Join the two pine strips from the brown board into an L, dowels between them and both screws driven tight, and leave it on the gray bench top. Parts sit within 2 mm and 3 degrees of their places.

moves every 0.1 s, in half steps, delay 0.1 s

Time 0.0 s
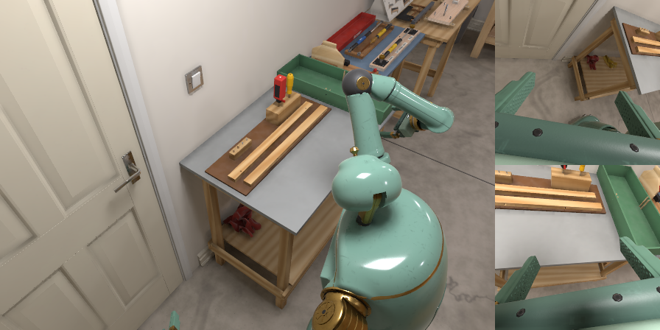C546 R620719519453557567557461573110e580662493 L441725335485563576582464545110e503736277

hold
R502496500 L502496500
R502488500e501496508 L502486500e511474491
R504476498e501490512 L504474500e517454486
R506468497e501480510 L504462498500500502500e515446488
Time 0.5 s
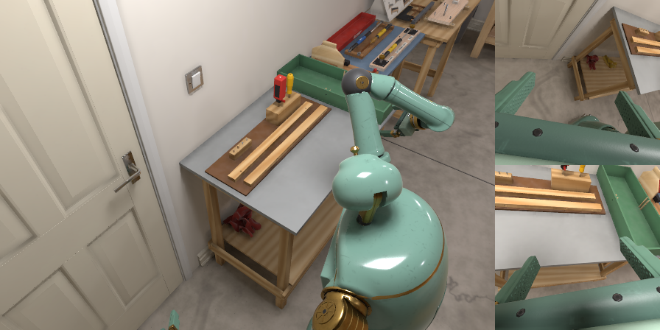C546 R620717519453557567557461573110e580662493 L441723335485563576582464545110e503734277

R504458500500500502500e499474506 L502456498e509446495
R500448500e496470500 L500446500e506444499
R500448498e496468498 L502446500e502448502
R502454500e498468498 L502454500e504454502
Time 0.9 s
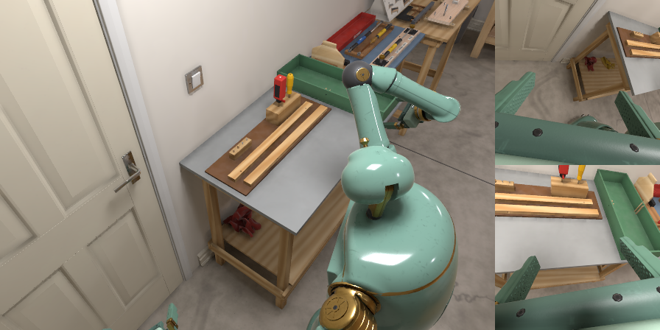C546 R621707519453557567557461572110e580656494 L441712335485563576582465545110e505722275

R502458500e498468498 L500458500e504456502
R500460500e498470498 L500458500e502458502
R500462500e498470498 L500460500e502458502
R500462500e498470498 L500462500e504460502
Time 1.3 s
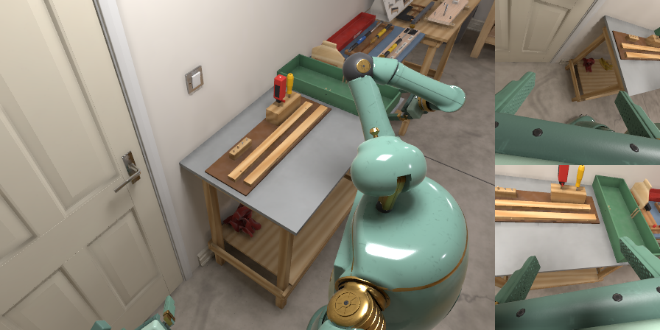C546 R621698519453557567557462572110e579649494 L441703335485563576582465545110e506712276

R500460500e498470498 L500460500e504458502
R500456500e498468498 L500458500e502456502
R500456500e498466498 L500456500e502456502
R500458500e498466498 L500458500e504456502
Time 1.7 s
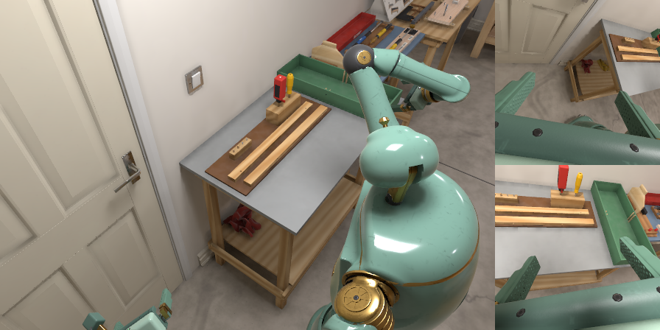C546 R621689519453557567557462572110e578643494 L441694335485563576582465545110e507702277

R500458500e498466496 L500458500e504454502
R502458500e498468498 L500458500e504454502
R500462500e498470498 L500462502e504458502
R500460500e498468498 L500460502e502458502
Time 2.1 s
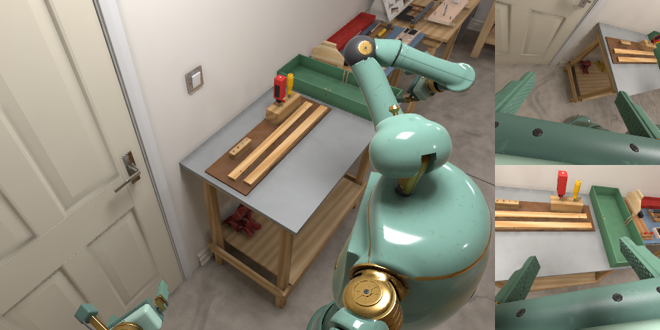C546 R621680519453557567557462572110e577636493 L441685335485563576582465545110e507692277

R500460500e498468498 L500460500e502456502
R500460500e496470498 L500462500e504456502
R500466500e496472500 L500466500e504458500
R500474500500500498500e498474504 L498474500e506462497
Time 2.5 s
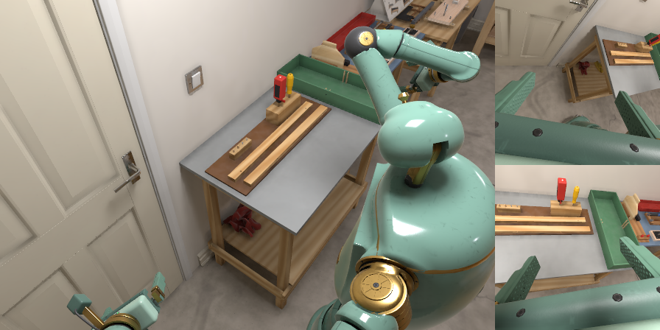C546 R621672519453557567557462572110e577629493 L441677335485563576582465545110e508683277

R500484500e498486504 L498486500e506474497
R500496500 L500496500500500498500
hold
L500498500
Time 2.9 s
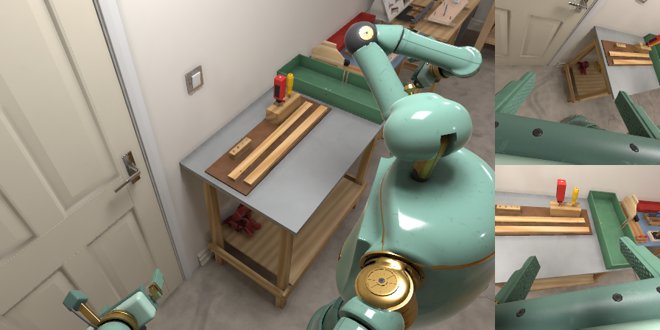C546 R621670519453557567557461572110e576626494 L441675335485563576582464545110e509677277

R500496500
hold
B501497500
B504489498
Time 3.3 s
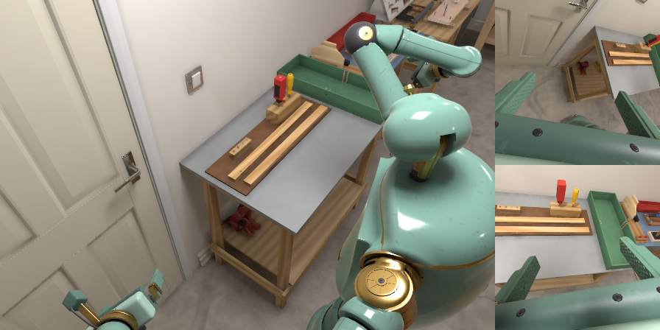C546 R621669519453557567557461572110e576626493 L441675335485563576582464545110e509677277

B508476496
B512464494
B516454492
B518447491
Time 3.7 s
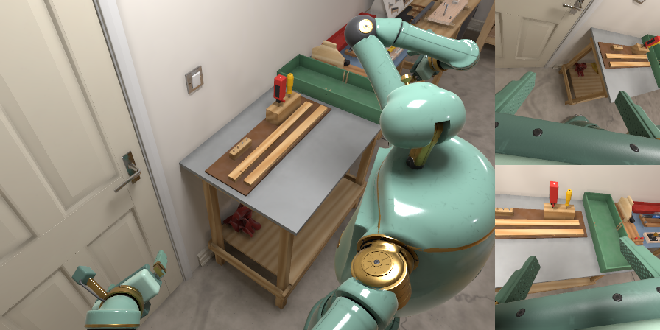C546 R623669531454557568558461571110e578626504 L441675349486563577582464544110e508677288

B519443491
B519443490
B518446491
B516454492
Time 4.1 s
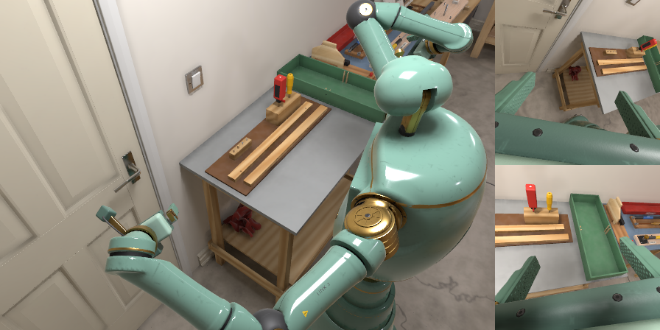C546 R630669556456557569560461570110e584626529 L443675380489563577584464542110e508677316

B513463494
R499496492 B508475496
B504489498
hold
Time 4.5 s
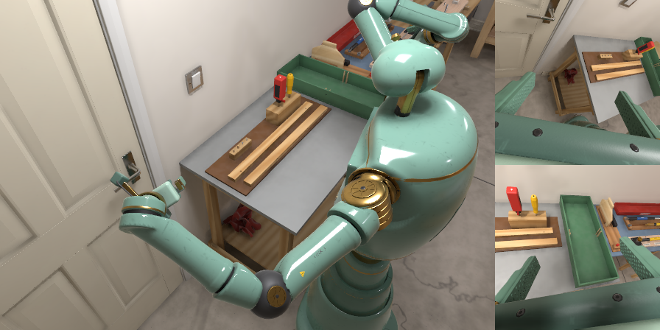C546 R634670571457558570561462569110e588626547 L444675398490563577584464541110e508677334

hold
hold
hold
hold
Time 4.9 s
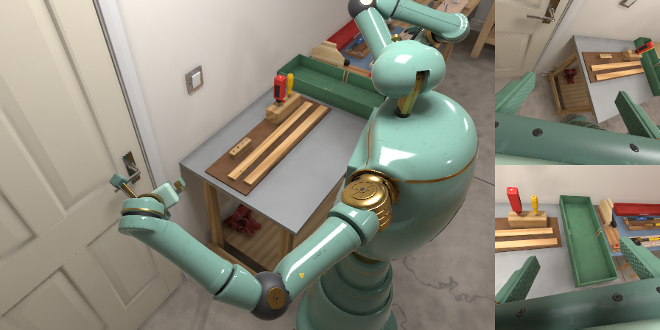C546 R634669570457557570561461569110e588626547 L444675397490563577584464540110e508677335

hold
hold
R511502487496492484460 L513520513495504513460
R523506475492484467460e497494494 L528542533489508525460
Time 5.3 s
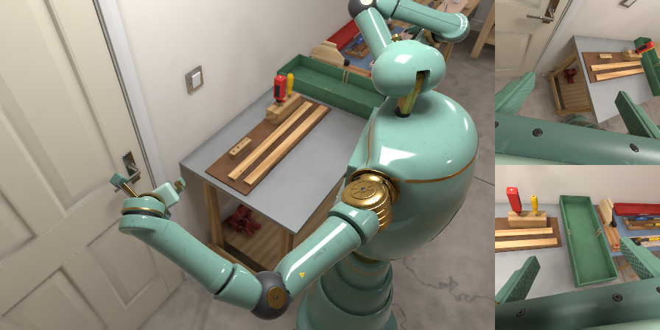C546 R634669570458558570560461569110e588626547 L444675397489563577585465540107e508677335

R536508460486476449460e492486483 L542562548484512540460
R542506445481470438473e484492482 L549576557483516550470
R547498432474466432500 L553584565484522554500
R546490426468462433500 L556584568484528554500
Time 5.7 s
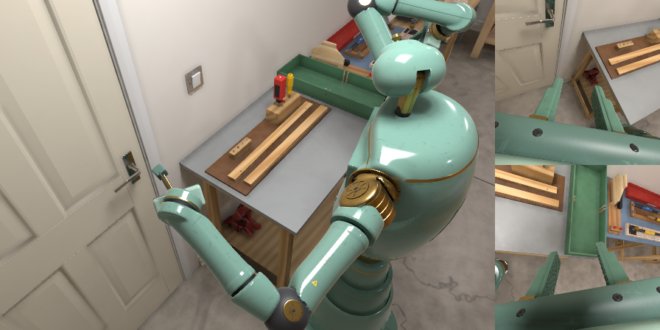C546 R642670559473579555527451583050e587624545 L453690408476567570594499533040e516679327

R540480421463458436500 L556580570488530556500
R534470412457458440500 L558580570492532555500
R524458405450460445500 L558578568496534553500
R513448400444460450500 L556576568500536552500
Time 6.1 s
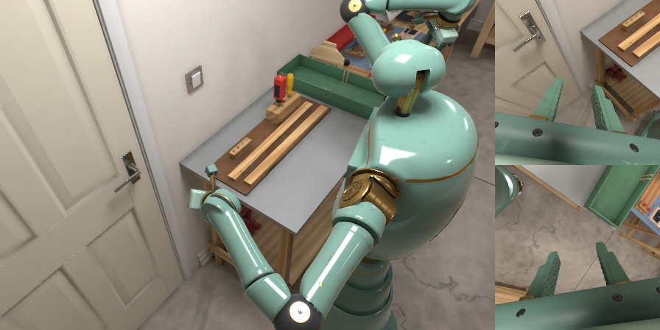C546 R650665542502597526481475595050e581626542 L465708423465562571591540510040e522678323

R497436398437462457500 L556576570504538554500
R483426397432466463500 L558574572508540551500
R463420401428470472500 L560574572509540549500
R443418406427476480500 L562576572511540549500
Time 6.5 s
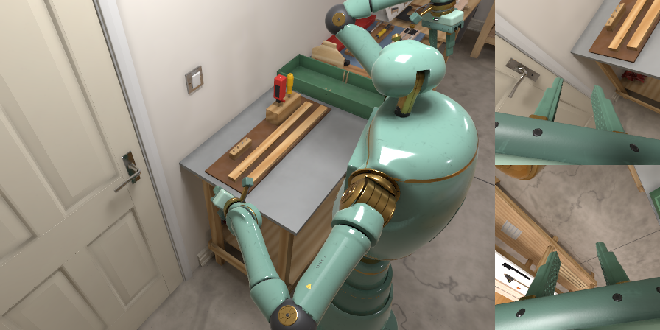C546 R648651520531594485456528585050e569631534 L477724439467546582568572487040e521689326

R422422416428486488500 L562576572515542547500
R409426428431492494500 L564576571519542546500
R397436441438498501500 L564576573523542544500
R386446450442504506500e468566487 L566578573527542541500
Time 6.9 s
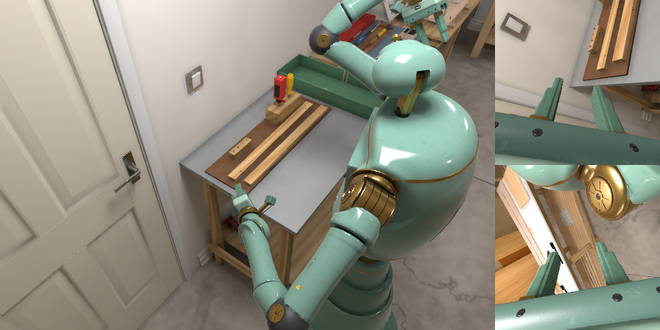C546 R631635502542573446452568555050e556641523 L491741455482525595534592482040e520706334

R375460464449512512500e483582526 L564576567526538537500
R370472474453516515500e495590545 L561570562526536531500e469544588
R368484486460518517500e511598563 L550554549521530524500e476534577
R365496495466522518500e531602583 L534536532514520517500e488528556
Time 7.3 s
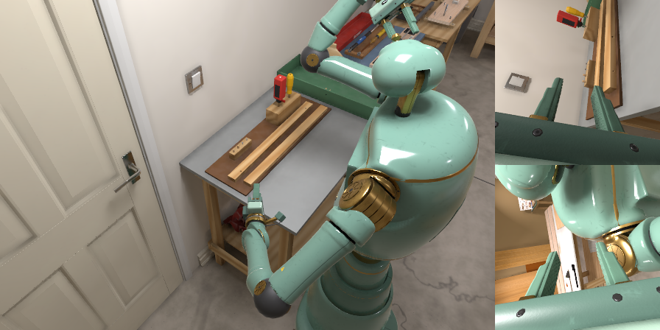C546 R604627495533552421449580531050e551658525 L504757469506504600505600495040e512715351

R364510503472524521500 L518518516507510507500
R378520507480524520500 L507506505
R424516506489516511500
R472506503496508504500
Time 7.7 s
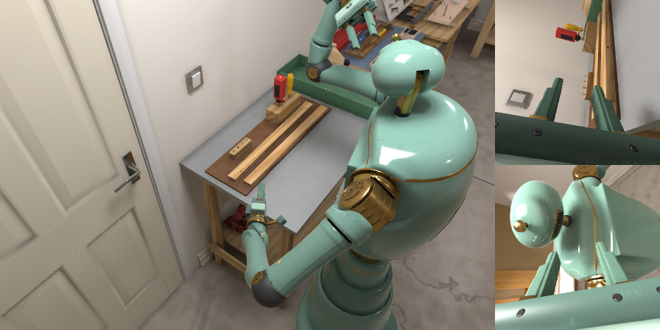C546 R577630496515539409444579525050e558678540 L508760472513500599500600500040e511719359

hold
hold
hold
hold
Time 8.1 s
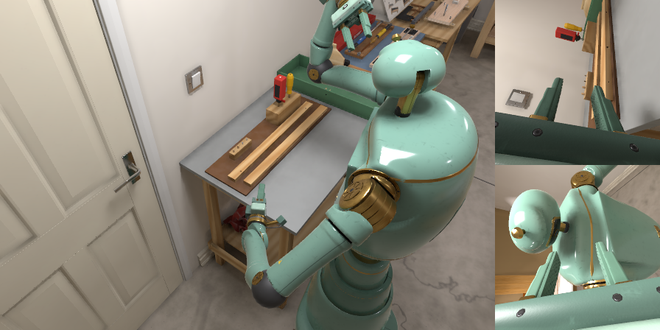C546 R576630496513539409443578525050e560680542 L508760472513500599500600500040e511719359

hold
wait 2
R451518511495510509500
R400540523492520517500
R383556533494522519500e548564537
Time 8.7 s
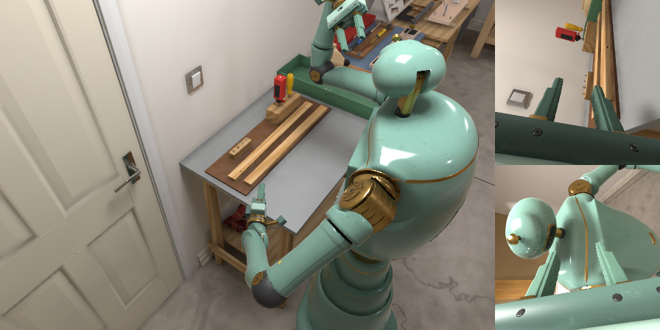C546 R568633497506537407441576526050e562682544 L508760472513500599500600500040e511719359

R387564537498522518500e548556531
R396574538504524518500e554552530
R404582543508524519500e553546526
R415590548512520517500
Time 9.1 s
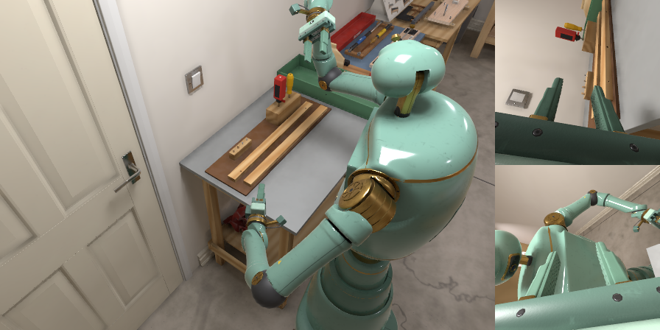C546 R545648505487536408436568536050e573695551 L507760472513500599500600500040e510719358

R423598553514518517500
R432604554518518514500
R442608557522516514500
R454612557523512511500e552530512
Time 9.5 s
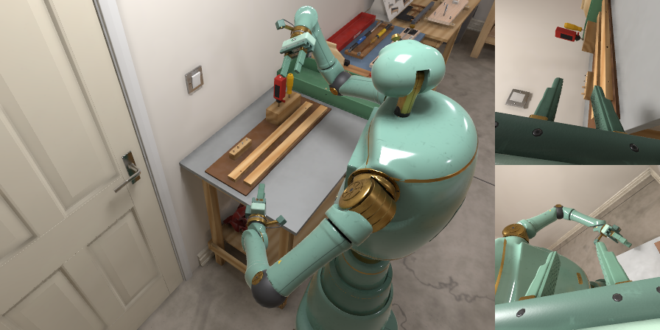C546 R529670516471544415435556551050e585704556 L507760472513500599500600500040e511719358

R462616559525510509500e549530507
R470618560527510509500e549526509
R481616561527506507500e551522508
R491618561529504505500e549518507
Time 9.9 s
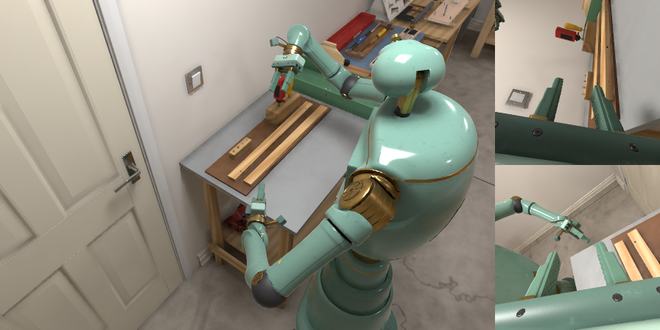C546 R521695529462556426435540564050e596710558 L507760472513500599500600500040e511719359

R499618561531502505500
R511618559530498503500
R521618560530496501500
R531616559532494498500e549510503
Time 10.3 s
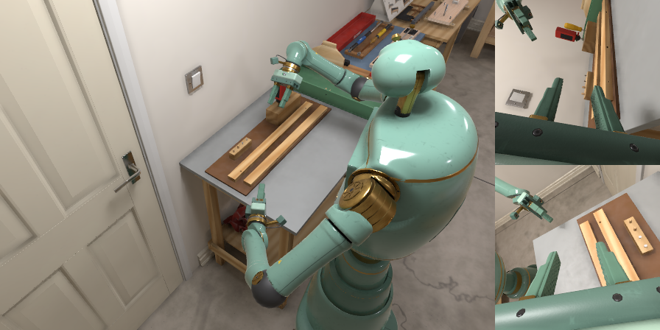C546 R522721542461569439433524570050e606713560 L507760472513500599500600500040e511719359

R539612558532490498500e544510501
R545610557532488496500e544506501
R551606557530488495500e544504501
R554598552528486495500
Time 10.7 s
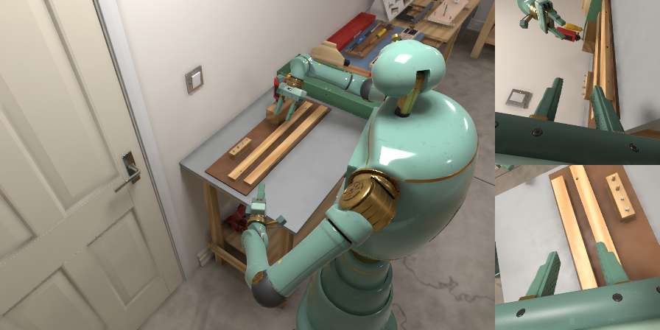C546 R531746555466582454428509568050e617715560 L507760472513500599500600500040e511719358

R555586546526484495500
R544564533519488494500
R531542523513492494500
R515520510508496497500
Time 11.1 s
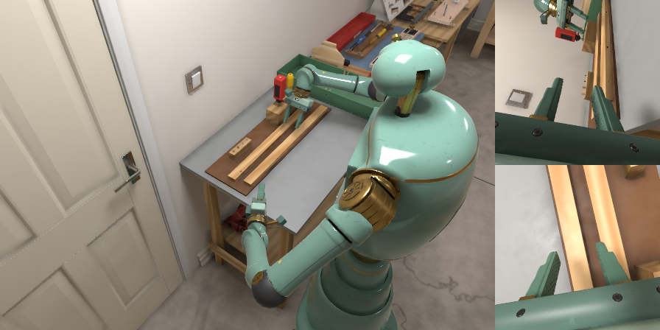C546 R542763564474590465421501561050e625715561 L508760472513500599500600500040e510719358

R506506503
hold
hold
R499520490
R496542478500502500500
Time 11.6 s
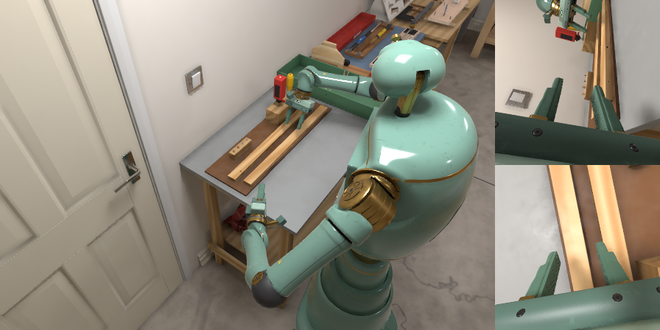C546 R543765565475591466420500561050e626715561 L507760472513500599500600500040e511719358

R493560471
R491568469500502502500e491540471
R489558477e489536471
R490540485
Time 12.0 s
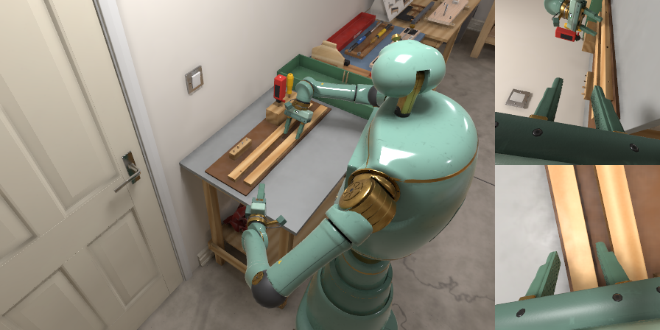C546 R542777559474591466421500561050e625721556 L507760472513500599500600500040e511719358

R495522491
hold
hold
R500498500
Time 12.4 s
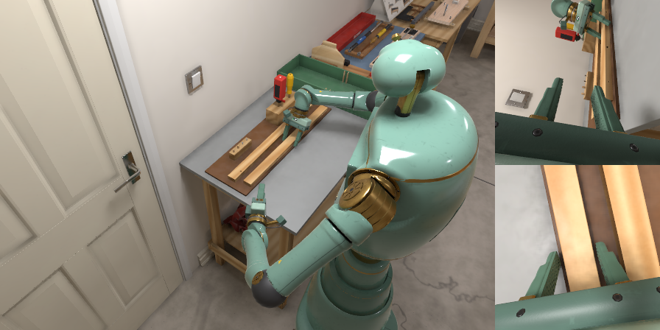C546 R540783557474591467421500562050e623724553 L508760472513500599500600500040e511719359

R500498500500500500460
R500498500500500500460
R500500500500500500462
hold
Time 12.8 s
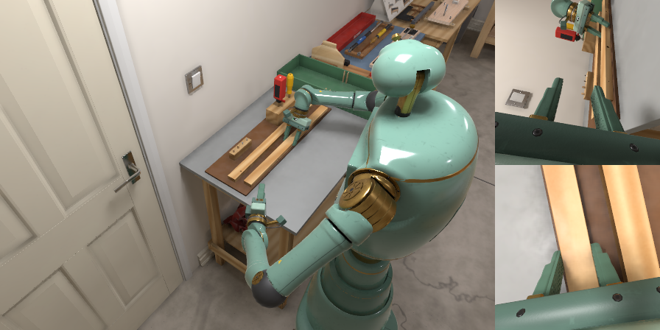C546 R540782557474591467421500562038e623724553 L507760472513500599500600500040e511719359

R500496500
R502478500
R502456496
R508438483500496500500
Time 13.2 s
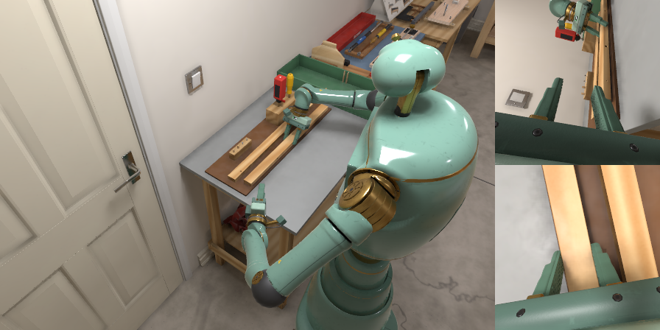C546 R540780557474591467421500562038e624723554 L507760472513500599500600500040e511719359

R516430464500492500500
R521438451498492500500
R524450445498490500500e523490506
R521464453498490498500
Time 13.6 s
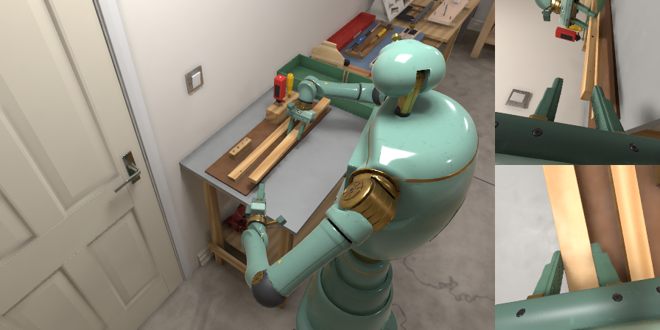C546 R544766549475591466419499558038e628719558 L507760472513500599500600500040e511719359

R514476466
R508486481498496500500
hold
R500498500500500500500
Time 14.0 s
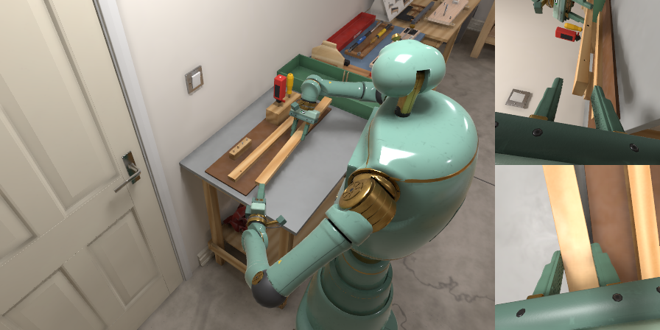C546 R546762543477591464416500554038e631718558 L507760472513500599500600500040e511719359

hold
hold
hold
L488504521e485496528
L479510547498502500500e476500553
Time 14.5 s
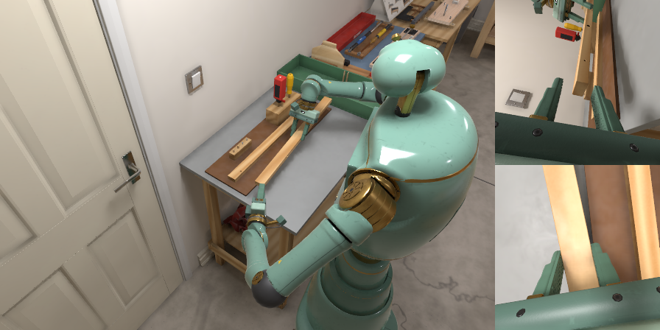C546 R546762543477591464416500554038e631718558 L507760472513500599500600500040e511719359

L496508571
L523506578
R502496500 L534500567498500500500
L529498545
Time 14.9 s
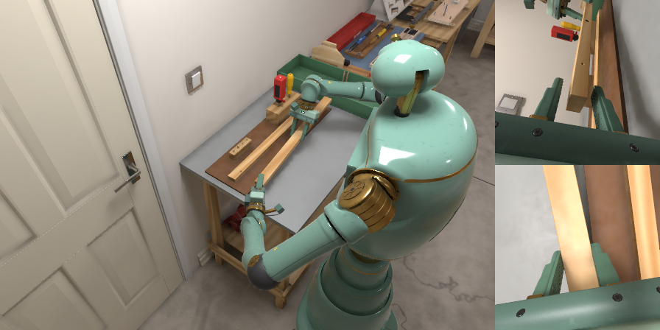C546 R546762543477591464416500554038e631718558 L508762487514501599500600499040e508722371

L517500522
hold
hold
hold
L502498500500500500460
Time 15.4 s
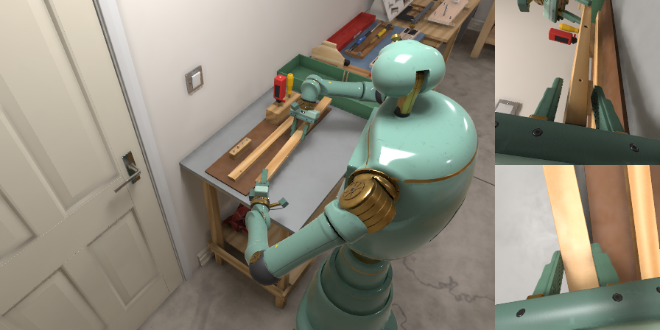C546 R546762543477591464416500554038e631718558 L511762492514502599500600498040e509724375

hold
hold
hold
hold
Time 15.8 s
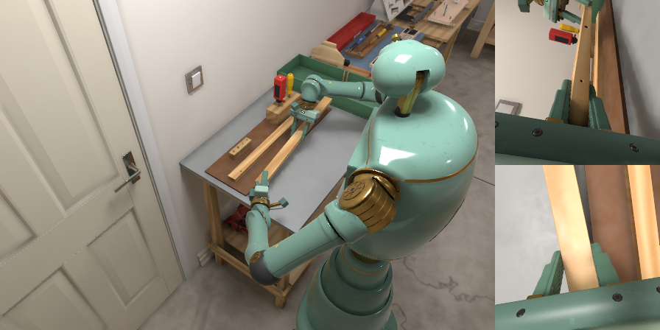C546 R546762543477591464416500554038e631718558 L511762492514501599500600499019e509724375

hold
R500500500500500502514
hold
L500496500
hold
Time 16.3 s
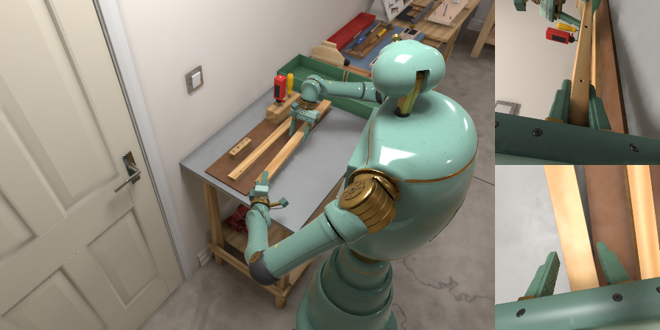C546 R546762543477590464416500554052e631718558 L511763492514504599499600496019e509724375

R504484504
R509458513
R498448516500508500500
R473454509500520500500
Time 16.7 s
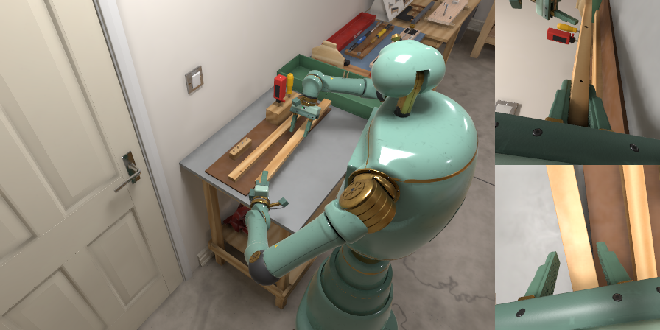C546 R547756545476590465417499555052e632715560 L511762492514503599499600497019e508724375

R448470500500530498468 L502500498501500494500
R431484492500536498500e442526486 L502504498496500486500
R416498487500538500500e431534475 L504508498491500477500
R404512486500538502500e423528476 L506510495487500471500
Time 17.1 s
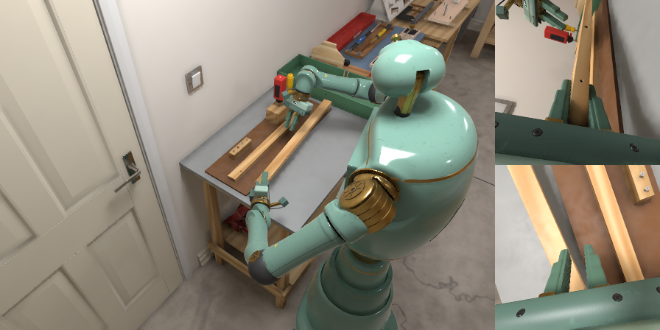C546 R535751545470591471432500573020e623717559 L511764492514506599505600493019e508723375

R394524486500538502500e418512483 L508514495484500468500
R392530484500536502500e418498485 L508514495482502466500
R392530484500536502500e416492483 L508512495484502466500
R394532484500536502500e413488479 L508514495482500468500
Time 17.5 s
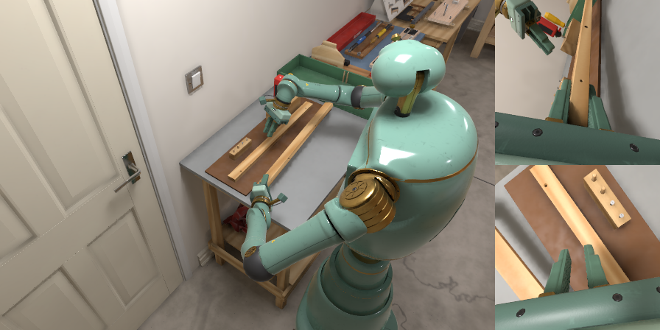C546 R512757542463591480454500589020e606720555 L512767491517517597528594479019e505720376

R396532485500534502500e413484473 L509516495482500466500
R400530485500534502500e414478469 L509512495484502466500
R412526488500530502500e424476468 L509512495484502468500
R433518491500522502500e438480471 L507514493480500468500
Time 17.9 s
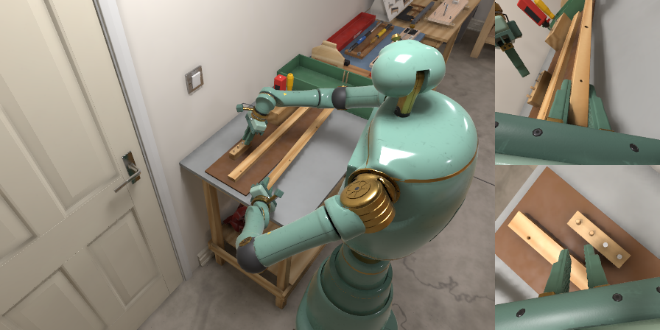C546 R490764539460591490478501597020e586716549 L514771489522526594549580466019e501714379

R459510494500514502500e464488480 L509514493482500468500
L511514495482500466500
R498502498 L511512495482502466500
L509512495482502468500
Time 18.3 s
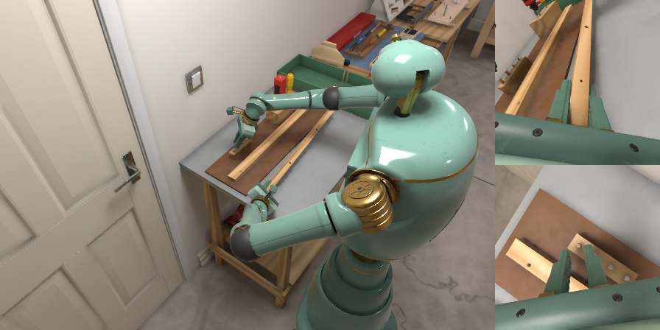C546 R482766538458591494486500599020e577713545 L515774488528535589567560456019e497708384

L509514493482500468500
L509512493480500468500
L511510495482502468500
L509512495482502468500
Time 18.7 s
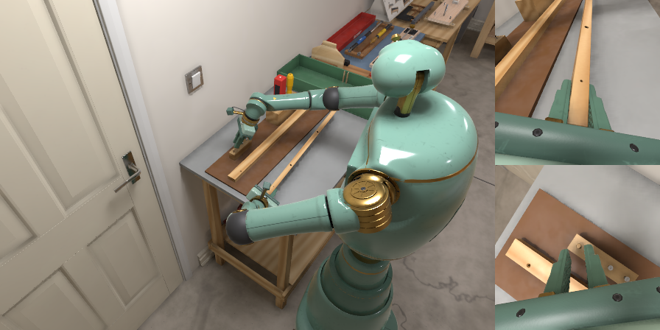C546 R482766538458591494486500599020e577713545 L517777487537540584578536448019e494701392

L509512493482500468500
L509512493482500468500
L508508495485500472500e504502520
L508506497490500479500e505508508
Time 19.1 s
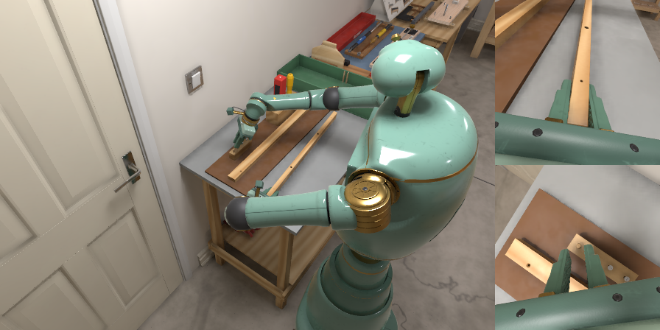C546 R482766538458591494486500599020e577713545 L519780486547542578583509445019e494698400

L504502498494500487500e504508502
L504500498
hold
hold
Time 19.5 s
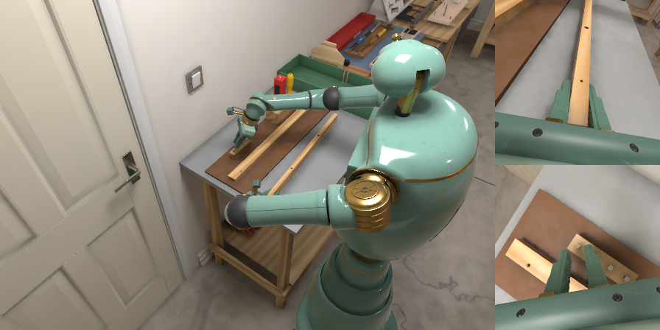C546 R482766538458591494486500599020e577713545 L519781485550542576583500445019e495698402

hold
hold
R502498500
L502496500
hold
L502496500
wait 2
L502500500
L502504500
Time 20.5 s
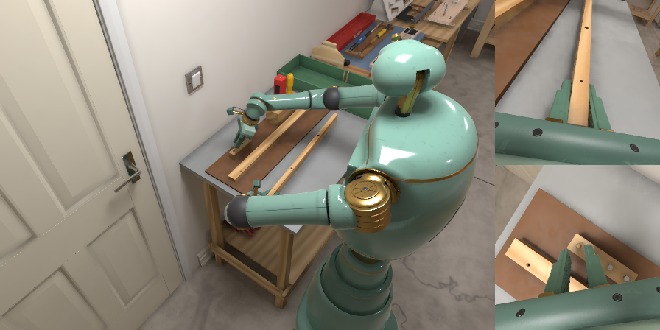C546 R482766538458591494486500599020e578713545 L519781485550542576583500445019e495698402

L502508500
L500508500
L502510500
L502510500500498500500
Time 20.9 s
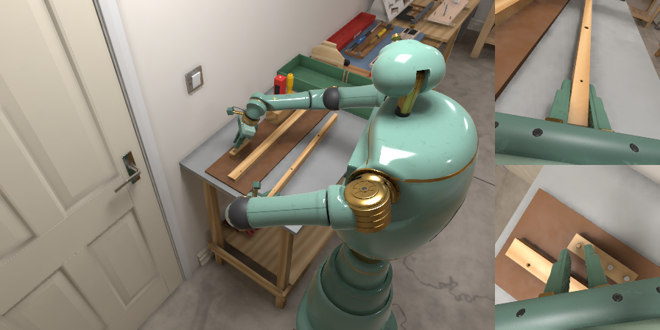C546 R482766538458591494486500599020e578713545 L519783485550541576583500445019e495700402

L500500500500500500500
hold
hold
hold
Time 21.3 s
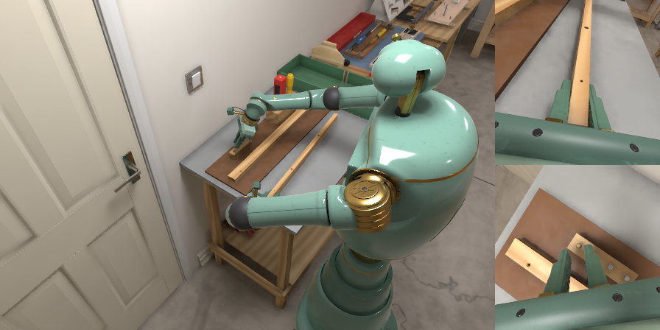C546 R482766538458591494486500599020e578713545 L519783485550541576583500445019e496701402

hold
hold
hold
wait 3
R500502500 L500500500500500500510
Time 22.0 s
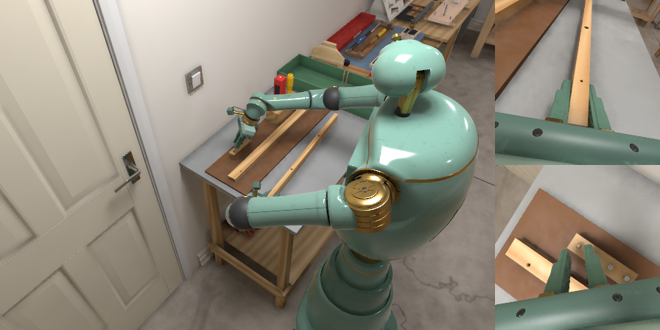C546 R482766538458591494486500599020e578713545 L519783485550541576583500445019e495701402

R494516497 L500500500500500500509
R485532496e483496488 L500500498
R483534496 L492500485500498500500
R486526498 L483500472
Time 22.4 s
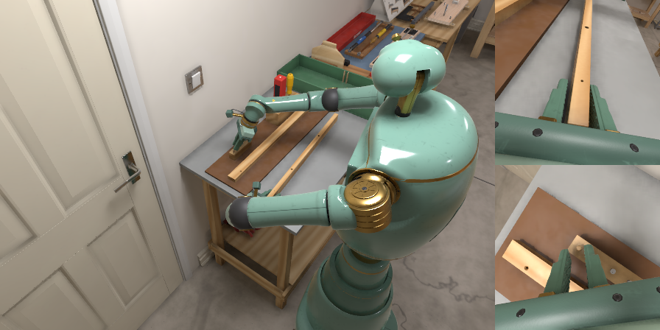C546 R481770537458591494486500599020e576713543 L519783485550541576583500445028e496701402

R494514499 L481502470
L485502473
L492500485
hold
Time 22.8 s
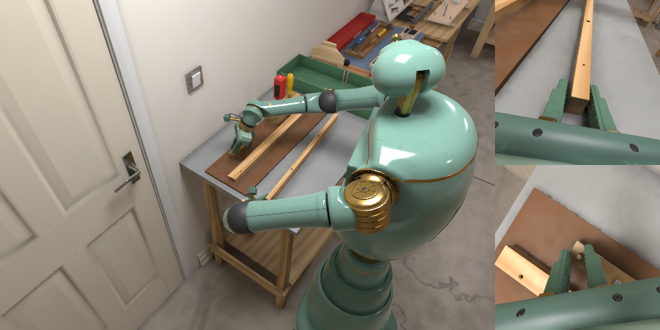C546 R479774537458591494486500599020e574713541 L516783479550541576584500445028e494700398

hold
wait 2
R500498498
hold
hold
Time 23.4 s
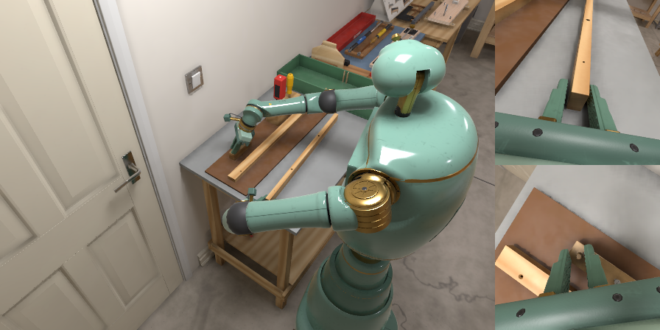C546 R479773537458591494486500599020e574713541 L515783479550541576584500445028e494700398

hold
R500498500500500500480 L502500500498500500472
hold
L500500500500500500500
hold
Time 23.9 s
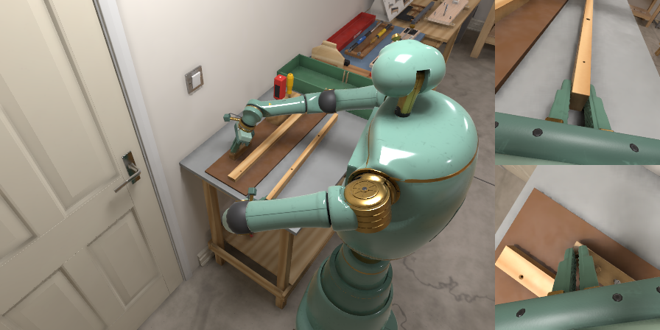C546 R479773537458591494486500599006e573713541 L516783479550542576584500445019e494700398

R502490498
R502474498
R500462500
R500462500
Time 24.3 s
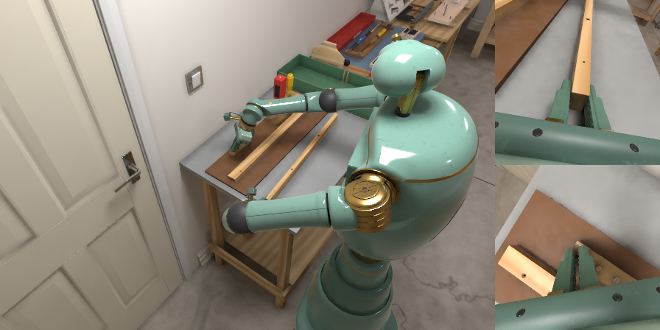C546 R479771537458591494486500599006e574712542 L515783479550542576584500445019e494700398

R515472494500498500500
R541486485500496500500
R566498477500494500500
R585502468500492498500
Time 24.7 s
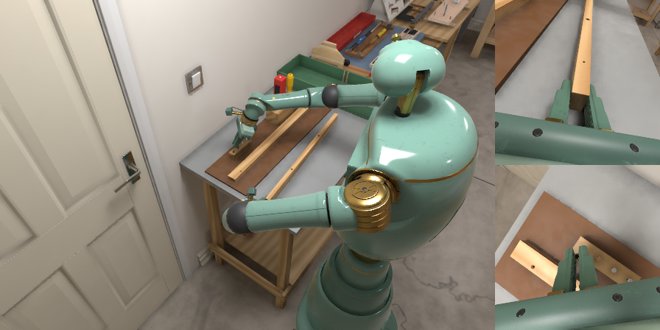C546 R482765536458590494485499599006e578711547 L515783479550542576584500445019e494700398

R599502463498490498500
R604502462498490498500
R604502462498490498500
R602502461500490498500e577506524
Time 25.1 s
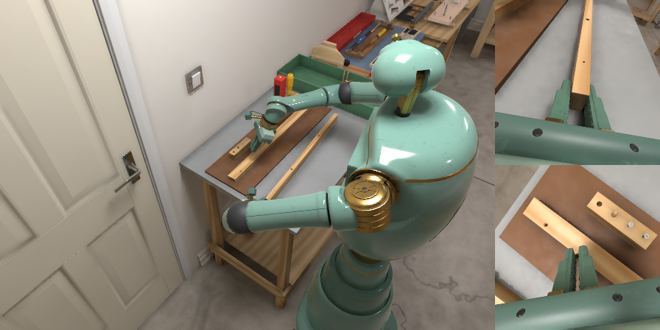C546 R502765529458590491479500598006e594713555 L515783479550542576583500445019e494700398

R602504461500490498500
R601506463500490498500
R599510463498490498500
R597512463498490498500
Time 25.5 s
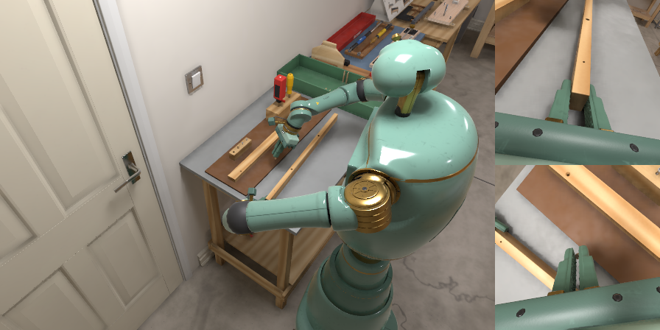C546 R524765521459591489472499596006e611714560 L515783479550542576584500445019e494700398

R583512469500492500500
R562512477500494500500
R539508486
R517504494500498498500
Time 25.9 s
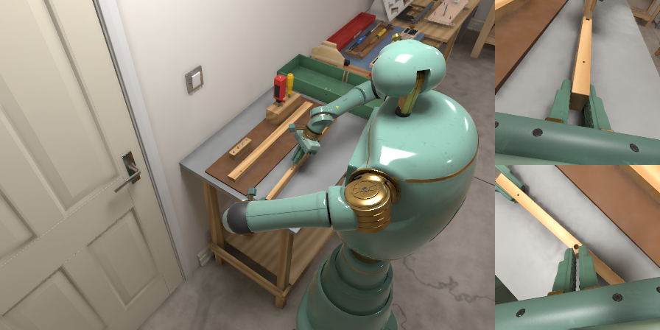C546 R542768514460590486467500594006e624712562 L515783479550542576584500445019e494700398

hold
hold
hold
R486502498
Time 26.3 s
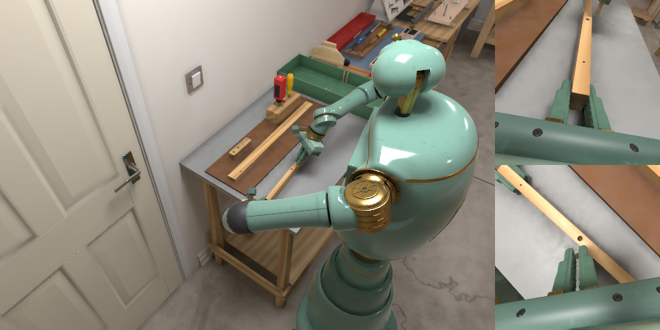C546 R544768513461591486466500594006e625712562 L515783479550542576584500445019e494700398

R471504495
R469504495
R477504496
R488502497
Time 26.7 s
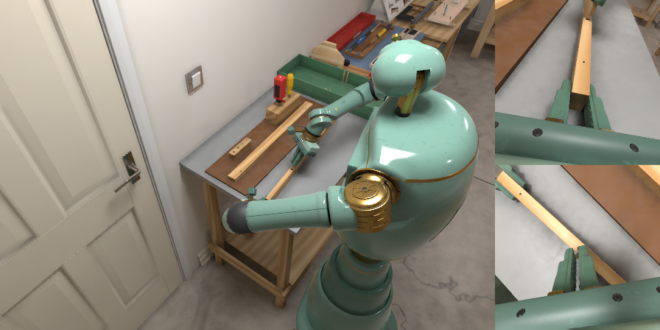C546 R539769513461591486466500594006e621714561 L515783479550542576584500445019e494700398

hold
hold
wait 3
R502504500
R502508500
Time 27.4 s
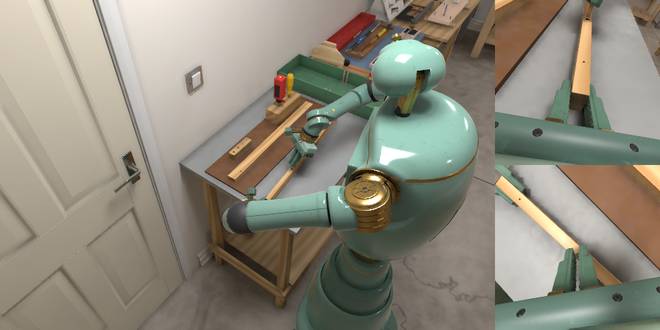C546 R538769512460591486466500594006e620715561 L515783479550542576584500445019e494700398

R500510500
R500510500
R500510500
R502512500
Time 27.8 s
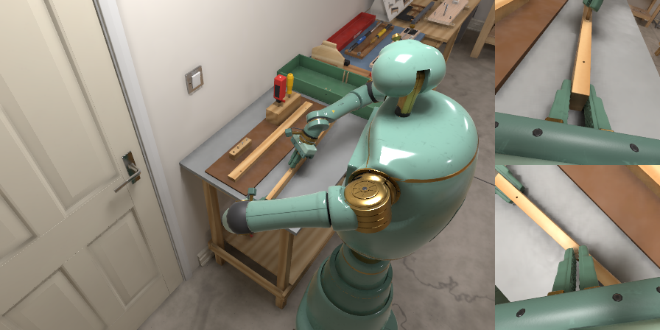C546 R538771512460591486466500594006e620715560 L515783479550542576584500445019e494700398

R502516500500500500500
R500518500
R500520500
R500498500500500500500 L500500500500500500500
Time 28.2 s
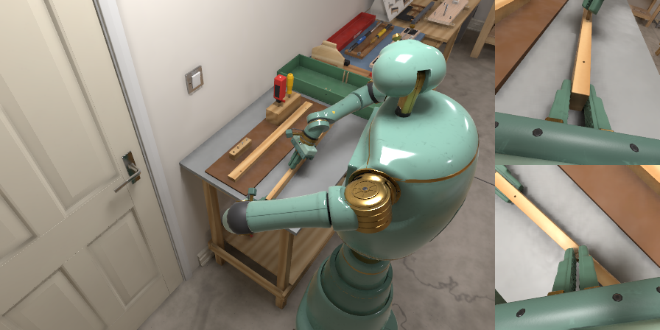C546 R538773512459590485466500594006e621716560 L515783479550542576584500445019e494700398

hold
hold
R500496498500500500500
hold
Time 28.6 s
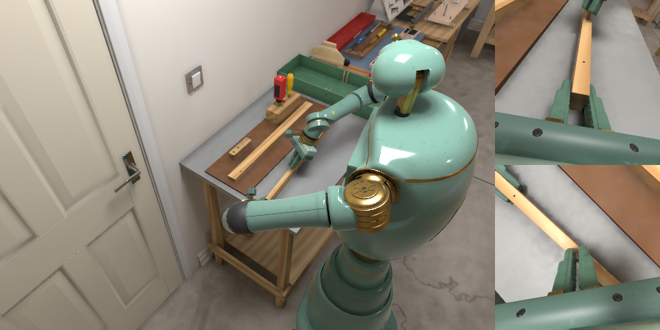C546 R538773513460590485466500594006e621716560 L515783479550542576584500445019e494700398

hold
R502498500500500500512
hold
hold
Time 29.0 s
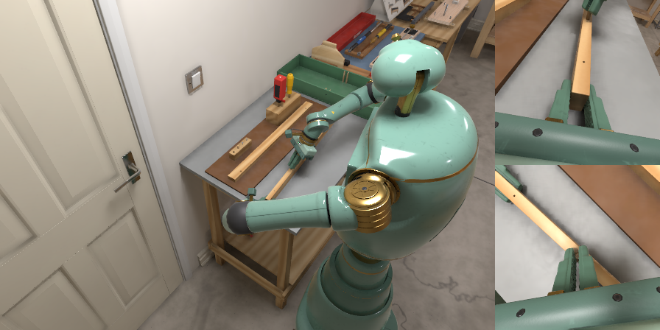C546 R538773512460590485466500594017e620716560 L515783479550542576584500445019e494700398

hold
R500496500
R496484498
R494476497
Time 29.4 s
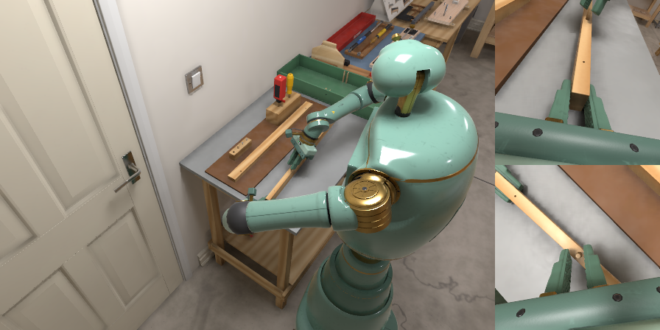C546 R538772512460590485466500594018e620716560 L515783479550542576584500445019e494700398

R496482496
hold
hold
R500500500500500500482
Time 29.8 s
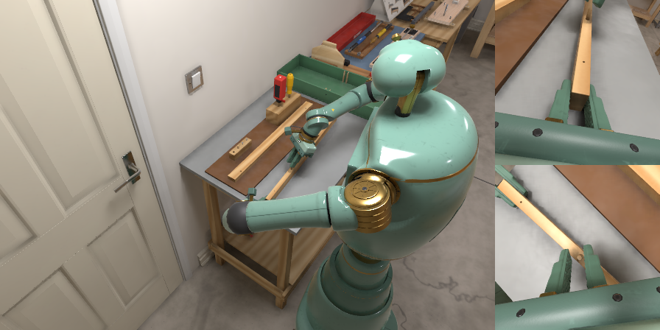C546 R537769512460590485466500594018e619715560 L515783479550542576584500445019e494700398

hold
hold
R502504500
R502508500
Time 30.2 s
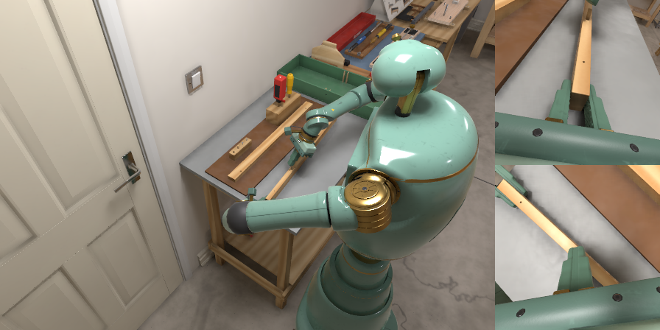C546 R537769512460590485466500594000e619715560 L515783479550542576584500445019e494700398

R500510500
R500510500
R500510500
R500516500
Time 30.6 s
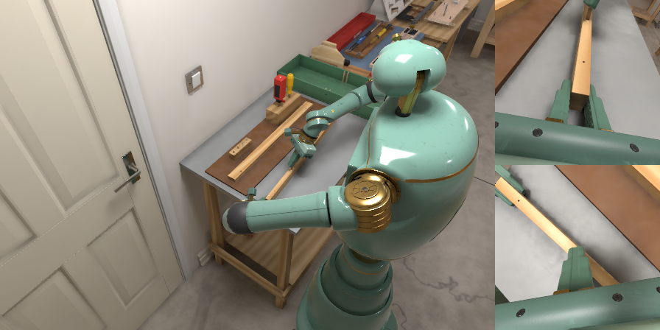C546 R537770512460590485466500594000e619716560 L515783479550542576584501445019e494700398

R500520500
R500526500
R500528500
R500530500
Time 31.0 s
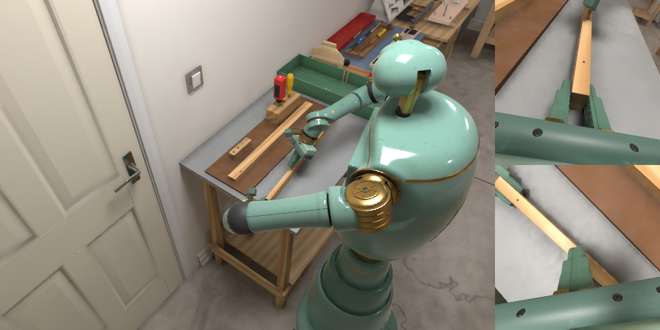C546 R537771512459590485466500594000e620716560 L515783479550542576584501445019e494700398

R500532500
R500536500
R500538500
R498500502500500500500 L498500502
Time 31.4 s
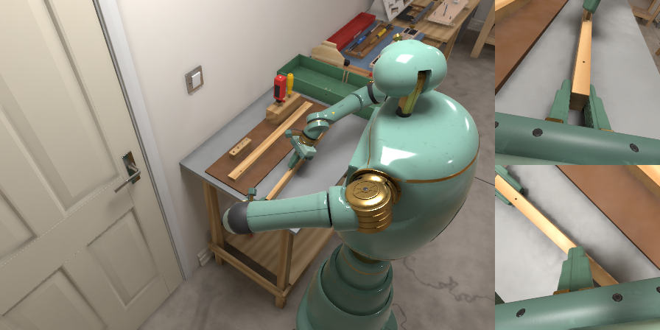C546 R537773512458590485466499594000e620716559 L515783479550542576584501445019e494700398

R498498500500500498500
L498500500
hold
hold
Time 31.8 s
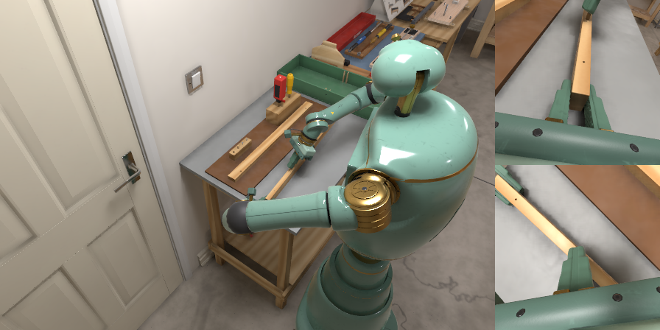C546 R537773512459590485466500594000e620717559 L515783479550542576583500445019e494700398

hold
R496478504500500498520
R485460510500502498500
R457462527500506498500
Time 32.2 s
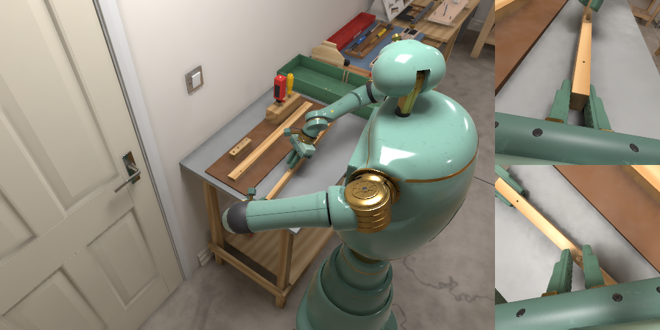C546 R536769513460590485466500594020e619716560 L515783479550542576583500445019e494700398

R432476542500508500500
R419484549500510500500
R417490551500510500500
R417494553500510500500
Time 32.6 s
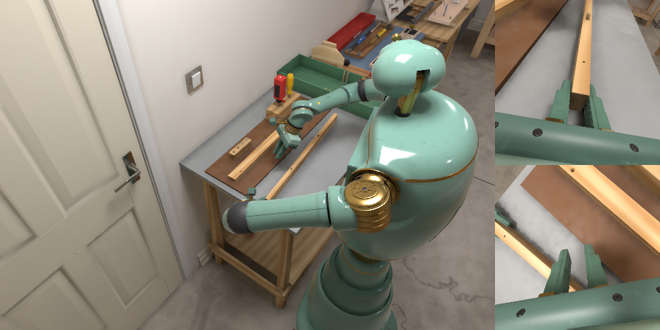C546 R521765522460591488472501596020e610714560 L515783479550542576583500445019e494700398

R415500554500510502500
R417502553502510502500
R417502553502510502500
R421504549500510502500
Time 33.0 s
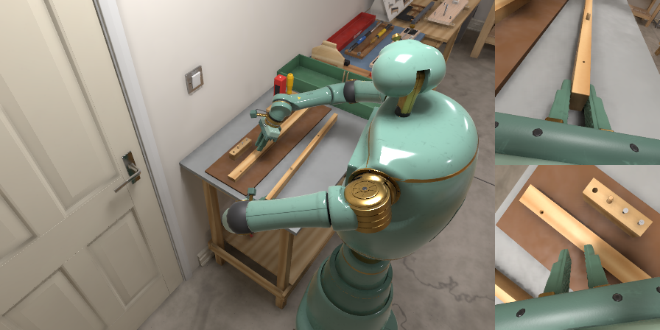C546 R503765533459591491479500598020e597713557 L515783479550542576583500445019e494700398

R425504547500510502500
R442502539502508502500
R461500526502506502500
R479500514
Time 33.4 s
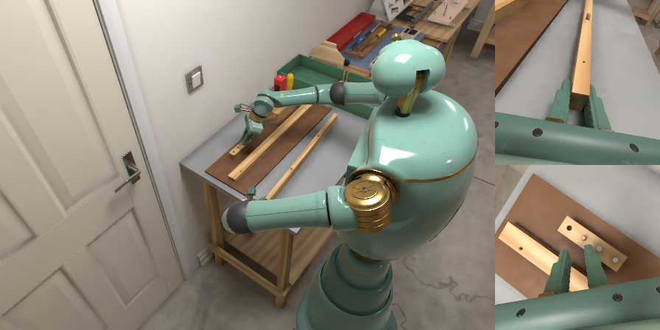C546 R489766542458591493485501599020e585711551 L515783479550542576583500445019e494700398

hold
hold
hold
R492518497
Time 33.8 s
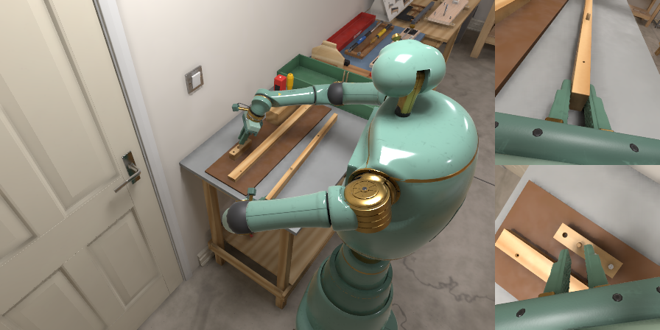C546 R487766543458590494486500599020e582711550 L515783479550542576583500445019e494700398

R483534496
R481538496
R486530498
R494518499
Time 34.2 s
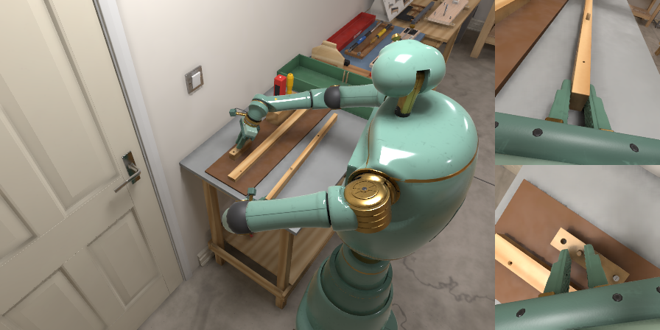C546 R484773543458591494486500599020e579713546 L515783479550542576583500445019e494700398

hold
hold
R500498500
R500498500500500500480
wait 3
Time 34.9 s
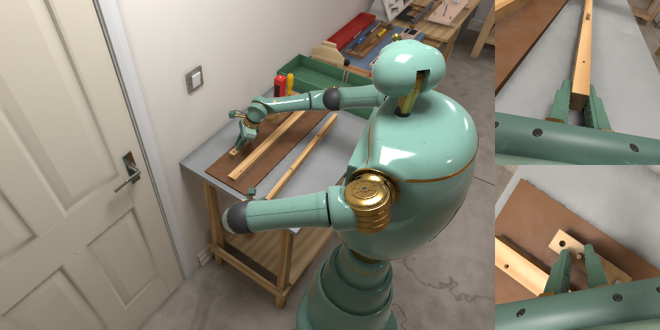C546 R483774543458590494486500599020e578713545 L515783479550542576583500445019e494700398

hold
hold
hold
hold
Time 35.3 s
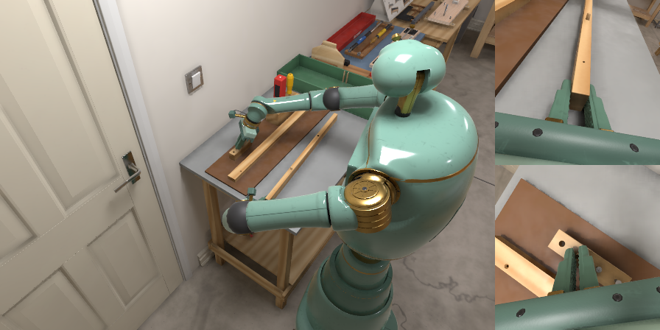C546 R483774543458590494486500599006e578713545 L515783479550542576583500445019e494700398

R500496500
R500482500
R502466500
R502460500
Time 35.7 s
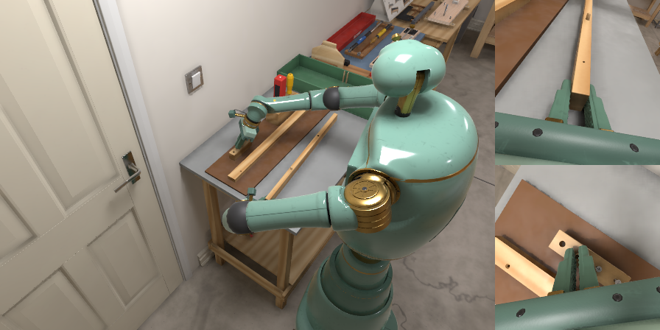C546 R483772543458590494486500599006e578713546 L515783479550542576583500445019e494700398

R506464501
R529478505500498500500
R558494512500496498500
R585502519500494498500
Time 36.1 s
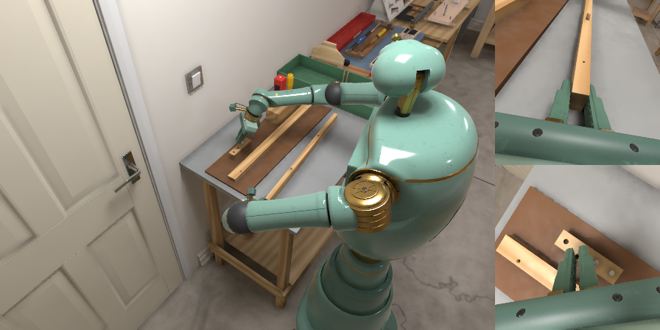C546 R486765543458590494485500599006e581710550 L515783479550542576583500445019e494700398

R601502523498492500500e597508544
R609502522498492500500
R611502524500492498500
R609502524500490498500
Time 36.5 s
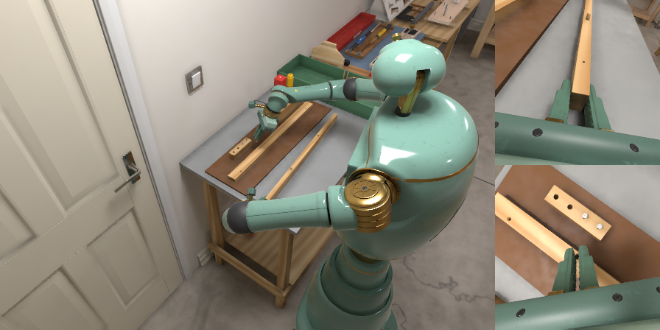C546 R506765548458590492481500598006e601711559 L515783479550541576583500445019e495700398

R609502524500490500500
R609504524498492500500
R609502524498492498500
R609502524500492498500
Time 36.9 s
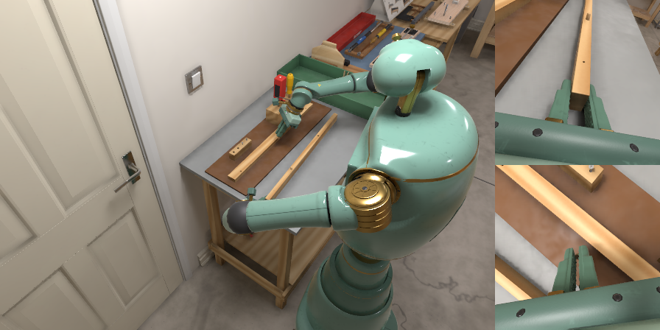C546 R530766553458590489475500597006e624706565 L515783479550542576583500445019e495700398

R609502524500492500500
R609506524500490500500
R609508524500492500500
R607510524498492500500
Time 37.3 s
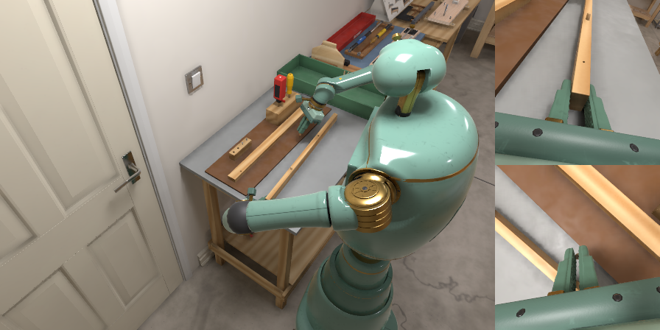C546 R553767559460591487468499595006e644692567 L515783479550542576584500445019e495700398

R599512523498492500500
R579510519500494498500
R556506514
R529504507
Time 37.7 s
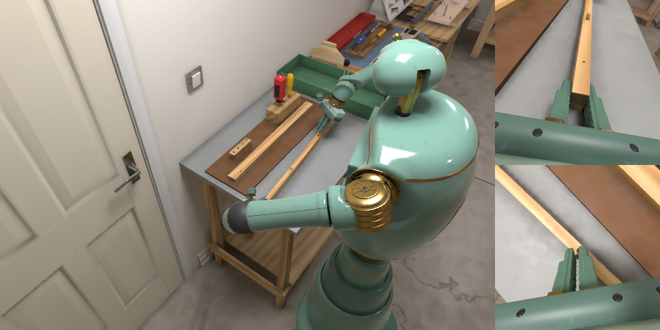C546 R574769563460590484463500593006e653674566 L515783479550542576584500445019e495700398

hold
R502500500
hold
hold
hold
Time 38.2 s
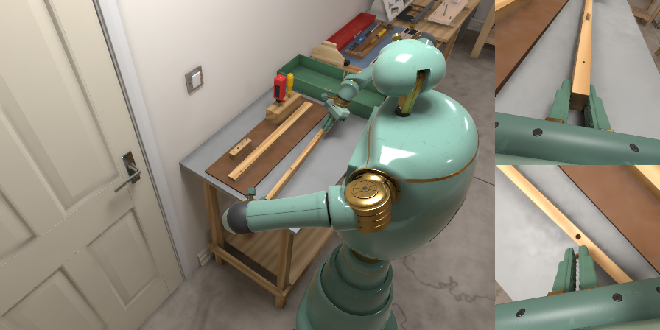C546 R578769564461591484463500593006e654672566 L515783479550542576584500445019e495700398

R485502496
R471504491
R467504490
R473502493
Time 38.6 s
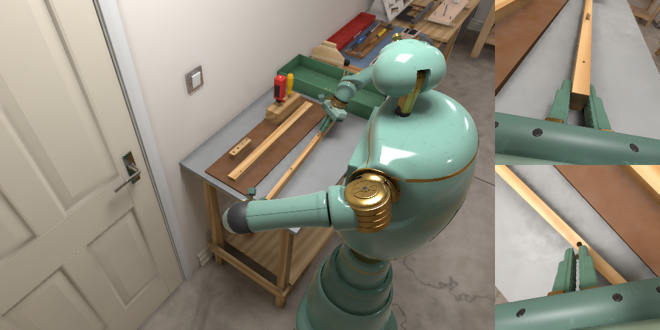C546 R574770563461591484463500593006e653675566 L515783479550542576584500445019e495700398

R485500496
R494498499
hold
hold
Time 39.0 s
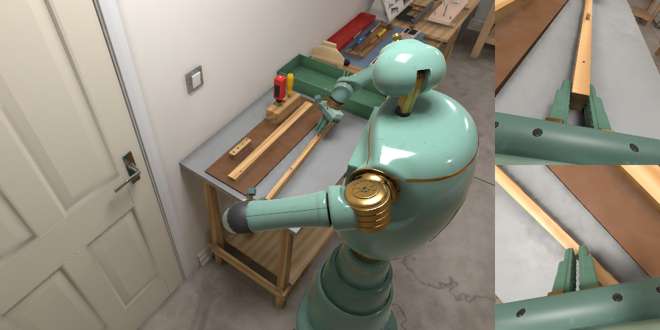C546 R571770562461591484463500593006e652678567 L515783479550542576583500445019e495700398

hold
R502500500
R502502498
R502506498
R500510498
R500512500
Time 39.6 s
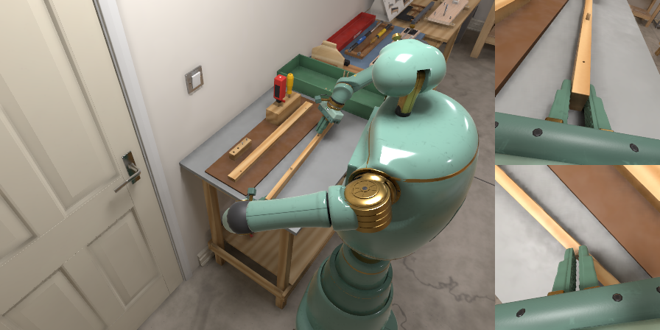C546 R571771562461591484463500593006e652679567 L515783479550542576583500445019e495700398

R500512500
R502512500500498500500
R502514498
R502518498
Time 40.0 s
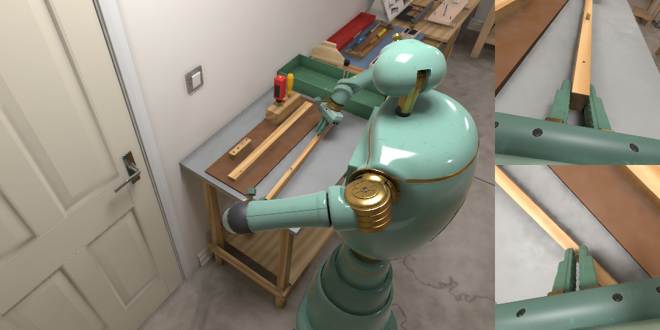C546 R571773562460590484462500593006e652680567 L515783479550542576583501445019e495700398

R502520498
R500498500 L500500500500500500500
hold
R498496500500500500500
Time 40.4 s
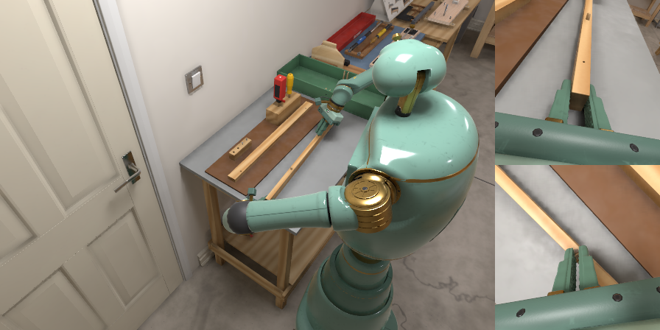C546 R571773562461591484462500593006e651681566 L515783479550541576583501445019e495700398

L500500500
hold
hold
R502498500500500500512
R502498498
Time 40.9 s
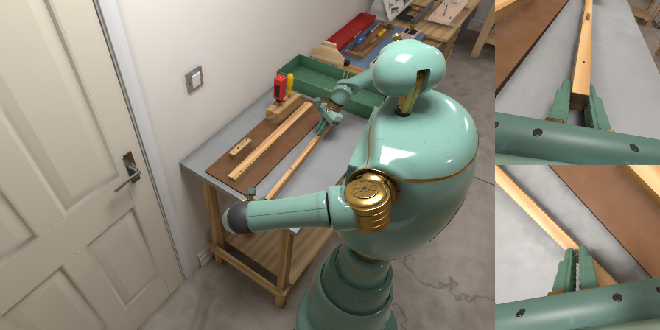C546 R571773562461591484462500593006e651681567 L515783479550541576583501445019e495700398

hold
hold
R498494500
R496480498
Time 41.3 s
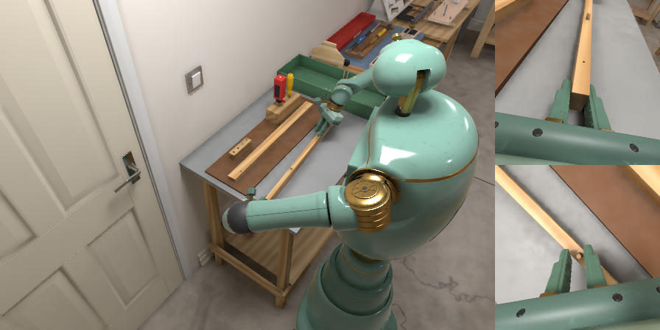C546 R571773562461591484462500593018e652680567 L515783479550542576583501445019e495700398

R494472497
R496482496
hold
hold
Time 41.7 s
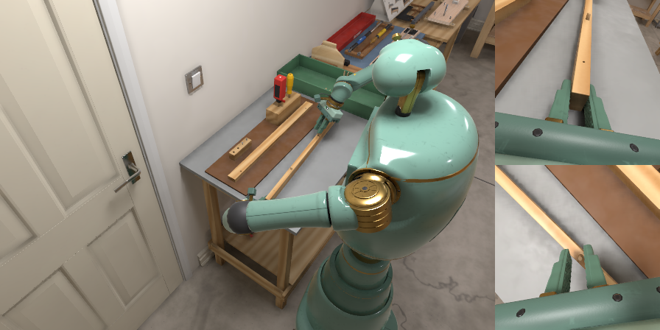C546 R570769562461591484462500593018e652678567 L515783479550542576583501445019e495700398

R502500500500500500482
hold
R500500500
hold
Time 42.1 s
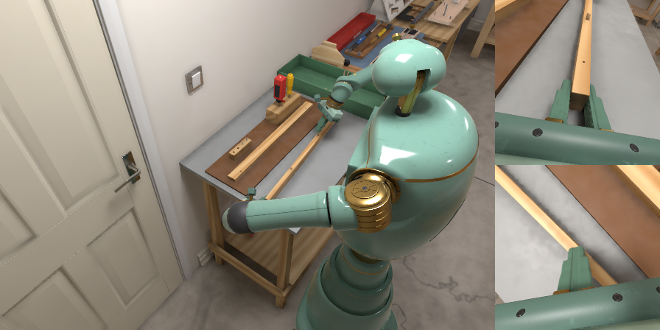C546 R570769562461591484462500593000e652678567 L515783479550542576583501445019e495700398

hold
R500504500
R500508500
R502510498
R502510498
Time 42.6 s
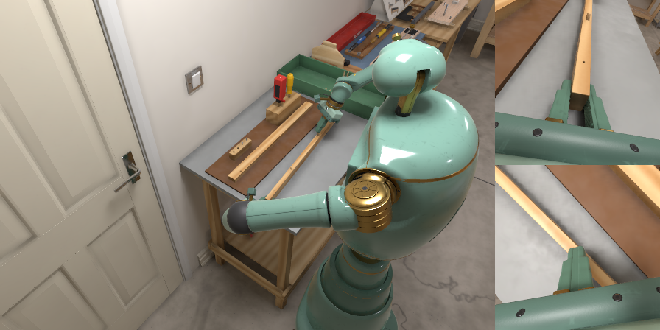C546 R570770562461591484462500593000e652679567 L515783479550542576583501445019e495700398

R500510500
R500514500
R500520500
R500524500
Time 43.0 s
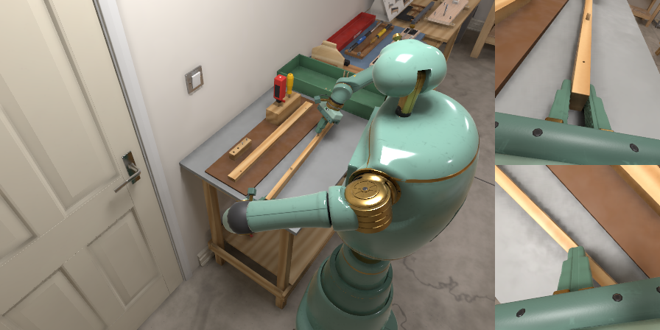C546 R570771562460590484462500593000e652680567 L515783479550542576583501445019e495700399

R500526500
R500530500
R500532500
R500534500
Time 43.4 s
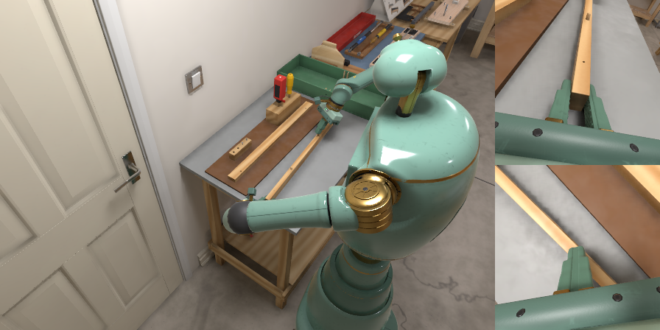C546 R570772562460590484462499593000e651681567 L515783479550542576583501445019e495700399

R500536500
R498500502500500500500 L498500502
hold
R496500500500500500500
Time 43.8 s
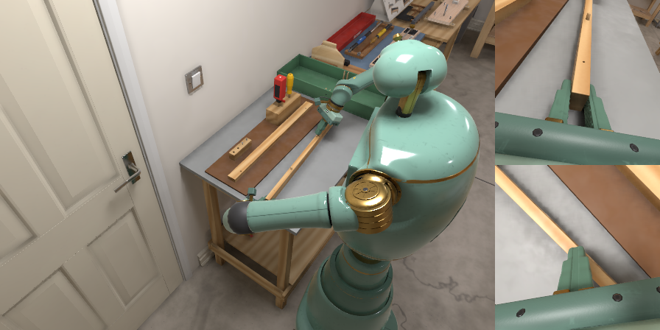C546 R571773562460590484462500593000e651681567 L515783479550542576583501445019e495700399

hold
hold
hold
R494478499500500500540
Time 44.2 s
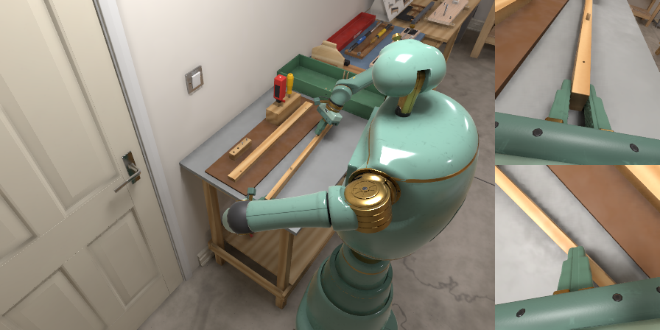C546 R570773562460590484462500593000e651681567 L515783479550542576583501445019e495700399

R484458498500496498540
R454466499500484498538
R419486499500474500500
R403500499500468500500
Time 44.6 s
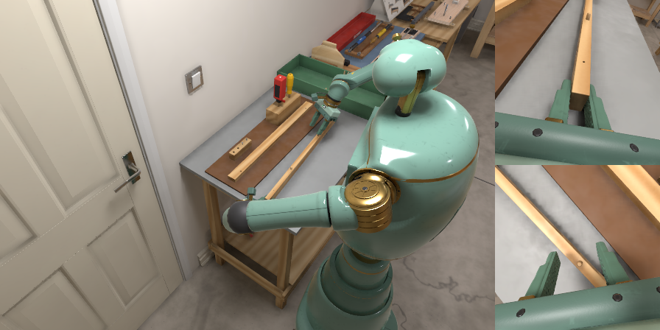C546 R565767562462591482458500591050e650682567 L515783479550542576583501445019e495700399

R399502499500468500500
R399500497500468502500
R399500497502468502500
R403500499502470500500
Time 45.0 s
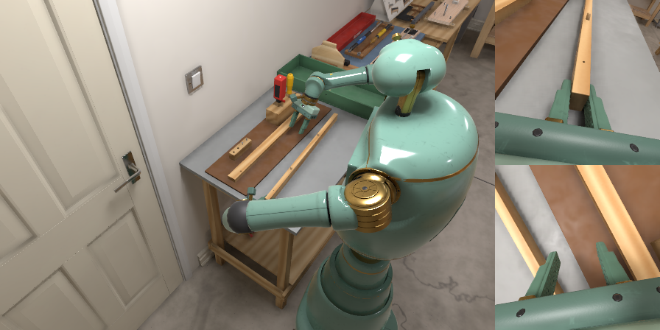C546 R544767561467590473437501578050e632701567 L515783479550542576583501445019e495700399

R409500498502472500500
R429500498502478500500
R450500500502486502500
R476500501502492502500
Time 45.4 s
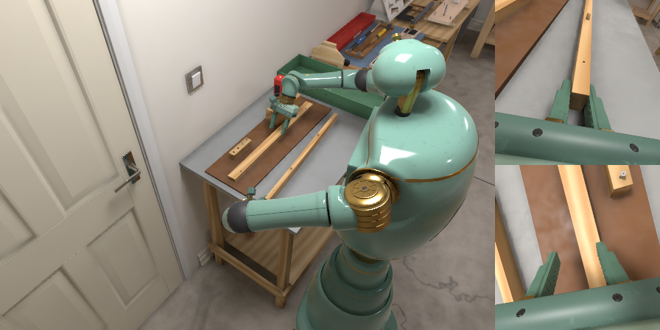C546 R525767560474590466422501563050e609706564 L515783479550542576583501445019e495700399

R494500501
hold
R502500502500502500500
R500502500
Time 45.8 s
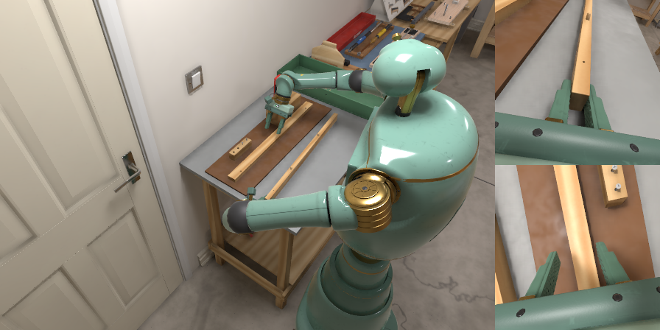C546 R521767561475591466420500560050e605706563 L515783479550542576583501445019e495700399

R495518494
R493536489
R491552487
R489556489
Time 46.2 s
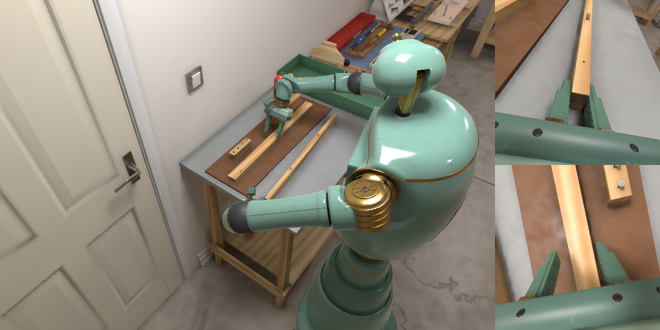C546 R520773559475590466420500560050e604708562 L515783479550542576583501445019e495700399

R493548491
R495534494
R498518496
hold
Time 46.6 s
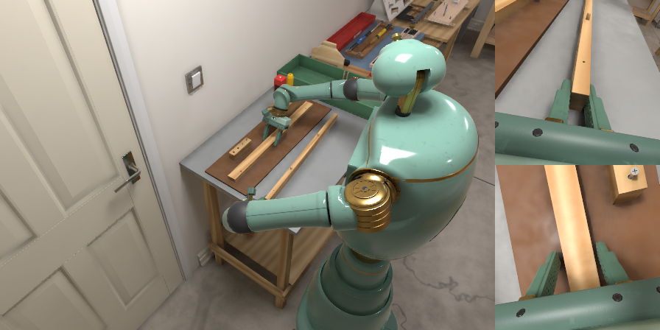C546 R519782558475590466420500560050e600712558 L515783479550542576583501445019e495700399

hold
hold
R500500500500500500460
R500500500500500500460
R500498500500500500460
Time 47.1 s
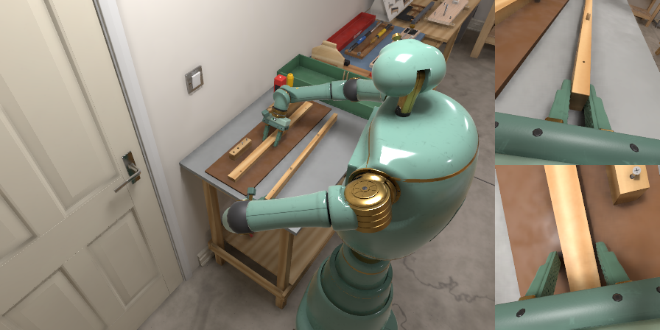C546 R519782557475591466420500560042e600712558 L515783479550542576583501445019e495700399

R502500500500500500490
R502496500500500500490
R502474500500500500490
R504452498
R520442482500498500500
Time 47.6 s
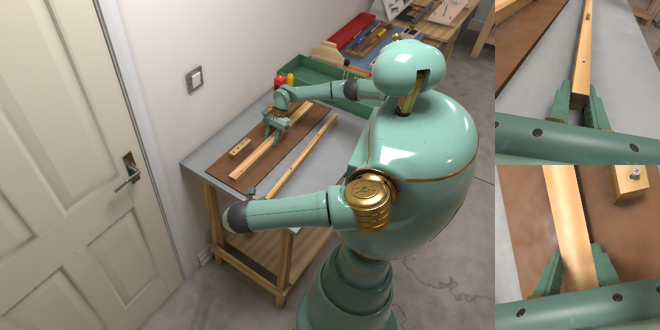C546 R519781557475591466420500560037e601712559 L515783479550542576583501445019e495700399

R538446464500496500500
R556468445500496500500
R569490434498494500500
R571500432498492500500
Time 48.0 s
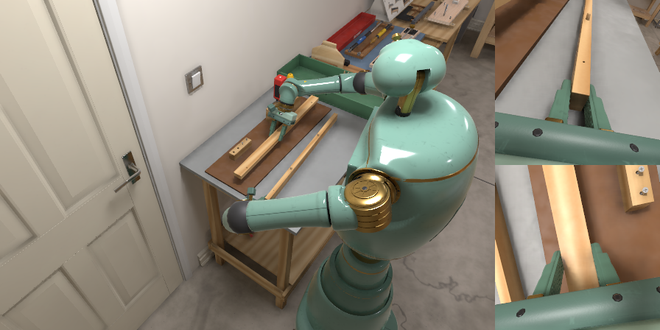C546 R526771551475591467420499559037e611708564 L515783479550542576583501445019e495700399

R566500438498494498500
R551500452498496498500
R536500466
R520500482
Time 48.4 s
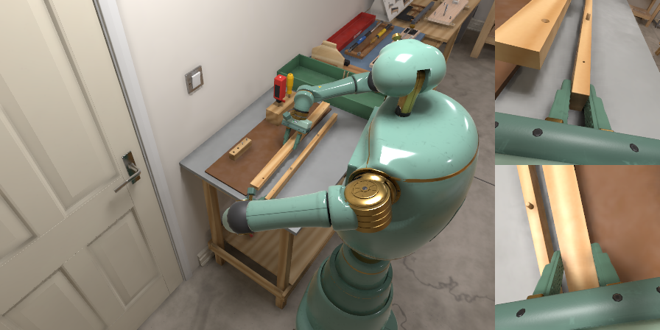C546 R539771538476591465417500556037e623706565 L515783479550542576583501445019e495700399

R507498493500498500500
hold
hold
R513500491
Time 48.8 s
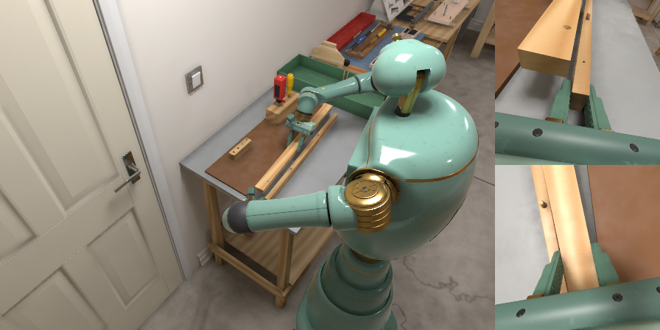C546 R542771536476590464417500555037e625706565 L515783479550542576583501445019e495700399

R526502481
R530500479
R524498481500500498500
R515498488
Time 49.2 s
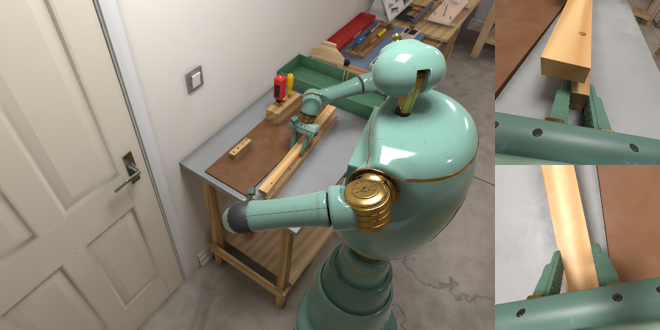C546 R546771533476590465417499556037e629705565 L515783479550542576583501445019e495700399

hold
hold
hold
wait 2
R502500502502502502500
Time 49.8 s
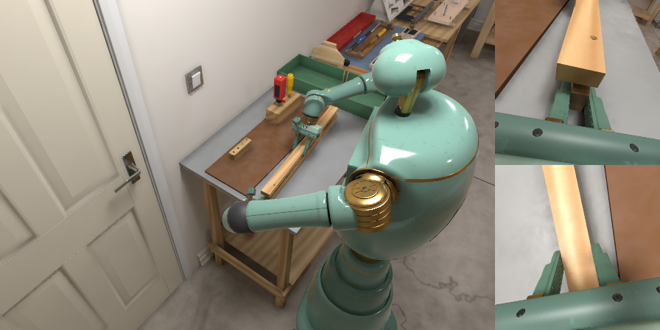C546 R548771531477591465417500556037e630705565 L515783479550542576583501445019e495700399

R502502502
R500506502
R500510500
R500510500
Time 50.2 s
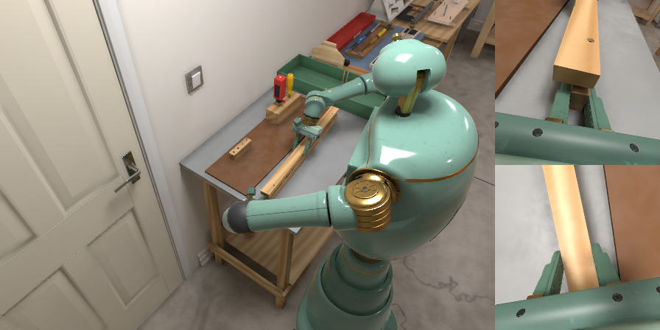C546 R548772532476591465417499556037e630705565 L515783479550542576583501445019e495700399

R500510500
R500512500
R500516500
R500498500
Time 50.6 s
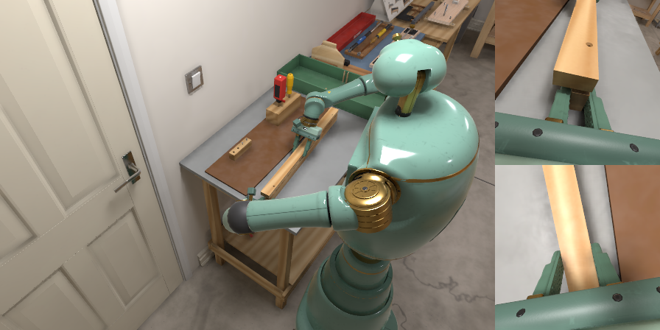C546 R548774531476591465417500556037e630706565 L515783479550542576583501445019e495700399

hold
hold
hold
hold
hold
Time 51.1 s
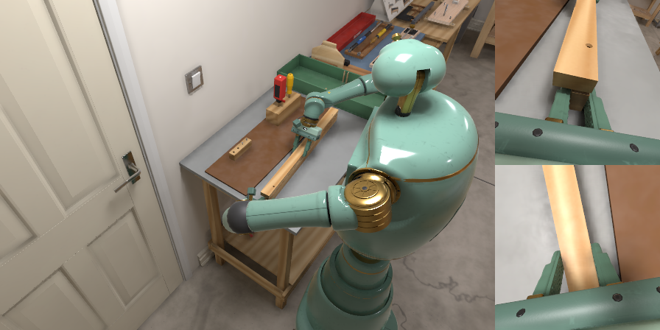C546 R548774531476591465417500556037e630706565 L515783479550541576583501445019e495700399

R500498500500502500512
hold
hold
hold
R502496500
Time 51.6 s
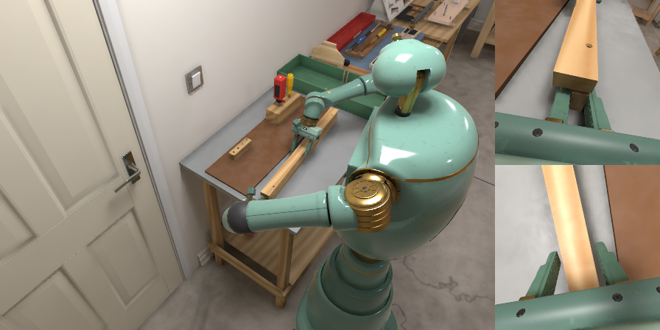C546 R548773531476591466418500557049e630706565 L515783479550542576583501445019e495700399

R502484500
R502474500
R500472500
R504478502
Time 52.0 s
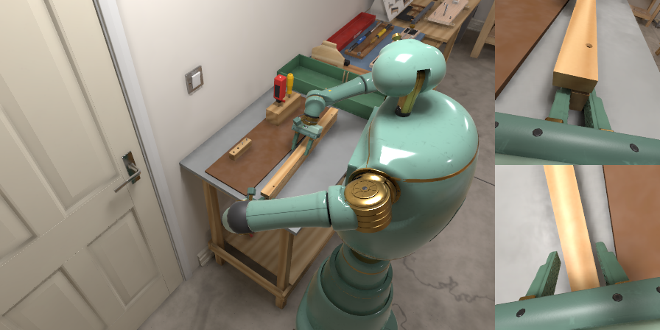C546 R548770531476591466418500557049e630704566 L515783479550542576583501445019e495700399

R517488508
R526498517
R528502519
R524502515
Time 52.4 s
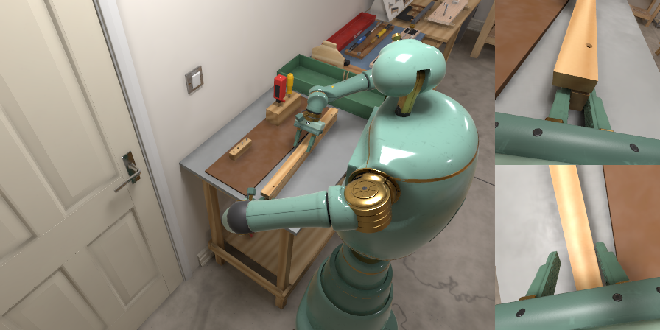C546 R551768534476591466418500557049e634701566 L515783479550542576583501445019e495700399

R515500508
hold
hold
R500500498500500500460
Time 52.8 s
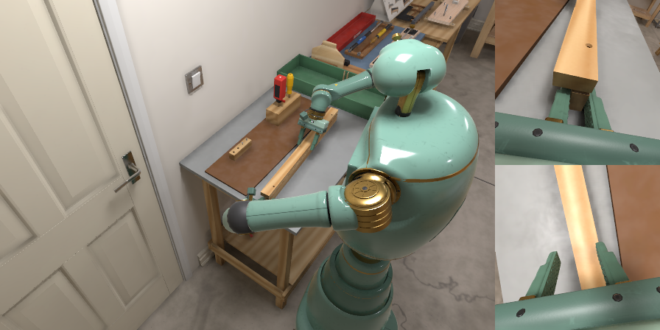C546 R554768536476591466418500557049e636699567 L515783479550542576583501445019e495700399

R500500498500500500460
R500498500500498500465
R500498500
hold
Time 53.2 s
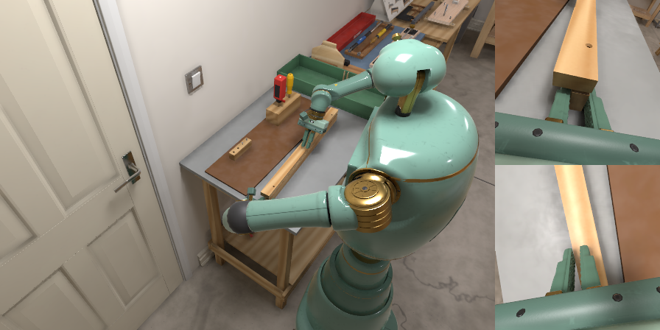C546 R554768536476591465418500557001e636699567 L515783479550542576583501445019e495700399

R500504500
R500508500
R500510500
R502510500
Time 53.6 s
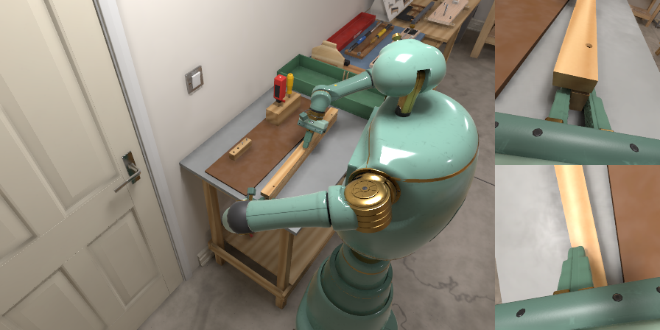C546 R554769536476591465417500556000e636699567 L515783479550542576583501445019e495700399

R502510500
R502514500
R502520500
R502524500
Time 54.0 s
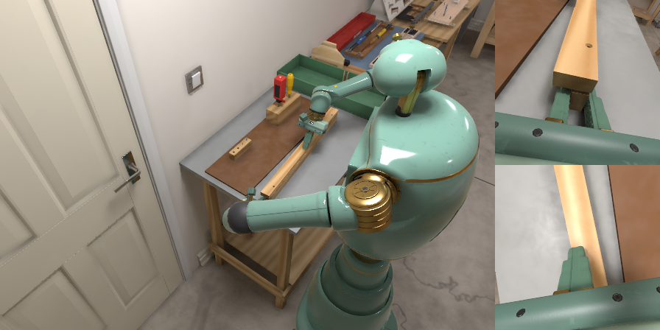C546 R554770536476591465417499556000e636700567 L515783479550542576583501445019e495700399

R502528500
R502530500
R502534500
R500538500
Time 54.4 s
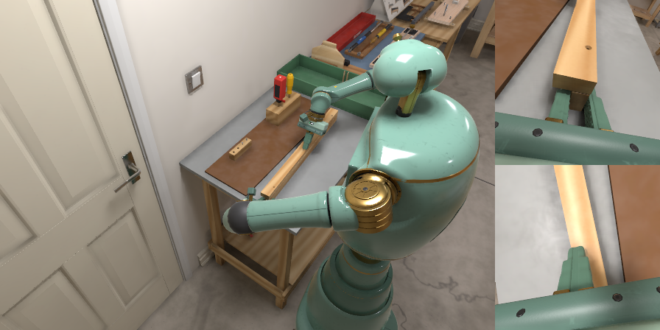C546 R554770536475590465417499556000e636700566 L515783479550542576583501445019e495700399

R500500502500500500500 L498500502
hold
hold
R500500498
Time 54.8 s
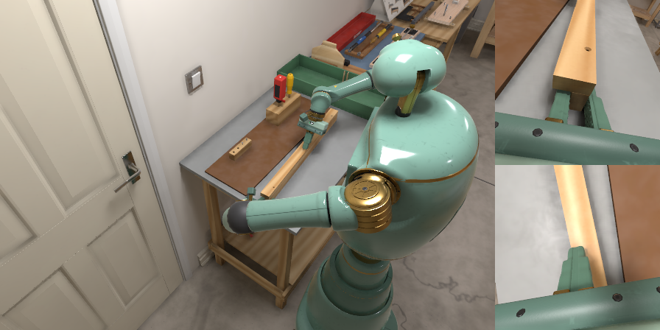C546 R554771536475590465417500556000e636700566 L515783479550542576583501445019e495700399

hold
hold
R502474500502500498500
R500448504502504498540
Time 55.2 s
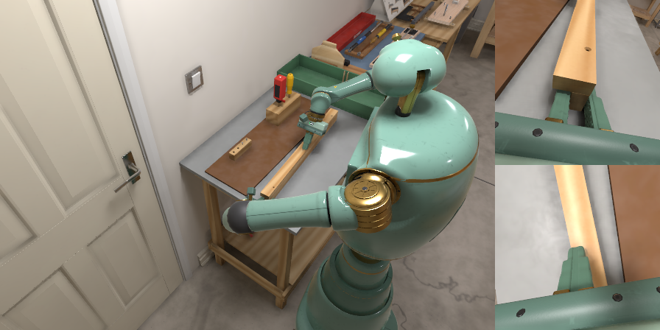C546 R554771536475590465417499556000e636700566 L515783479550542576583501445019e495700399

R494446519500514496540
R489454529499526492540
R486460538501532490523
R485462542501534490500
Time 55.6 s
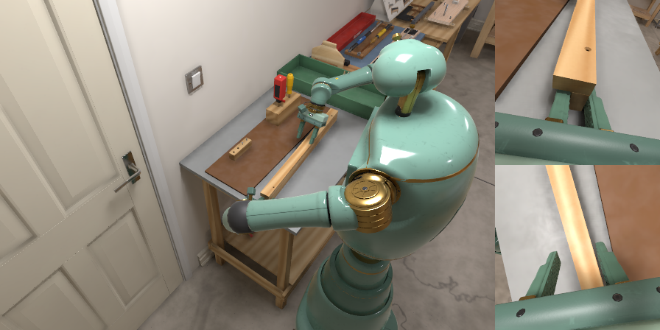C546 R553760539475591468424502565049e637695568 L515783479550542576583501445019e495700399

R485462544501534490500
R485462544501534490500
R485464544501534490500
R485464544503534490500
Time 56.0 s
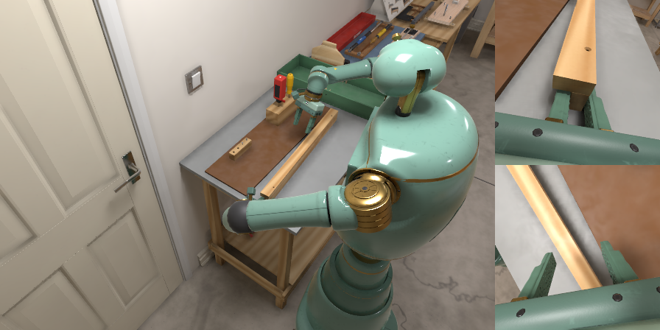C546 R549752549475594476444506582062e635693569 L515783479550542576583501445019e495700399

R485462544503534490500
R487462544501534490500
R487464542501534490500
R487464542501532490500
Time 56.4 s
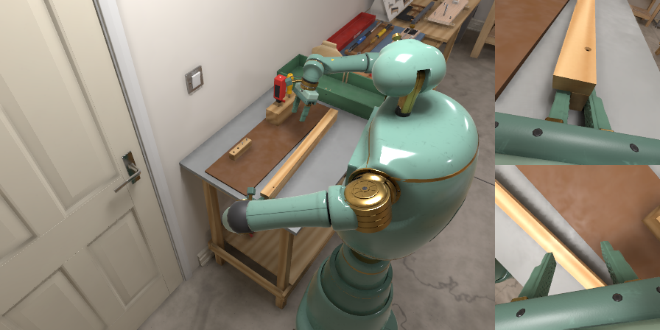C546 R546744559477596483467509594062e631691570 L515783479550542576583501445019e495700399

R487462544503532490500
R487462544503534488500
R487466542501534490500
R487466544501534490500
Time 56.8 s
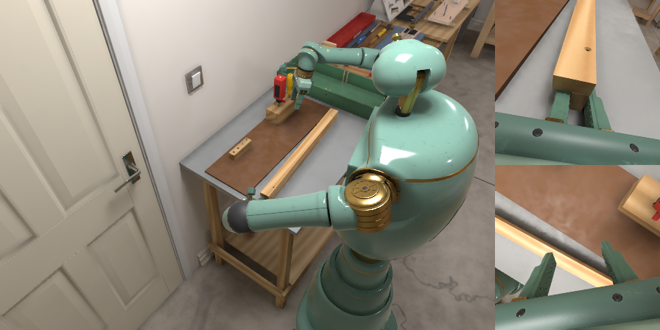C546 R543736568481598489493510599062e625690571 L515783479550542576583501445019e495700399

R487468544503534490500
R485472544503534490500
R481474550503534490500
R480476559503534490500
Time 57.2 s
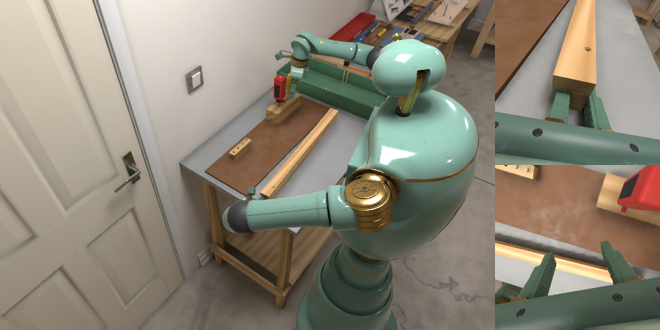C546 R540729578487599494520508598062e618687571 L515783479550542576583501445019e495700399

R479480567503534490500
R477484569501534490500
R477490567501534490500
R477494561503530492500e440474487
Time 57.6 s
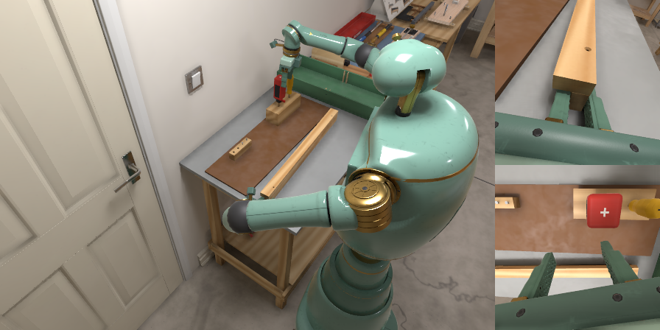C546 R535724591494600497545505589062e606683570 L515783479550542576583501445019e495700399

R483494548503524494500e451468489
R490494535504516496500e465474490
R494498519504508498500e479486494
hold
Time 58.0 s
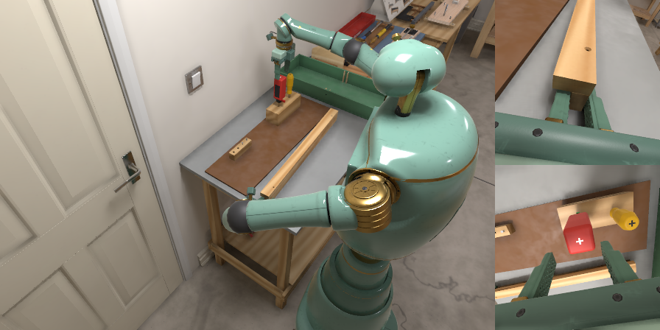C546 R532723602499600499561501579062e595677568 L515783479550542576583501445019e495700399

R500500500
R502498500500500500500
hold
hold
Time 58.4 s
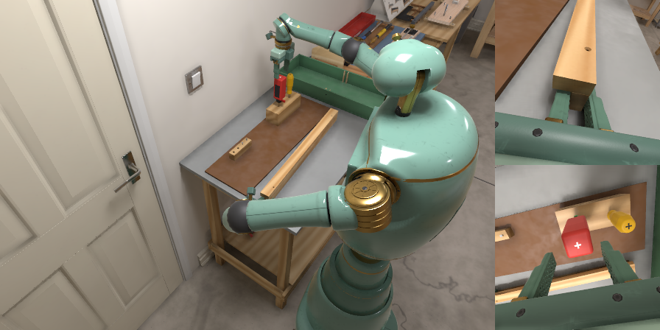C546 R531723603500600500562500579062e594676568 L515783479550542576583501445019e495700399

R498520500500496500500
R496542500500494500500
R496560502
R500570500
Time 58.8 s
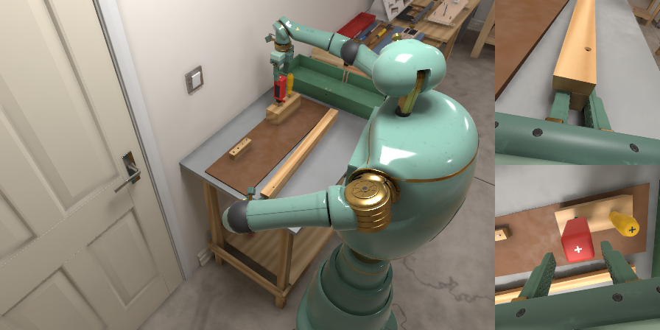C546 R531728603500600500560500580062e594678567 L515784479550542576583501445019e495700399

R500572500
R500568500
R500552500
R500536500
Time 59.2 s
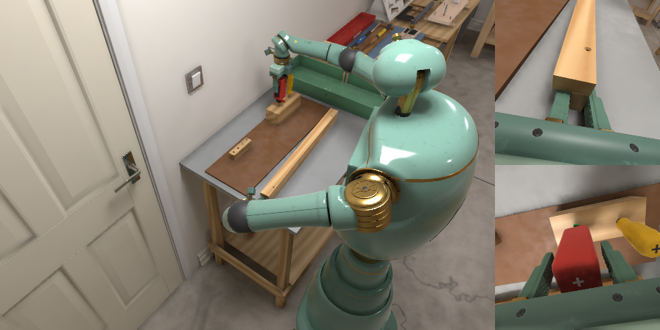C546 R531743603500600500560500580062e593685566 L514783479550542576583501445019e495700399

R502518500
hold
hold
hold
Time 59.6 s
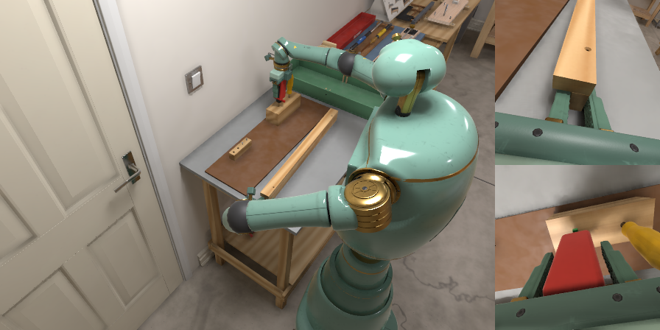C546 R531748603500600500559500580062e592688565 L514783479550542576583501445019e495700399

R500500500500500500460
R500500500500500500460
R500498498500500500460
R500498498500500500490
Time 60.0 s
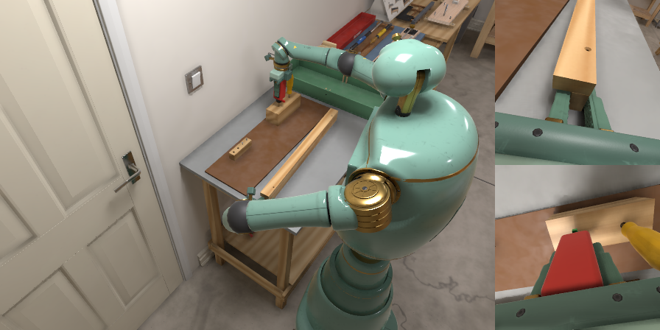C546 R531748603500600500559500580042e592688565 L514783479550542576583501445019e495700399

R502484498500500500490
R502458498500500500490
R502432500
R500414498
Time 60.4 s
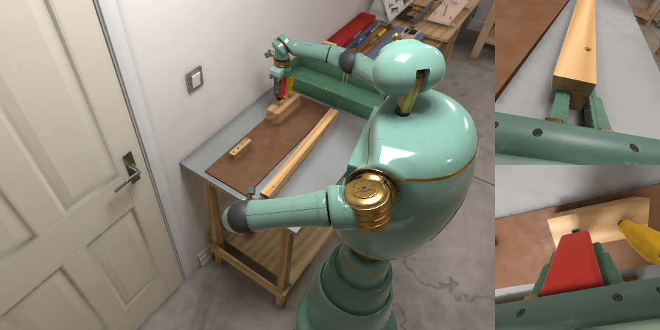C546 R531743603500600500559500580042e593686566 L514783479550542576583501445019e495700399

R500414498
R502432500
R493458489
R476482466
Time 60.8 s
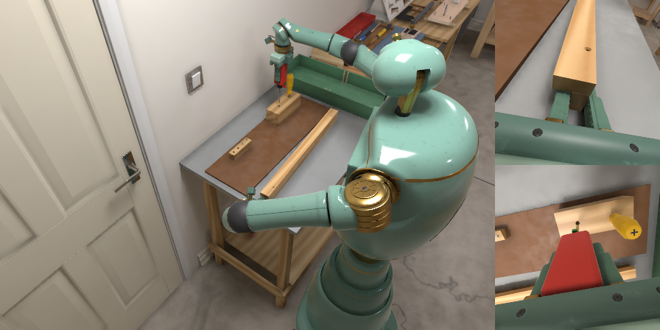C546 R531727603500600500560500580042e594678567 L514783479550542576583501445019e495700399

R459494442
R447500423500502500500e472516487
R440500414
R438500414498502500500
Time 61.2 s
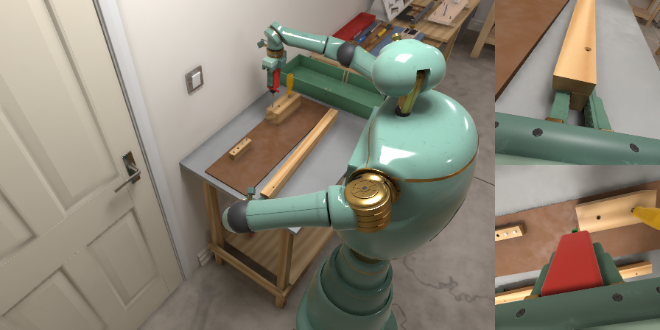C546 R521727590500600500560500580042e590679566 L514783479550542576583501445019e495700399

R438502412498504500500e455498475
R438506412e451498471
R438508414
R438514414
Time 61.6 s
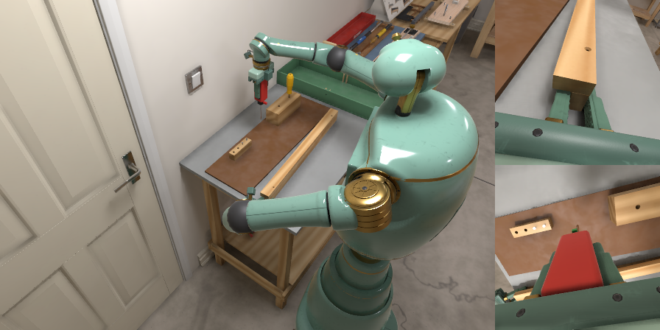C546 R507728571501600500562500578042e580679560 L514783479550542576583501445019e495700399

R440520416
R443522420
R452520431e457502456
R464514448
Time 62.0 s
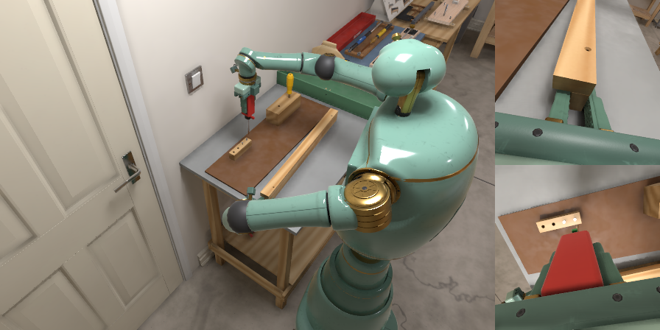C546 R494733553501600500562500579042e568682550 L514783479550542576583501445019e495700399

R478506468
hold
hold
hold
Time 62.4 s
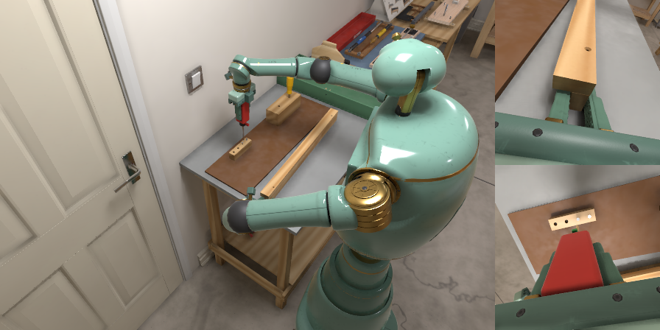C546 R490735547500600500562500579042e563682545 L514783479550542576583501445019e495700399

hold
hold
R495504507
R489512513
R491514511
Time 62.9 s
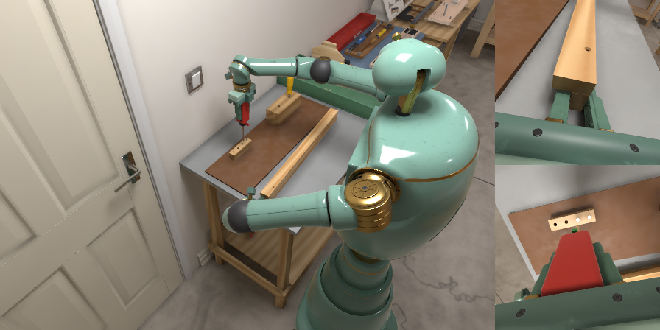C546 R490735548500600500562500579042e562682544 L514783479550542576583501445019e495700399

R496516504
R500516500
R502514498
R502510500
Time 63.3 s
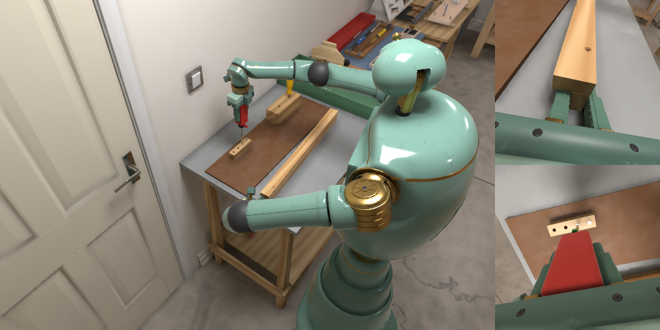C546 R489739550500600500562500579042e561683542 L514783479550542576583501445019e495700399

R500506500
hold
hold
hold
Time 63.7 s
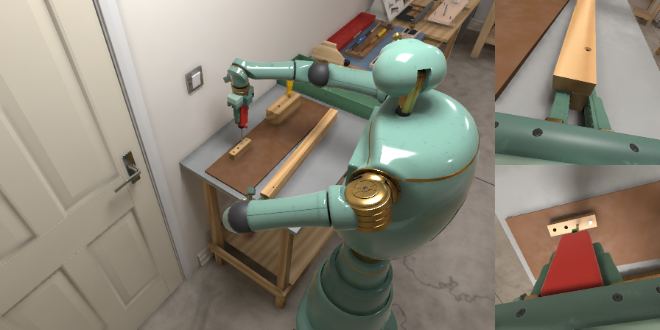C546 R489739549500600500562500579042e561683542 L515783479550542576583501445019e495700399

R502490502
R502474500
R500460500
R502456498
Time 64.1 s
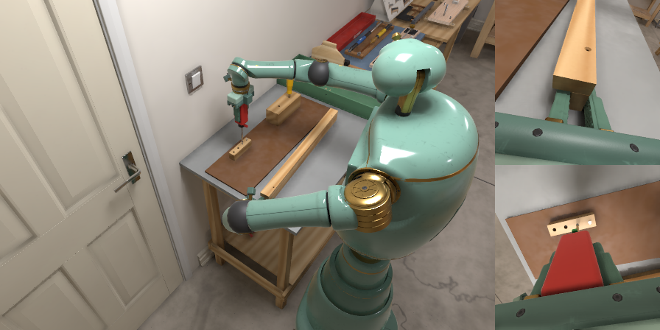C546 R489737550500600500562500579042e561682543 L515783479550542576583501445019e495700399

R502460500
R500466500
R500478500
hold
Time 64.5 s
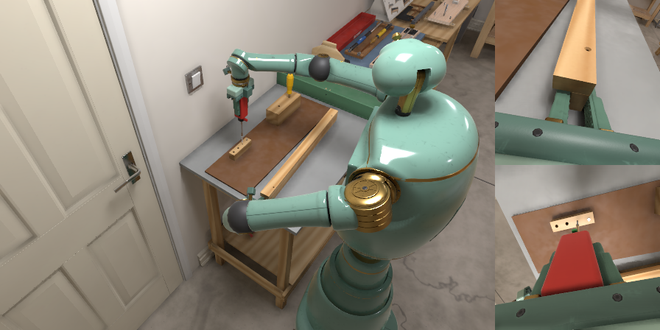C546 R489730550500600500562500579042e561678543 L515783479550542576583501445019e495700399

hold
hold
R513494476
R527488449
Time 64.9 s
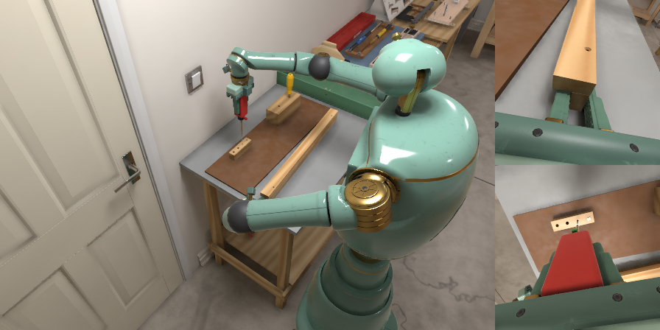C546 R489729550500600500562500579042e561677543 L514783479550542576583501445019e495700399

R540484425
R547482412
R548484406
R548488402
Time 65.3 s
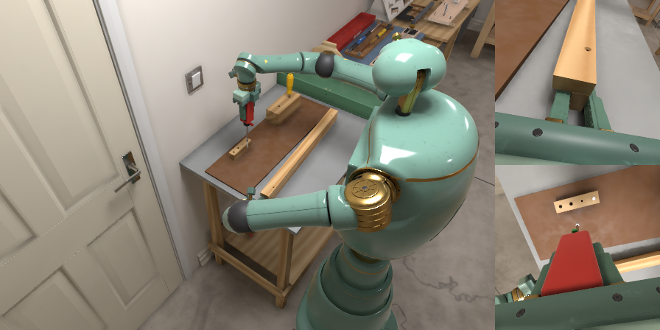C546 R496726535499600501562500579042e567679550 L514783479550542576583501445019e495700399

R549492400e502520500
R550494402e497520494
R550498402498500498500e493506493
R550500402e489500489
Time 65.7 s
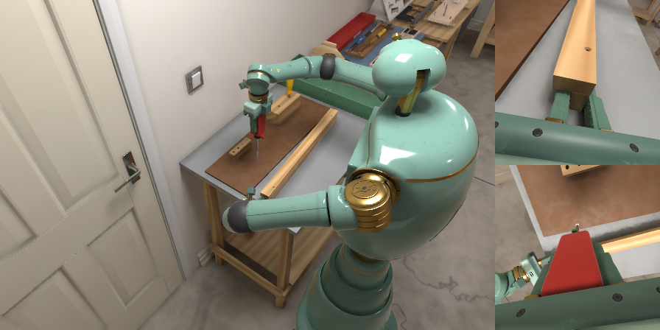C546 R506725515499600501562500579042e568682550 L514783479550542576583501445019e495700399

R548502406e482510480
R546504410
R536502430
R527500449
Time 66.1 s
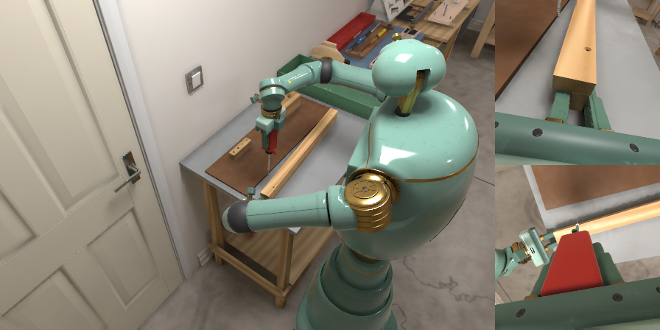C546 R516725495499600500562500578042e565684547 L514783479550542576583501445019e495700399

R515500472e491498491
Re498494498
hold
R500496500
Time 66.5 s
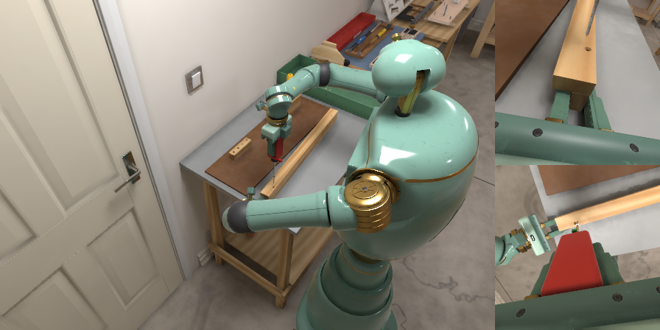C546 R520726488500600500562500578042e563685544 L514783479550542576583501445019e495700399

hold
hold
R500498498
R499500494
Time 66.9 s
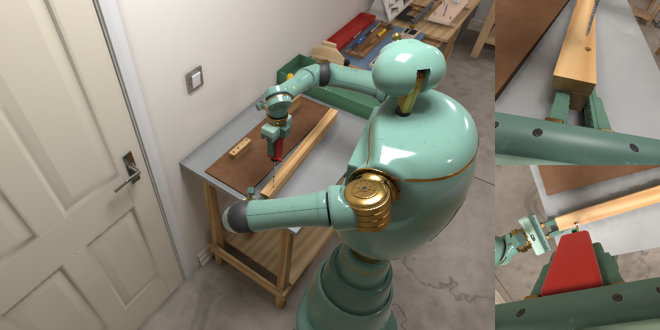C546 R520726488500600500562500578042e563684544 L514783479550542576583501445019e495700399

R501502490
R501502488
R499502490
hold
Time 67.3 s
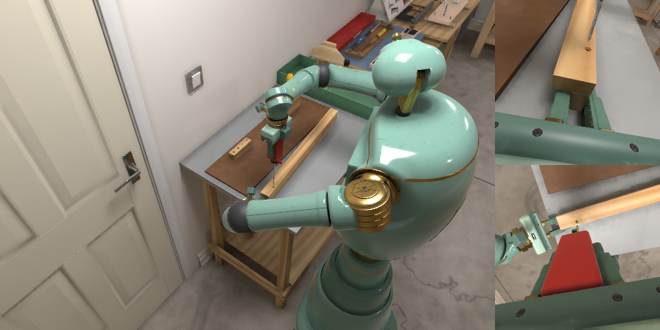C546 R519727486500600500562500579042e562685543 L514783479550542576583501445019e495700399

R500500498
R502502500
R502506500
R500508500
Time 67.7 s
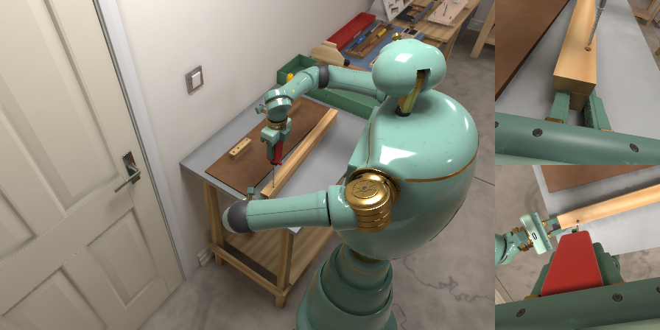C546 R519728485500600500562500579042e562686543 L514783479550542576583501445019e495700399

R500510500
R502510500
R502508500
R500508500
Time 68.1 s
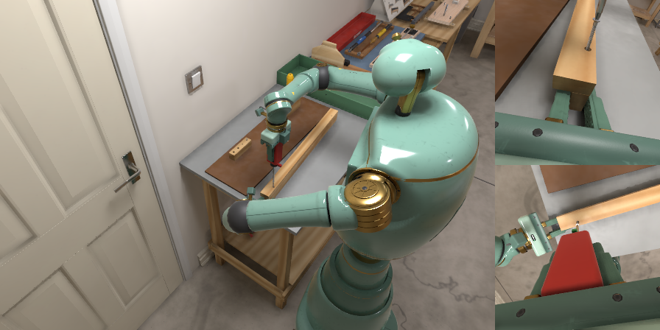C546 R519730485500600500562500578042e562687543 L514783479550541576583501445019e495700399

R500504500
hold
hold
R502500500
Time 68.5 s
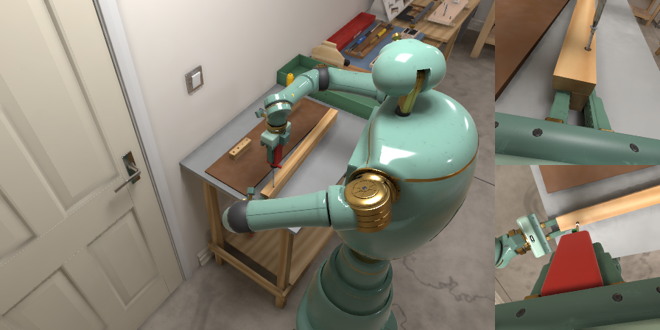C546 R519732485500600500562500579042e562688543 L514783479550541576583501445019e495700399

R502506500
R500510500
R500510500
R502510498
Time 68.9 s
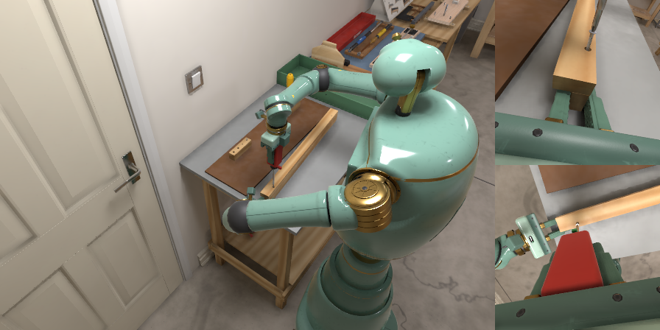C546 R519733486500600500562500579042e563689543 L514784479550542576583501445019e495700399

R502512498
R500516500
R500522502
R500524502
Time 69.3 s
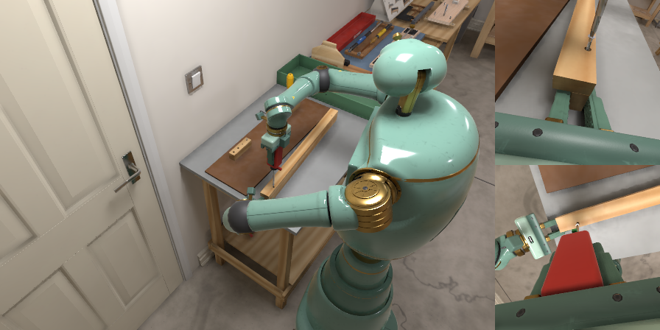C546 R519734485499600500562500579042e563689542 L514784479550542576583501445019e495700399

R502526500
hold
R500526502
hold
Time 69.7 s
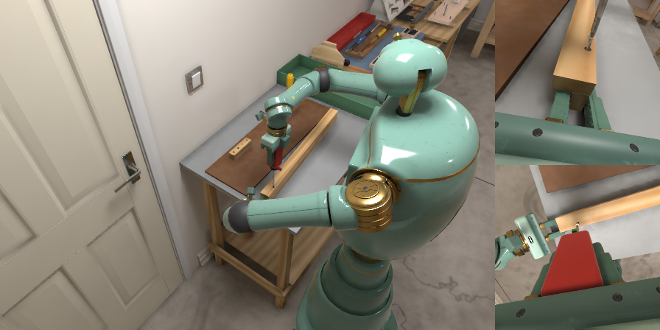C546 R519734485499600500562500579042e563690542 L514784479550542576583501445019e495700399

R500526502
hold
R500526500
hold
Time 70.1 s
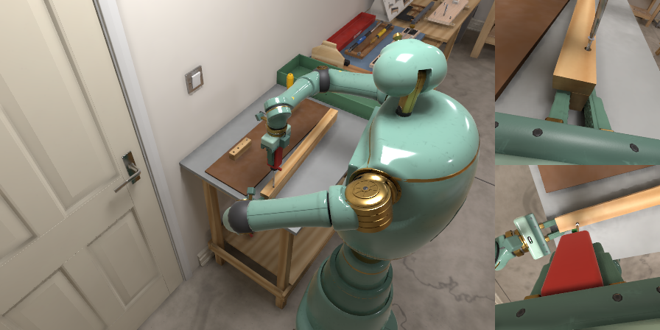C546 R519735485500600500562500579042e563690542 L514784479550542576583501445019e495700399

R500526500
hold
R500526502
hold
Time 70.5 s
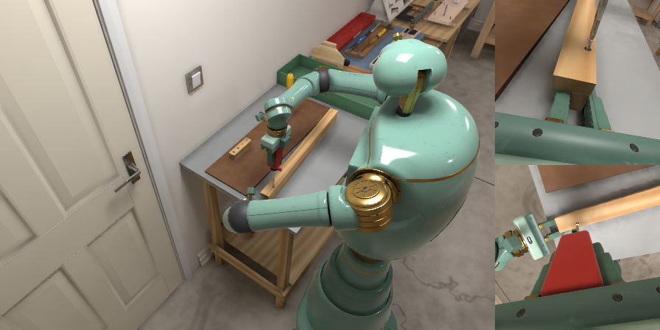C546 R519735485500600500561500579042e563690542 L514784479550542576583501445019e495700399

R498526500
R498526500
hold
R500526502
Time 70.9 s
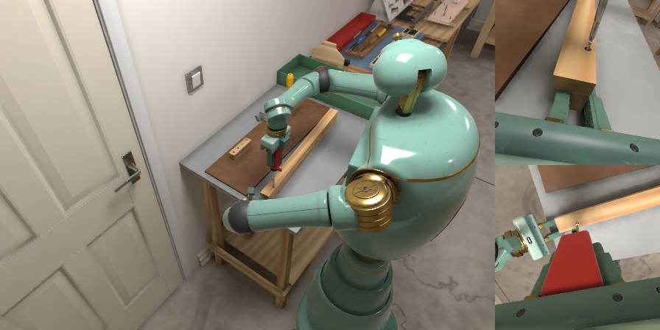C546 R519735485500600500561500579042e563690542 L514784479550542576583501445019e495700399

R500526502
R500526500
R500526500
hold
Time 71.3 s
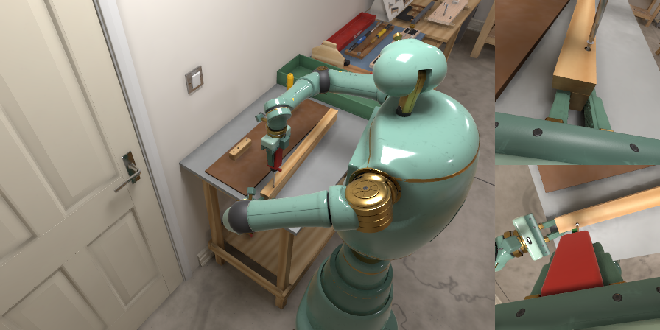C546 R519736485500600500561500579042e563690542 L514784479550542576583501445019e495700399

R498526502
R498526502
R500526500
R500526500
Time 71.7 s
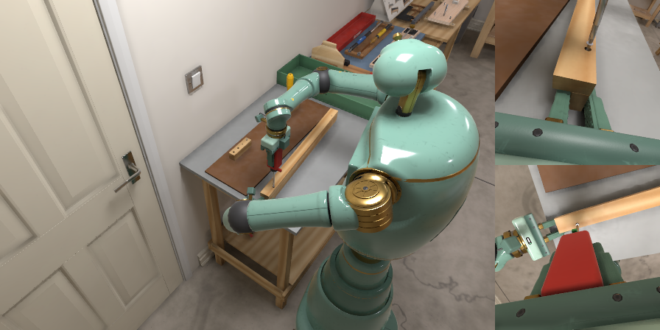C546 R519736485500600500561500579042e563691542 L514784479550542576583501445019e495700399

hold
R500526502
R500526502
R500526500
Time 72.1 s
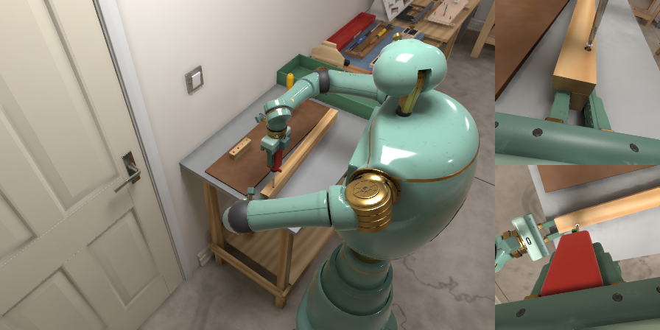C546 R519736485500600500561500579042e563691542 L514784479550542576583501445019e495700399

R498526500
hold
R500528502
hold
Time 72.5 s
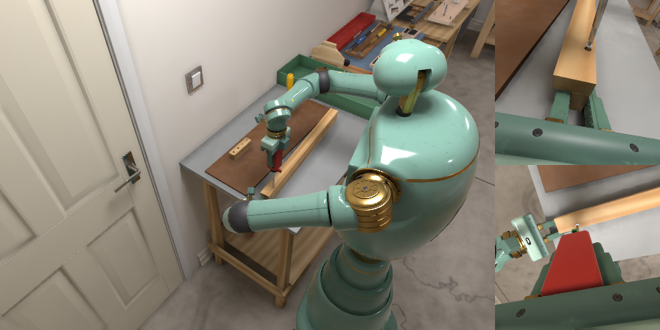C546 R519737485500600500561500579042e563691542 L514784479550542576583501445019e495700399

hold
hold
hold
R500526500
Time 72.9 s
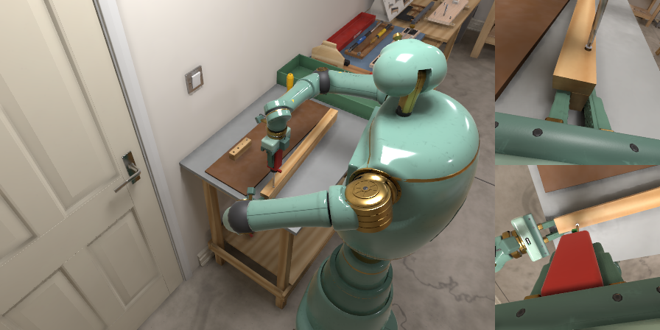C546 R519737485500600500561500579042e563691542 L514784479550542576583501445019e495700399

R500526500
R498526500
R498526502
R500526502
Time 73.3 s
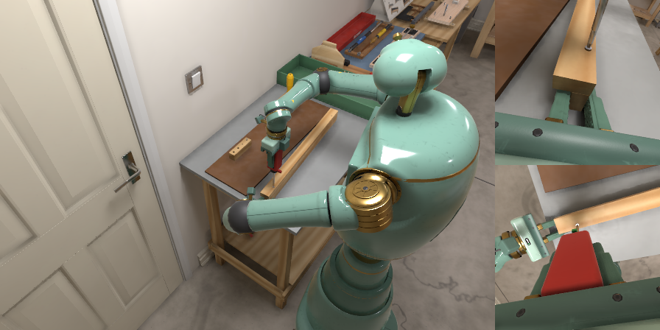C546 R519738485500600500561500579042e563691542 L514784479550542576583501445019e495700399

hold
hold
hold
hold
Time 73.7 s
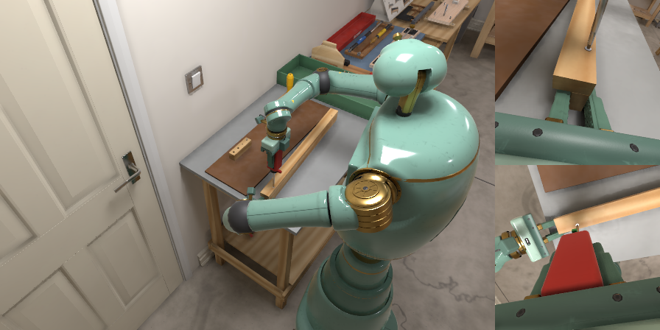C546 R519738485500600500561500580042e563692542 L514784479550542576583501445019e495700399

R500524500
R500526500
hold
R498528502
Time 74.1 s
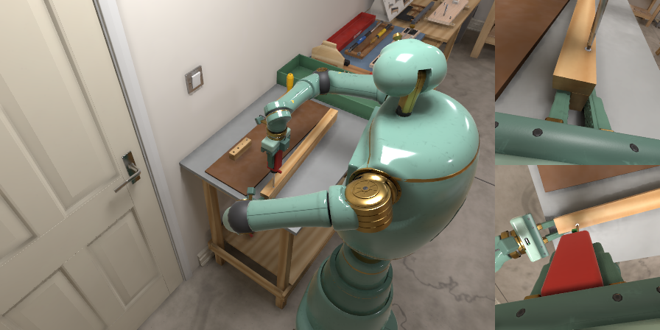C546 R519738485500600500560500580042e563692542 L514784479550542576583501445019e495700399

hold
hold
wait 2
R500512500e502504502
R500496500e501486506
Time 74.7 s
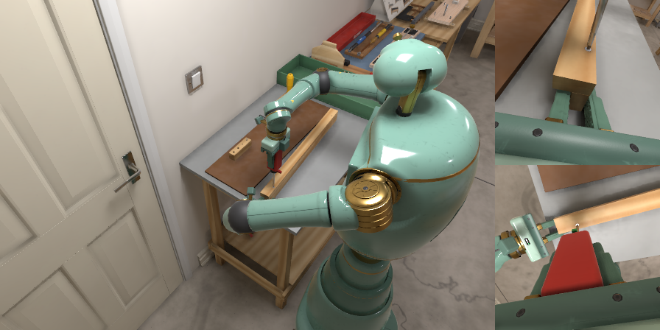C546 R519738485500600500560500580042e563692542 L514784479550542576583501445019e495700399

R500484500e498482504
R500478504e498484504
R494480523e505484511
R485488546e514486521
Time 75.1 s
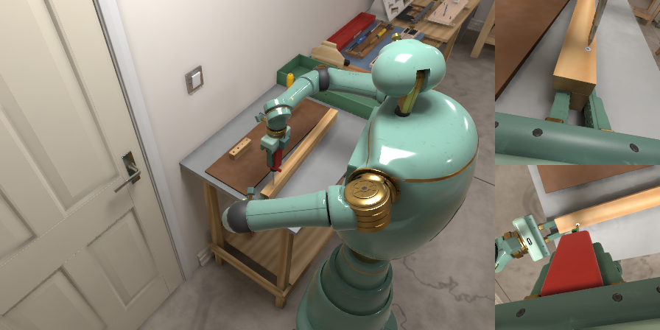C546 R519736486500600500562500579042e563688543 L514784479550542576583501445019e495700399

R475492567e521486526
R471490582e526480531
R470490590e525480529
R468492590
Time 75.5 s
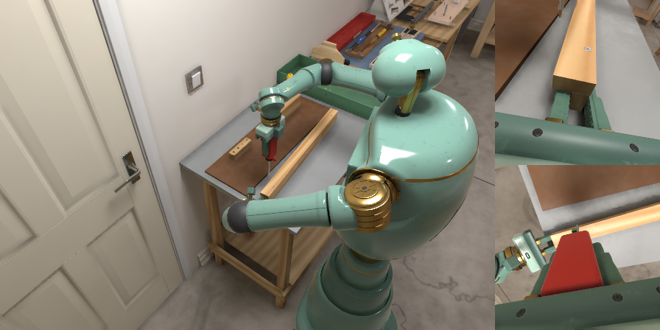C546 R514734499500600500562500579042e567685549 L514784479550542576583501445019e495700399

R468494592
R468494592
R468496592500502502500
R468500590
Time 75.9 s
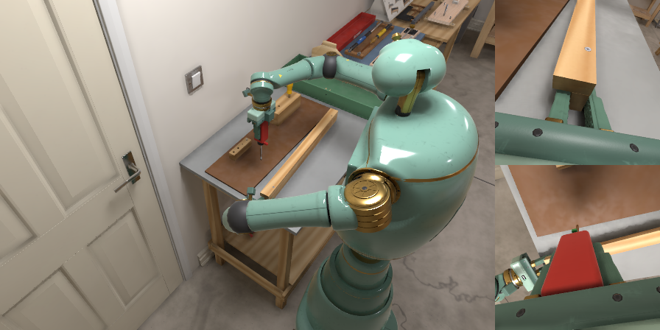C546 R507733520500600499562500579042e571682553 L514784479550542576583501445019e495700399

R468502592502504502500
R468504590
R469504586
R473504580500502500500
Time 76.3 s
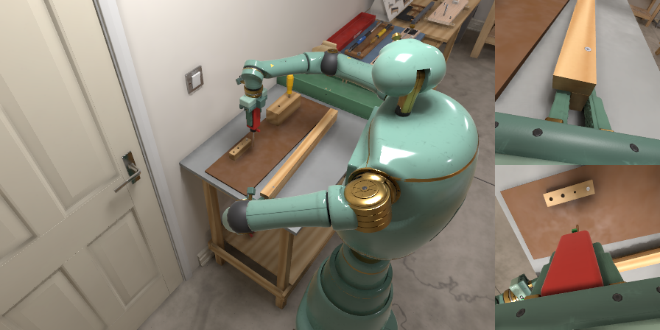C546 R500734539500600499563501577042e571680554 L514784479550542576583501445019e495700399

R477502563
R485500542502502502500
R492500521
R499498506
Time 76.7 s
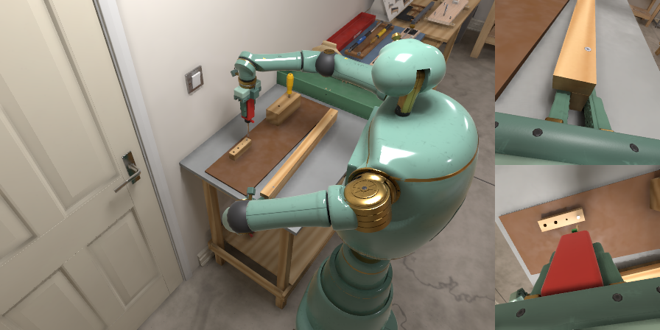C546 R495735554500600499564501577042e568678551 L514784479550542576583501445019e495700399

hold
hold
R496502502
R493508507
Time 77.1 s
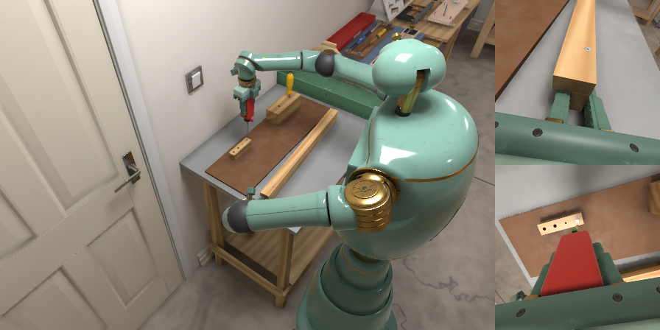C546 R495735555500600500564500576042e568678550 L514784479550542576583501445019e495700399

R494514505
R498516502
R500516500
R500514500
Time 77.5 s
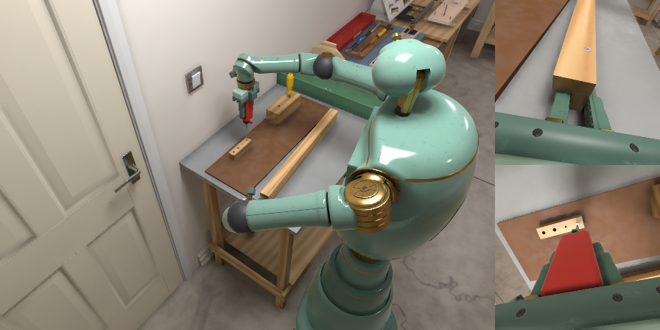C546 R494739556500600500564500576042e566680549 L514784479550542576583501445019e495700399

R502510498
R502510500
hold
hold
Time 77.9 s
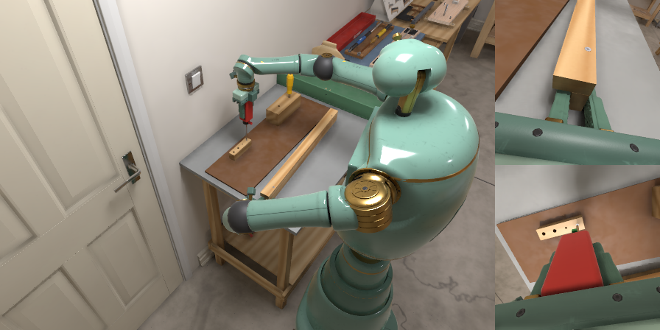C546 R494739556499600500564501576042e566681548 L515784479550542576583501445019e495700399

hold
R502490500
R502474500
R502460498
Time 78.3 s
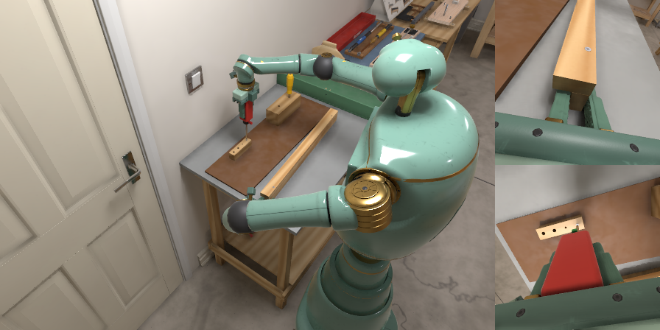C546 R494738556500600500564500576042e566680548 L515784479550542576583501445019e495700399

R502456498
R502458500
R500466500
R500480500
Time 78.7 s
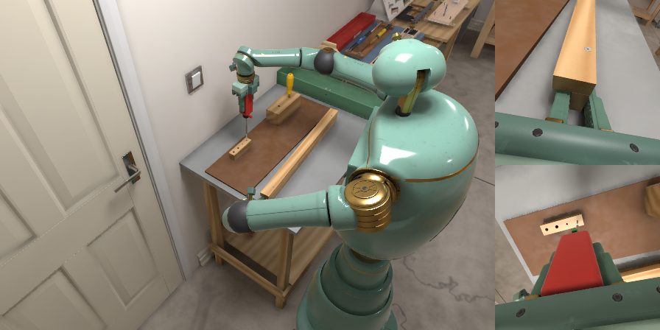C546 R494730556500600500565501576042e566676549 L514784479550542576583501445019e495700399

hold
hold
R502496498
hold
R502496500
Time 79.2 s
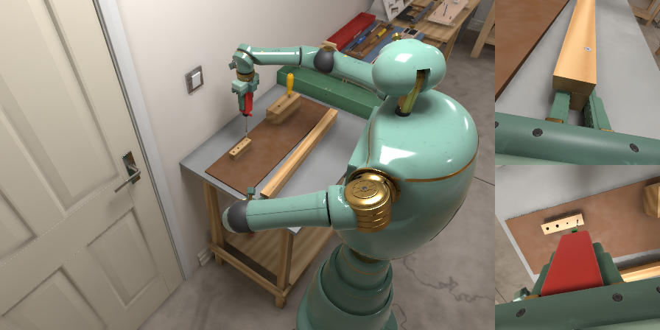C546 R494729556500600500565500576042e566674549 L514784479550542576583501445019e495700399

R504496502
R525494509
R550492517
R575490526
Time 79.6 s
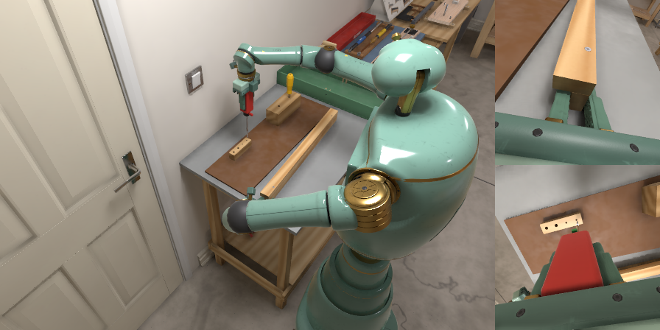C546 R496728556500600500564500576042e568674551 L514784479550542576583501445019e495700399

R590488530
R598486533e595504556
R598488533
R598490533
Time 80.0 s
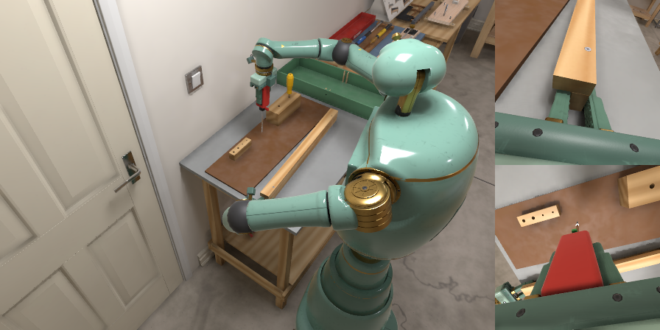C546 R513726563499600500565501576042e587675564 L514784479550541576583501445019e495700399

R600490533
R600492533
R598494535500498498500
R598496535
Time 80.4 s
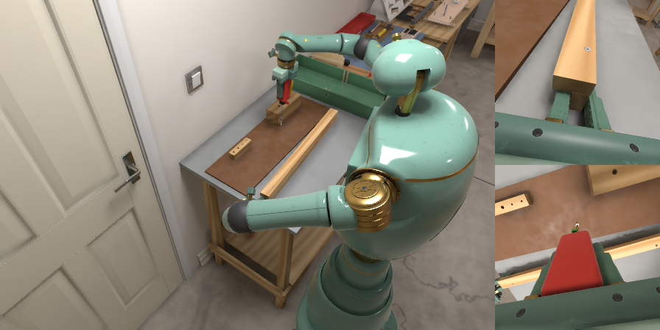C546 R534725570499600500564501576042e607674571 L514784479550541576583501445019e495700399

R598498533
R598500533
R598500535500498500500
R598500535
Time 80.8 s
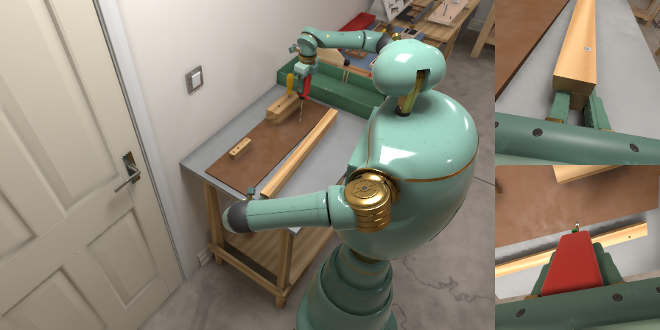C546 R555725578500600500564500577042e628674572 L514783479550541576583501445019e495700399

R598500533
R594502532
R586502531500498498500
R569500525
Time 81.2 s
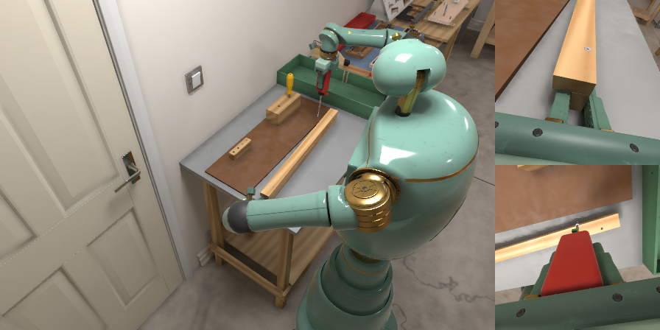C546 R576725586499600500563501578042e647673568 L514783479550541576583501445019e495700399

R550498517
R525498507
hold
hold
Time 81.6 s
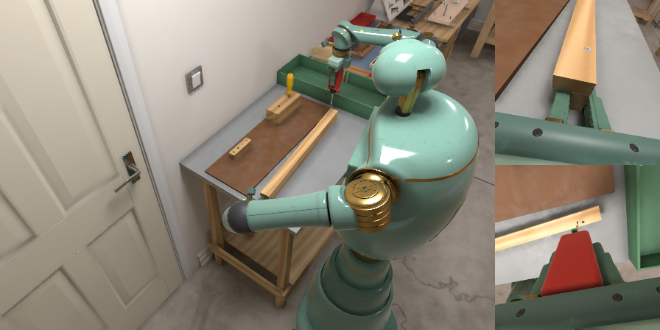C546 R587726590500600499562501578042e656672565 L515783479550541576583501445019e495700399

hold
hold
R504498500
R506498503
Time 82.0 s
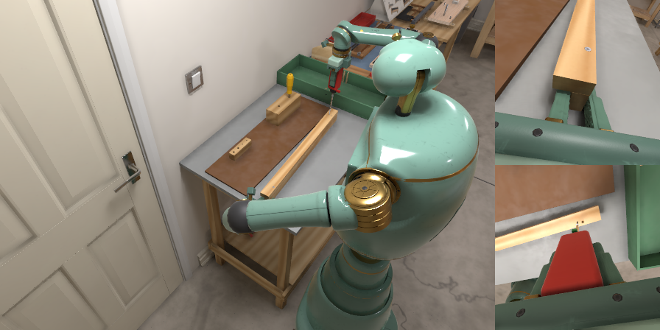C546 R587726590500600499562500578042e656672565 L515783479550541576583501445019e495700399

R510500503
R510500503
R511500505502500500500
R511500505
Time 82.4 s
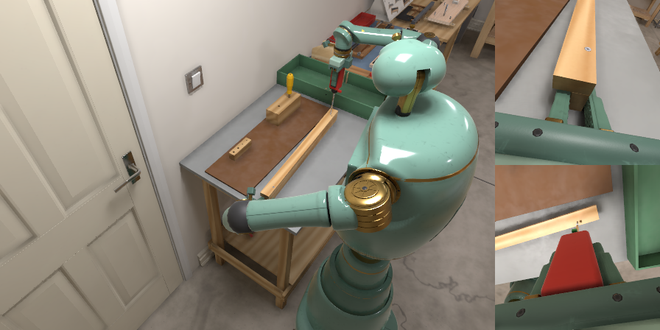C546 R589726590500600499562500578042e657672565 L514783479550541576583501445019e495700399

R510502503
R506500501
hold
R500500500
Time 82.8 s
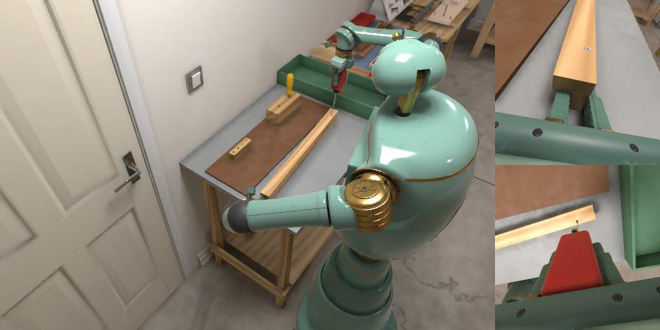C546 R591727591500600500562500578042e658671564 L515784479550541576583501445019e495700399

R500506500
R500508498
R500508498
R500508498
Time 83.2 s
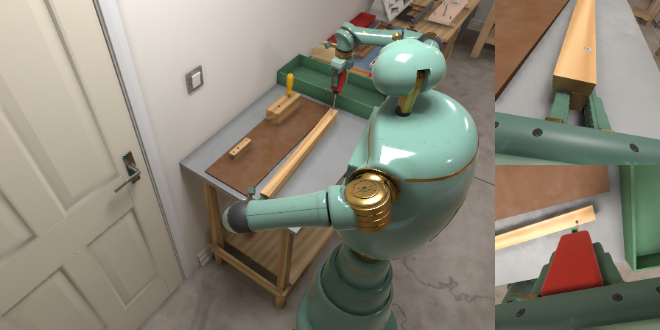C546 R591729591500600500562500578042e658671564 L515784479550541576583501445019e495700399

R502510500
R502510500
hold
R500498498
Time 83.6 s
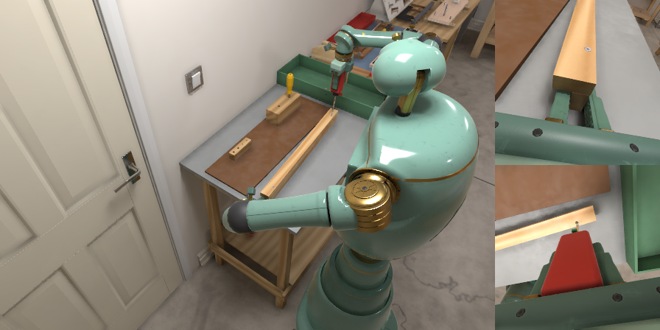C546 R591731591500600500562500578042e658672564 L514784479550541576583501445019e495700399

hold
hold
hold
R500502500
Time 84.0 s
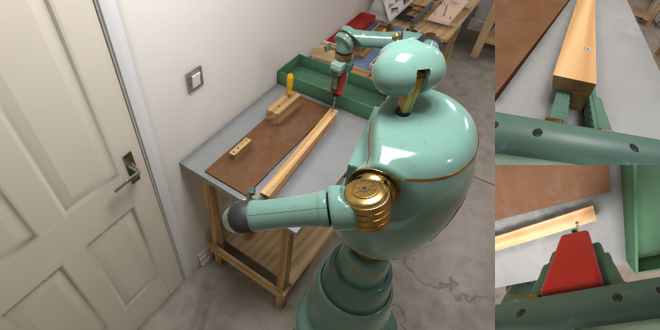C546 R591731591500600500562500578042e658672564 L515784479550541576583501445019e495700399

R500508500
R500510498
R500510498
R502512498
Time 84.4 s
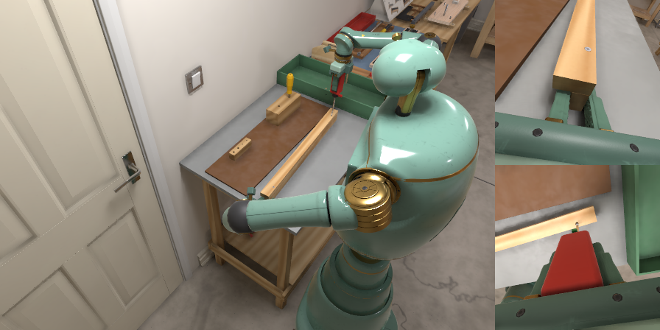C546 R591733591500600500562500578042e658672564 L515784479550542576583501445019e495700399

R502512500
R502518500
R502522502
R502524500
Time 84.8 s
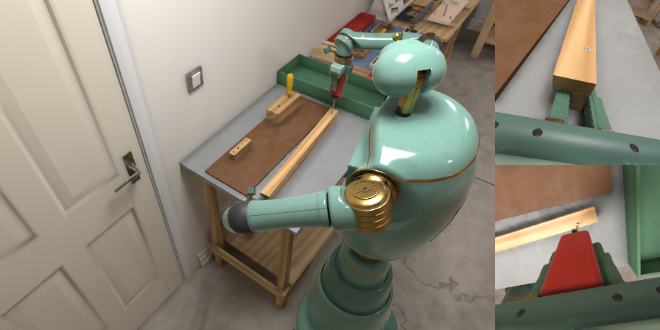C546 R591734591499600501562500578042e658672564 L515784479550542576583501445019e495700399

R502526500
hold
R504526502
hold
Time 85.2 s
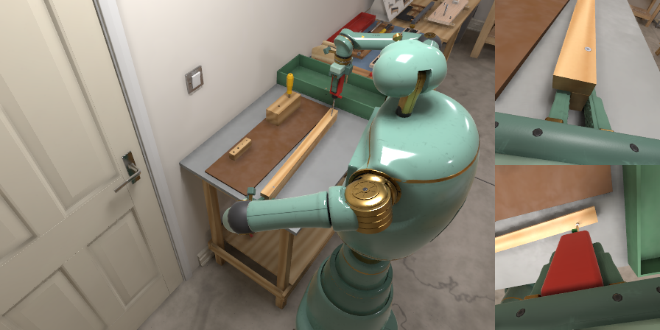C546 R591734591500600501562499578042e658672564 L515784479550542576583501445019e495700399

R502526502
R502526502 L500500500
R502526502
hold
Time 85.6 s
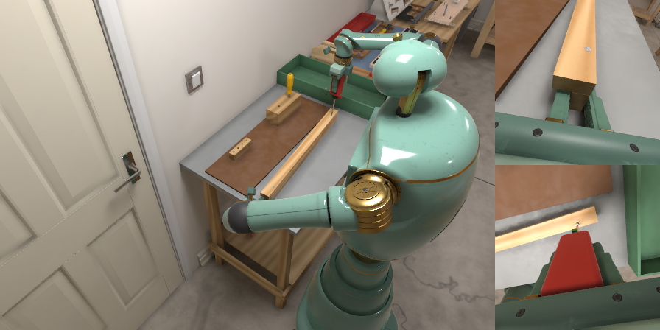C546 R591735591500600501562499579042e658672564 L515784479550542576583501445019e495700399

R502526502
hold
R502526502
hold
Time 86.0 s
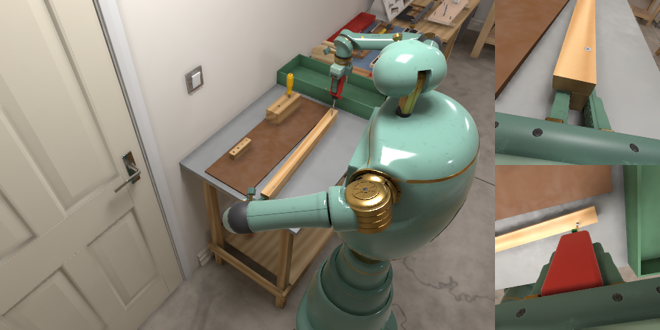C546 R591735591500600501562499579042e658672564 L515784479550541576583501445019e495700399

R502526504
R500526504498502500500
R500526502
hold
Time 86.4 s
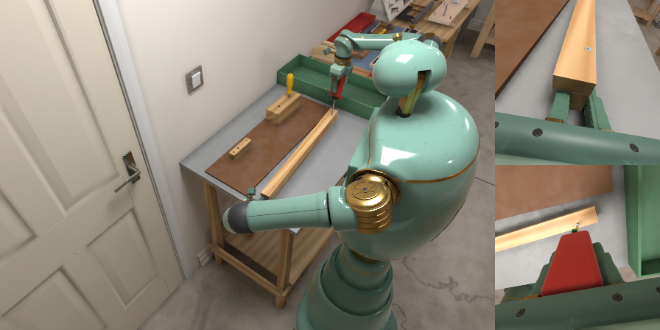C546 R591735591500600500562500579042e657672564 L515784479550541576583501445019e495700399

R502526502
hold
R502526502
R500526502
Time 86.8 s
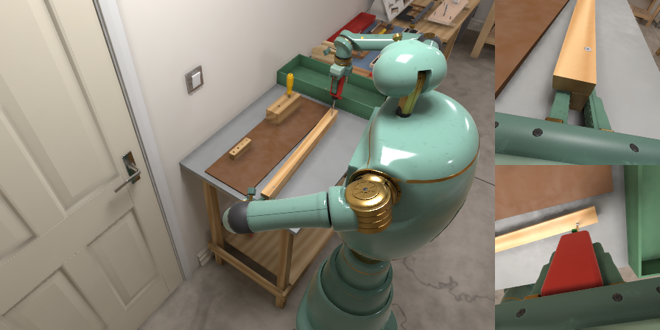C546 R591736591500600500562500579042e658672564 L515784479550541576583501445019e495700399

R500526502
hold
R502526502
R502526502
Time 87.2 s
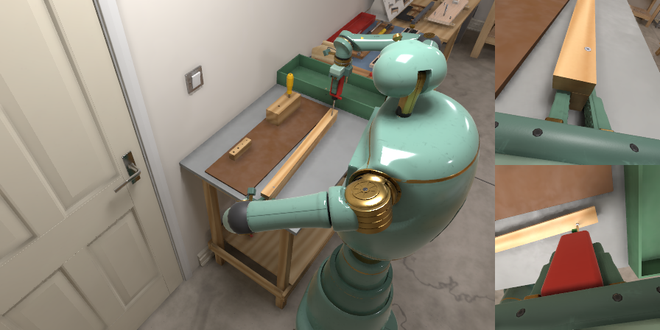C546 R591736591500600500562499579042e657672564 L515784479550541576583501445019e495700399

hold
R500526502
R500526502
hold
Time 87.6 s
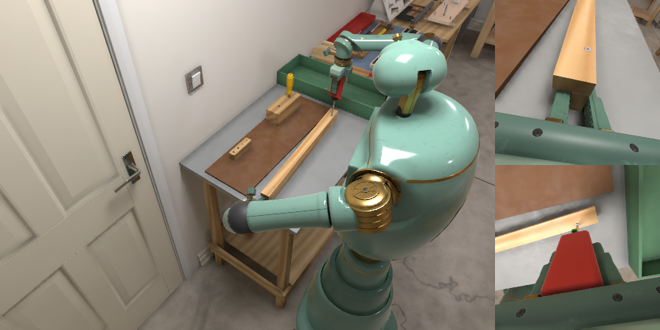C546 R591736591500600500562500579042e657672564 L515784479550541576583501445019e495700399

R502526502
R502526502
hold
R500526502
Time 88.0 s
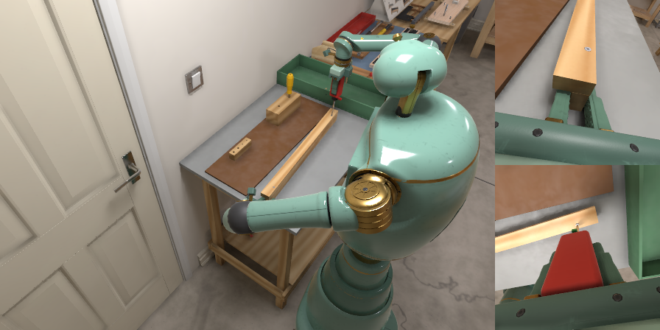C546 R591737591500600501562500579042e657672564 L515784479550541576583501445019e495700399

R500526502
hold
R502526502
R502526502
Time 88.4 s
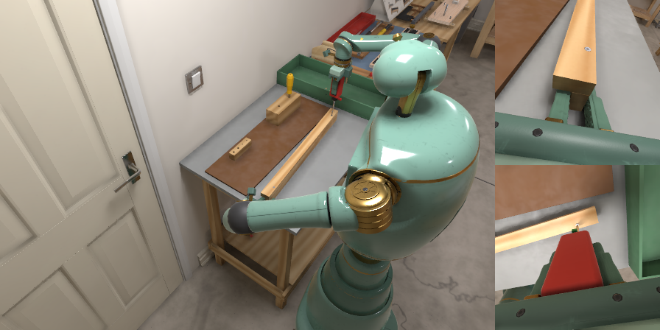C546 R591737591500600501562499579042e657672564 L515783479550541576583501445019e495700399

R502526502
R500526502
R500526502
hold
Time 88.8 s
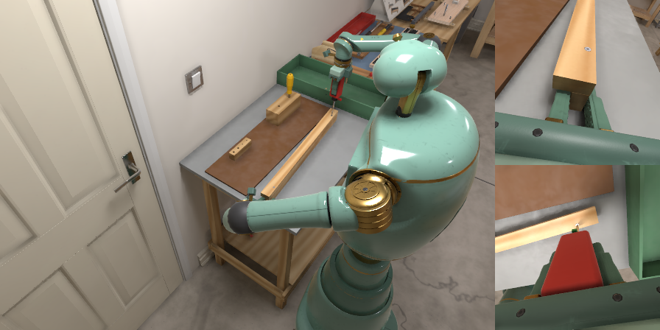C546 R591737591500600501561499579042e657672564 L515783479550541576583501445019e495700399

R502526502
hold
hold
hold
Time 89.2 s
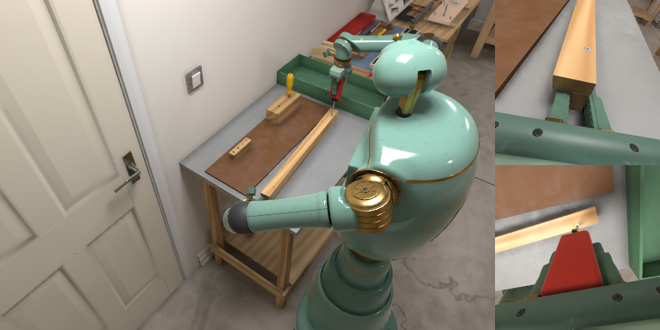C546 R591738591500600501561499579042e657672564 L515783479550541576583501445019e495700399

hold
R500526502
hold
R502528502
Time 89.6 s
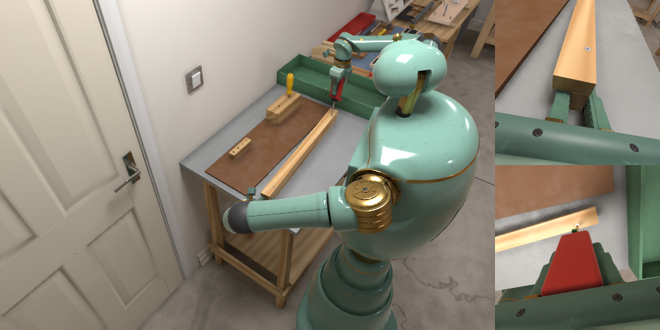C546 R591738591500600501561499579042e657672564 L515783479550541576583501445019e495700399

hold
hold
hold
R502510502
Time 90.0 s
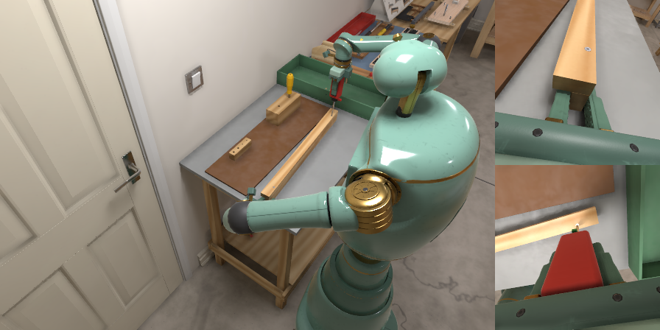C546 R591738591500600501561499580042e657672564 L515783479550541576583501445019e495700399

R502492502
R500478502
R496468500 L500500500500500500515
R472472503
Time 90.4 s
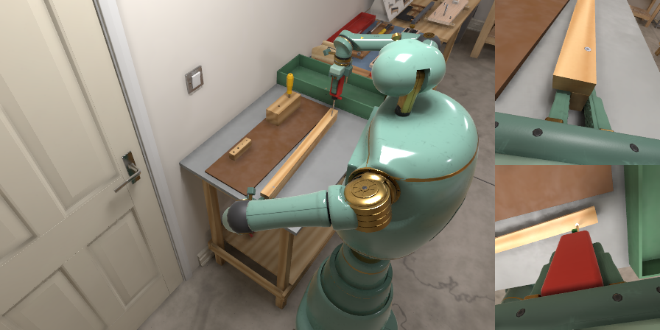C546 R591735592500600500563500578042e658672564 L515783479550541576583501445019e495700399

R445478510 L498500496
R418480519 L486502481
R400478521 L475500460e496500462
R394480520 L471490441
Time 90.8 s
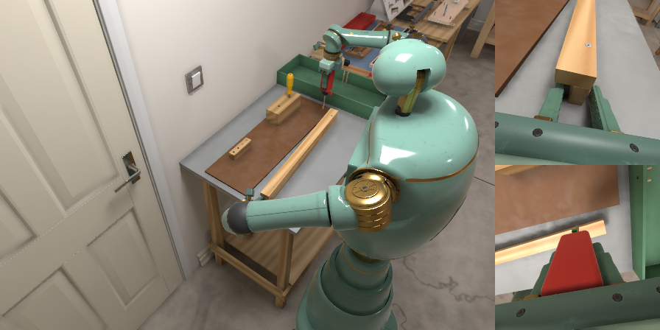C546 R577731595500600499563500578042e648673568 L513784477550542576583501445034e494700398

R391482518 L474478428
R392486520 L495458432
R392492522 L514448444
R394496524500502502500 L520452460
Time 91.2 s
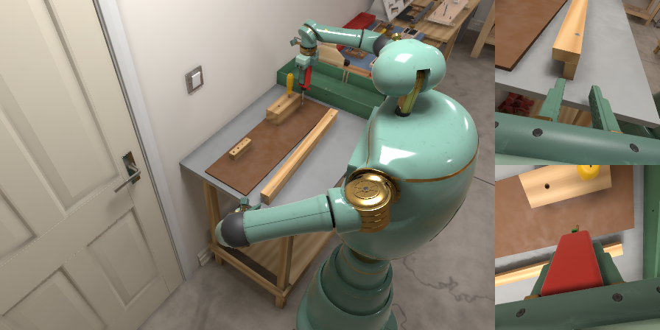C546 R554728599501600499563500578042e624675573 L510777463550542576584501445034e492694385

R400500521 L517466472
R419500517502502502500 L510482485
R443500512
R473498507
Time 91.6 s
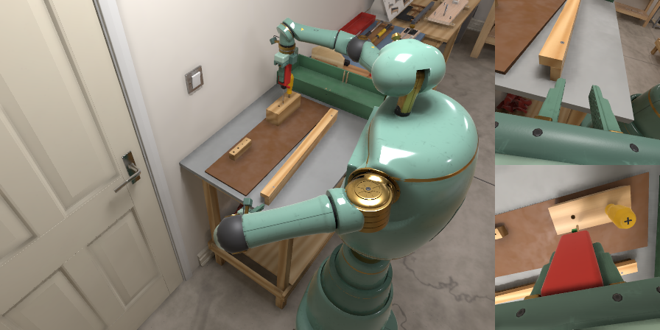C546 R534729603500600498564501577042e600675569 L512771458550542576584501445034e491687378

L502498500
hold
hold
hold
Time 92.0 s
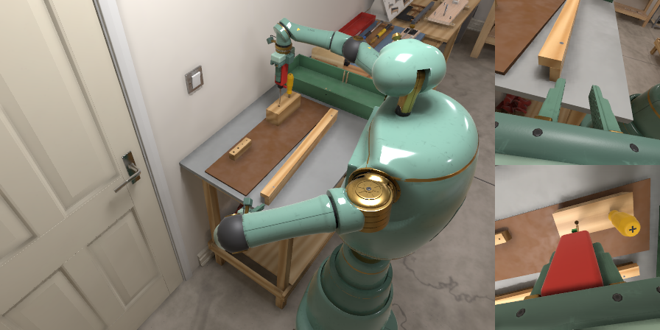C546 R532729603500600499564501577042e595675568 L512771458550541576583501445034e491687378

hold
hold
L502500498
L500502498
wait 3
R498500500
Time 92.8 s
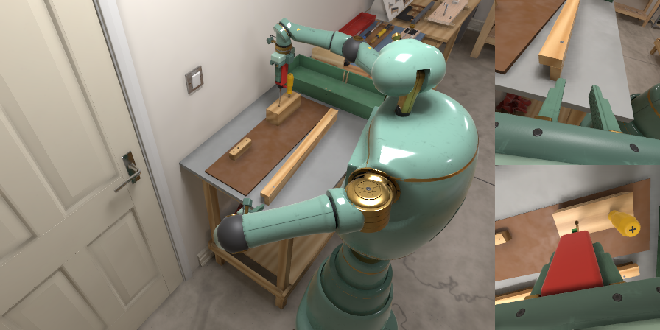C546 R532729603500600499564501577042e595675568 L512771458550541576583501445034e491687378

R494506501
R494516501
R498526498
R502532498
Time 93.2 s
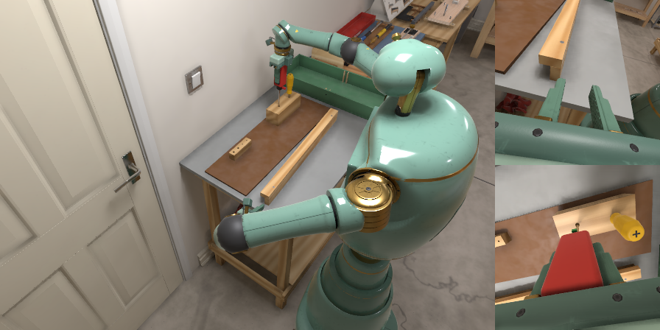C546 R531732604500600499564501577042e593676567 L512771458550541576583501445034e491687378

R502534500
R500542500
R500550498
R502548500
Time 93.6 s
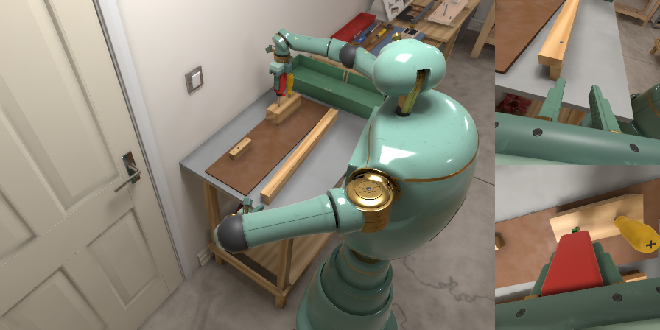C546 R531741604500600499564501577042e593680567 L512771458550541576583501445034e491687378

R502540500
R500520500
R500504498
hold
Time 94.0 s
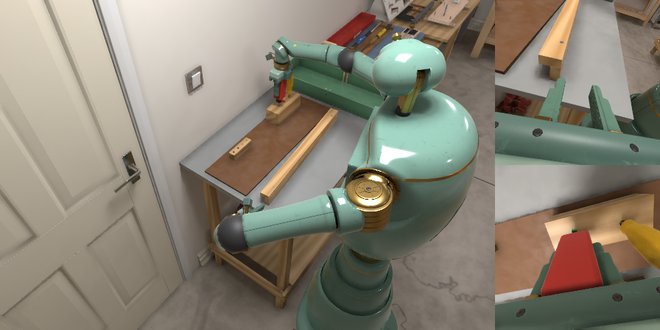C546 R531748604500600499564501577042e592685566 L512771457550541576583501445034e491687378

hold
R500498500
hold
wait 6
R500496500500500500528
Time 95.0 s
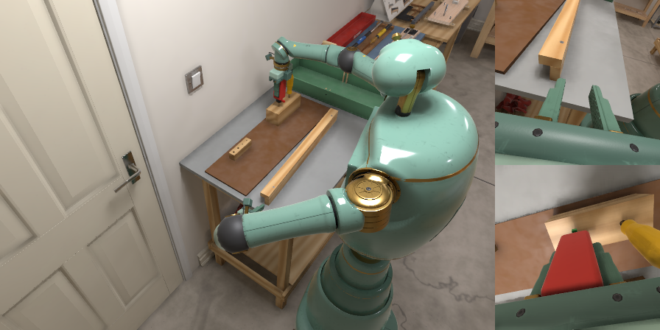C546 R531748603500600499564501577042e592685566 L512771458550541576583501445034e491687378

R502498500
hold
hold
R500500500
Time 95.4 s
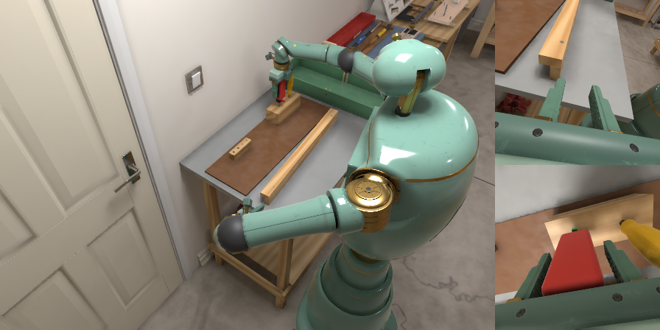C546 R531748603500600499564500577070e592685566 L512771457550541576583501445034e491687378

R500484500
R502458500
R502430500
R502408498
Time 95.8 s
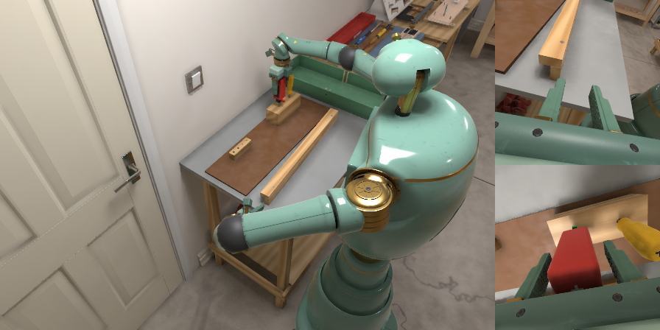C546 R531742604500600499564500577070e593683566 L512771458550541576583501445034e491687378

R511402491
R524410481
R545430467
R565454451
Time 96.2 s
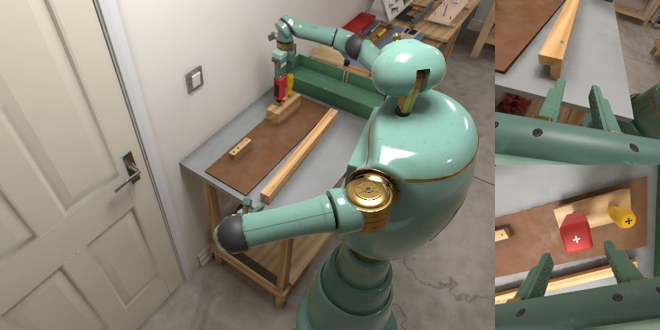C546 R534722601500600500564500577070e598673569 L512771457550541576583501445034e491687378

R567476450
R552486460
R529492475
R511498489
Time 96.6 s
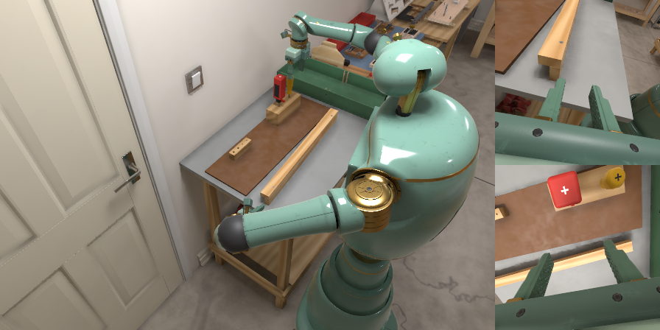C546 R546717592499600500564500577070e615671572 L512771457550541576583501445034e491687378

hold
hold
hold
hold
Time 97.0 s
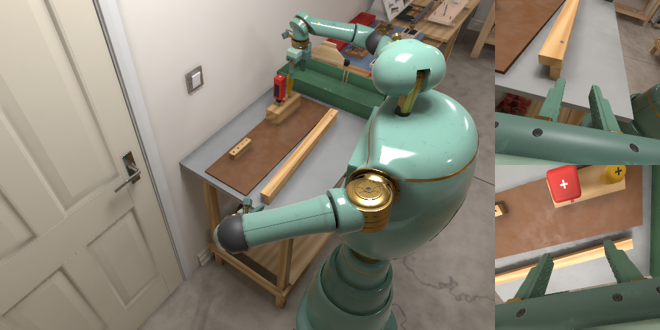C546 R547717591500600499564501577070e616671572 L512771458550541576583501445034e491687378

hold
hold
hold
hold
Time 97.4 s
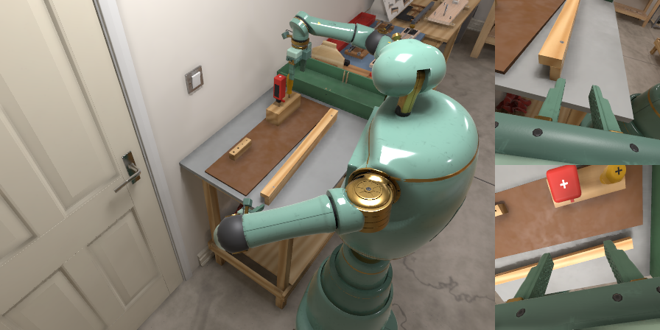C546 R547717591500600499564501577070e616671572 L512771457550541576583501445034e491687378

hold
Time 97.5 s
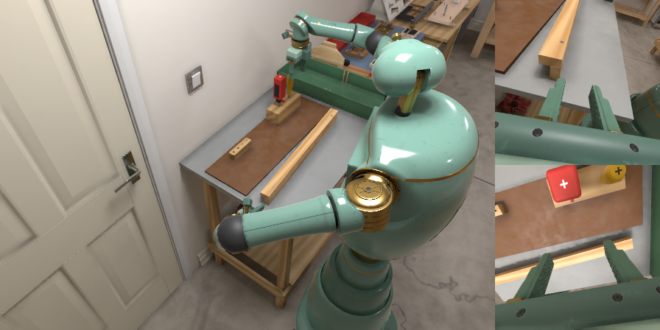C546 R547717591500600499564501577070e616671572 L512771457550541576583501445034e491687378

hold
hold
R502498500
done
